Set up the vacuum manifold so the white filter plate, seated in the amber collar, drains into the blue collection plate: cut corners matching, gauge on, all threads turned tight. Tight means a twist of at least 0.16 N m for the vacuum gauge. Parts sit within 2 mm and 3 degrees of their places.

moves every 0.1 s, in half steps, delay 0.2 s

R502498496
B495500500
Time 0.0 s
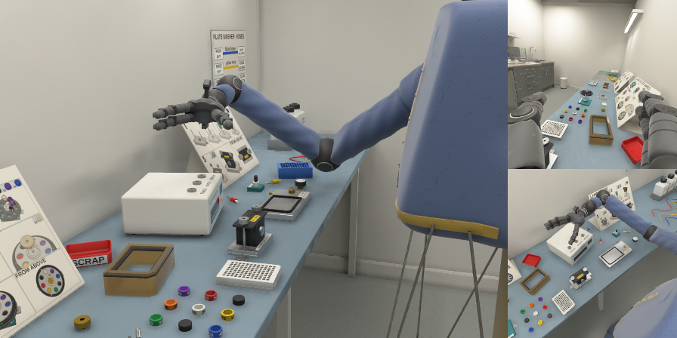C515 R459555564486507401401493514152t500408677i515590678m485590678e562605674

B482498500
B467497500
B456496500
B451495500
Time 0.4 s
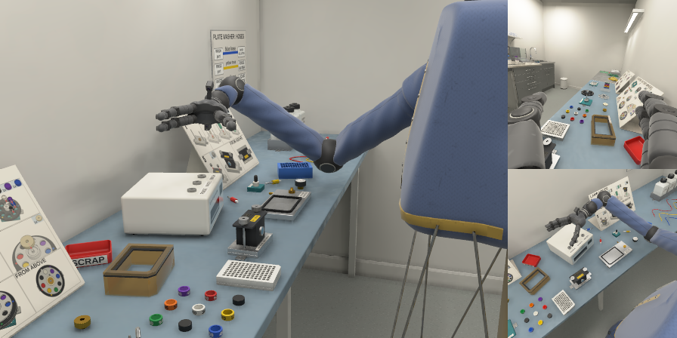C515 R465555562486506401401494514152t500408677i515590678m485590678e570605671

B455496500
B466497500
B482498500
hold
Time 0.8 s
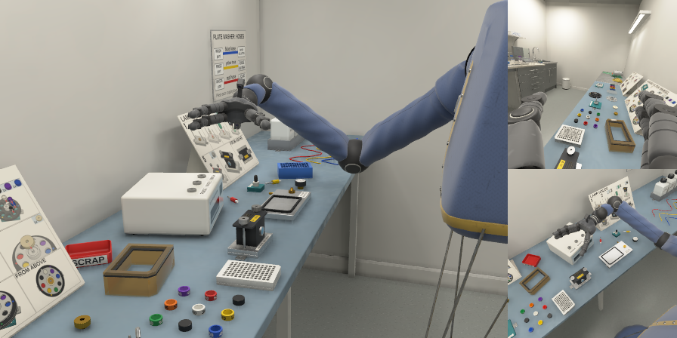C515 R484554556486507401401493514152t500408677i515590678m485590678e584605666

hold
hold
hold
hold
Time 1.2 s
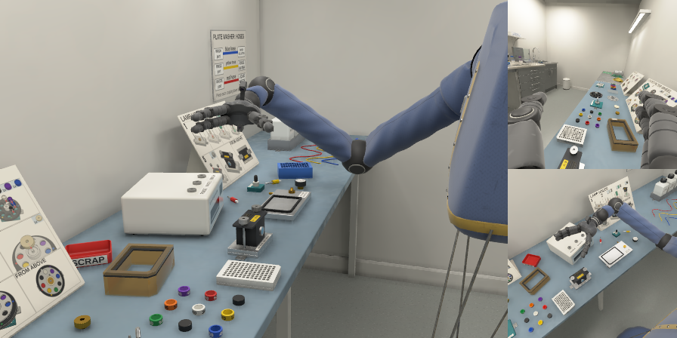C515 R484555556486506401401494514152t500408677i515590678m485590678e588605665

hold
hold
R504502506t500501500i500499500m500499500
R512506518502500502500t500510500i500490500m500490500
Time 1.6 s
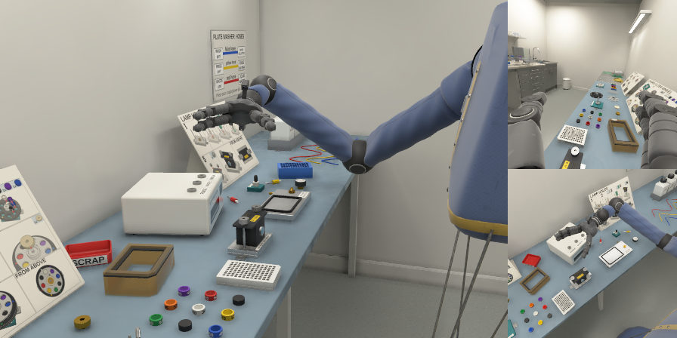C515 R485555555486507401401493514152t500408677i515590678m485590678e589605665

R520514536506500510500t500512500i500488500m500488500
R526522552512498518500t500511499i500489499m500489499
R530526564524496532500t500508499i500490499m500490499
R532526566536492544500t500507500i500489500m500489500
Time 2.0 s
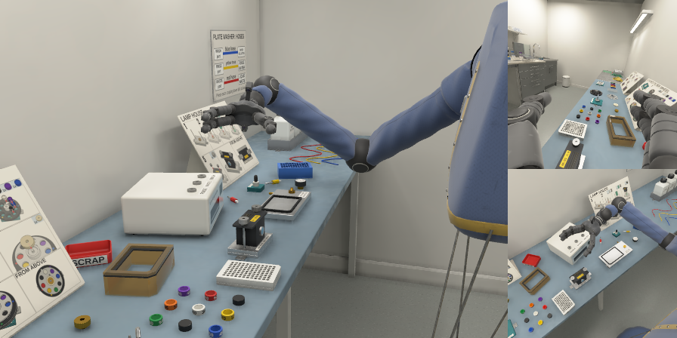C515 R488558561485509402402488514138t500419677i515579679m485579679e592604668

R532524560544488550500t500506500i500488500m500488500
R528520554550484552500t500506500i500488500m500488500
R526518550556482550500t500507500i500488500m500488500
R524516548558480546500t500508500i500488500m500488500
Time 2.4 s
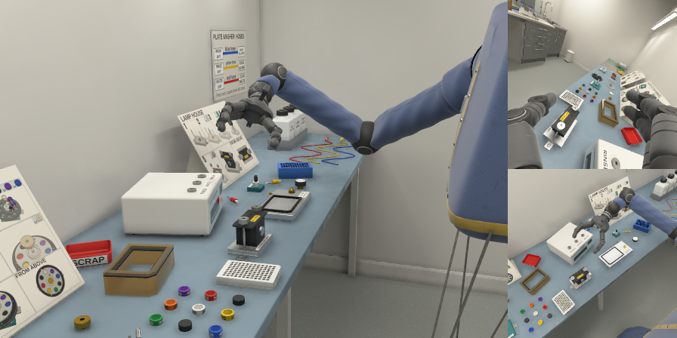C515 R494564575485530406411454500116t500427677i515566678m485566678e599592683

R524514546558476542500t500508500i500495500m500495500
R524514544558474540500t500509500i500495500m500495500
R524514540558472536500t500509500e490400528
R522514536556472530500t500498500i500499500m500499500e496388530
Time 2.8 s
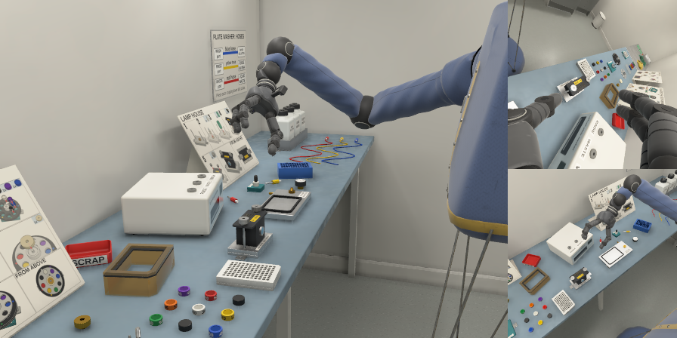C515 R499569587483561423434434463096t500437677i515555678m485555678e600570694

R520512534552472526500t500504500i500493500m500493500e500378528
R520512534550472524500t500503500i500499500m500499500e506384524
R520512534550470522500t500505500e504390516
R522514534548466520500t500501500i500501500m500501500e502388512
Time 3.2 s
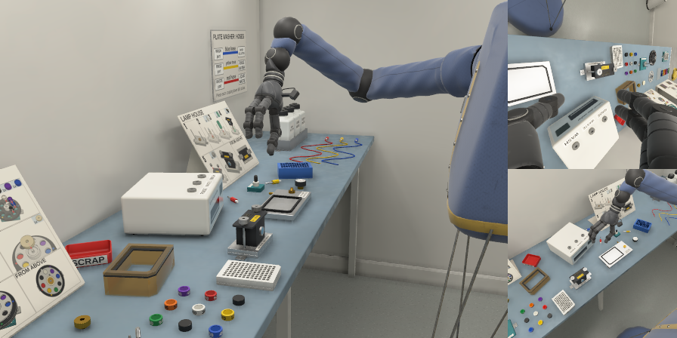C515 R504573596479583448461444427087t500441677i515550678m485550678e599547700

R522514536548464518500t500503500i500501500m500501500e506392506
R524518542550460516500i500501500m500501500e504398500
R526520544554454514500t500502500e502398496
R528524548552448512500e506414494
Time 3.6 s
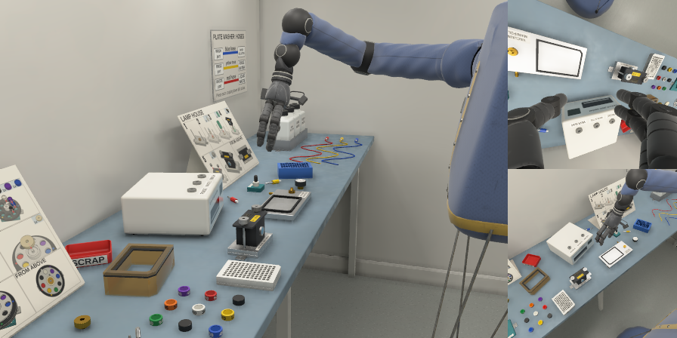C515 R508578605476594474490471405083t500445677i515551678m485551678e600523702

R530522554548444508500e514428496
R532524558544442504500e526428500
R532528558540438500500e536422502
R532528560536436498500e546422502
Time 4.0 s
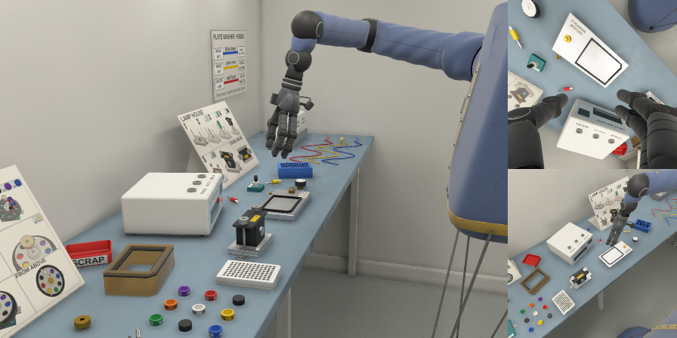C515 R514584618472596500531509405083t500446677i515552678m485552678e602504702

R532526564530436494500e554424502
R532526564522434490500e568438510
R532528566514430486500e574462517
R530528564502432484500e580502529
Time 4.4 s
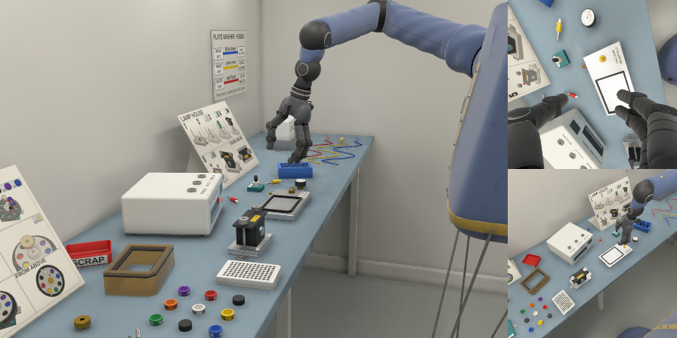C515 R521590632472595510571528435083t500446677i515552678m485552678e611486701

R528524560492436480500e570528530
R526526562490436476500e550530524
R524526562492434476500e524518512
R528530564500434480500
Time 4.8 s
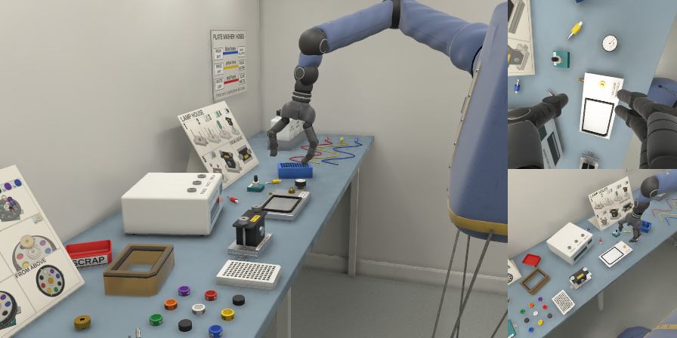C515 R527597646482598499596517479083t500446677i515552678m485552678e626483706

R530532566508436484500
R532534564512450490500
R532532560512466496500e514510506
R526526546508482498500e514510506
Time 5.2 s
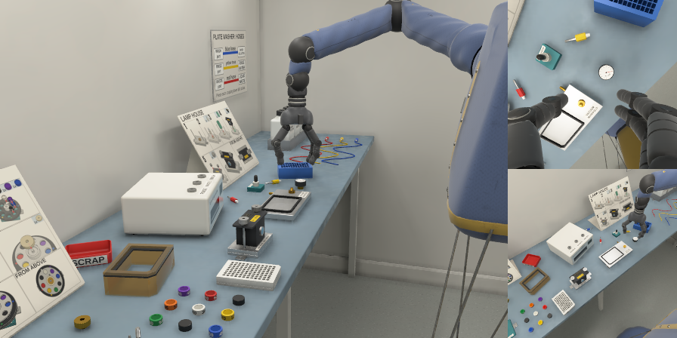C515 R533605661498600495596503526083t500446677i515552678m485552678e629486707

R516520526504492498500e506510504
R506512510
hold
hold
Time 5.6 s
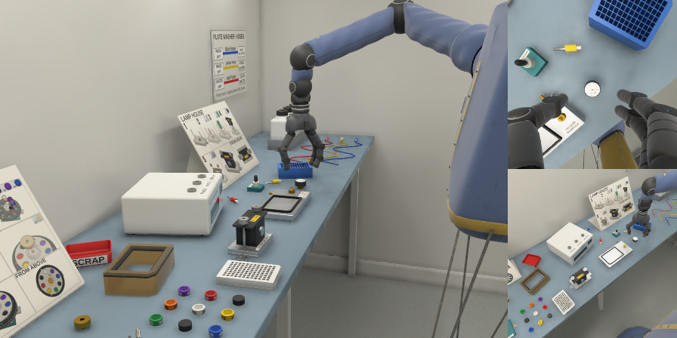C515 R538611670500600499592500538083t500446677i515552678m485552678e632487709

R502496498
hold
hold
hold
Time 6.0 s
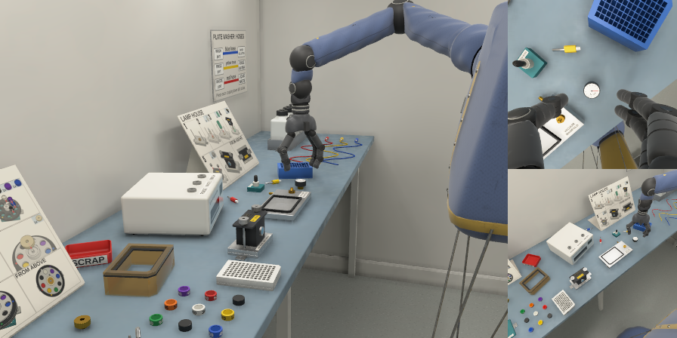C515 R538611670500600499593500538083t500446677i515552678m485552678e632488709

R502494494
hold
hold
hold
R500502498t500505500i500495500m500495500
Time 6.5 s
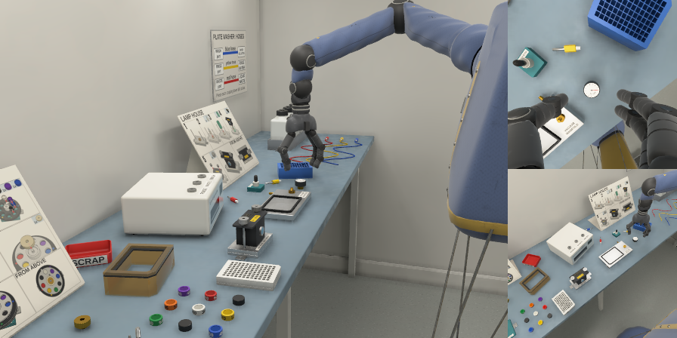C515 R538611670500600499593500538083t500446677i515552678m485552678e632487709

R500508498t500512500i500488500m500488500
R500518498t500512500i500488500m500488500
R498528498502500502500t500512500i500488500m500488500
R498538498t500512500i500488500m500488500
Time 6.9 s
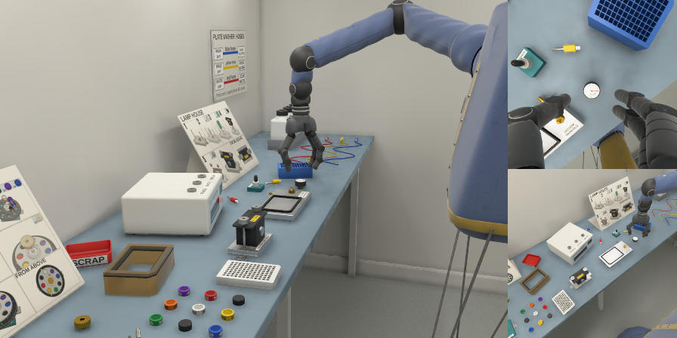C515 R538612670500600499593500538069t500454677i515545678m485545678e631488709

R498542498t500512500i500488500m500488500
R498540498t500513500i500488500m500488500
R498532498t500513500i500488500m500488500e488514500
R500522496t500511500i500488500m500488500e492510500
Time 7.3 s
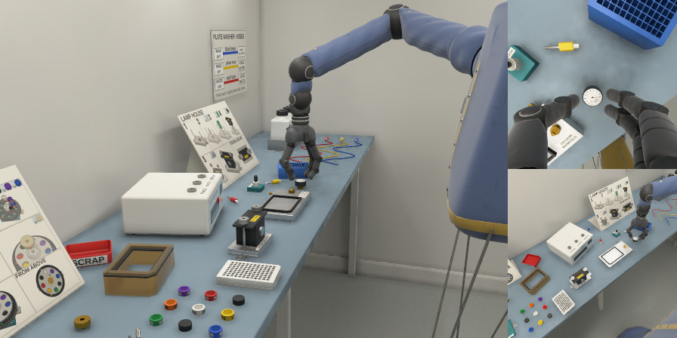C515 R537621670500600500593500538040t500468677i515531678m485531678e629492709

R500512496t500503498i500499499m500498499
Rt500507496i500496497m500494497
Rt500512495i500492496m500491496
Rt500511496
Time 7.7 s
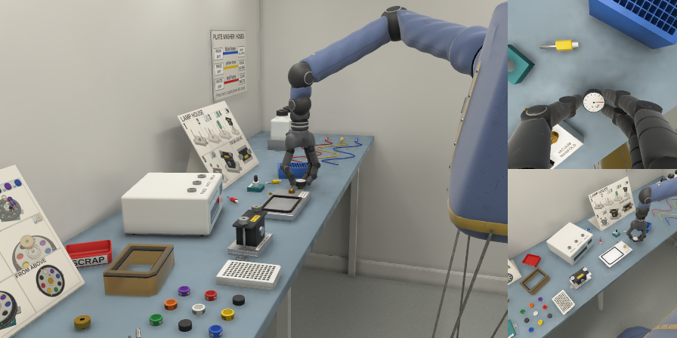C515 R537625670500600500593500538031t500473677i515526679m485527679e627494709

hold
hold
R502492498
R502480496500498500500
R500464490500486500500
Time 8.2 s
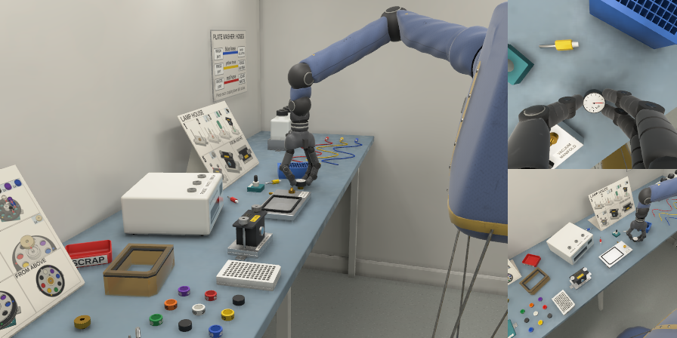C515 R537625670500600500593500538030t500474676i515526677m485527678e627494709

R498454480500470500500
R496456466500454500500
R492462454500440500500e478470486
R490470444500432498500
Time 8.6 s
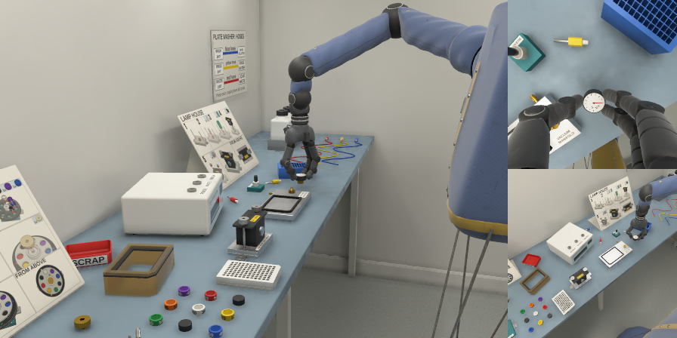C515 R537618668500600500586500552030t500474676i515526677m485527678e628491709

R488476440500428498500
R490482440500430500500
R492486442498434500500e466480482
R492486448498446500500
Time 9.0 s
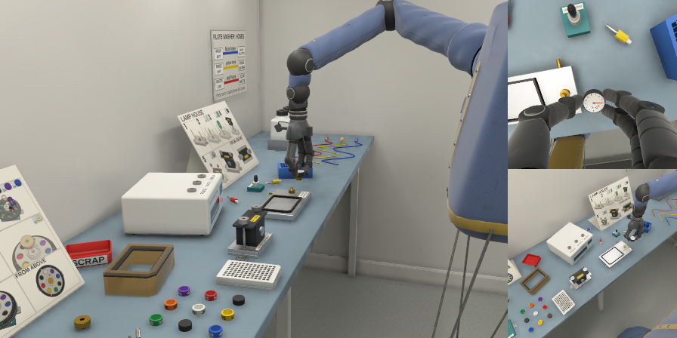C515 R534613656500600501549499587030t500474676i515526677m485527678e621485705

R492488456500458500500
R496490466500474500500
R496492474498488500500
R498494484498496500500
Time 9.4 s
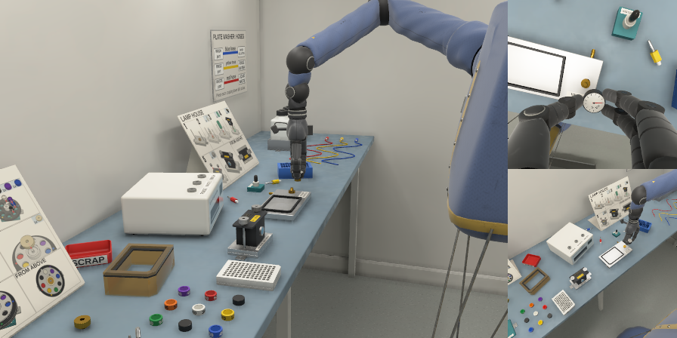C515 R532611646500600501513499599030t500474676i515526677m485527678e614480701

hold
hold
hold
R498500498
R496502496
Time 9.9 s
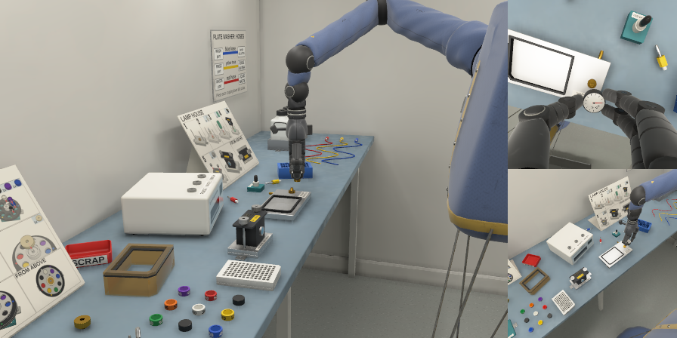C515 R532610643500600500510500600030t500474676i515526677m485527678e612480700

R492504496502500500500
R488504496
R486506496
R486506494
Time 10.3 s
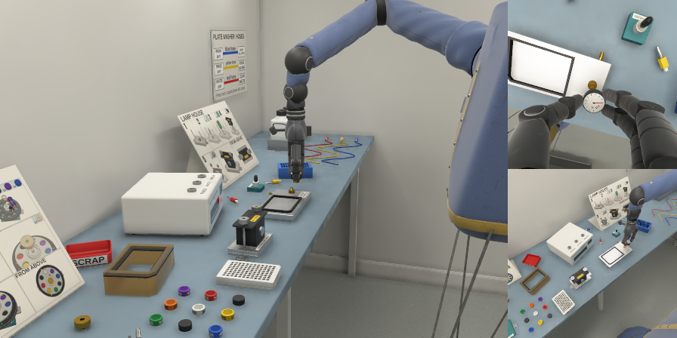C515 R531611643500600500510500600030t500474676i515526677m485527678e611480700

R490506494
R494506496502500500500
R498506498
R500508498
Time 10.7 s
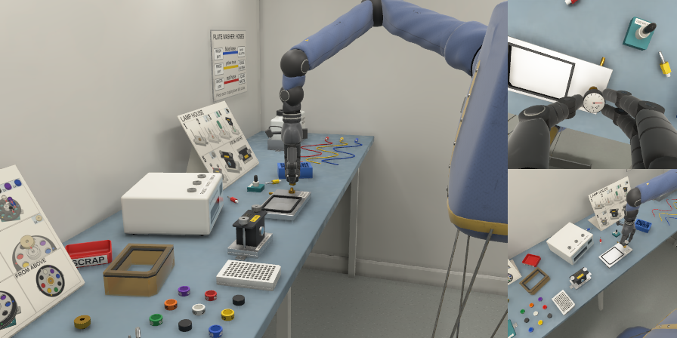C515 R528613643500600501510499600030t500474676i515526677m485527678e607481699

R502506498500500500500
R502506498
R500504498
R500504498
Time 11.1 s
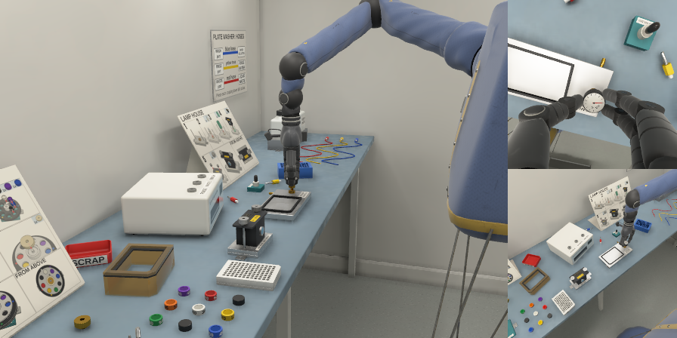C515 R528616643501600501510499600030t500474676i515526677m485527678e606482698

R502502498
R502500498500502500500
R502500498500510500500
R500500498500522500500e498506500
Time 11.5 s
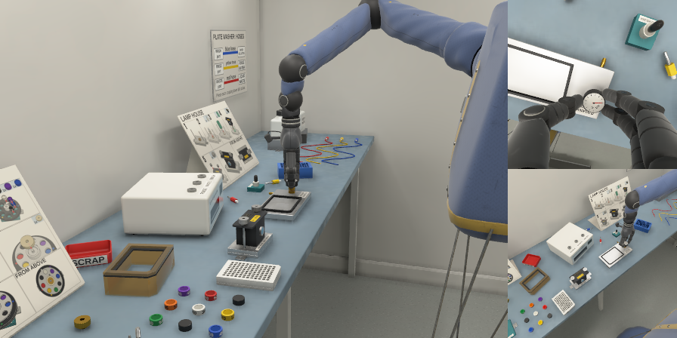C515 R527617643501600501510499600030t500474676i515526677m485527678e606483699

R500500498502544500500
R500500498502564500500
R500500498500582500500e504520508
R500500500500594500500
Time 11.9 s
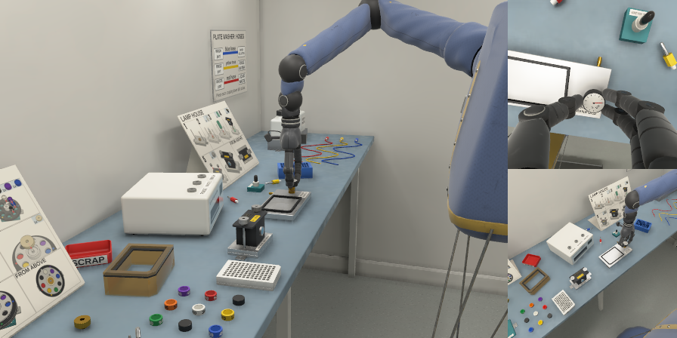C515 R527617643501600501527499596030t500474676i515526677m485527678e605484699

R500500500502598500500e504520508
R500500500502598500500
R500500500502598500500e504522508
R500500500502600502500
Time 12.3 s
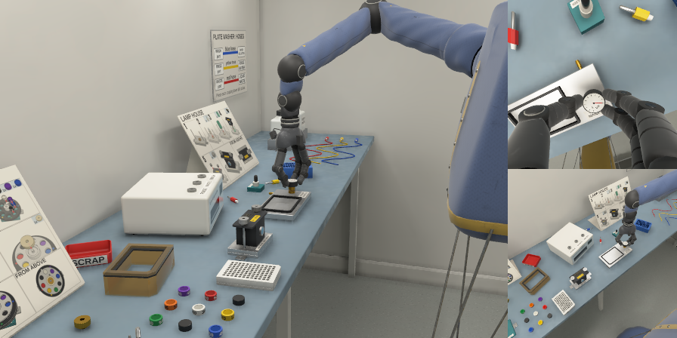C515 R527617643501600500581499559030t500474676i515526677m485527678e606487700

R500500500502600502500e506522508
R502500500500598500500
R502500500500598500500e506516506
R502500498502600500500
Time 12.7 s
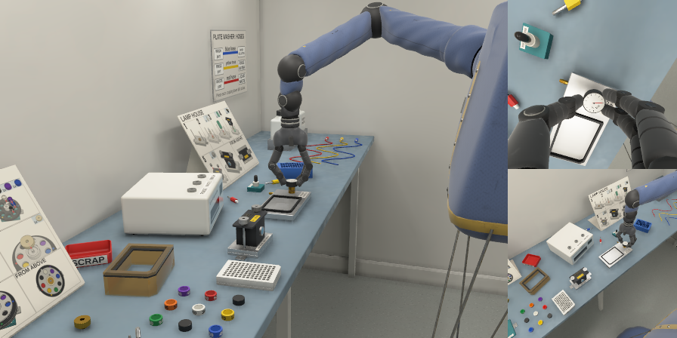C515 R527617644501600500599499489030t500474676i515526677m485527678e608491702

R502500498502600500500
R502500498502598502500e508522508
R502500498502596502500
R502500498500594500500e506518506
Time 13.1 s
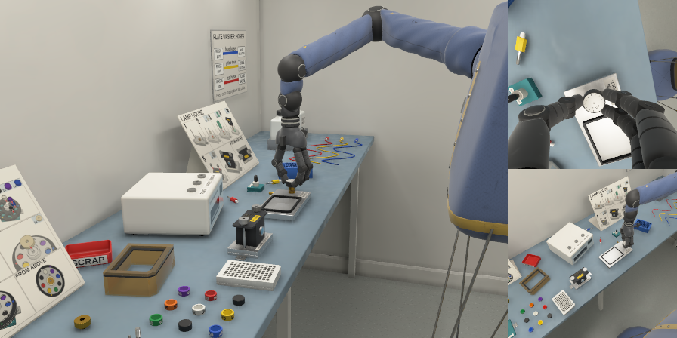C515 R527617644501600500566499425030t500474676i515526677m485527678e609495703

R502500498500594500500
R502500498502594500500e502516504
R502500496502594500500
R502500496502594502500e504516504
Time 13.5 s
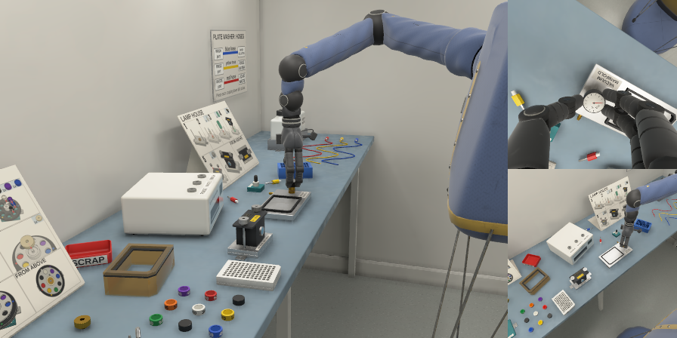C515 R528617644500600499501499400030t500474676i515526677m485527678e610498704

R502500496502596502500
R502500496502594500500e504514506
R502500496500594500500
R500500496502594500500e498514502
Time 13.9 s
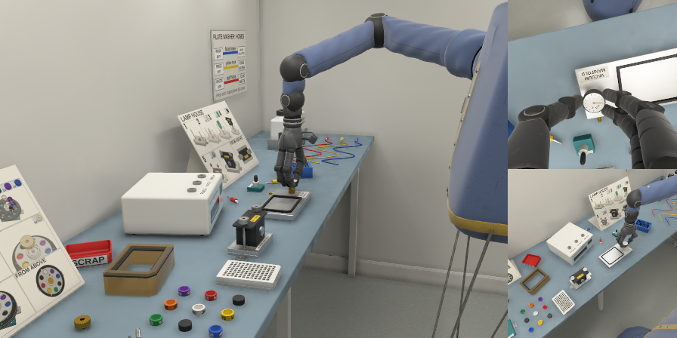C515 R528617644499600500436500423030t500474676i515526677m485526678e611500705

R500500496502594500500
R500500496502588500500e494490496
R500500496500574500500i500493499m500491497e492456488
R502500496500550500500e494452488
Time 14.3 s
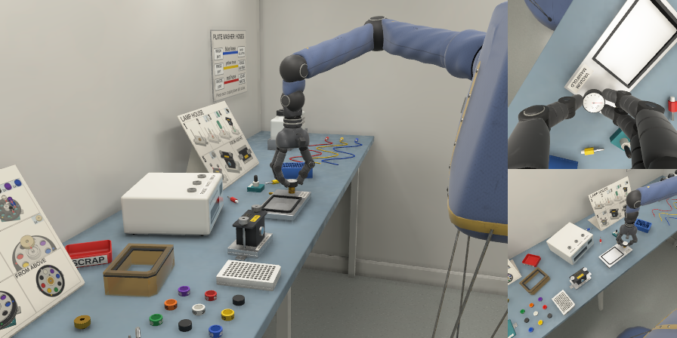C515 R528617643499600501401499483030t500474676i515526677m485526678e611503705

R502498498500524500500
hold
hold
R502496498
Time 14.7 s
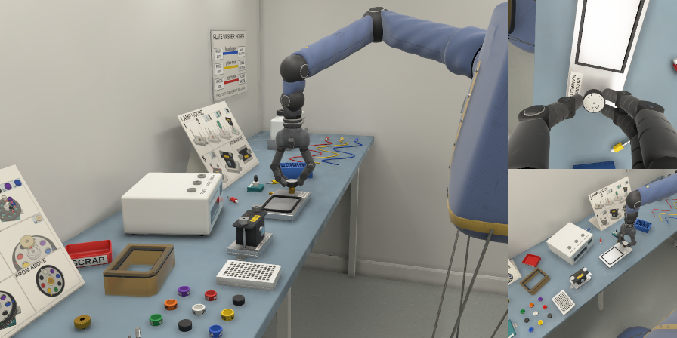C515 R528617643500600501402499521030t500474676i515526678m485526677e609495703

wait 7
Rt500510497
R502498498500496500500t500505499i500497499m500496499
R502500498502492500500t500499500i500501500m500501500
R502500500502484500500t500498500i500502500m500502500
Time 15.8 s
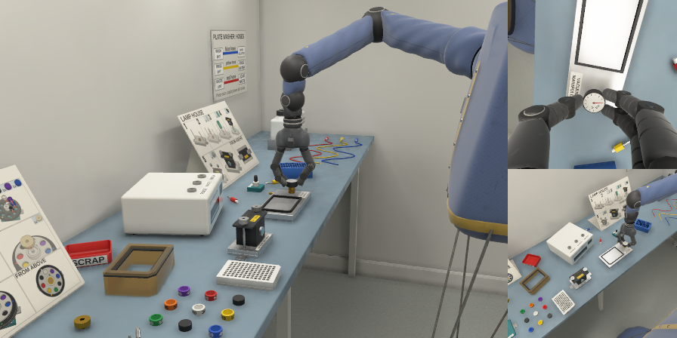C515 R528617643499600501402499522030t500474676i515526678m485527677e610495703

R500500500500472498500t500497500i500503500m500503500
R500498498500448498500t500496500i500503500m500504500
R500498498500426500500t500495500i500504500m500504500e500492498
R500498498500414500500t500496500
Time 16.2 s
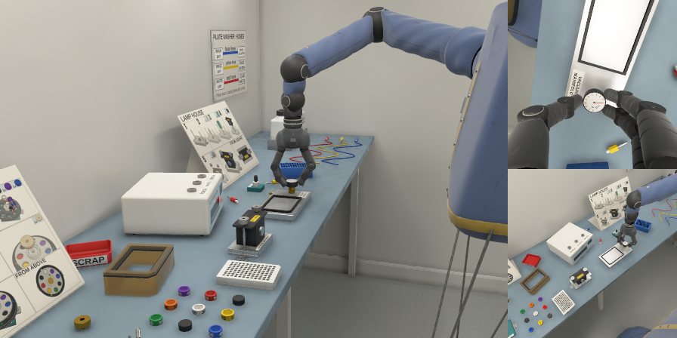C515 R528618643500600501400500509035t500471676i515529678m485529678e609495703

R500496500500408500500t500497500e500488496
R500498500498406498500
R498498498498404498500e496492496
R500498498500404500500
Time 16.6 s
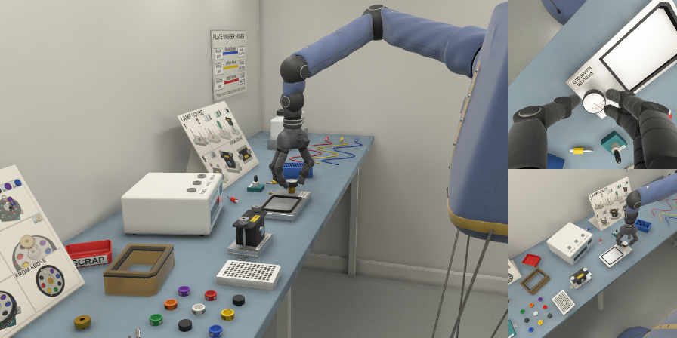C515 R528618644499600501418500442044t500466676i515533678m485533678e609492702

R500496498500406500500e496486494
R500498498500406500500
R498498498500406500500e496484494
R498498498500404500500
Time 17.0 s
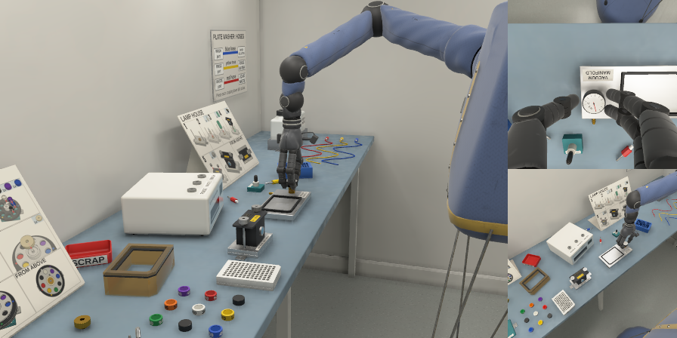C515 R528618644500600500468500405045t500466676i515533678m485533678e608489701

R498496498500404500500
R500496496500406500500e496488494
R500496496500406500500
R500496496500406500500e494486492
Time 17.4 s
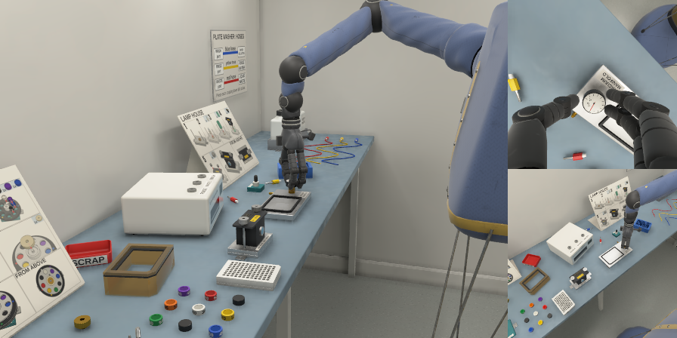C515 R527618644500600500539500408045t500466676i515533678m485533678e607486700

R500498496500404500500
R502498496500406498500e492486492
R502498496500406498500
R500496496500404500500e496484492
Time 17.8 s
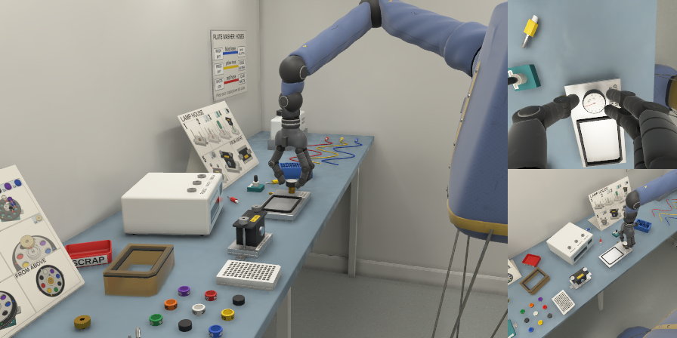C515 R527618644500600501590500456045t500466676i515533678m485533678e606482698

R500496496498404500500
R500496496498406500500e496484492
R502498496500406500500
R502496496500404500500
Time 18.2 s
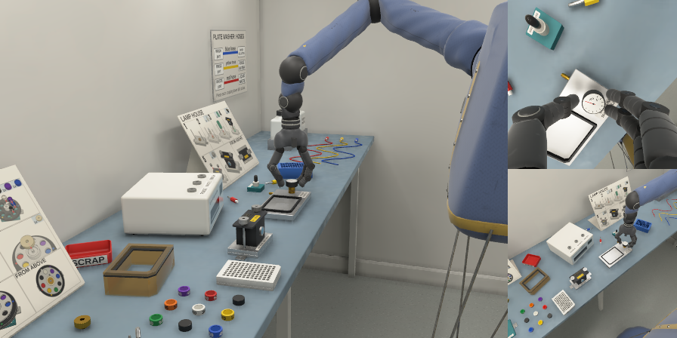C515 R527618643500600500596500526045t500466676i515533678m485533678e604478696

R502496496500406500500e498484492
R502496496500406500500
R504496496500408500500
R504498496498420500500e510520514
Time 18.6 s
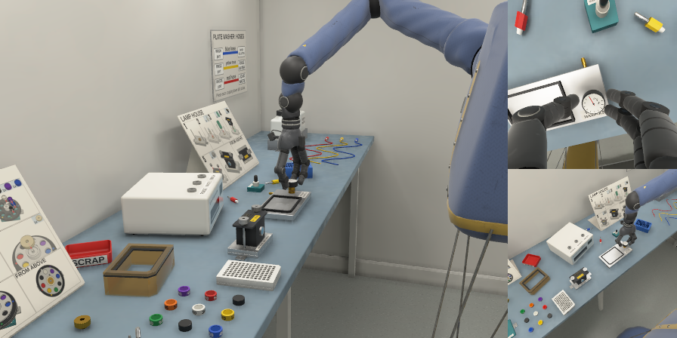C515 R527618643500600501555500583045t500466676i515533678m485533678e603473693

R502498498500438498500e516554532
R502498500500464498500
hold
hold
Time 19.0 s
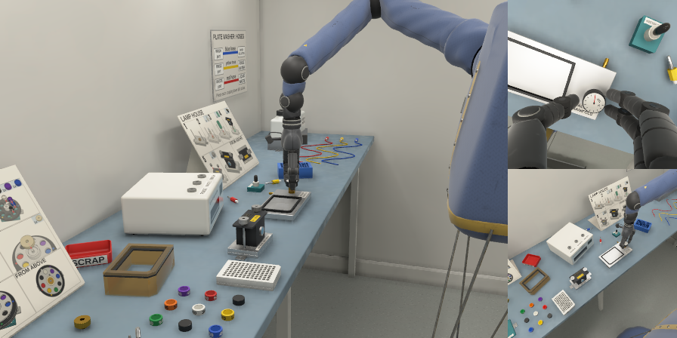C515 R528618643500600501499499600045t500466676i515533678m485533678e605477695

hold
R500498496500504502500t500504500i500496500m500497500e506520510
R500498498500510502500t500511500i500488500m500489500e510532516
R502498500500518500500t500511500e510540518
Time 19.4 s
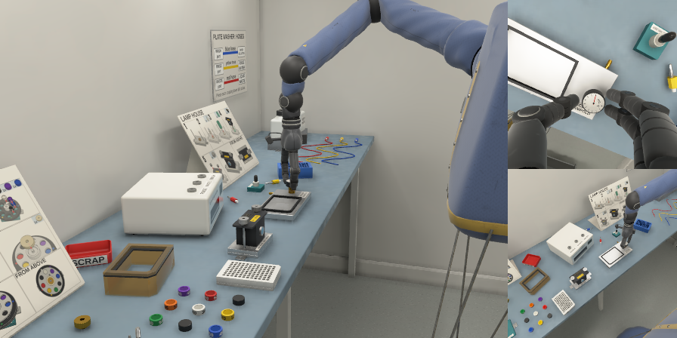C515 R528618643500600500493500600045t500466676i515533678m485533678e605478696

R500498498500528500500t500511500i500489500m500489500
R500498496500550500500t500503498i500499499m500500499
R500498496502572500500t500507497i500496498m500497498
R500500498502588500500t500511495i500492496m500493497
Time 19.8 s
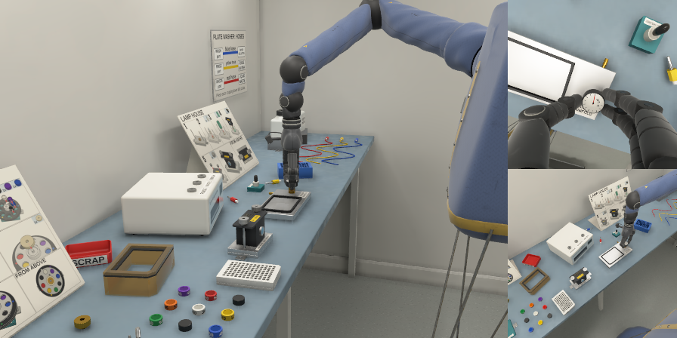C515 R528618643500600500507500600031t500472678i515526679m485526679e606484699

R498498498502594500500i500492497e502518508
R500498498500596500500t500512496i500490497m500491497
R500496498500596502500m500491498e508518508
R500496500502596502500
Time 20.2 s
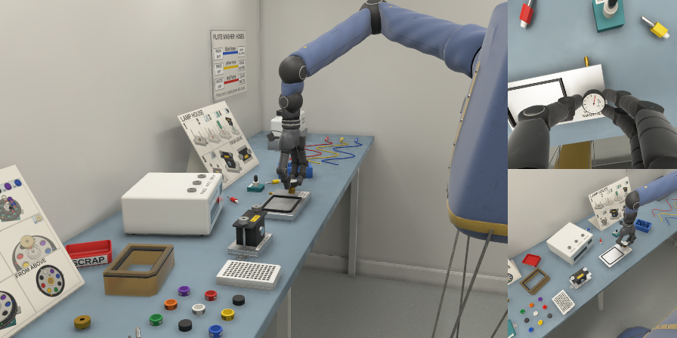C515 R527618643500600500563499578031t500473676i515526678m485526678e607488700

R500496500502596500500
R500496500500598500500e502514504
R500498500500594500500e502498500
R502498498502590500500
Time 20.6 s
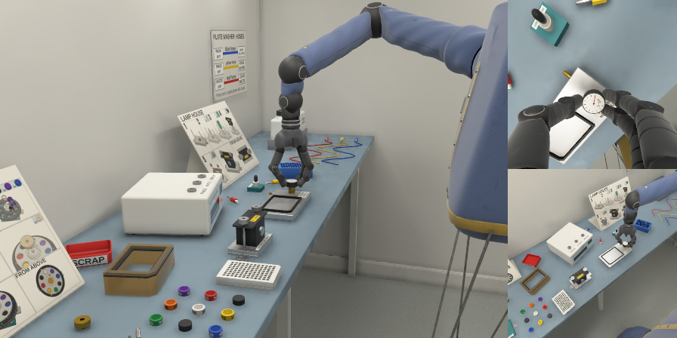C515 R527618643500600500599500516030t500473676i515526678m485526678e607491702

R502496498502590500500e502512504
R502498500502594502500
R502498498502596502500e508514508
R502496498500596500500
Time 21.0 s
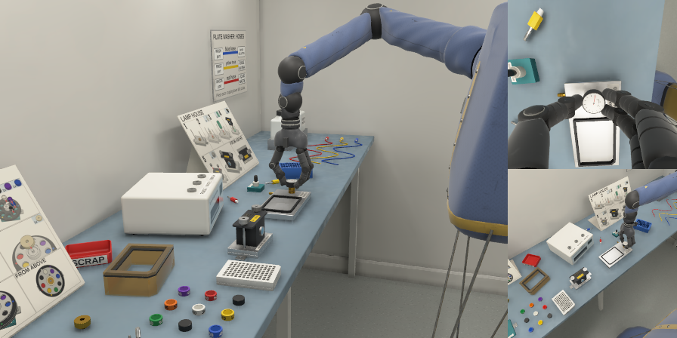C515 R527618644500600500586500449030t500473676i515526678m485526678e608492702

R502498498500596500500
R502498498502596500500e504516506
R502496498502596500500
R502498496502598500500
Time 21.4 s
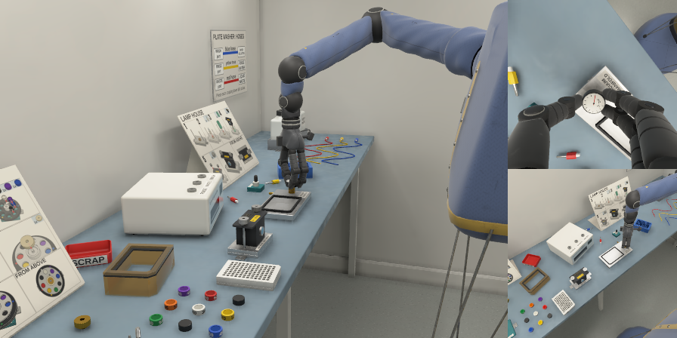C515 R527618644500600500530500405030t500473676i515526678m485526678e609496703

R502498496502596500500e502514504
R502496496502596500500
R502498496502598500500
R502498496502596500500e506512506
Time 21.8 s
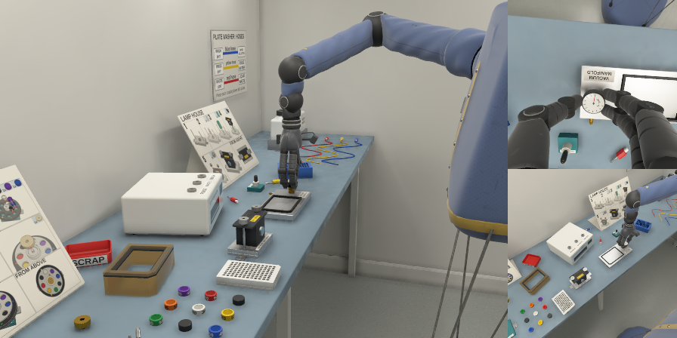C515 R528618644500600500459500409030t500473676i515526678m485526678e609498704

R502496496502596500500
R502498496502596500500
R502498496500596500500e504512504
R502498496500584500500e498480496
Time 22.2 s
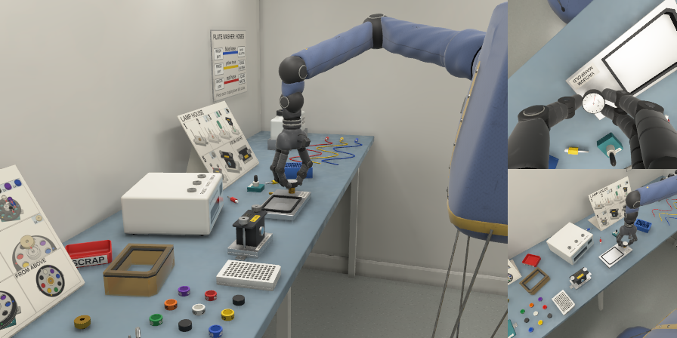C515 R528618644500600500409500459030t500473676i515526678m485526678e610501705

R502498496502568500500e492464490
R502496496502542500500e494476492
R502496496500516500500
hold
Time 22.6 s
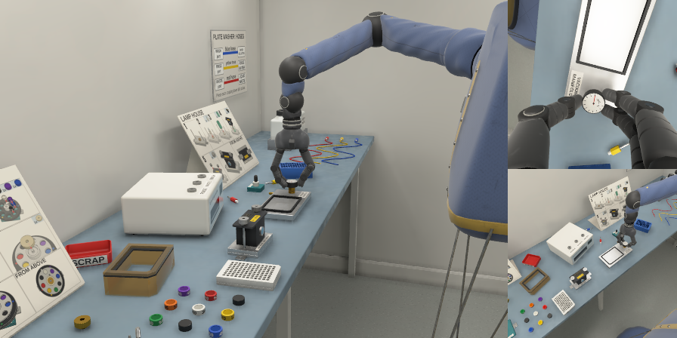C515 R528619643500600501402500521030t500473676i515526678m485526678e609497704

hold
R502496498500496500500t500507498i500495499m500495499
R500498498500490500500t500501500i500499500m500499500
R500498498500482500500t500499500i500501500m500501500
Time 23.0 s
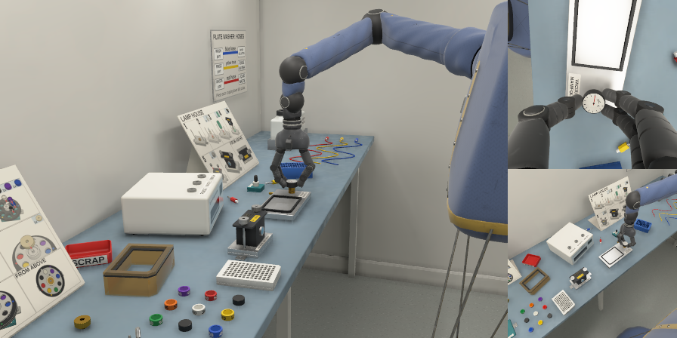C515 R528618643500600500404500528030t500473676i515526678m485526678e609496704

R502498498500472500500t500498500i500502500m500503500
R502498498500448500500t500497500i500504500m500504500e500496498
R500496500500426500500t500495500i500505500m500506500
R500496500500414500500e502488498
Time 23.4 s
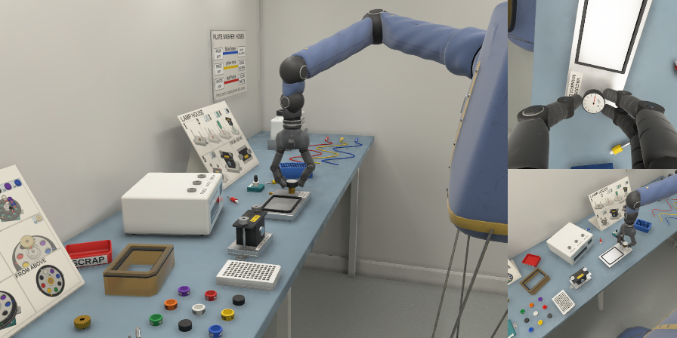C515 R528618643500600500401500515034t500471677i515528678m485527678e609496704

R500496500500408498500m500503500
R500496498500406498500e496488496
R498496498498406500500
R500496498498406500500e502490498
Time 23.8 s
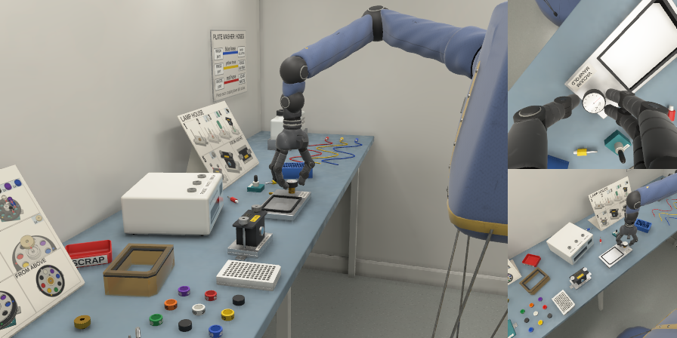C515 R528618644500600501411500455044t500466677i515532678m485533678e609493703

R502498500500406500500
R498496498500406500500e496484494
R498496496500406500500
R500498498500406500500
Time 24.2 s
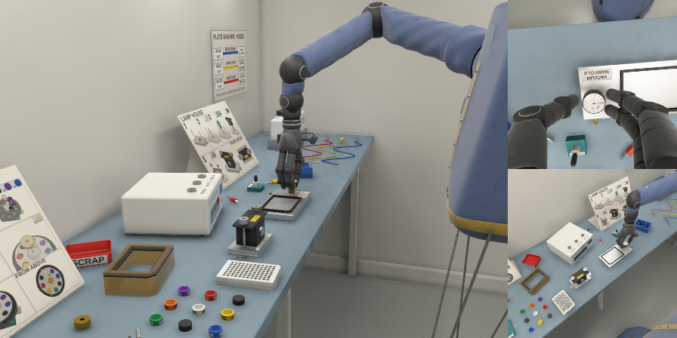C515 R528618644500600500462500408044t500466677i515533678m485533678e609490702

R500498498500406500500e498486496
R498496498500406500500
R498496496500404500500
R500498496500404500500e496488494
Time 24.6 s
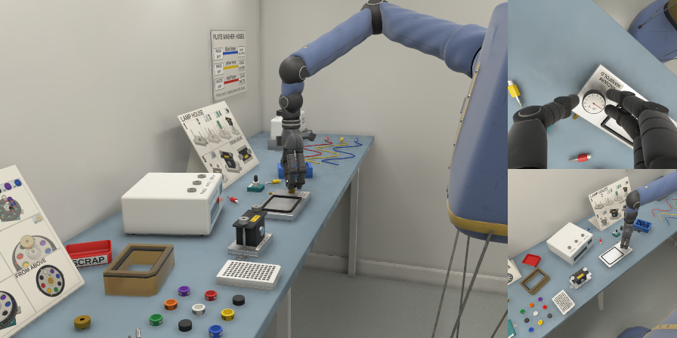C515 R527619644500600500532500405044t500466677i515533678m485533678e607487700

R500498496500406500500
R500496494498406500500e498482494
R502496496498406500500
R500496496500406500500
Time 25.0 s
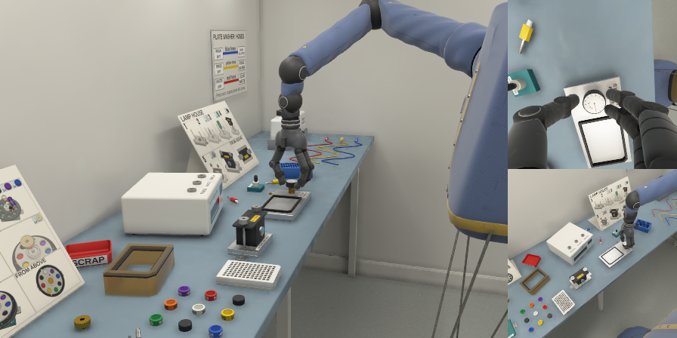C515 R527618644500600500586500450044t500466677i515533678m485533678e606483698

R500498496500404500500e494486492
R502498496500402500500
R502496496500402500500e498482494
R502496496500402500500
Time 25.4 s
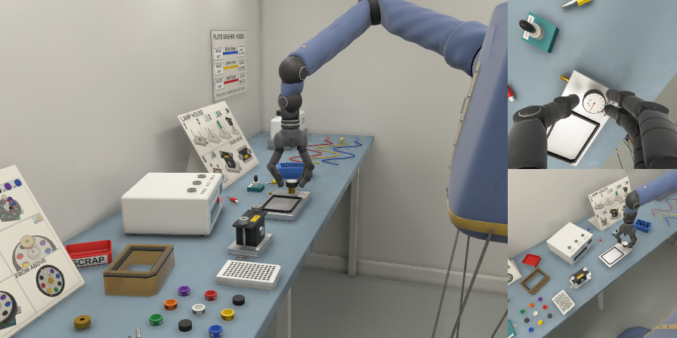C515 R527619643500600500598500519044t500466677i515533678m485533678e605479696

R502496496498402500500e496482492
R502498496498400500500
R502496496500406500500e502498500
R502498496500422500500e512534520
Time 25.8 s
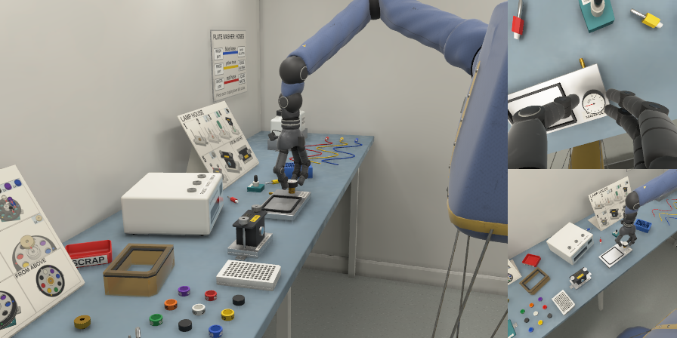C515 R527618643500600500559500580044t500466677i515533678m485533678e603475694

R502498498500446500500e516554530
R502498500500474500500
R502498498500492500500
hold
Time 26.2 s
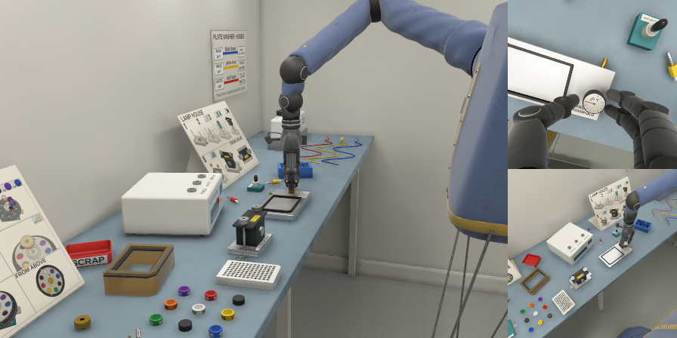C515 R527618643500600500505500600044t500466677i515533678m485533678e605479697

R500496496
hold
Rt500503500i500497500m500497500
R502498498500504500500t500511500i500489500m500489500e506516508
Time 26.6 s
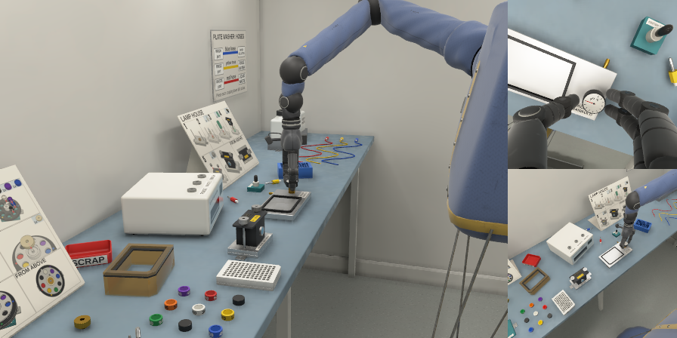C515 R527618643500600500502500600044t500466677i515533678m485533678e605480697

R502496498500508500500t500512500i500488500m500488500e508526512
R500498498500516500500t500511500i500489500m500488500e508536516
R500498496500524500500t500503498i500498498m500499498
R500498496500546500500t500507496i500495497m500496497
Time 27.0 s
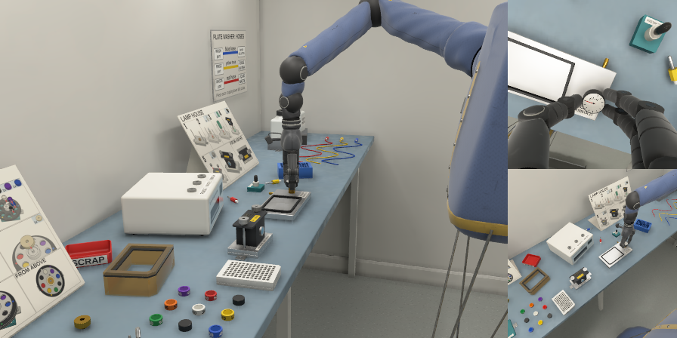C515 R528618643500600500505500600032t500472677i515526679m485527679e606482698

R498500496502568500500t500512495i500492496m500493496
R498496498502584500500t500511496
R498496498502592500500t500512496i500491497m500491497
R500496500502594500500e506518508
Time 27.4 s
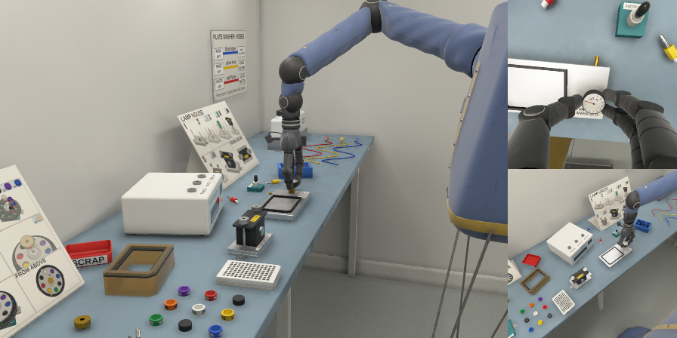C515 R527619643500600500537500593031t500473676i515526678m485527678e606487700

R500496500502594502500m500491498
R500496498502594502500e506518508
R500496500500594500500e504508504
R500496500500592500500e502496500
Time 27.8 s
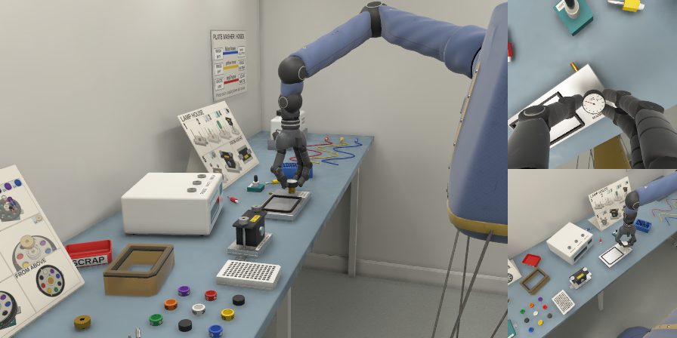C515 R527619643500600500588500547030t500474676i515526678m485526678e607491701

R500496498502592500500
R500496498502594500500e504514506
R502496500500594500500
R502496498500594500500e508516508
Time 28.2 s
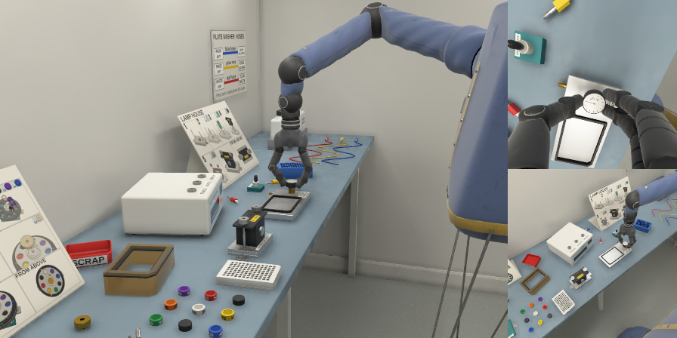C515 R527619643500600500598500479030t500474676i515526678m485527678e608492702

R502496498502594500500
R502496498502594500500
R502496498500596500500e506516506
R502496496500594500500
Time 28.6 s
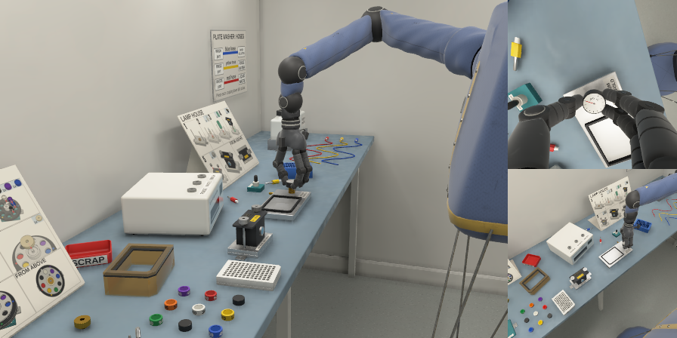C515 R527619644500600500560500420030t500474676i515526678m485527678e609495703

R502496496502594500500
R502496496502596500500e506514506
R502496496502596500500
R502496496500594500500
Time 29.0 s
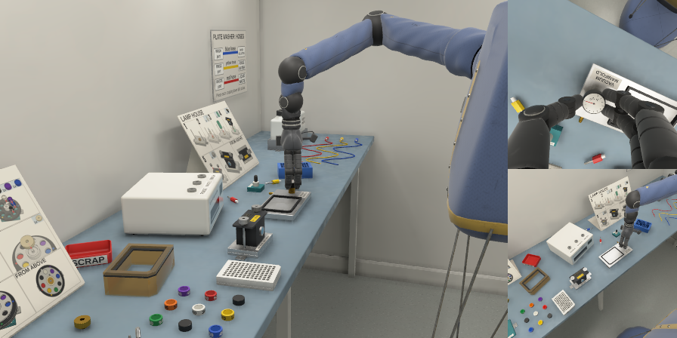C515 R528619644500600500493500400030t500474676i515526678m485526678e609498704

R502496496500594500500e504516504
R502496496502594500500
R500496496502594500500e500512502
R500496496500596500500
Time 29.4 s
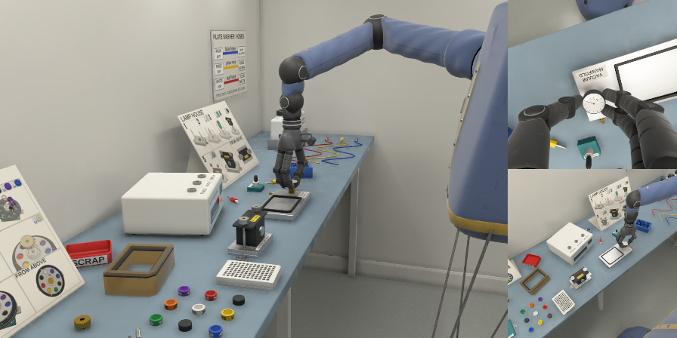C515 R528619644500600500429500430030t500473676i515526678m485526678e610501705

R500496494500594500500e504512504
R500496496500584500500e498484496
R500496496500570500500e492460488
R500496496500544500500
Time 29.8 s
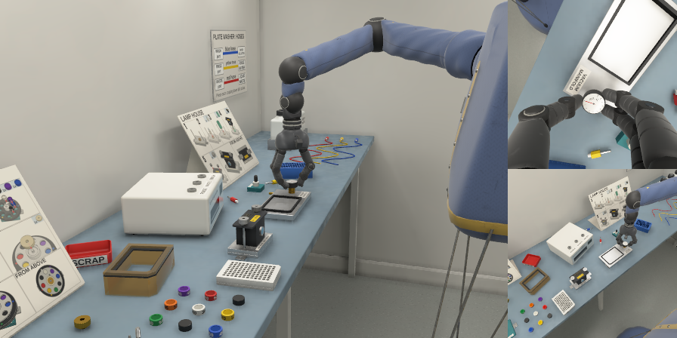C515 R528619643500600500400500493030t500473676i515526678m485526678e610503705

R500496496500518500500
hold
hold
R500496498500494500500t500508498i500494499m500494499
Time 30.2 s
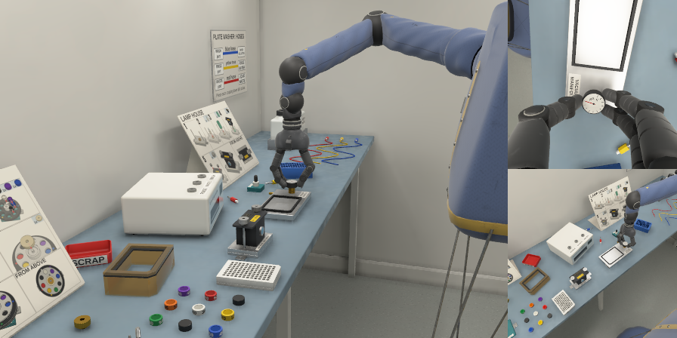C515 R528619643500600500404500528030t500473676i515526678m485526678e609498704

R500496498500490500500t500502500i500499500m500499500
R500496498500482500500t500499500i500501500m500501500
R500496498500472500500t500498500i500502500m500503500e502494500
R502496498500450500500t500497500i500504500m500504500
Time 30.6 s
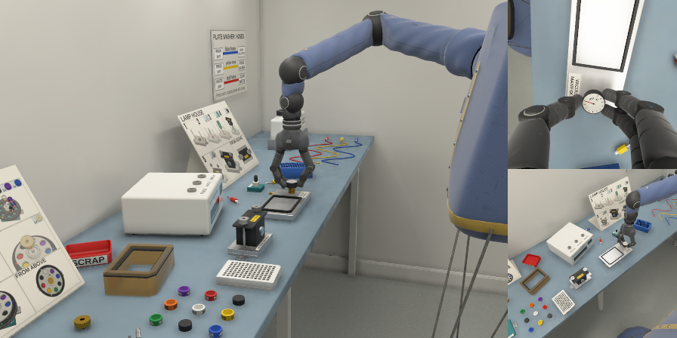C515 R528619643500600500403500525031t500473677i515526678m485526678e609498704

R502496498500428500500t500495500i500505500m500505500
R502498500500412500500e500490498
R500498500500406500500i500503500m500503500
R500496498500404500500e498488496
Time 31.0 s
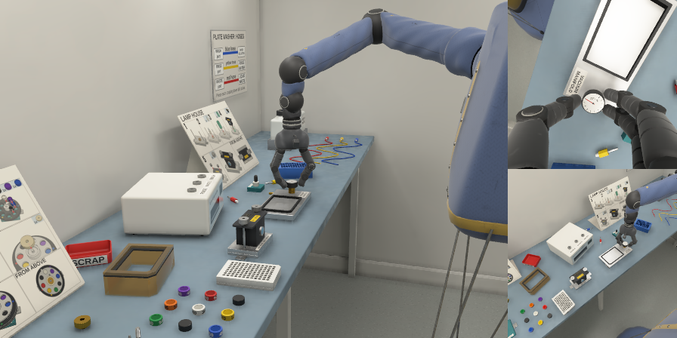C515 R528619643500600500401500489039t500469677i515530678m485530678e609496704

R500496498500404500500
R500496498500404500500e498488496
R500496498500404500500
R500496500500404500500e498488496
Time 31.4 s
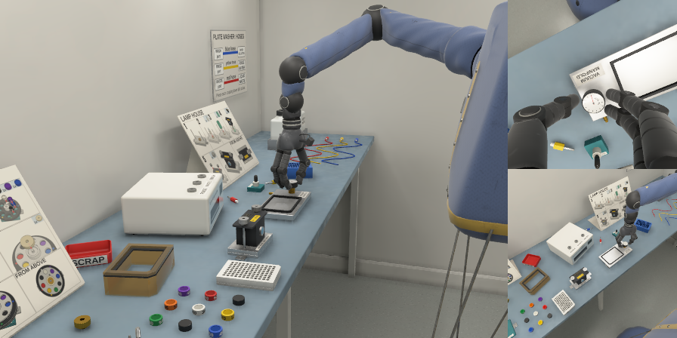C515 R528619644500600500433500426044t500466677i515533678m485533678e609493703

R500496500500406500500
R498496498500404500500e496486494
R500498496500404500500
R498496496500404500500e496488494
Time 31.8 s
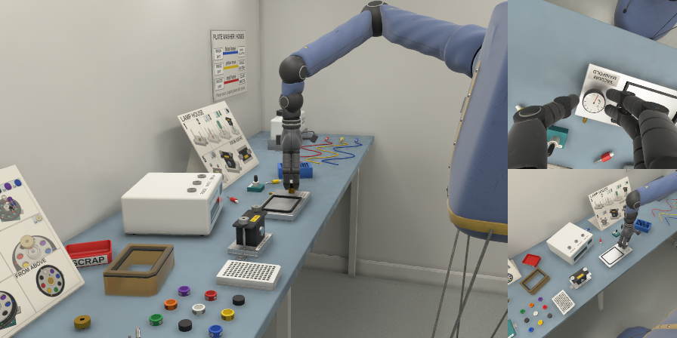C515 R528618644500600500498500400044t500466677i515533678m485533678e608489701

R500498496500404500500
R500496496500404500500e496486494
R500498496500406500500
R500496496500406500500e494484492
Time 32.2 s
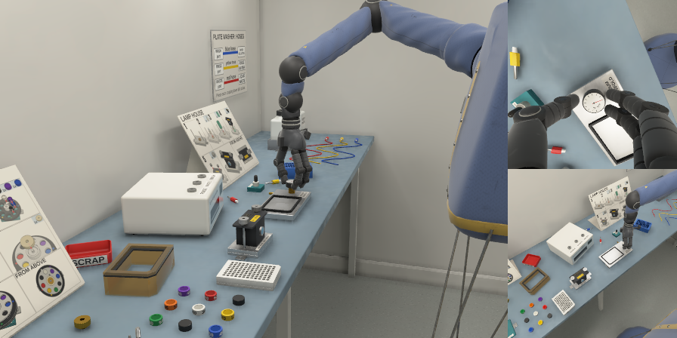C515 R527619644500600500572500431044t500466677i515533678m485533678e607485699

R500496496500404500500
R500496496500404500500e496484492
R502498496500404500500
R502496496500404500500
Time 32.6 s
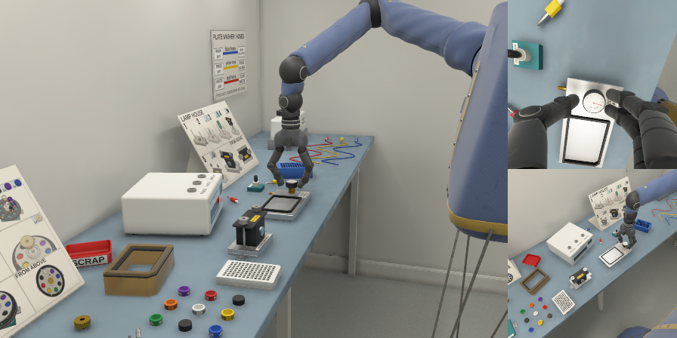C515 R527618643500600501599500486044t500466677i515533678m485533678e606482698

R502496496500404498500e494484492
R502498496500404498500
R502498496500406500500
R502496496498420500500e508522512
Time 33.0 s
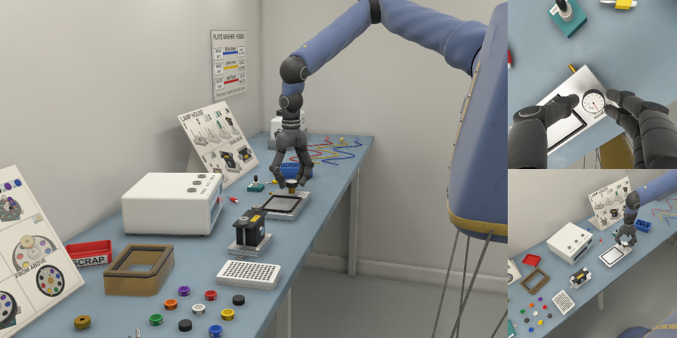C515 R527618643500600500583500556044t500466677i515533678m485533678e604478696

R502496498498438500500e518552528
R502498500500464500500e512546522
hold
hold
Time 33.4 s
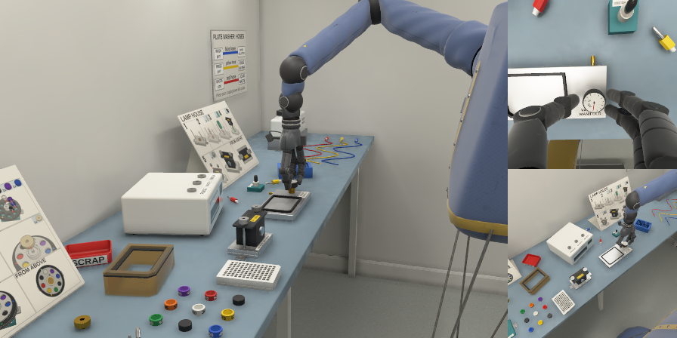C515 R527618643500600500537500593044t500466677i515533678m485533678e606481698

hold
hold
R502498498500504500500t500505500i500496500m500495500
R500498498500510500500t500513500i500488500m500488500
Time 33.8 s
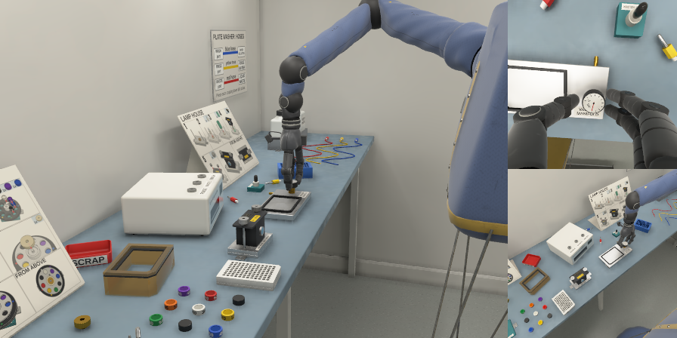C515 R527618643500600500532500595044t500466677i515533678m485533678e606483698

R500498498500518500500t500513500i500488500m500488500
R500496498500528500500t500501500i500497500m500497500
R500498498500550500500t500504497i500499498m500498498
R500498498502572500500t500509496i500496497m500495497e504516508
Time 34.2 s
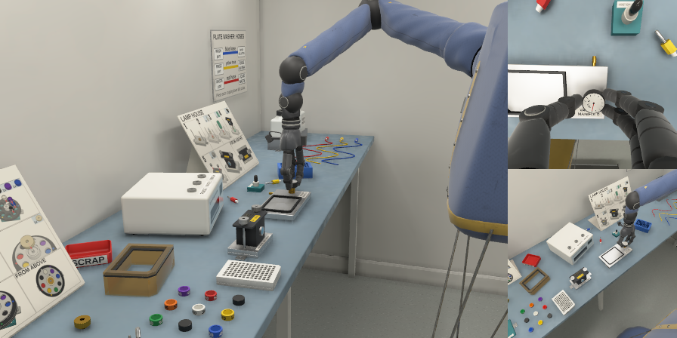C515 R527618643500600500539500592031t500472678i515526679m485527679e606484699

R500498498502586500500t500512495i500493497m500492497
R500496498502592500500e504518508
R500496500502594502500t500512496i500492498m500491497
R500496500502594502500e506516508
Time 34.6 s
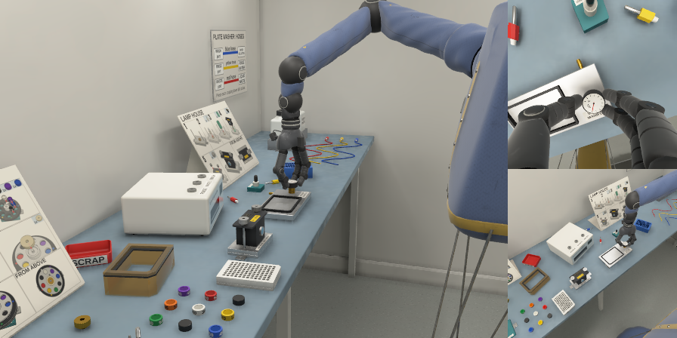C515 R527619643500600500578500563031t500473676i515526677m485527678e606487700

R502496498500594500500
R502496498500594500500
R502496500500594500500e506516506
R502496498502594500500
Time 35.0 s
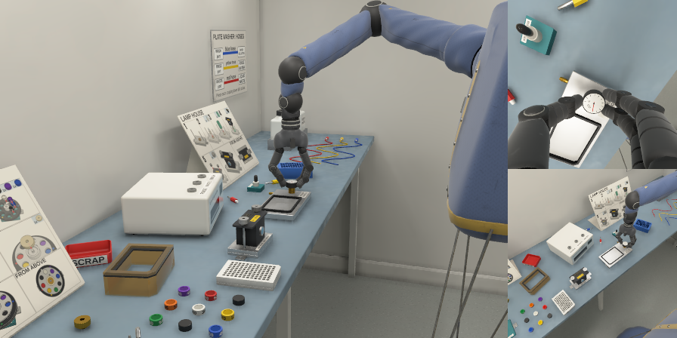C515 R527619643500600500600500497031t500473676i515526677m485526678e607490701

R502496498502594500500
R502496498502594502500e508518508
R502496498500594502500
R502496498500594500500e506514506
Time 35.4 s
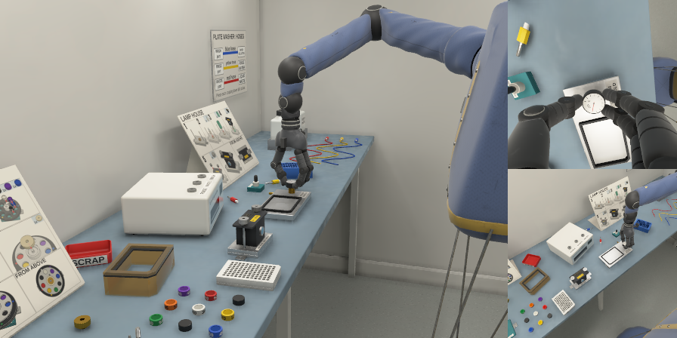C515 R527619644500600500574500432031t500473676i515526678m485526678e608494703

R502496498500594500500
R502496496502594500500
R502496496502594500500e502516504
R502496496502590500500e500498500
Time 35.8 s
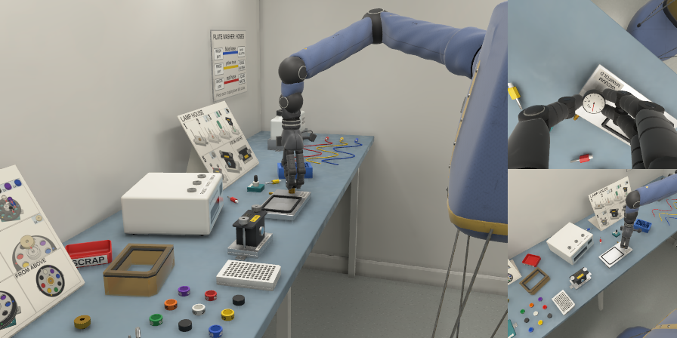C515 R528619644500600500512500401031t500473676i515526678m485526678e609496704

R502496496502586500500e502478498
R502496498500576500500
R502496498500562500500e504502502
R502496498502548500500
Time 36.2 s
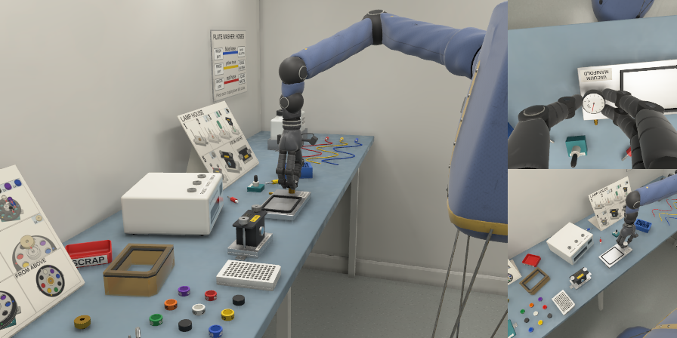C515 R528619644500600500446500416031t500473676i515526677m485526677e609496703

R500496496502538500500
R500496496500534500500
R500496498500532500500
R502496498502532500500e502502502
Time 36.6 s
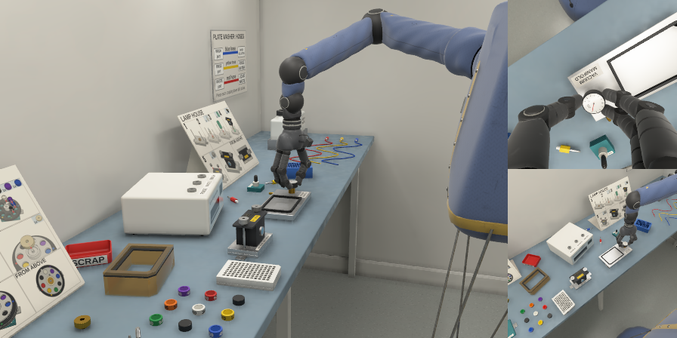C515 R528619644500600500418500442031t500473676i515526677m485526677e609496704

R502496498502532500500
R500496498500532500500
R500496498500532500500
R502496498502528500500
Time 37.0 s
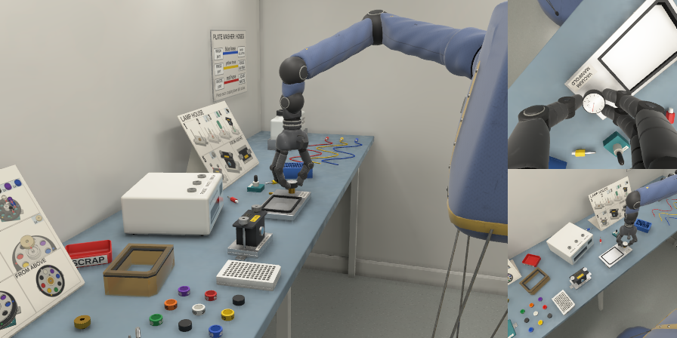C515 R528619644500600500407500464031t500473676i515526677m485526677e609497704

R500496498502518500500
R500496498500512500500
R502496498500512500500
R502496498500512500500
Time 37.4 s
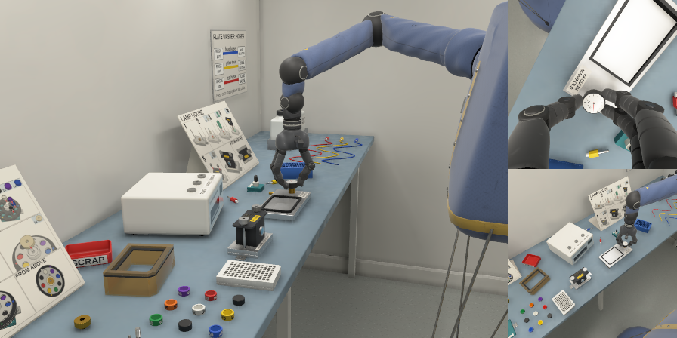C515 R528619643500600500402500482030t500473676i515525677m485526677e609498704

R500496498500512500500e502496500
R500496498500512500500
R502496498500498500500
hold
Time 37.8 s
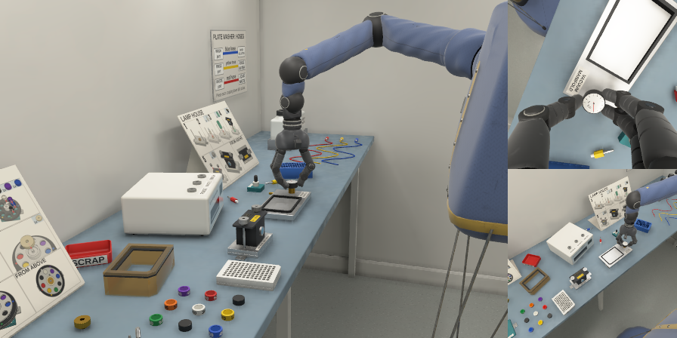C515 R528619643500600500400500490030t500473676i515525677m485526677e610498704

hold
hold
hold
R500498498t500507498i500495499m500494499
Rt500502500i500499500m500499500
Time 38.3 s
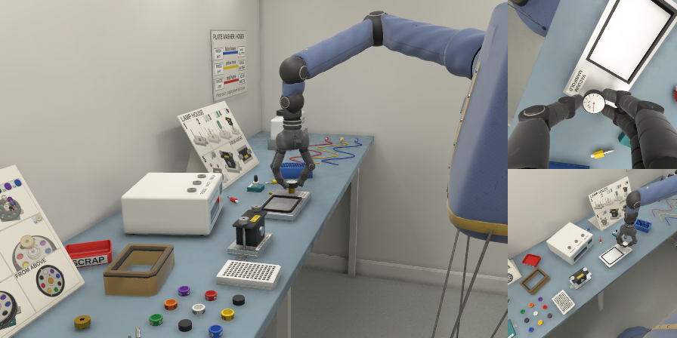C515 R528619643500600500401500489030t500473676i515526678m485526678e610498704

Rt500499500i500501500m500501500
Rt500498500i500503500m500502500
R502496498t500497500i500504500m500504500
R502494498t500494500i500505500m500506500e500490498
R502484496t500486500i500514500m500514500e502476496
R500472498500498500500t500479500i500520500m500521500e506470496
R504460508500490500500t500475500i500525500m500526500e518472500
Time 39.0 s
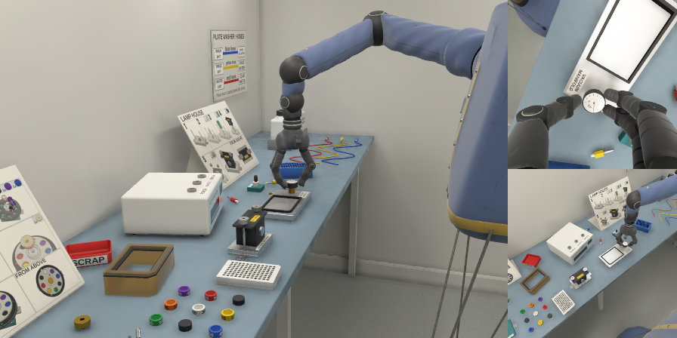C515 R528619644500600500401500489039t500469677i515530678m485531678e610497704

R506450522502480502500t500473500i500527500m500527500
R510462536502458504500t500474500i500528500m500525500
R510478540502438506500t500481500i500521500m500520500
R510488540506428508500t500488500e548496516
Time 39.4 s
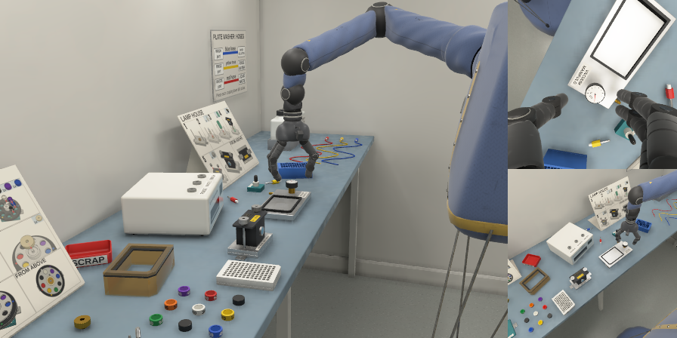C515 R529611646499600500402499482093t500442677i515556678m485558678e613490704

R510490534508426508500t500494499e546494514
R510492530510424508500e544498512
R510494530514424510500e548514516
R508494532516426508500e544518516
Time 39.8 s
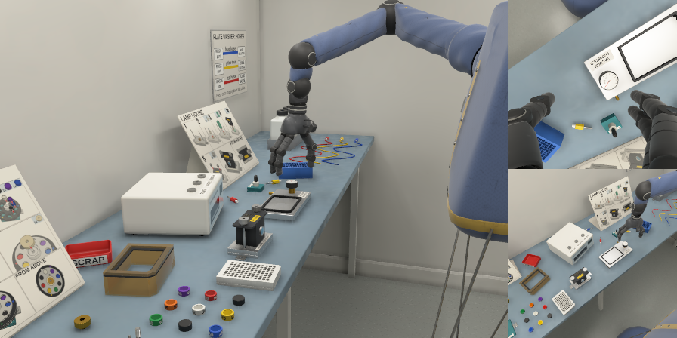C515 R531608655493600502424496436132t500422677i515577679m485577678e624488707

R510496532518426506500
R510496530518424504500
R508494530518424502500e538504508
R508494532518426498500e532500506
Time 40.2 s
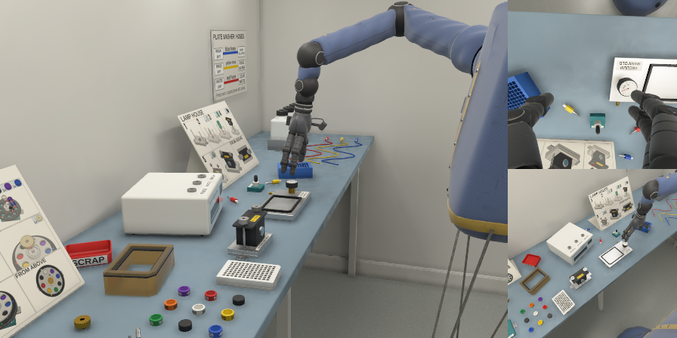C515 R532607663485599507470502404134t500421676i515577679m485577678e633490710

R508496534518426496500e534504508
R508498534518426496500e534506508
R510496532518426496500e532506506
R510496532518424494500e532506506
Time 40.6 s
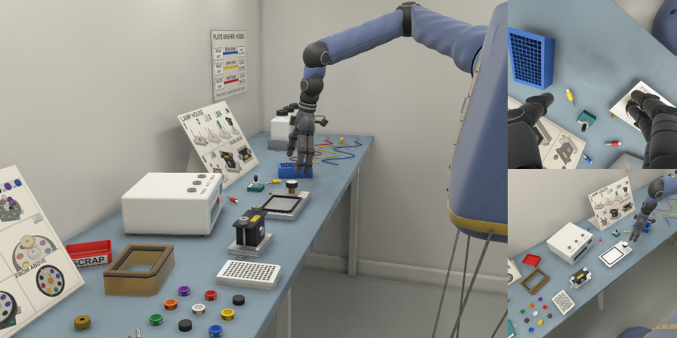C515 R534607670481598510527515405134t500421676i515577679m485577678e640490711

R508496532516424494500e532512506
R508498532516426494500e534520508
R510498534518426494500
R510498534520426494500
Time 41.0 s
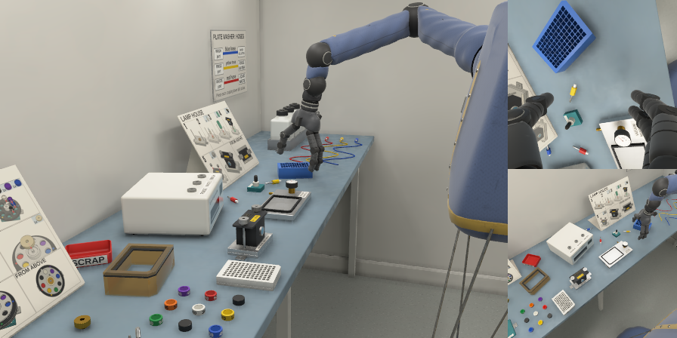C515 R536607678479597511574523437134t500421676i515577679m485577678e647491712

R508496532518426494500e530530508
R508496532518426492500e532536510
R508498532518426494500e532522506
R508498532518426494500e528508502
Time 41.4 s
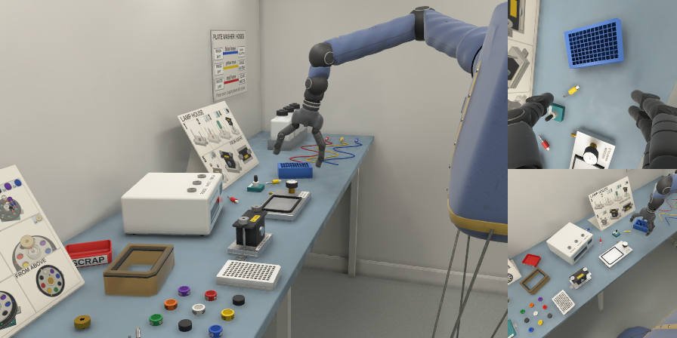C515 R537607686477597511597524490134t500421676i515577679m485577678e654495714

R508496532518426494500e534510504
R508496534514424496500e540516504
R508498536512424498500e542514502
R508500536510424500500
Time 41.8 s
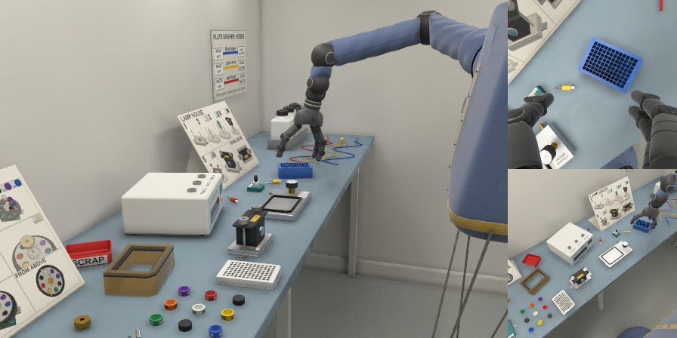C515 R539607694476596511587517546134t500421676i515577679m485577678e660498714

R510500534510424502500
R508500534512426506500e550540504
R508500536516430506500e546538504
R508504538516442506500e530524500
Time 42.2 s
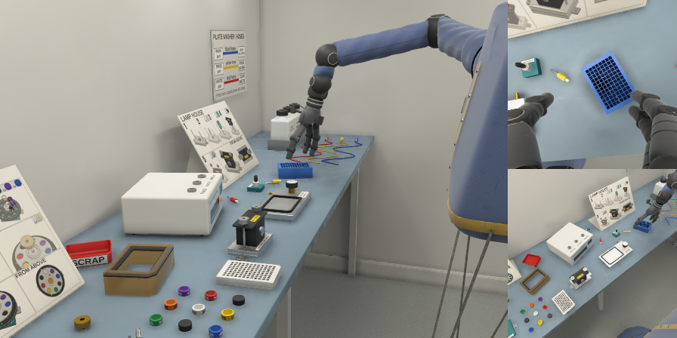C515 R540608702472596504548511587134t500421676i515577679m485577678e669501715

R506506538512456504500
R504508530508472502500
R502508520504488502500
R500506508502496502500
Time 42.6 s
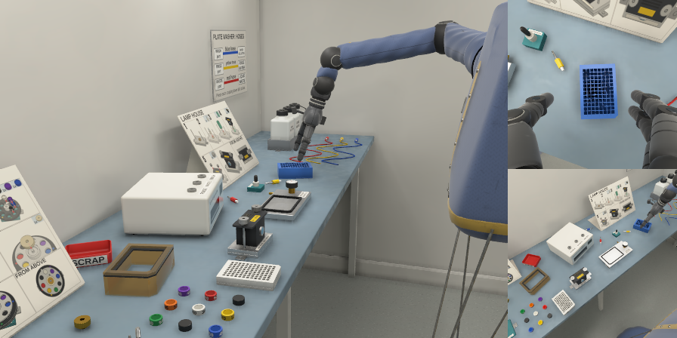C515 R542609711467595500505502600134t500421676i515577679m485577678e676507715

hold
hold
hold
hold
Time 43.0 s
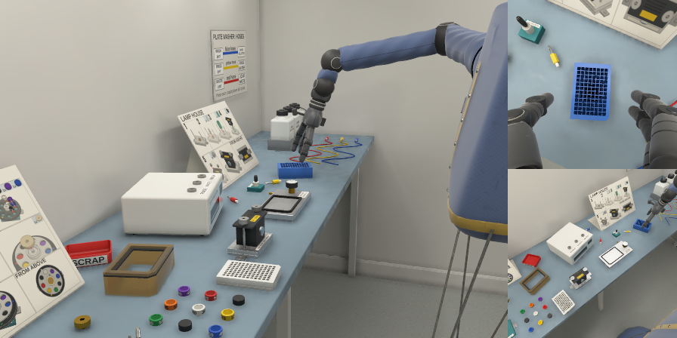C515 R542611714466594500499500600134t500421676i515577679m485577678e677508715

R498502498t500506501i500497500m500497500
R496512498t500514501i500489500m500489500
R490526498t500513500
R486536498i500489500m500489500
R484540498502502500500t500503500i500489500m500489500
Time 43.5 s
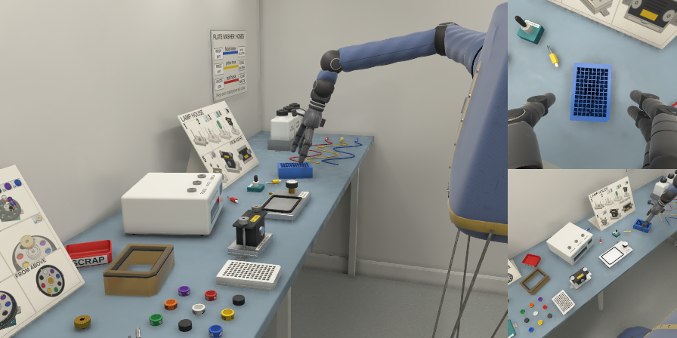C515 R541612714466594500499500600124t500427677i515573679m485574678e676508715

R486540498t500503500i500489500m500489500
R490530496t500505500i500489500m500489500
R496516498t500508500i500489500m500489500
R498504498t500509500i500489500m500489500
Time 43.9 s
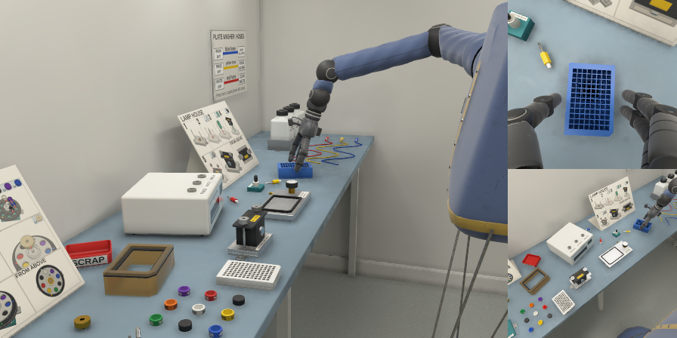C515 R538621714467594501500499600102t500435677i515559678m485559678e670509716

R500498498t500509500i500490500m500489500
R500496498500500500500t500508500i500495500m500495500
Rt500501500i500498499m500498499
Rt500509500i500492499m500493499
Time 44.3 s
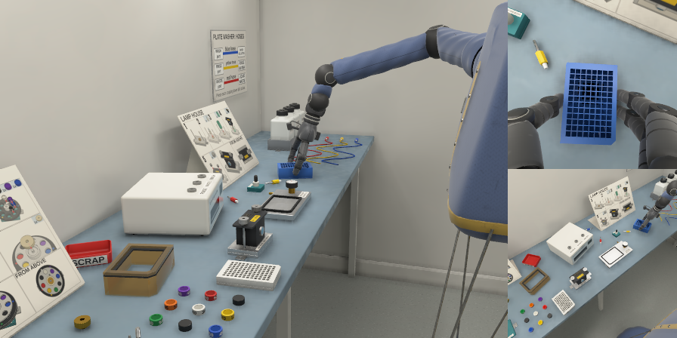C515 R537624714467594501500499600082t500443677i515548679m485548678e669510716

Rt500517499i500486498m500486498
R502494498t500519498i500485498m500485498
R502486498t500521497i500482497m500483497
R500474496m500482497e504492500
R500454494500502500500t500521498e502482498
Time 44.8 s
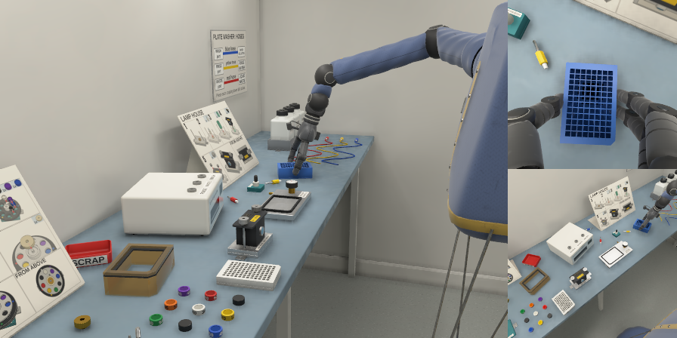C515 R537624714467594500500499600080t500444677i515547678m485547678e669510716

R500432490500506500500m500483498
R496412476500520500500
R490404458500534500500
R484412434500544498500
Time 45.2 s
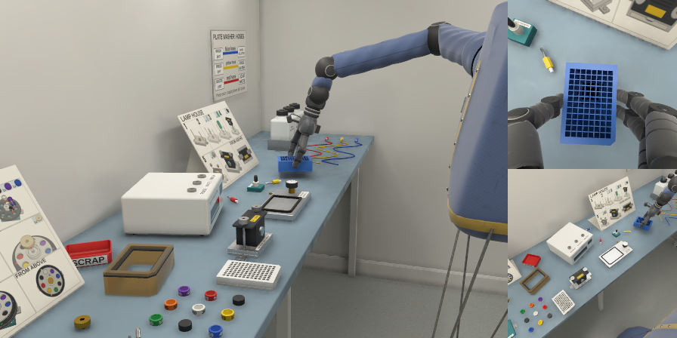C515 R537615713467594501502500600080t500444676i515546678m485546678e671507716

R479426416500554498500e438452494
R475444404502556498500e414444489
R475460398502556498500e398444485
R475476396500556498500e386448479
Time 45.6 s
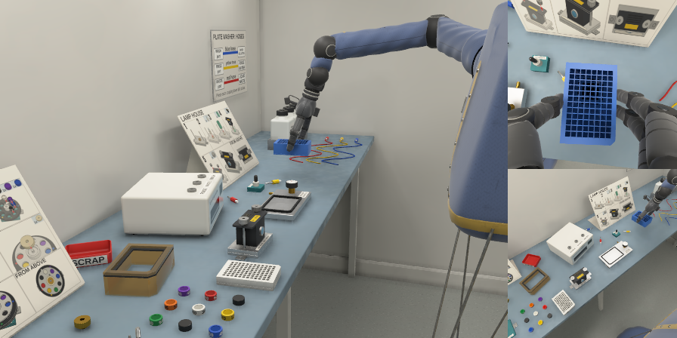C515 R534597701468594511533500594080t500444676i515546678m485546678e664499715

R475484394500554500500e376450471
R475490394500554500500e368454463
R473494394500554498500e358458453
R473498394500556498500e358462445
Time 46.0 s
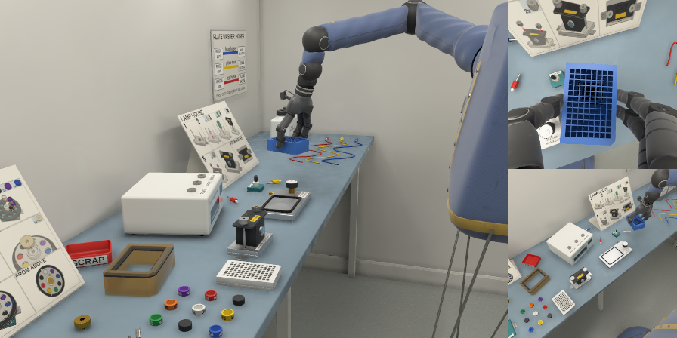C515 R528592679476594523569500572080t500444676i515546678m485546678e640487710

R475498394500556500500e364472439
R475500396500556500500e368476431
R475506398500554500500e375474423
R475514398500554500500e381476415
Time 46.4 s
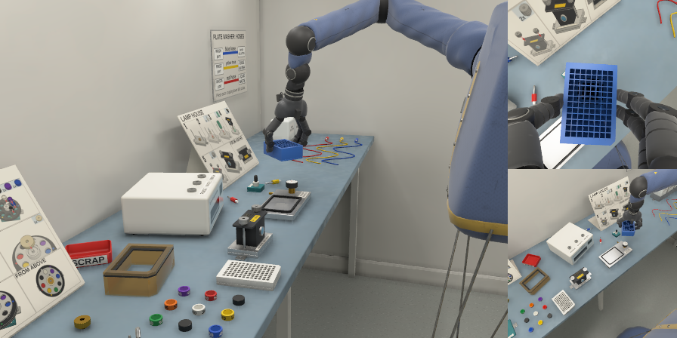C515 R522592657487594531592500538080t500444676i515546678m485546678e609478698

R475522396500556500500e385488413
R475538402500556500500e395492413
R477554414498550500500e407480405
R484564436498538500500e427474411
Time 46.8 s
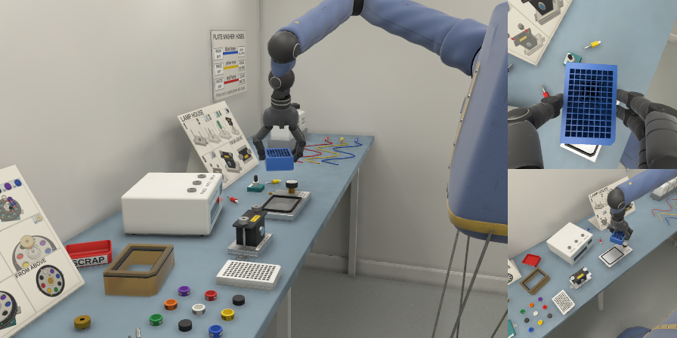C515 R517596635501594533600500498080t500444676i515546678m485546678e582472679

R492562462500524502500e448486434
R498550482500512502500e468510470
R500534492e484522496
R500518498498502500500e494518504
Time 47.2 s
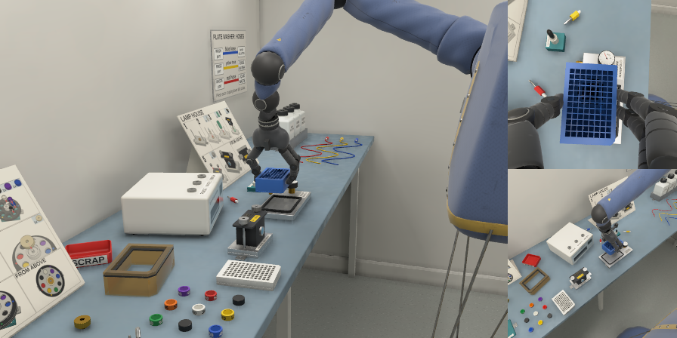C515 R513609621511594532595500468080t500444676i515546678m485546678e564468660

hold
hold
R502496496
hold
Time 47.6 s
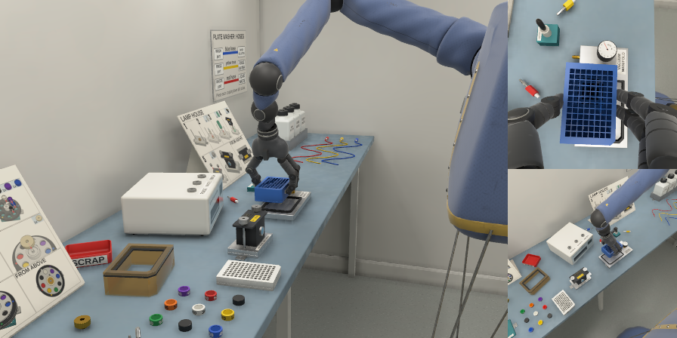C515 R513615620512594531594500466080t500444676i515546678m485546678e562470659

R502498496500500502500
R504498494
R508498490502500502500
R510498484504498502500
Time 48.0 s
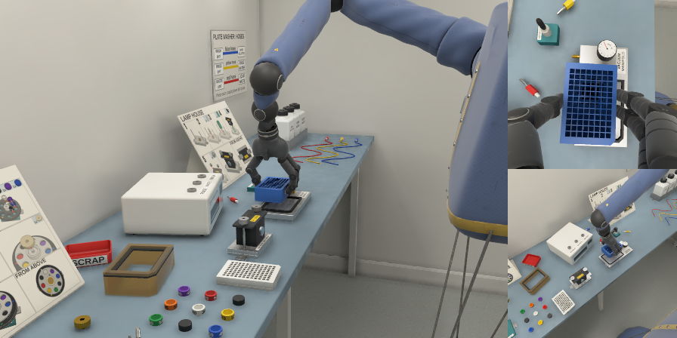C515 R513615620511595531594500466080t500444676i515546678m485546678e562470659

R514498478504498504500
R516498476504500504500
R514498478504500504500
R514500478504500502500
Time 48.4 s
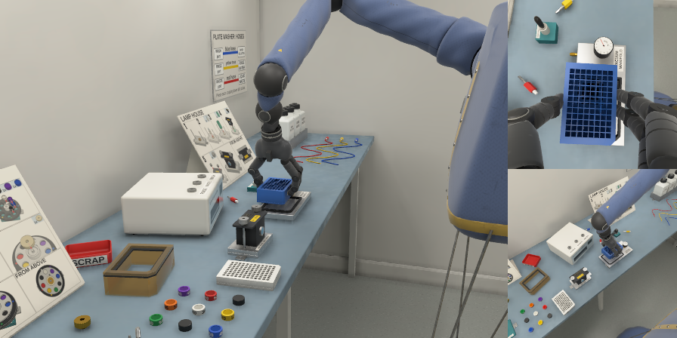C515 R515615617509594533594503467080t500444676i515546678m485546678e561470658

R512500482504500502500
R508500486
R506502490
R504506494
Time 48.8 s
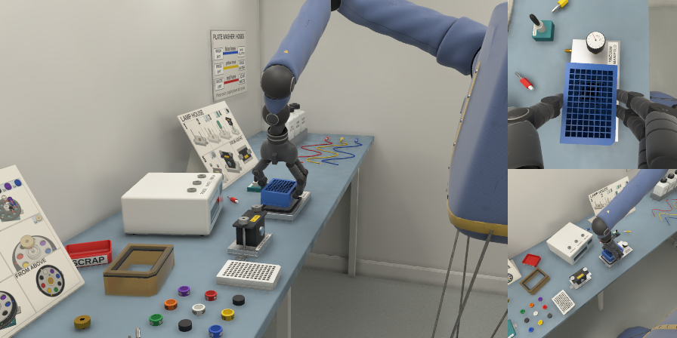C515 R518616613507593535594506467080t500444676i515546678m485546678e559470655

R502506496
R502504494
R502502492
R502502494
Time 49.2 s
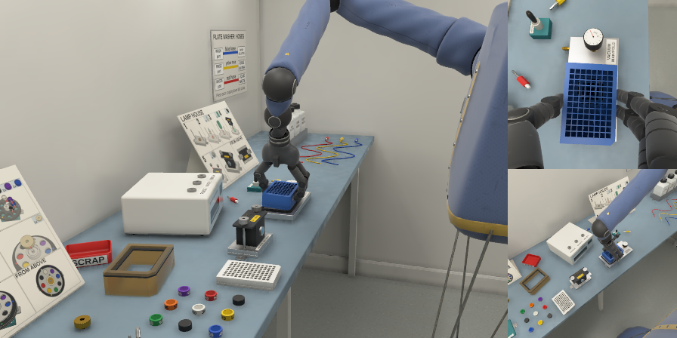C515 R518617612507593535594506467080t500444676i515546678m485546678e558471654

R500502498498500498500
R500504500494500496500
R498504500492500496500
R498504500494500496500
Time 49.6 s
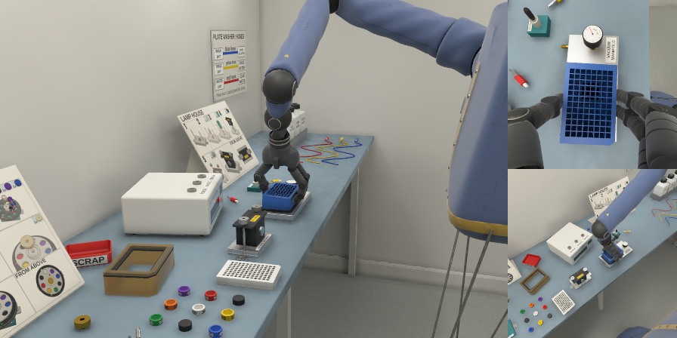C515 R519618612507593535594505467080t500444676i515546678m485546678e557472654

R500502500496500496500
R500500498
hold
hold
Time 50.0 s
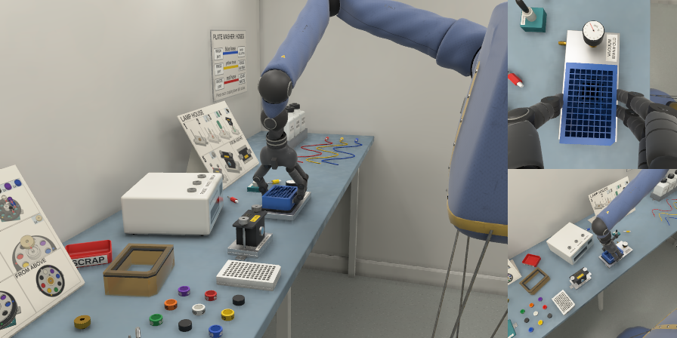C515 R518620612510595531594500466080t500444676i515546678m485546678e559474657

R500500498t500511499i500491499m500491499
Rt500501500i500500501m500500501
Rt500498500i500501500m500501500
Rt500497500i500503500m500503500
R502498498t500496500i500503499m500503499
R502494498t500493500i500512500m500512500e500494498
R502484496t500485500i500519500m500519500
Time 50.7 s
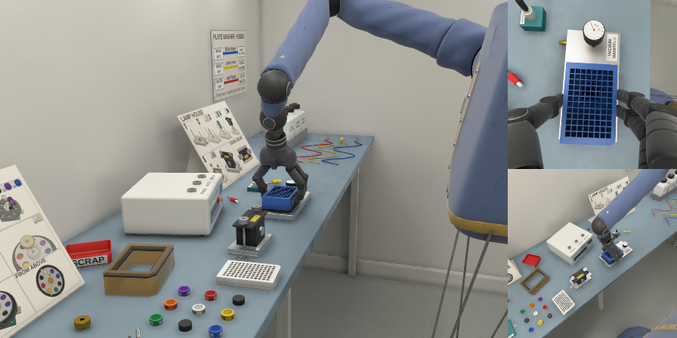C515 R518620612511595530594500466084t500442676i515549678m485549678e559474657

R500472492t500481500i500524500m500523500
R496450488t500475500i500526500m500524500
R492428484498500502500t500481500i500522500m500519500
R482408470494498504500
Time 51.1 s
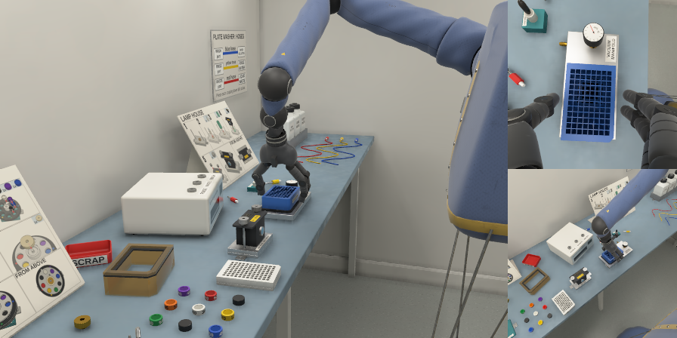C515 R518617612510595530594500467117t500427677i515567679m485567679e559472657

R470398454488496506500t500497500i500506500m500508500e534444498
R454406438480494516500i500502500e542456514
R441424428474492528500m500503500e546480536
R433446422472490538500e538502542
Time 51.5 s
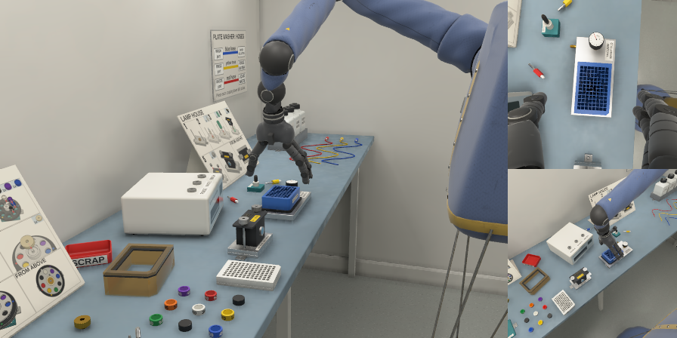C515 R514599606507596526595502468152t500408677i515589678m485587678e565460656

R427464415474490542500
R421478409480492538500
R415488405486492530500e468526486
R411498401490492518500e446522456
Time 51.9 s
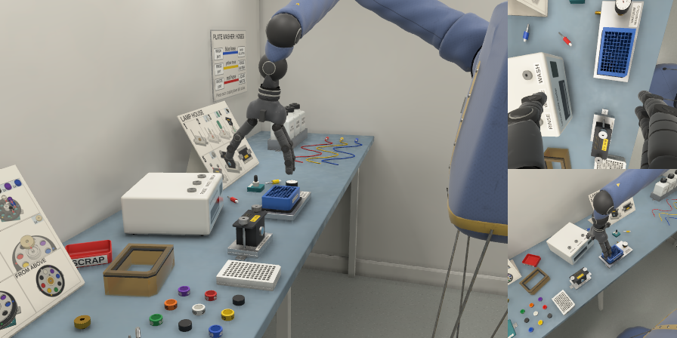C515 R499586589481598508594520473152t500408677i515590678m485590678e572458662

R411500399494492510500e436522440
R411502401496492506500e435524430
R411502403496494504500e435526424
R409500403496494504500e437526420
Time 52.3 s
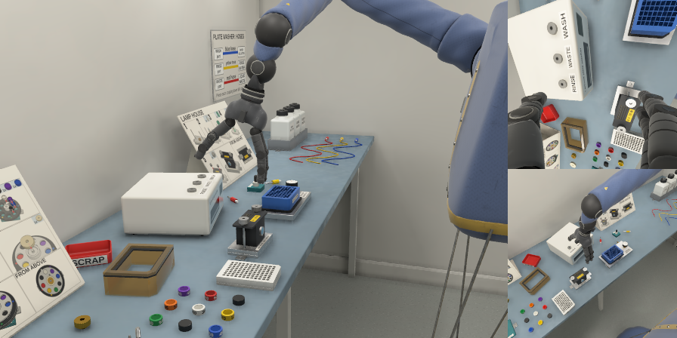C515 R479585569468595499592531476152t500408677i515590678m485590678e562461652

R411502401496494504500
R413510401492492496500
R413516403488490486500
R417528409478490474500e441572426
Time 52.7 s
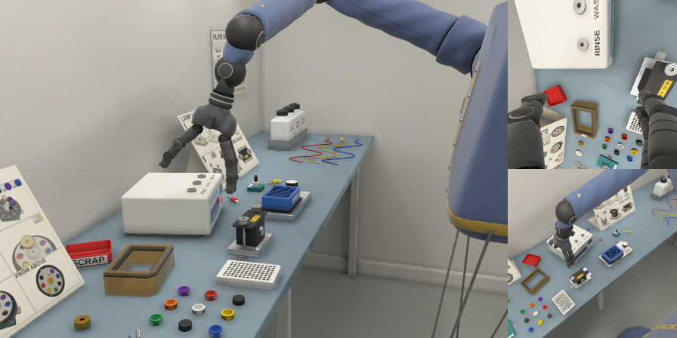C515 R460585548467594495593532480152t500408677i515590678m485590678e548466634

R425536415468488466500e442590432
R435552420466490472500e446606442
R445568422470492484500e452608446
R464574436480494494500e466590458
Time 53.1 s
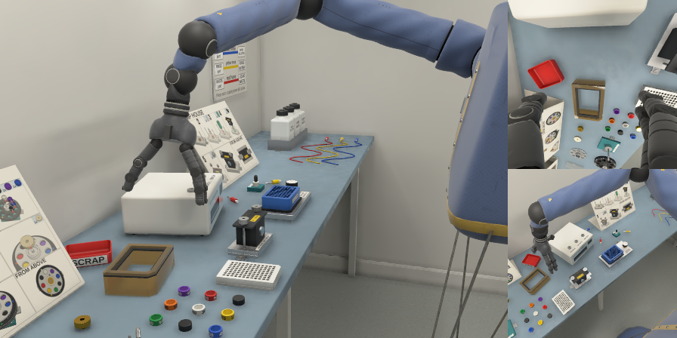C515 R440591526489596475599507485152t500409677i515590678m485590678e532485613

R480568452490498500500
R492550468
R498532482
R502516494
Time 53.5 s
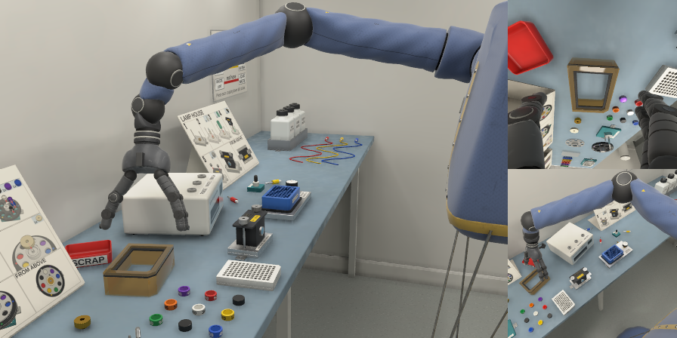C515 R433605514496593463599499488152t500409677i515590678m485590678e527497606

hold
hold
hold
hold
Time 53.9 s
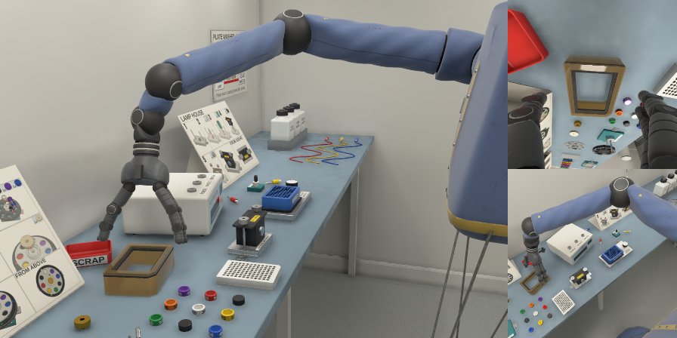C515 R433609512495593463599500487152t500409677i515590678m485590678e526501605

hold
R502500500
hold
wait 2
R502504494t500507500i500493500m500493500
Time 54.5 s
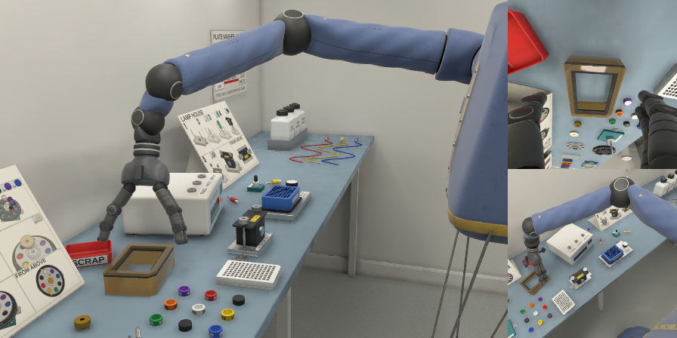C515 R433610512495593463599500487152t500409677i515590678m485590678e526501605

R502512492t500512500i500489500m500489500
R502526486t500511499i500489499m500489499
R502538480498500500500t500509499i500490499m500490499
R502542476t500507500i500489500m500489500
R502540478t500506500i500488500m500488500
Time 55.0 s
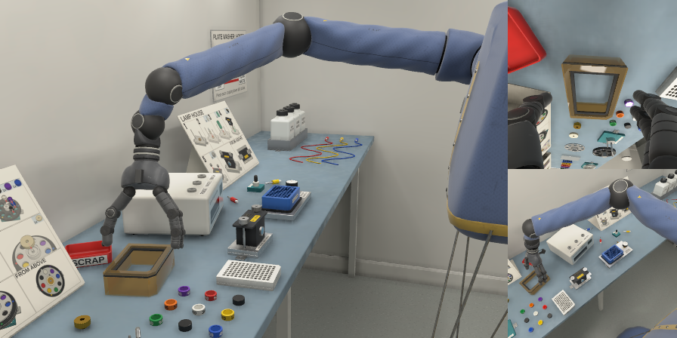C515 R433613511495593463599500487137t500419677i515579679m485579679e526503604

R504530484500500500500t500506500i500488500m500488500
R502516490t500507500i500488500m500489500
R502504494t500507500i500489500m500490500
Rt500508500i500499500m500500499
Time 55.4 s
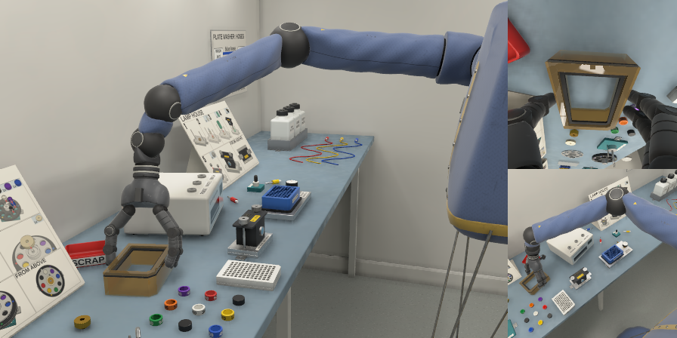C515 R433622507496593462599500487115t500428677i515565678m485565678e524509601

Rt500501501i500498500m500498500
Rt500509501i500492500m500491500
Rt500516501i500483500m500483500
Rt500519501i500483500m500483500
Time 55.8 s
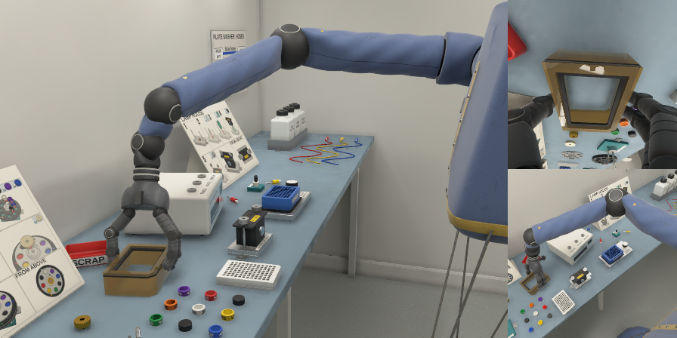C515 R433622506495592462599500487108t500432677i515561678m485562678e524510601

Rt500524500i500480499m500480499
R502488500
R502474500
R502450500t500523500
R504426502
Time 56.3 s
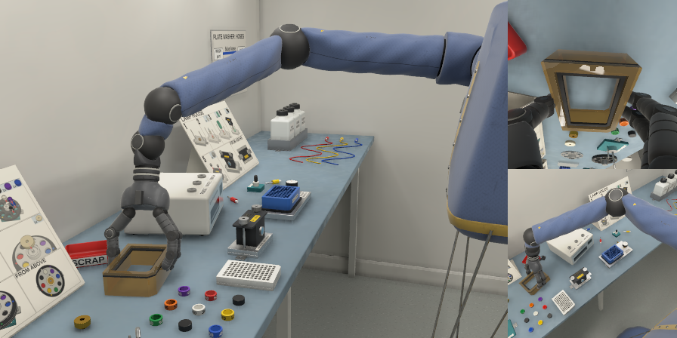C515 R433622506495593462599500487104t500432677i515559678m485559678e524510601

R512402512500502500500
R522390524
R536390544500504500500e526430554
R550402562e535434578
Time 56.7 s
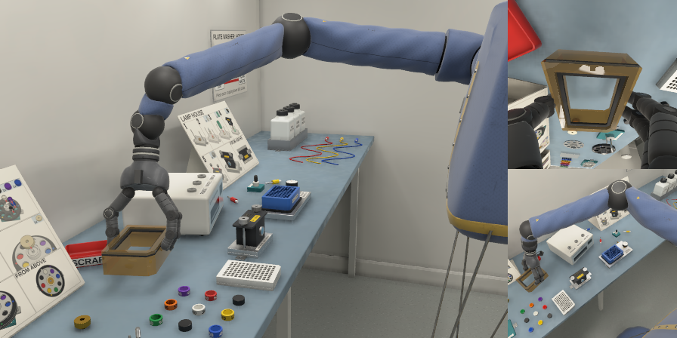C515 R434608507495592462599500487104t500432677i515559678m485559678e526501604

R563422578500504498500e543450598
R571442589500506498500e549464608
R577464597500506498500e553478612
R579478599500504498500e557488612
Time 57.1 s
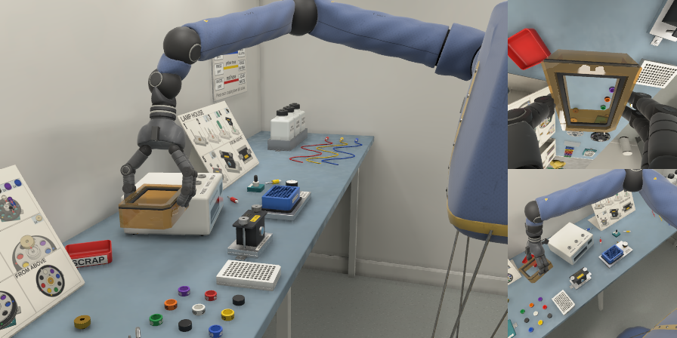C515 R444587520493593463599501484104t500432677i515559678m485559678e534486621

R581492601500504498500e561496610
R581498601500504498500e565500606
R581500601500504496500e569500600
R581498599500504496500e575498597
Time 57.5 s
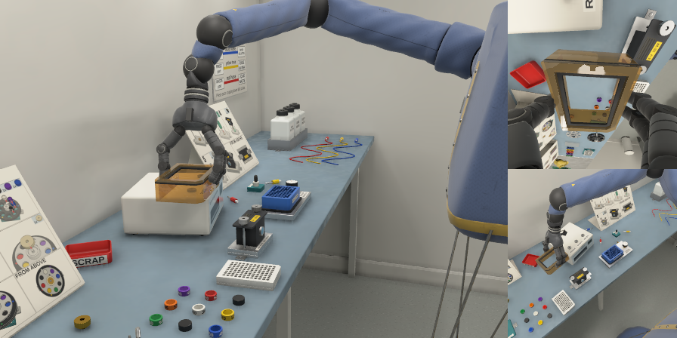C515 R461582541491592463598501479104t500432677i515559678m485559678e548482647

R581498599500504498500e581502595
R579498599500504498500e585506593
R581500601500506498500e589506587
R579498599500506498500
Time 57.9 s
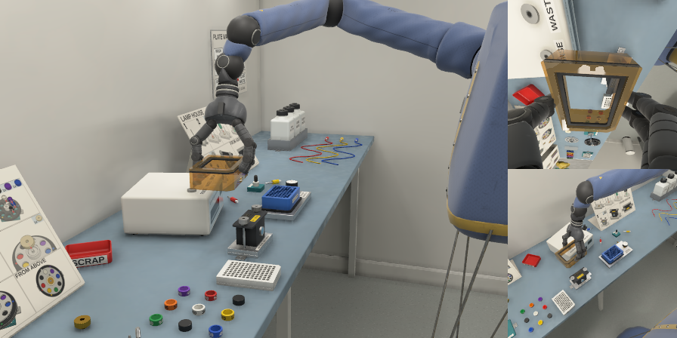C515 R478582563490592463597501476104t500432677i515559678m485559678e565481669

R581500599502504498500
R579504599502504498500e599508571
R579512599500506498500e604514567
R577524597500506498500
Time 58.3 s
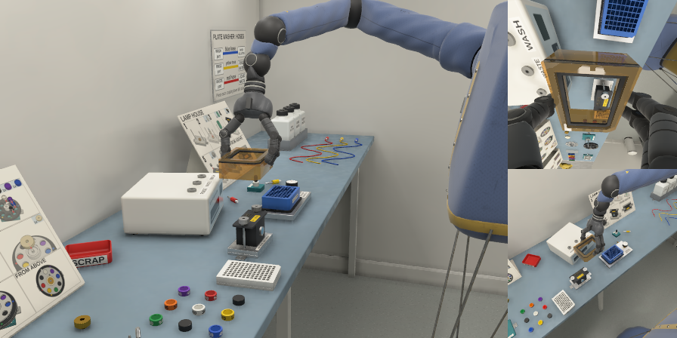C515 R495582585488592463596501471104t500432677i515559678m485559678e586483687

R573542589
R563558574502502498500
R542564550e546538528
R524562528e522532516
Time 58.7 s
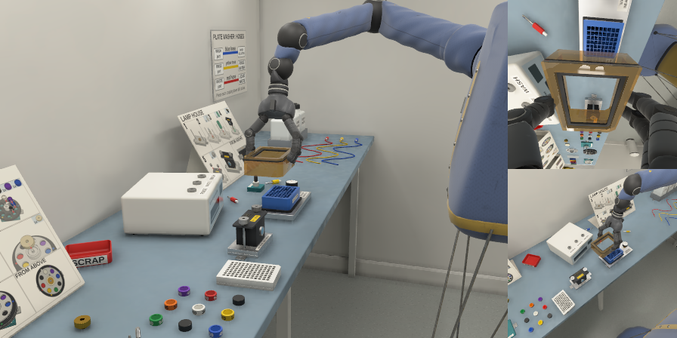C515 R512588606487592464595500468104t500432677i515559678m485559678e609488701

R510546510e506526508
R504528502e500518504
R502510498500502500500e502508502
Re502508502
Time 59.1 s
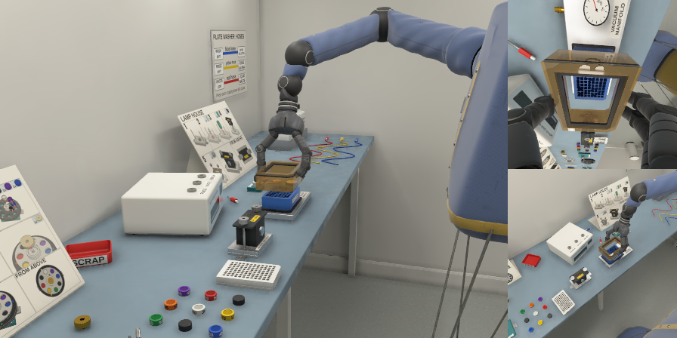C515 R518602614488593464595500467104t500432677i515559678m485559678e615495706

hold
hold
hold
hold
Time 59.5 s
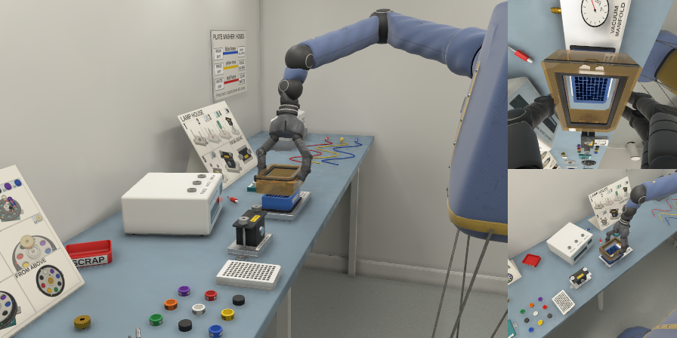C515 R518603614488593464594500466104t500432677i515559678m485559678e615496706

R500494496
hold
hold
R500496498
hold
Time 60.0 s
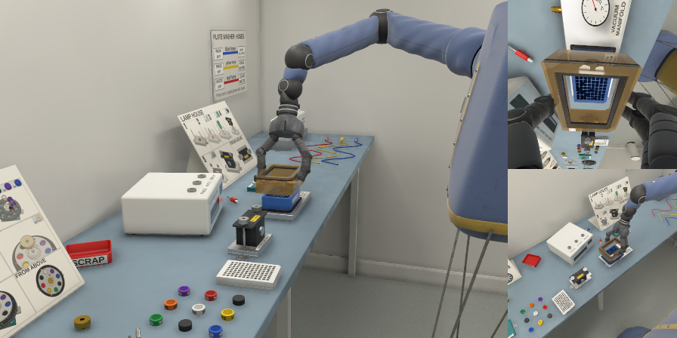C515 R518603614488593464594500466104t500432677i515559678m485559678e615496706

hold
R502500498
R502504498
R504506500
R504510500
R502518500498500500500
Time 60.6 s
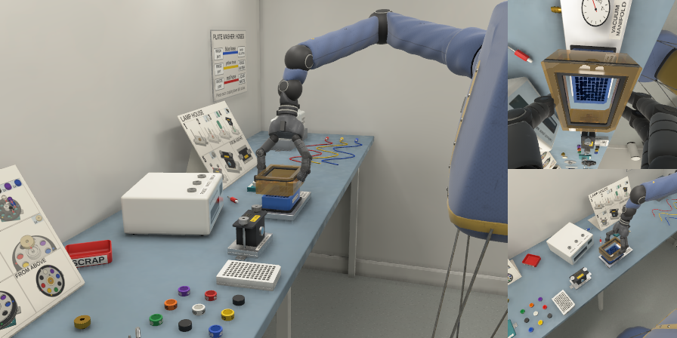C515 R518604614488593464594500466104t500432677i515559678m485559678e615496706

R500524500496500498500
R498524500496500498500
R500522500496500498500
R500518502496500498500e496512498
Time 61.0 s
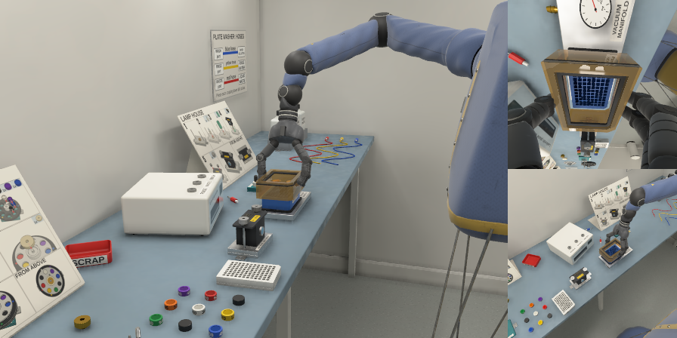C515 R518609615489592462594498467104t500432677i515559678m485559678e614501707

R498514502498500498500
R500510500
R502508498
R502504496500500500500
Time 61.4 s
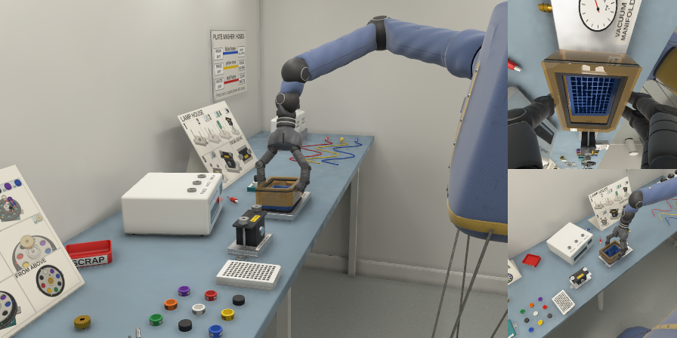C515 R518613616490591460594496467104t500432677i515559678m485559678e614502706

R504502494
R504502492
R502502494502500502500
R502502494504500504500
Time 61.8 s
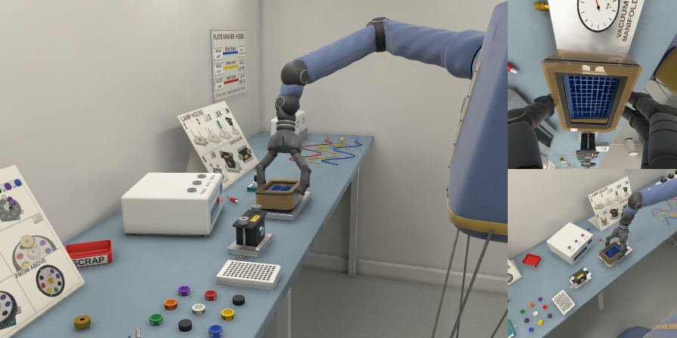C515 R518615615490591460594495467104t500432677i515559678m485559678e613503707

R504502494506500504500
R502502496506500504500
R500502496
hold
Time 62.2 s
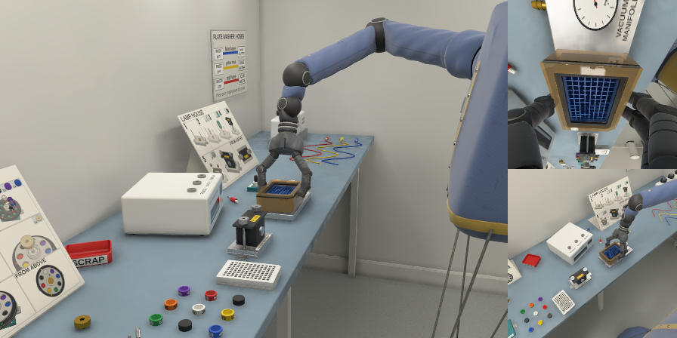C515 R519617615488592463594498466104t500432677i515559678m485559678e613503706

hold
hold
R502500496t500512501i500490500m500490500
Rt500499500i500500501m500500501
Rt500499500i500502500m500502500
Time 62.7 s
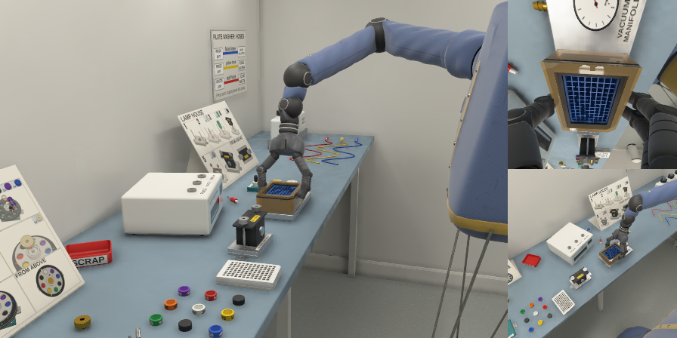C515 R518617615487592464594500466104t500432677i515559678m485559678e613503706

R500498496t500498500i500503500m500503500
Rt500497500i500504500m500504500
R502494498502500500500t500494500i500509500m500509500
R502484500t500496500i500509500m500509500
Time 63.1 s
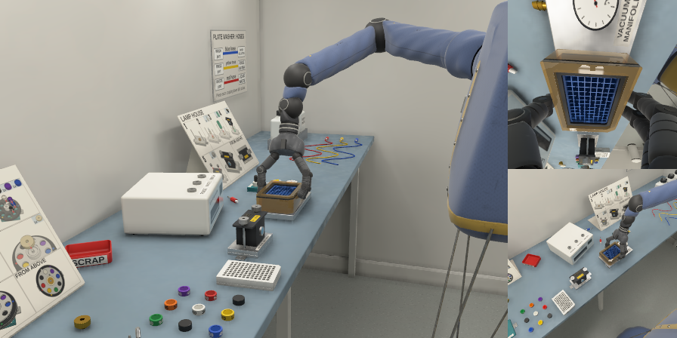C515 R518618614487592464594500467109t500429676i515561678m485561678e613504706

R502472502t500499500
R504454504500498500500t500502500
R504432506500496500500e522464502
R504406500506492502500e516442494
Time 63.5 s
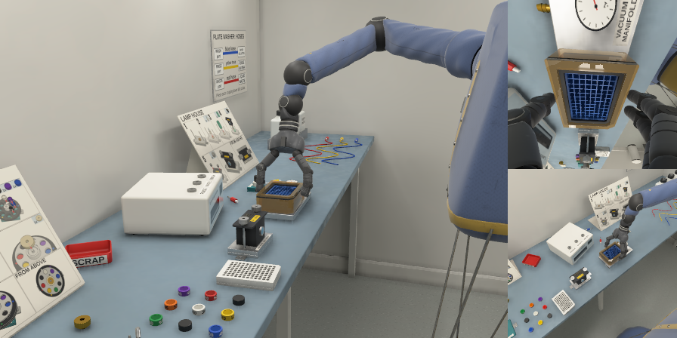C515 R519615615487593465594500466122t500425677i515570678m485570678e613502706

R500390486512484506500e504432486
R494388460522474512500e474418468
R488400436532468516500e442406448
R483426416538468518500e414418433
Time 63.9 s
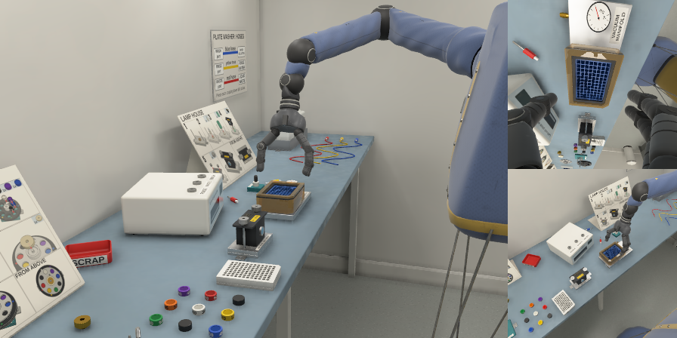C515 R519596615487594467596504473121t500427677i515571678m485571678e616491705

R483450404540470518500e397430419
R481468398536468520500e393436407
R479478394532468518500e397436401
R479488388524466514500e403454403
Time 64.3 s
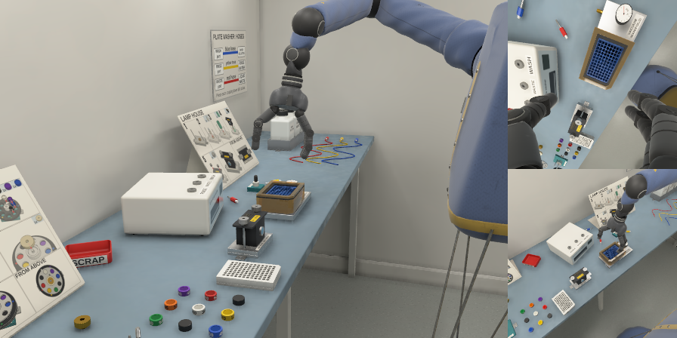C515 R516580599479597489598521499121t500427677i515571678m485571678e599472691

R477494380516460510500e413472409
R473498380510458506500e423486417
R473498378506458502500e429494421
R473498378506458502500e433498422
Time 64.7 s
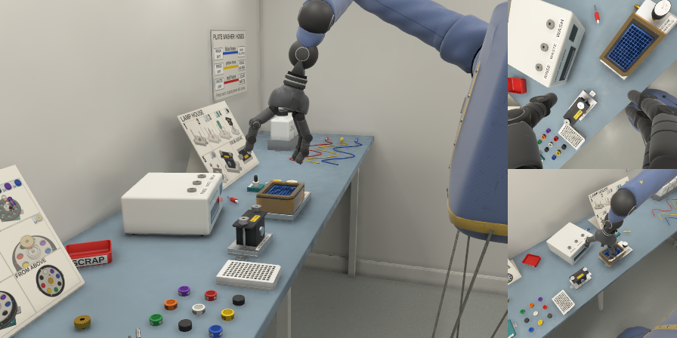C515 R510577576470595500591529529121t500427677i515571678m485571678e577461668

R473498378506458502500e437500422
R473500378504458502500e441504420
R473504378504458502500e445506418
R473514380506458496500
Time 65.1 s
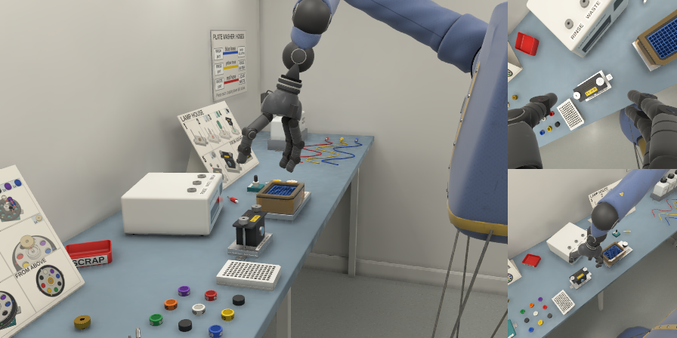C515 R504577550469595496577527558121t500427677i515571678m485571678e561458649

R473526384506458488500
R473542394508460478500
R475556408512462470500
R481574422514464470500e437558382
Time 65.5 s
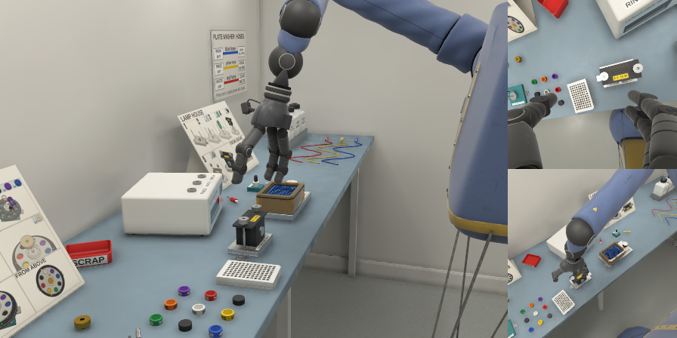C515 R498581523476597492555521581121t500427677i515571678m485571678e548460627

R484590438512468480500e445566396
R492592458510476490500
R498580478506486496500
R500560492502494500500
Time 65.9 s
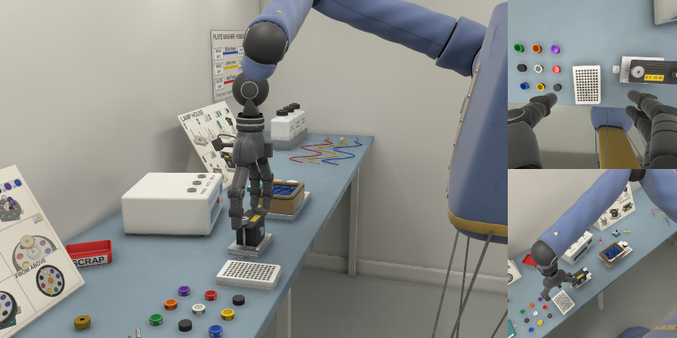C515 R493597507498600498534502594121t500427677i515571678m485571678e534471602

R502540498
R502520500
hold
hold
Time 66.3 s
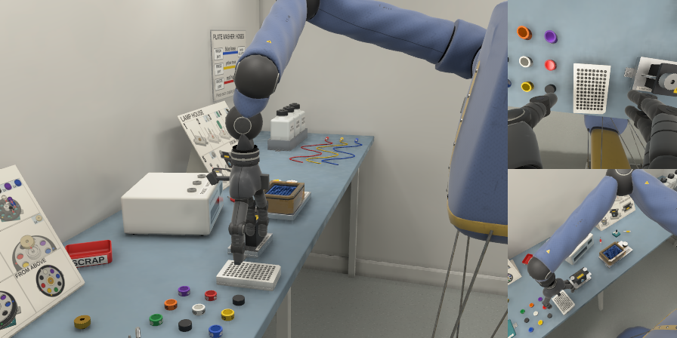C515 R492612503501600501527499596121t500427677i515571678m485571678e530480594

hold
R502498500
hold
R504498502
R504498502
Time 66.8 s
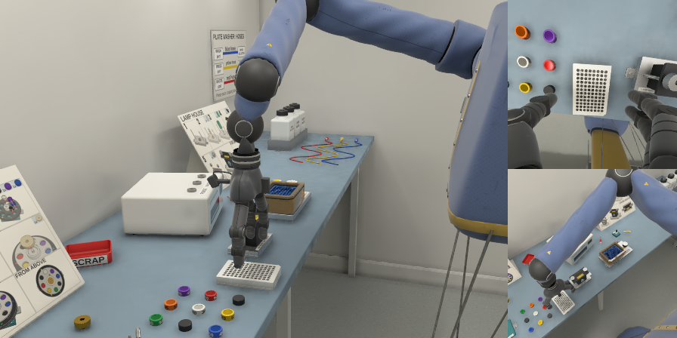C515 R492613503500600501527499596121t500427677i515571678m485571678e529481594

R502498502
hold
hold
R502506498t500505500i500497500m500497500
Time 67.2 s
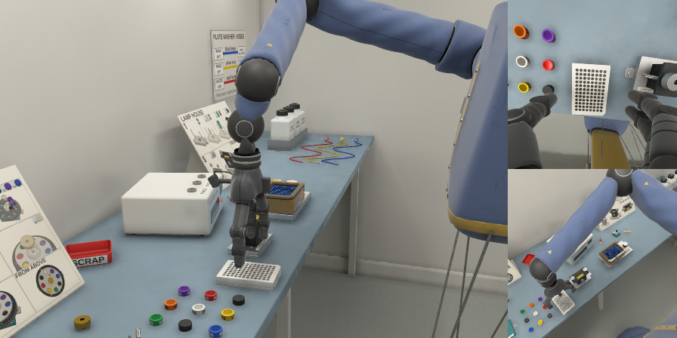C515 R493613504500600501527499596121t500427677i515571678m485571678e530481595

R502514498t500513500i500489500m500489500
R502528496i500489500m500488500
R502540496498500500500t500509500i500489500m500488500
R502548496i500488500m500488500
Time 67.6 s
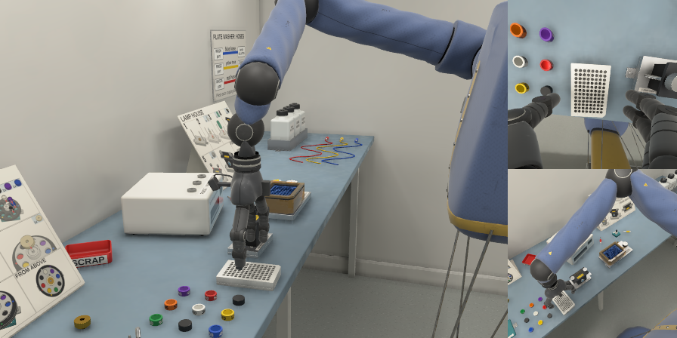C515 R493615504500600501527499596107t500435677i515564678m485565678e529482595

R502546496t500503500i500488500m500488500
R502532496t500505500i500488500m500488500
R502518498t500508500i500495500m500495500
Rt500509500i500495500m500501500
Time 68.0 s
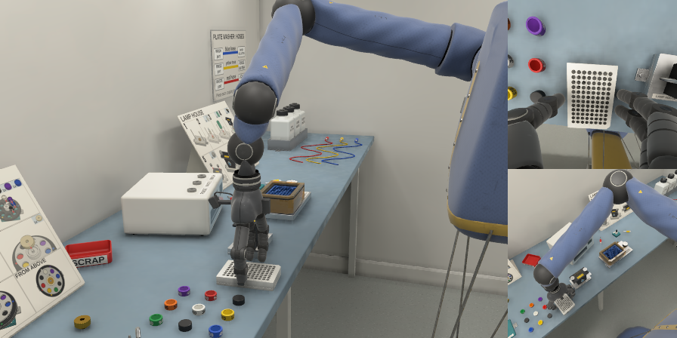C515 R493625503500600500527500596087t500441677i515551678m485550678e527489594

R502502500t500501500m500497499
Rt500508500i500490499m500489499
Rt500516499i500484498m500483498
Rt500519499i500484498m500483498
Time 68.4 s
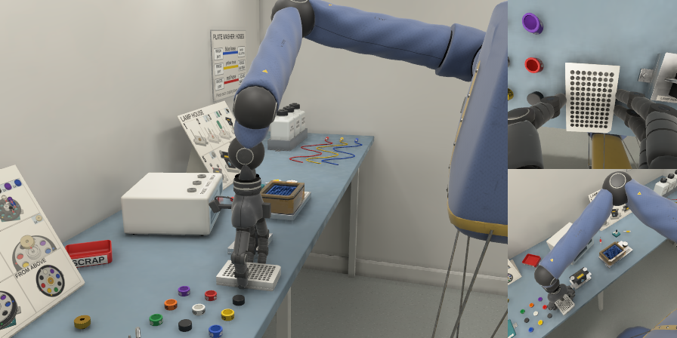C515 R493627503500600500527500596082t500443677i515548678m485548678e526491594

Rt500522498i500482498m500482498
R500498498
R500490498
R502476498
R502452500
R502430502500504500500
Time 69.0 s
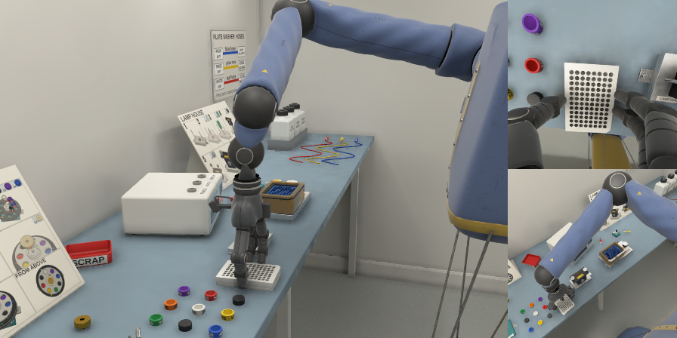C515 R493627503500600500527500596080t500444677i515546678m485546678e527490594

R504406508500514500500
R508392518500522500500e526438530
R510388534500532500500e530438542
R514390548500542498500e534442558
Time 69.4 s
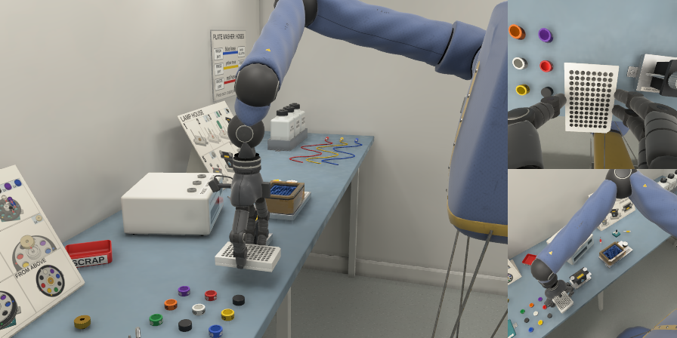C515 R493613504500600500532500595080t500444677i515546678m485546678e529482597

R518402568500546498500e535456574
R521416584502546498500e541458584
R525438598502544498500e553442582
R529456608502544500500e557450590
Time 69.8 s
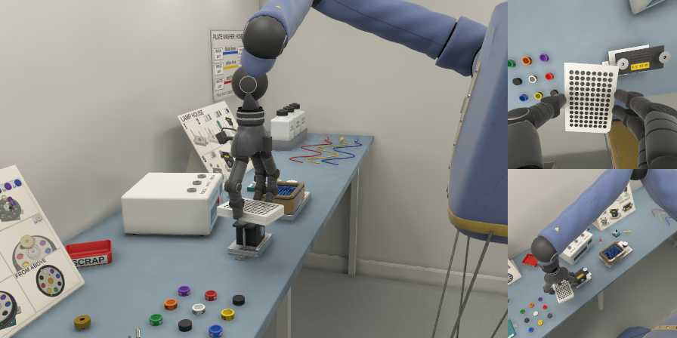C515 R496590515499600499557501582080t500444677i515546678m485546678e537469610

R531474612500546500500e553482602
R529488616500546498500e549504608
R529496616500544498500e549512602
R531498616502546498500e555512600
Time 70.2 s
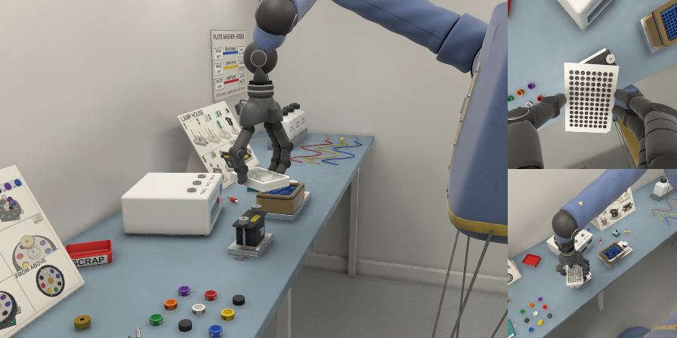C515 R502580538499600500581501558080t500444677i515546678m485546678e549460630

R531498614502546498500e559510594
R531498614502544498500e571480579
R531502614502544500500e575478573
R531510612502544500500e569504576
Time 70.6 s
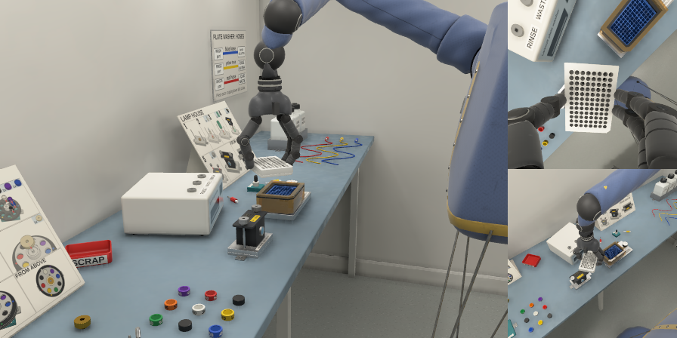C515 R508579564500600499596501527080t500444677i515546678m485546678e562462653

R529524610502544498500e561530580
R527540606502544498500e555542578
R523560590502540500500e542550566
R520572570502532500500e528556554
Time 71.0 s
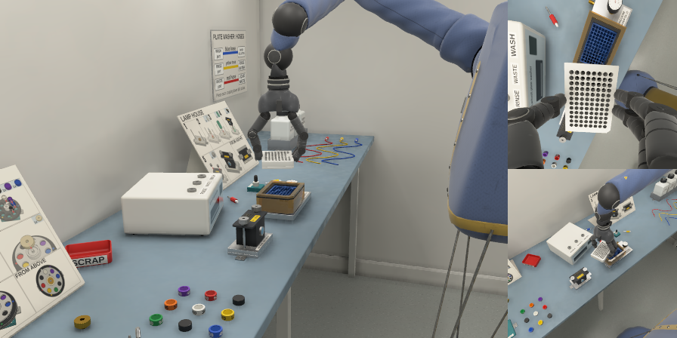C515 R515582589500600500600500493080t500444677i515546678m485546678e578461670

R514574544502522500500e510554536
R508566522502512500500e496546520
R504548506
R502528500
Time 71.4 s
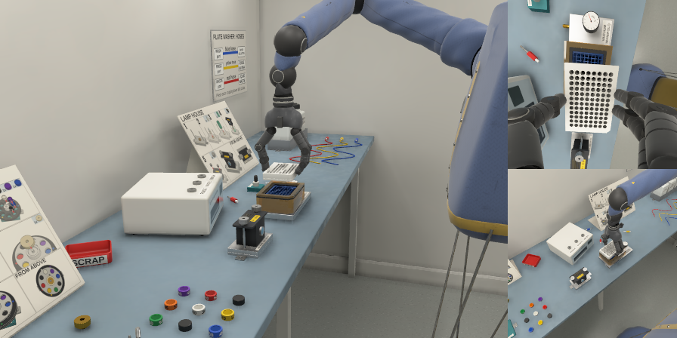C515 R519598606500600499595500469080t500444677i515546678m485546678e585472682

R502510498
hold
hold
hold
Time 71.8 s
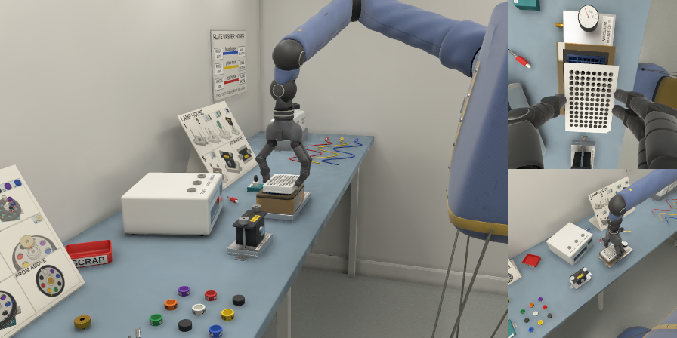C515 R519605607500600500594500467080t500444677i515546678m485546678e583477683

hold
hold
R500496496
R500496494
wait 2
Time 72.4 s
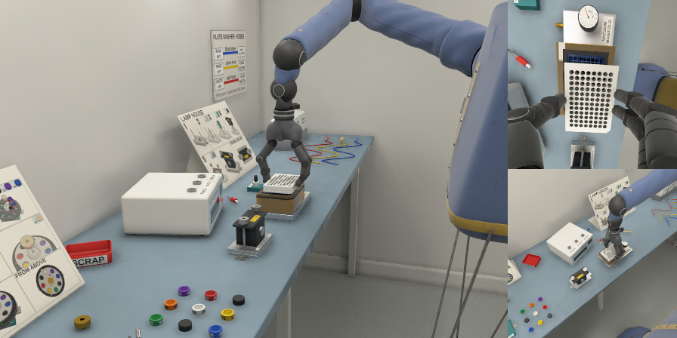C515 R519605607500600500594500467080t500444677i515546678m485546678e583477683

hold
R500498502498502500500
R500498506
R498498512496500498500
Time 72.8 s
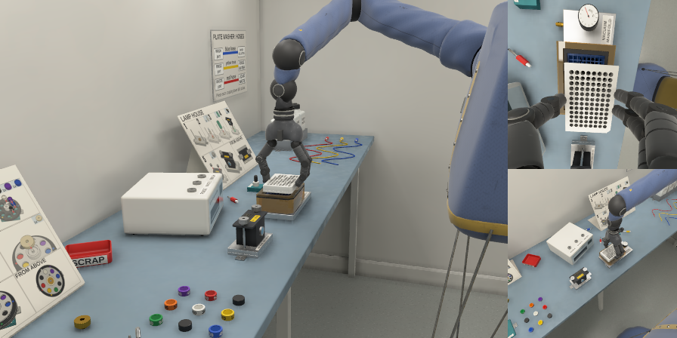C515 R519605606500600500594500467080t500444677i515546678m485546678e583477682

R498500518494500496500
R498500520494500496500
R498500518494500496500
R498500512
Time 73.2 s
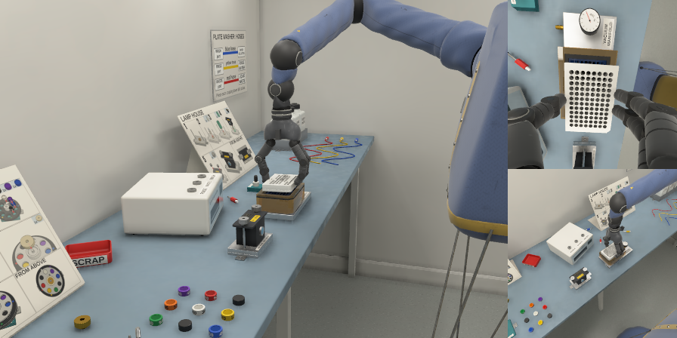C515 R519606610502600496594497466080t500444677i515546678m485546678e586479685

R498502508498500498500
R498504502
R500506500
R500506500
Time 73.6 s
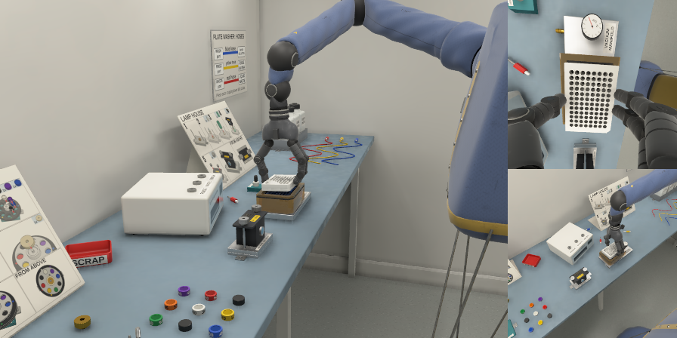C515 R518607613504600493594494467080t500444677i515546678m485546678e588480687

R500504502
R500502500
R500502498502500502500
R502502496506500504500
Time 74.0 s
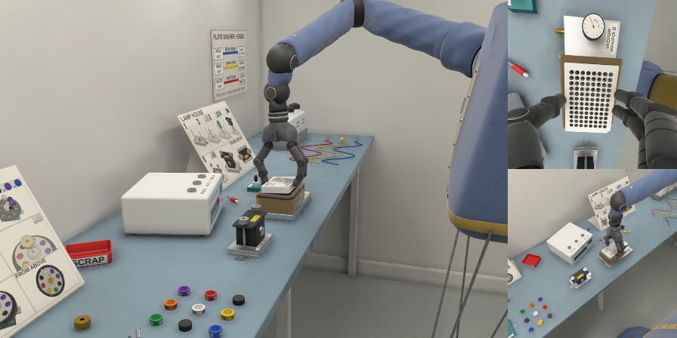C515 R518608614504600493594494467080t500444677i515546678m485546678e588482688

R502504494508500506500
R502504494506500506500e494496494
R502502494506500504500
hold
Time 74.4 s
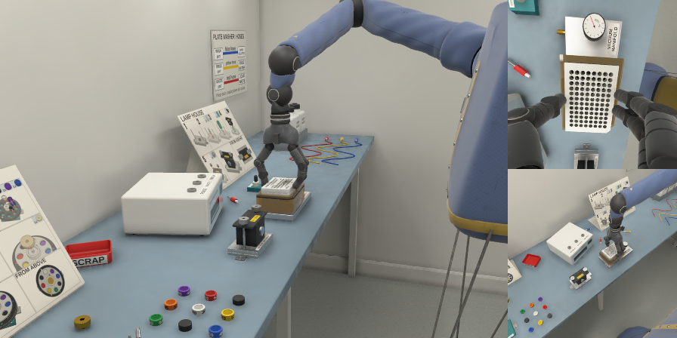C515 R518610613501600497594498467080t500444677i515546678m485546678e587482687

R502498496
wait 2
R502500498t500511499i500491499m500491499
Rt500501500i500499500m500499500
Rt500499500i500502500m500501500
R500498498t500498500i500503500m500503500
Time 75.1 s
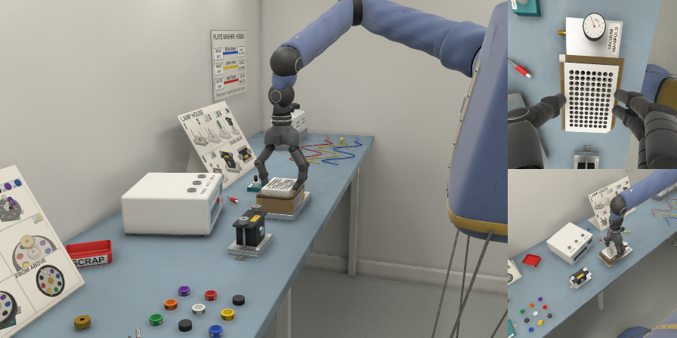C515 R518610613500600499594500467080t500444677i515546678m485546678e586480686

R500496498t500497500i500504500m500504500
R502494496t500492500i500512500m500512500
R502486496t500486500i500520500m500520500
R500476498t500489500m500517500
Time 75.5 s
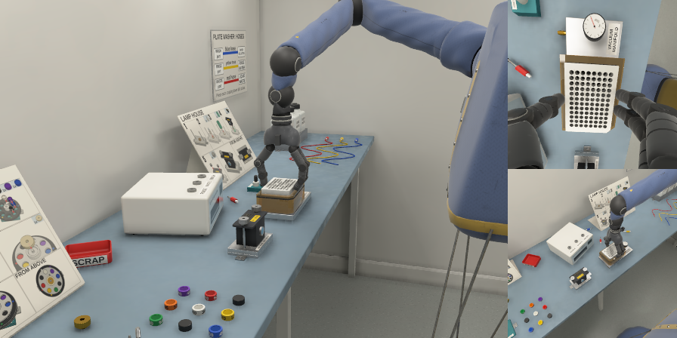C515 R518610613500600499594499467087t500440676i515550678m485550678e586480686

R500458498500500502500t500496500i500510499
R504440496500500504500t500501500
R508418494504500512500e540456506
R516404494508502522500e558444510
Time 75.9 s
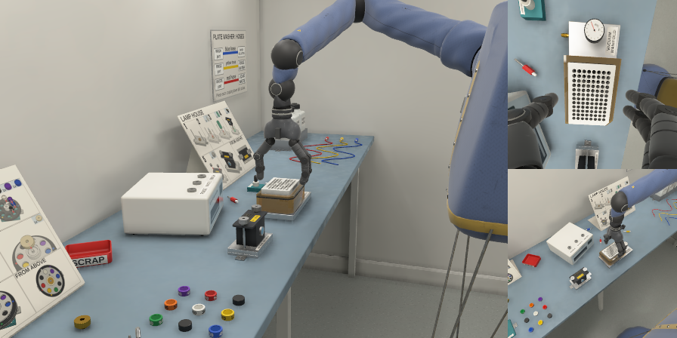C515 R518604613499600499594501467116t500429677i515568678m485568678e587478686

R538406488508502528500e572448517
R556422482508500528500
R564454480506500522500
R558480482504500514500
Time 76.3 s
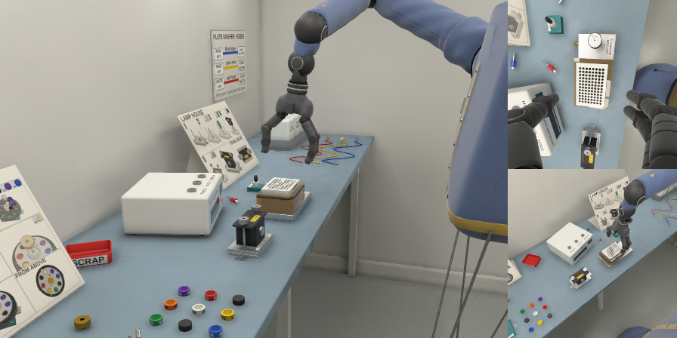C515 R524584612482598504592518466115t500430677i515568678m485568678e599466688

R542492486504500508500
R526496490
R512498494
R506498496
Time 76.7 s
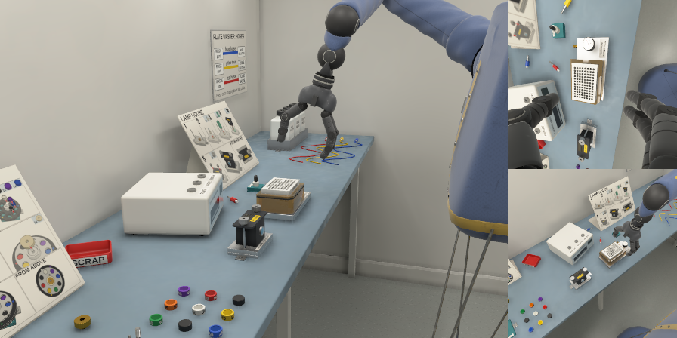C515 R534580609471595507590530467115t500430677i515568678m485568678e608462690

hold
hold
hold
hold
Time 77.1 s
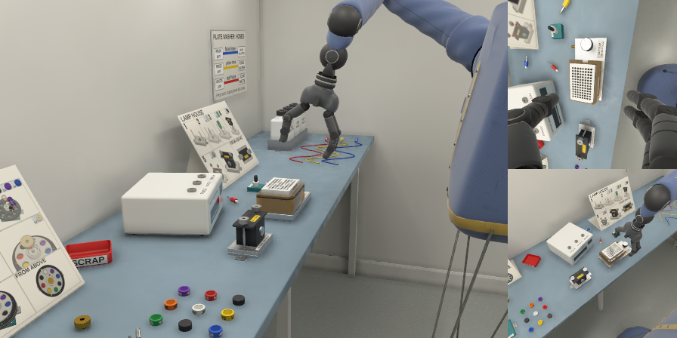C515 R536580609472596507590529467115t500430677i515568678m485568678e608462690

hold
hold
hold
hold
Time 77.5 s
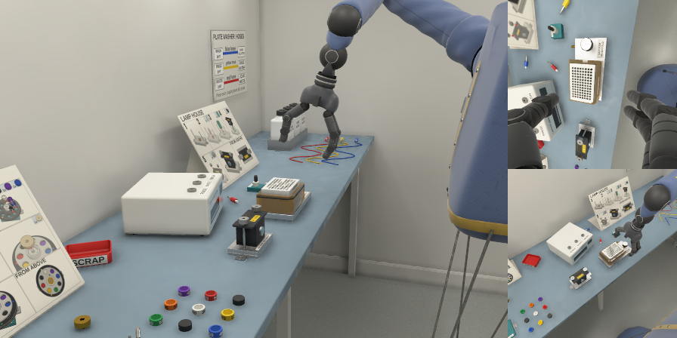C515 R535580609472596507590529467115t500430677i515568678m485568678e608462690

done
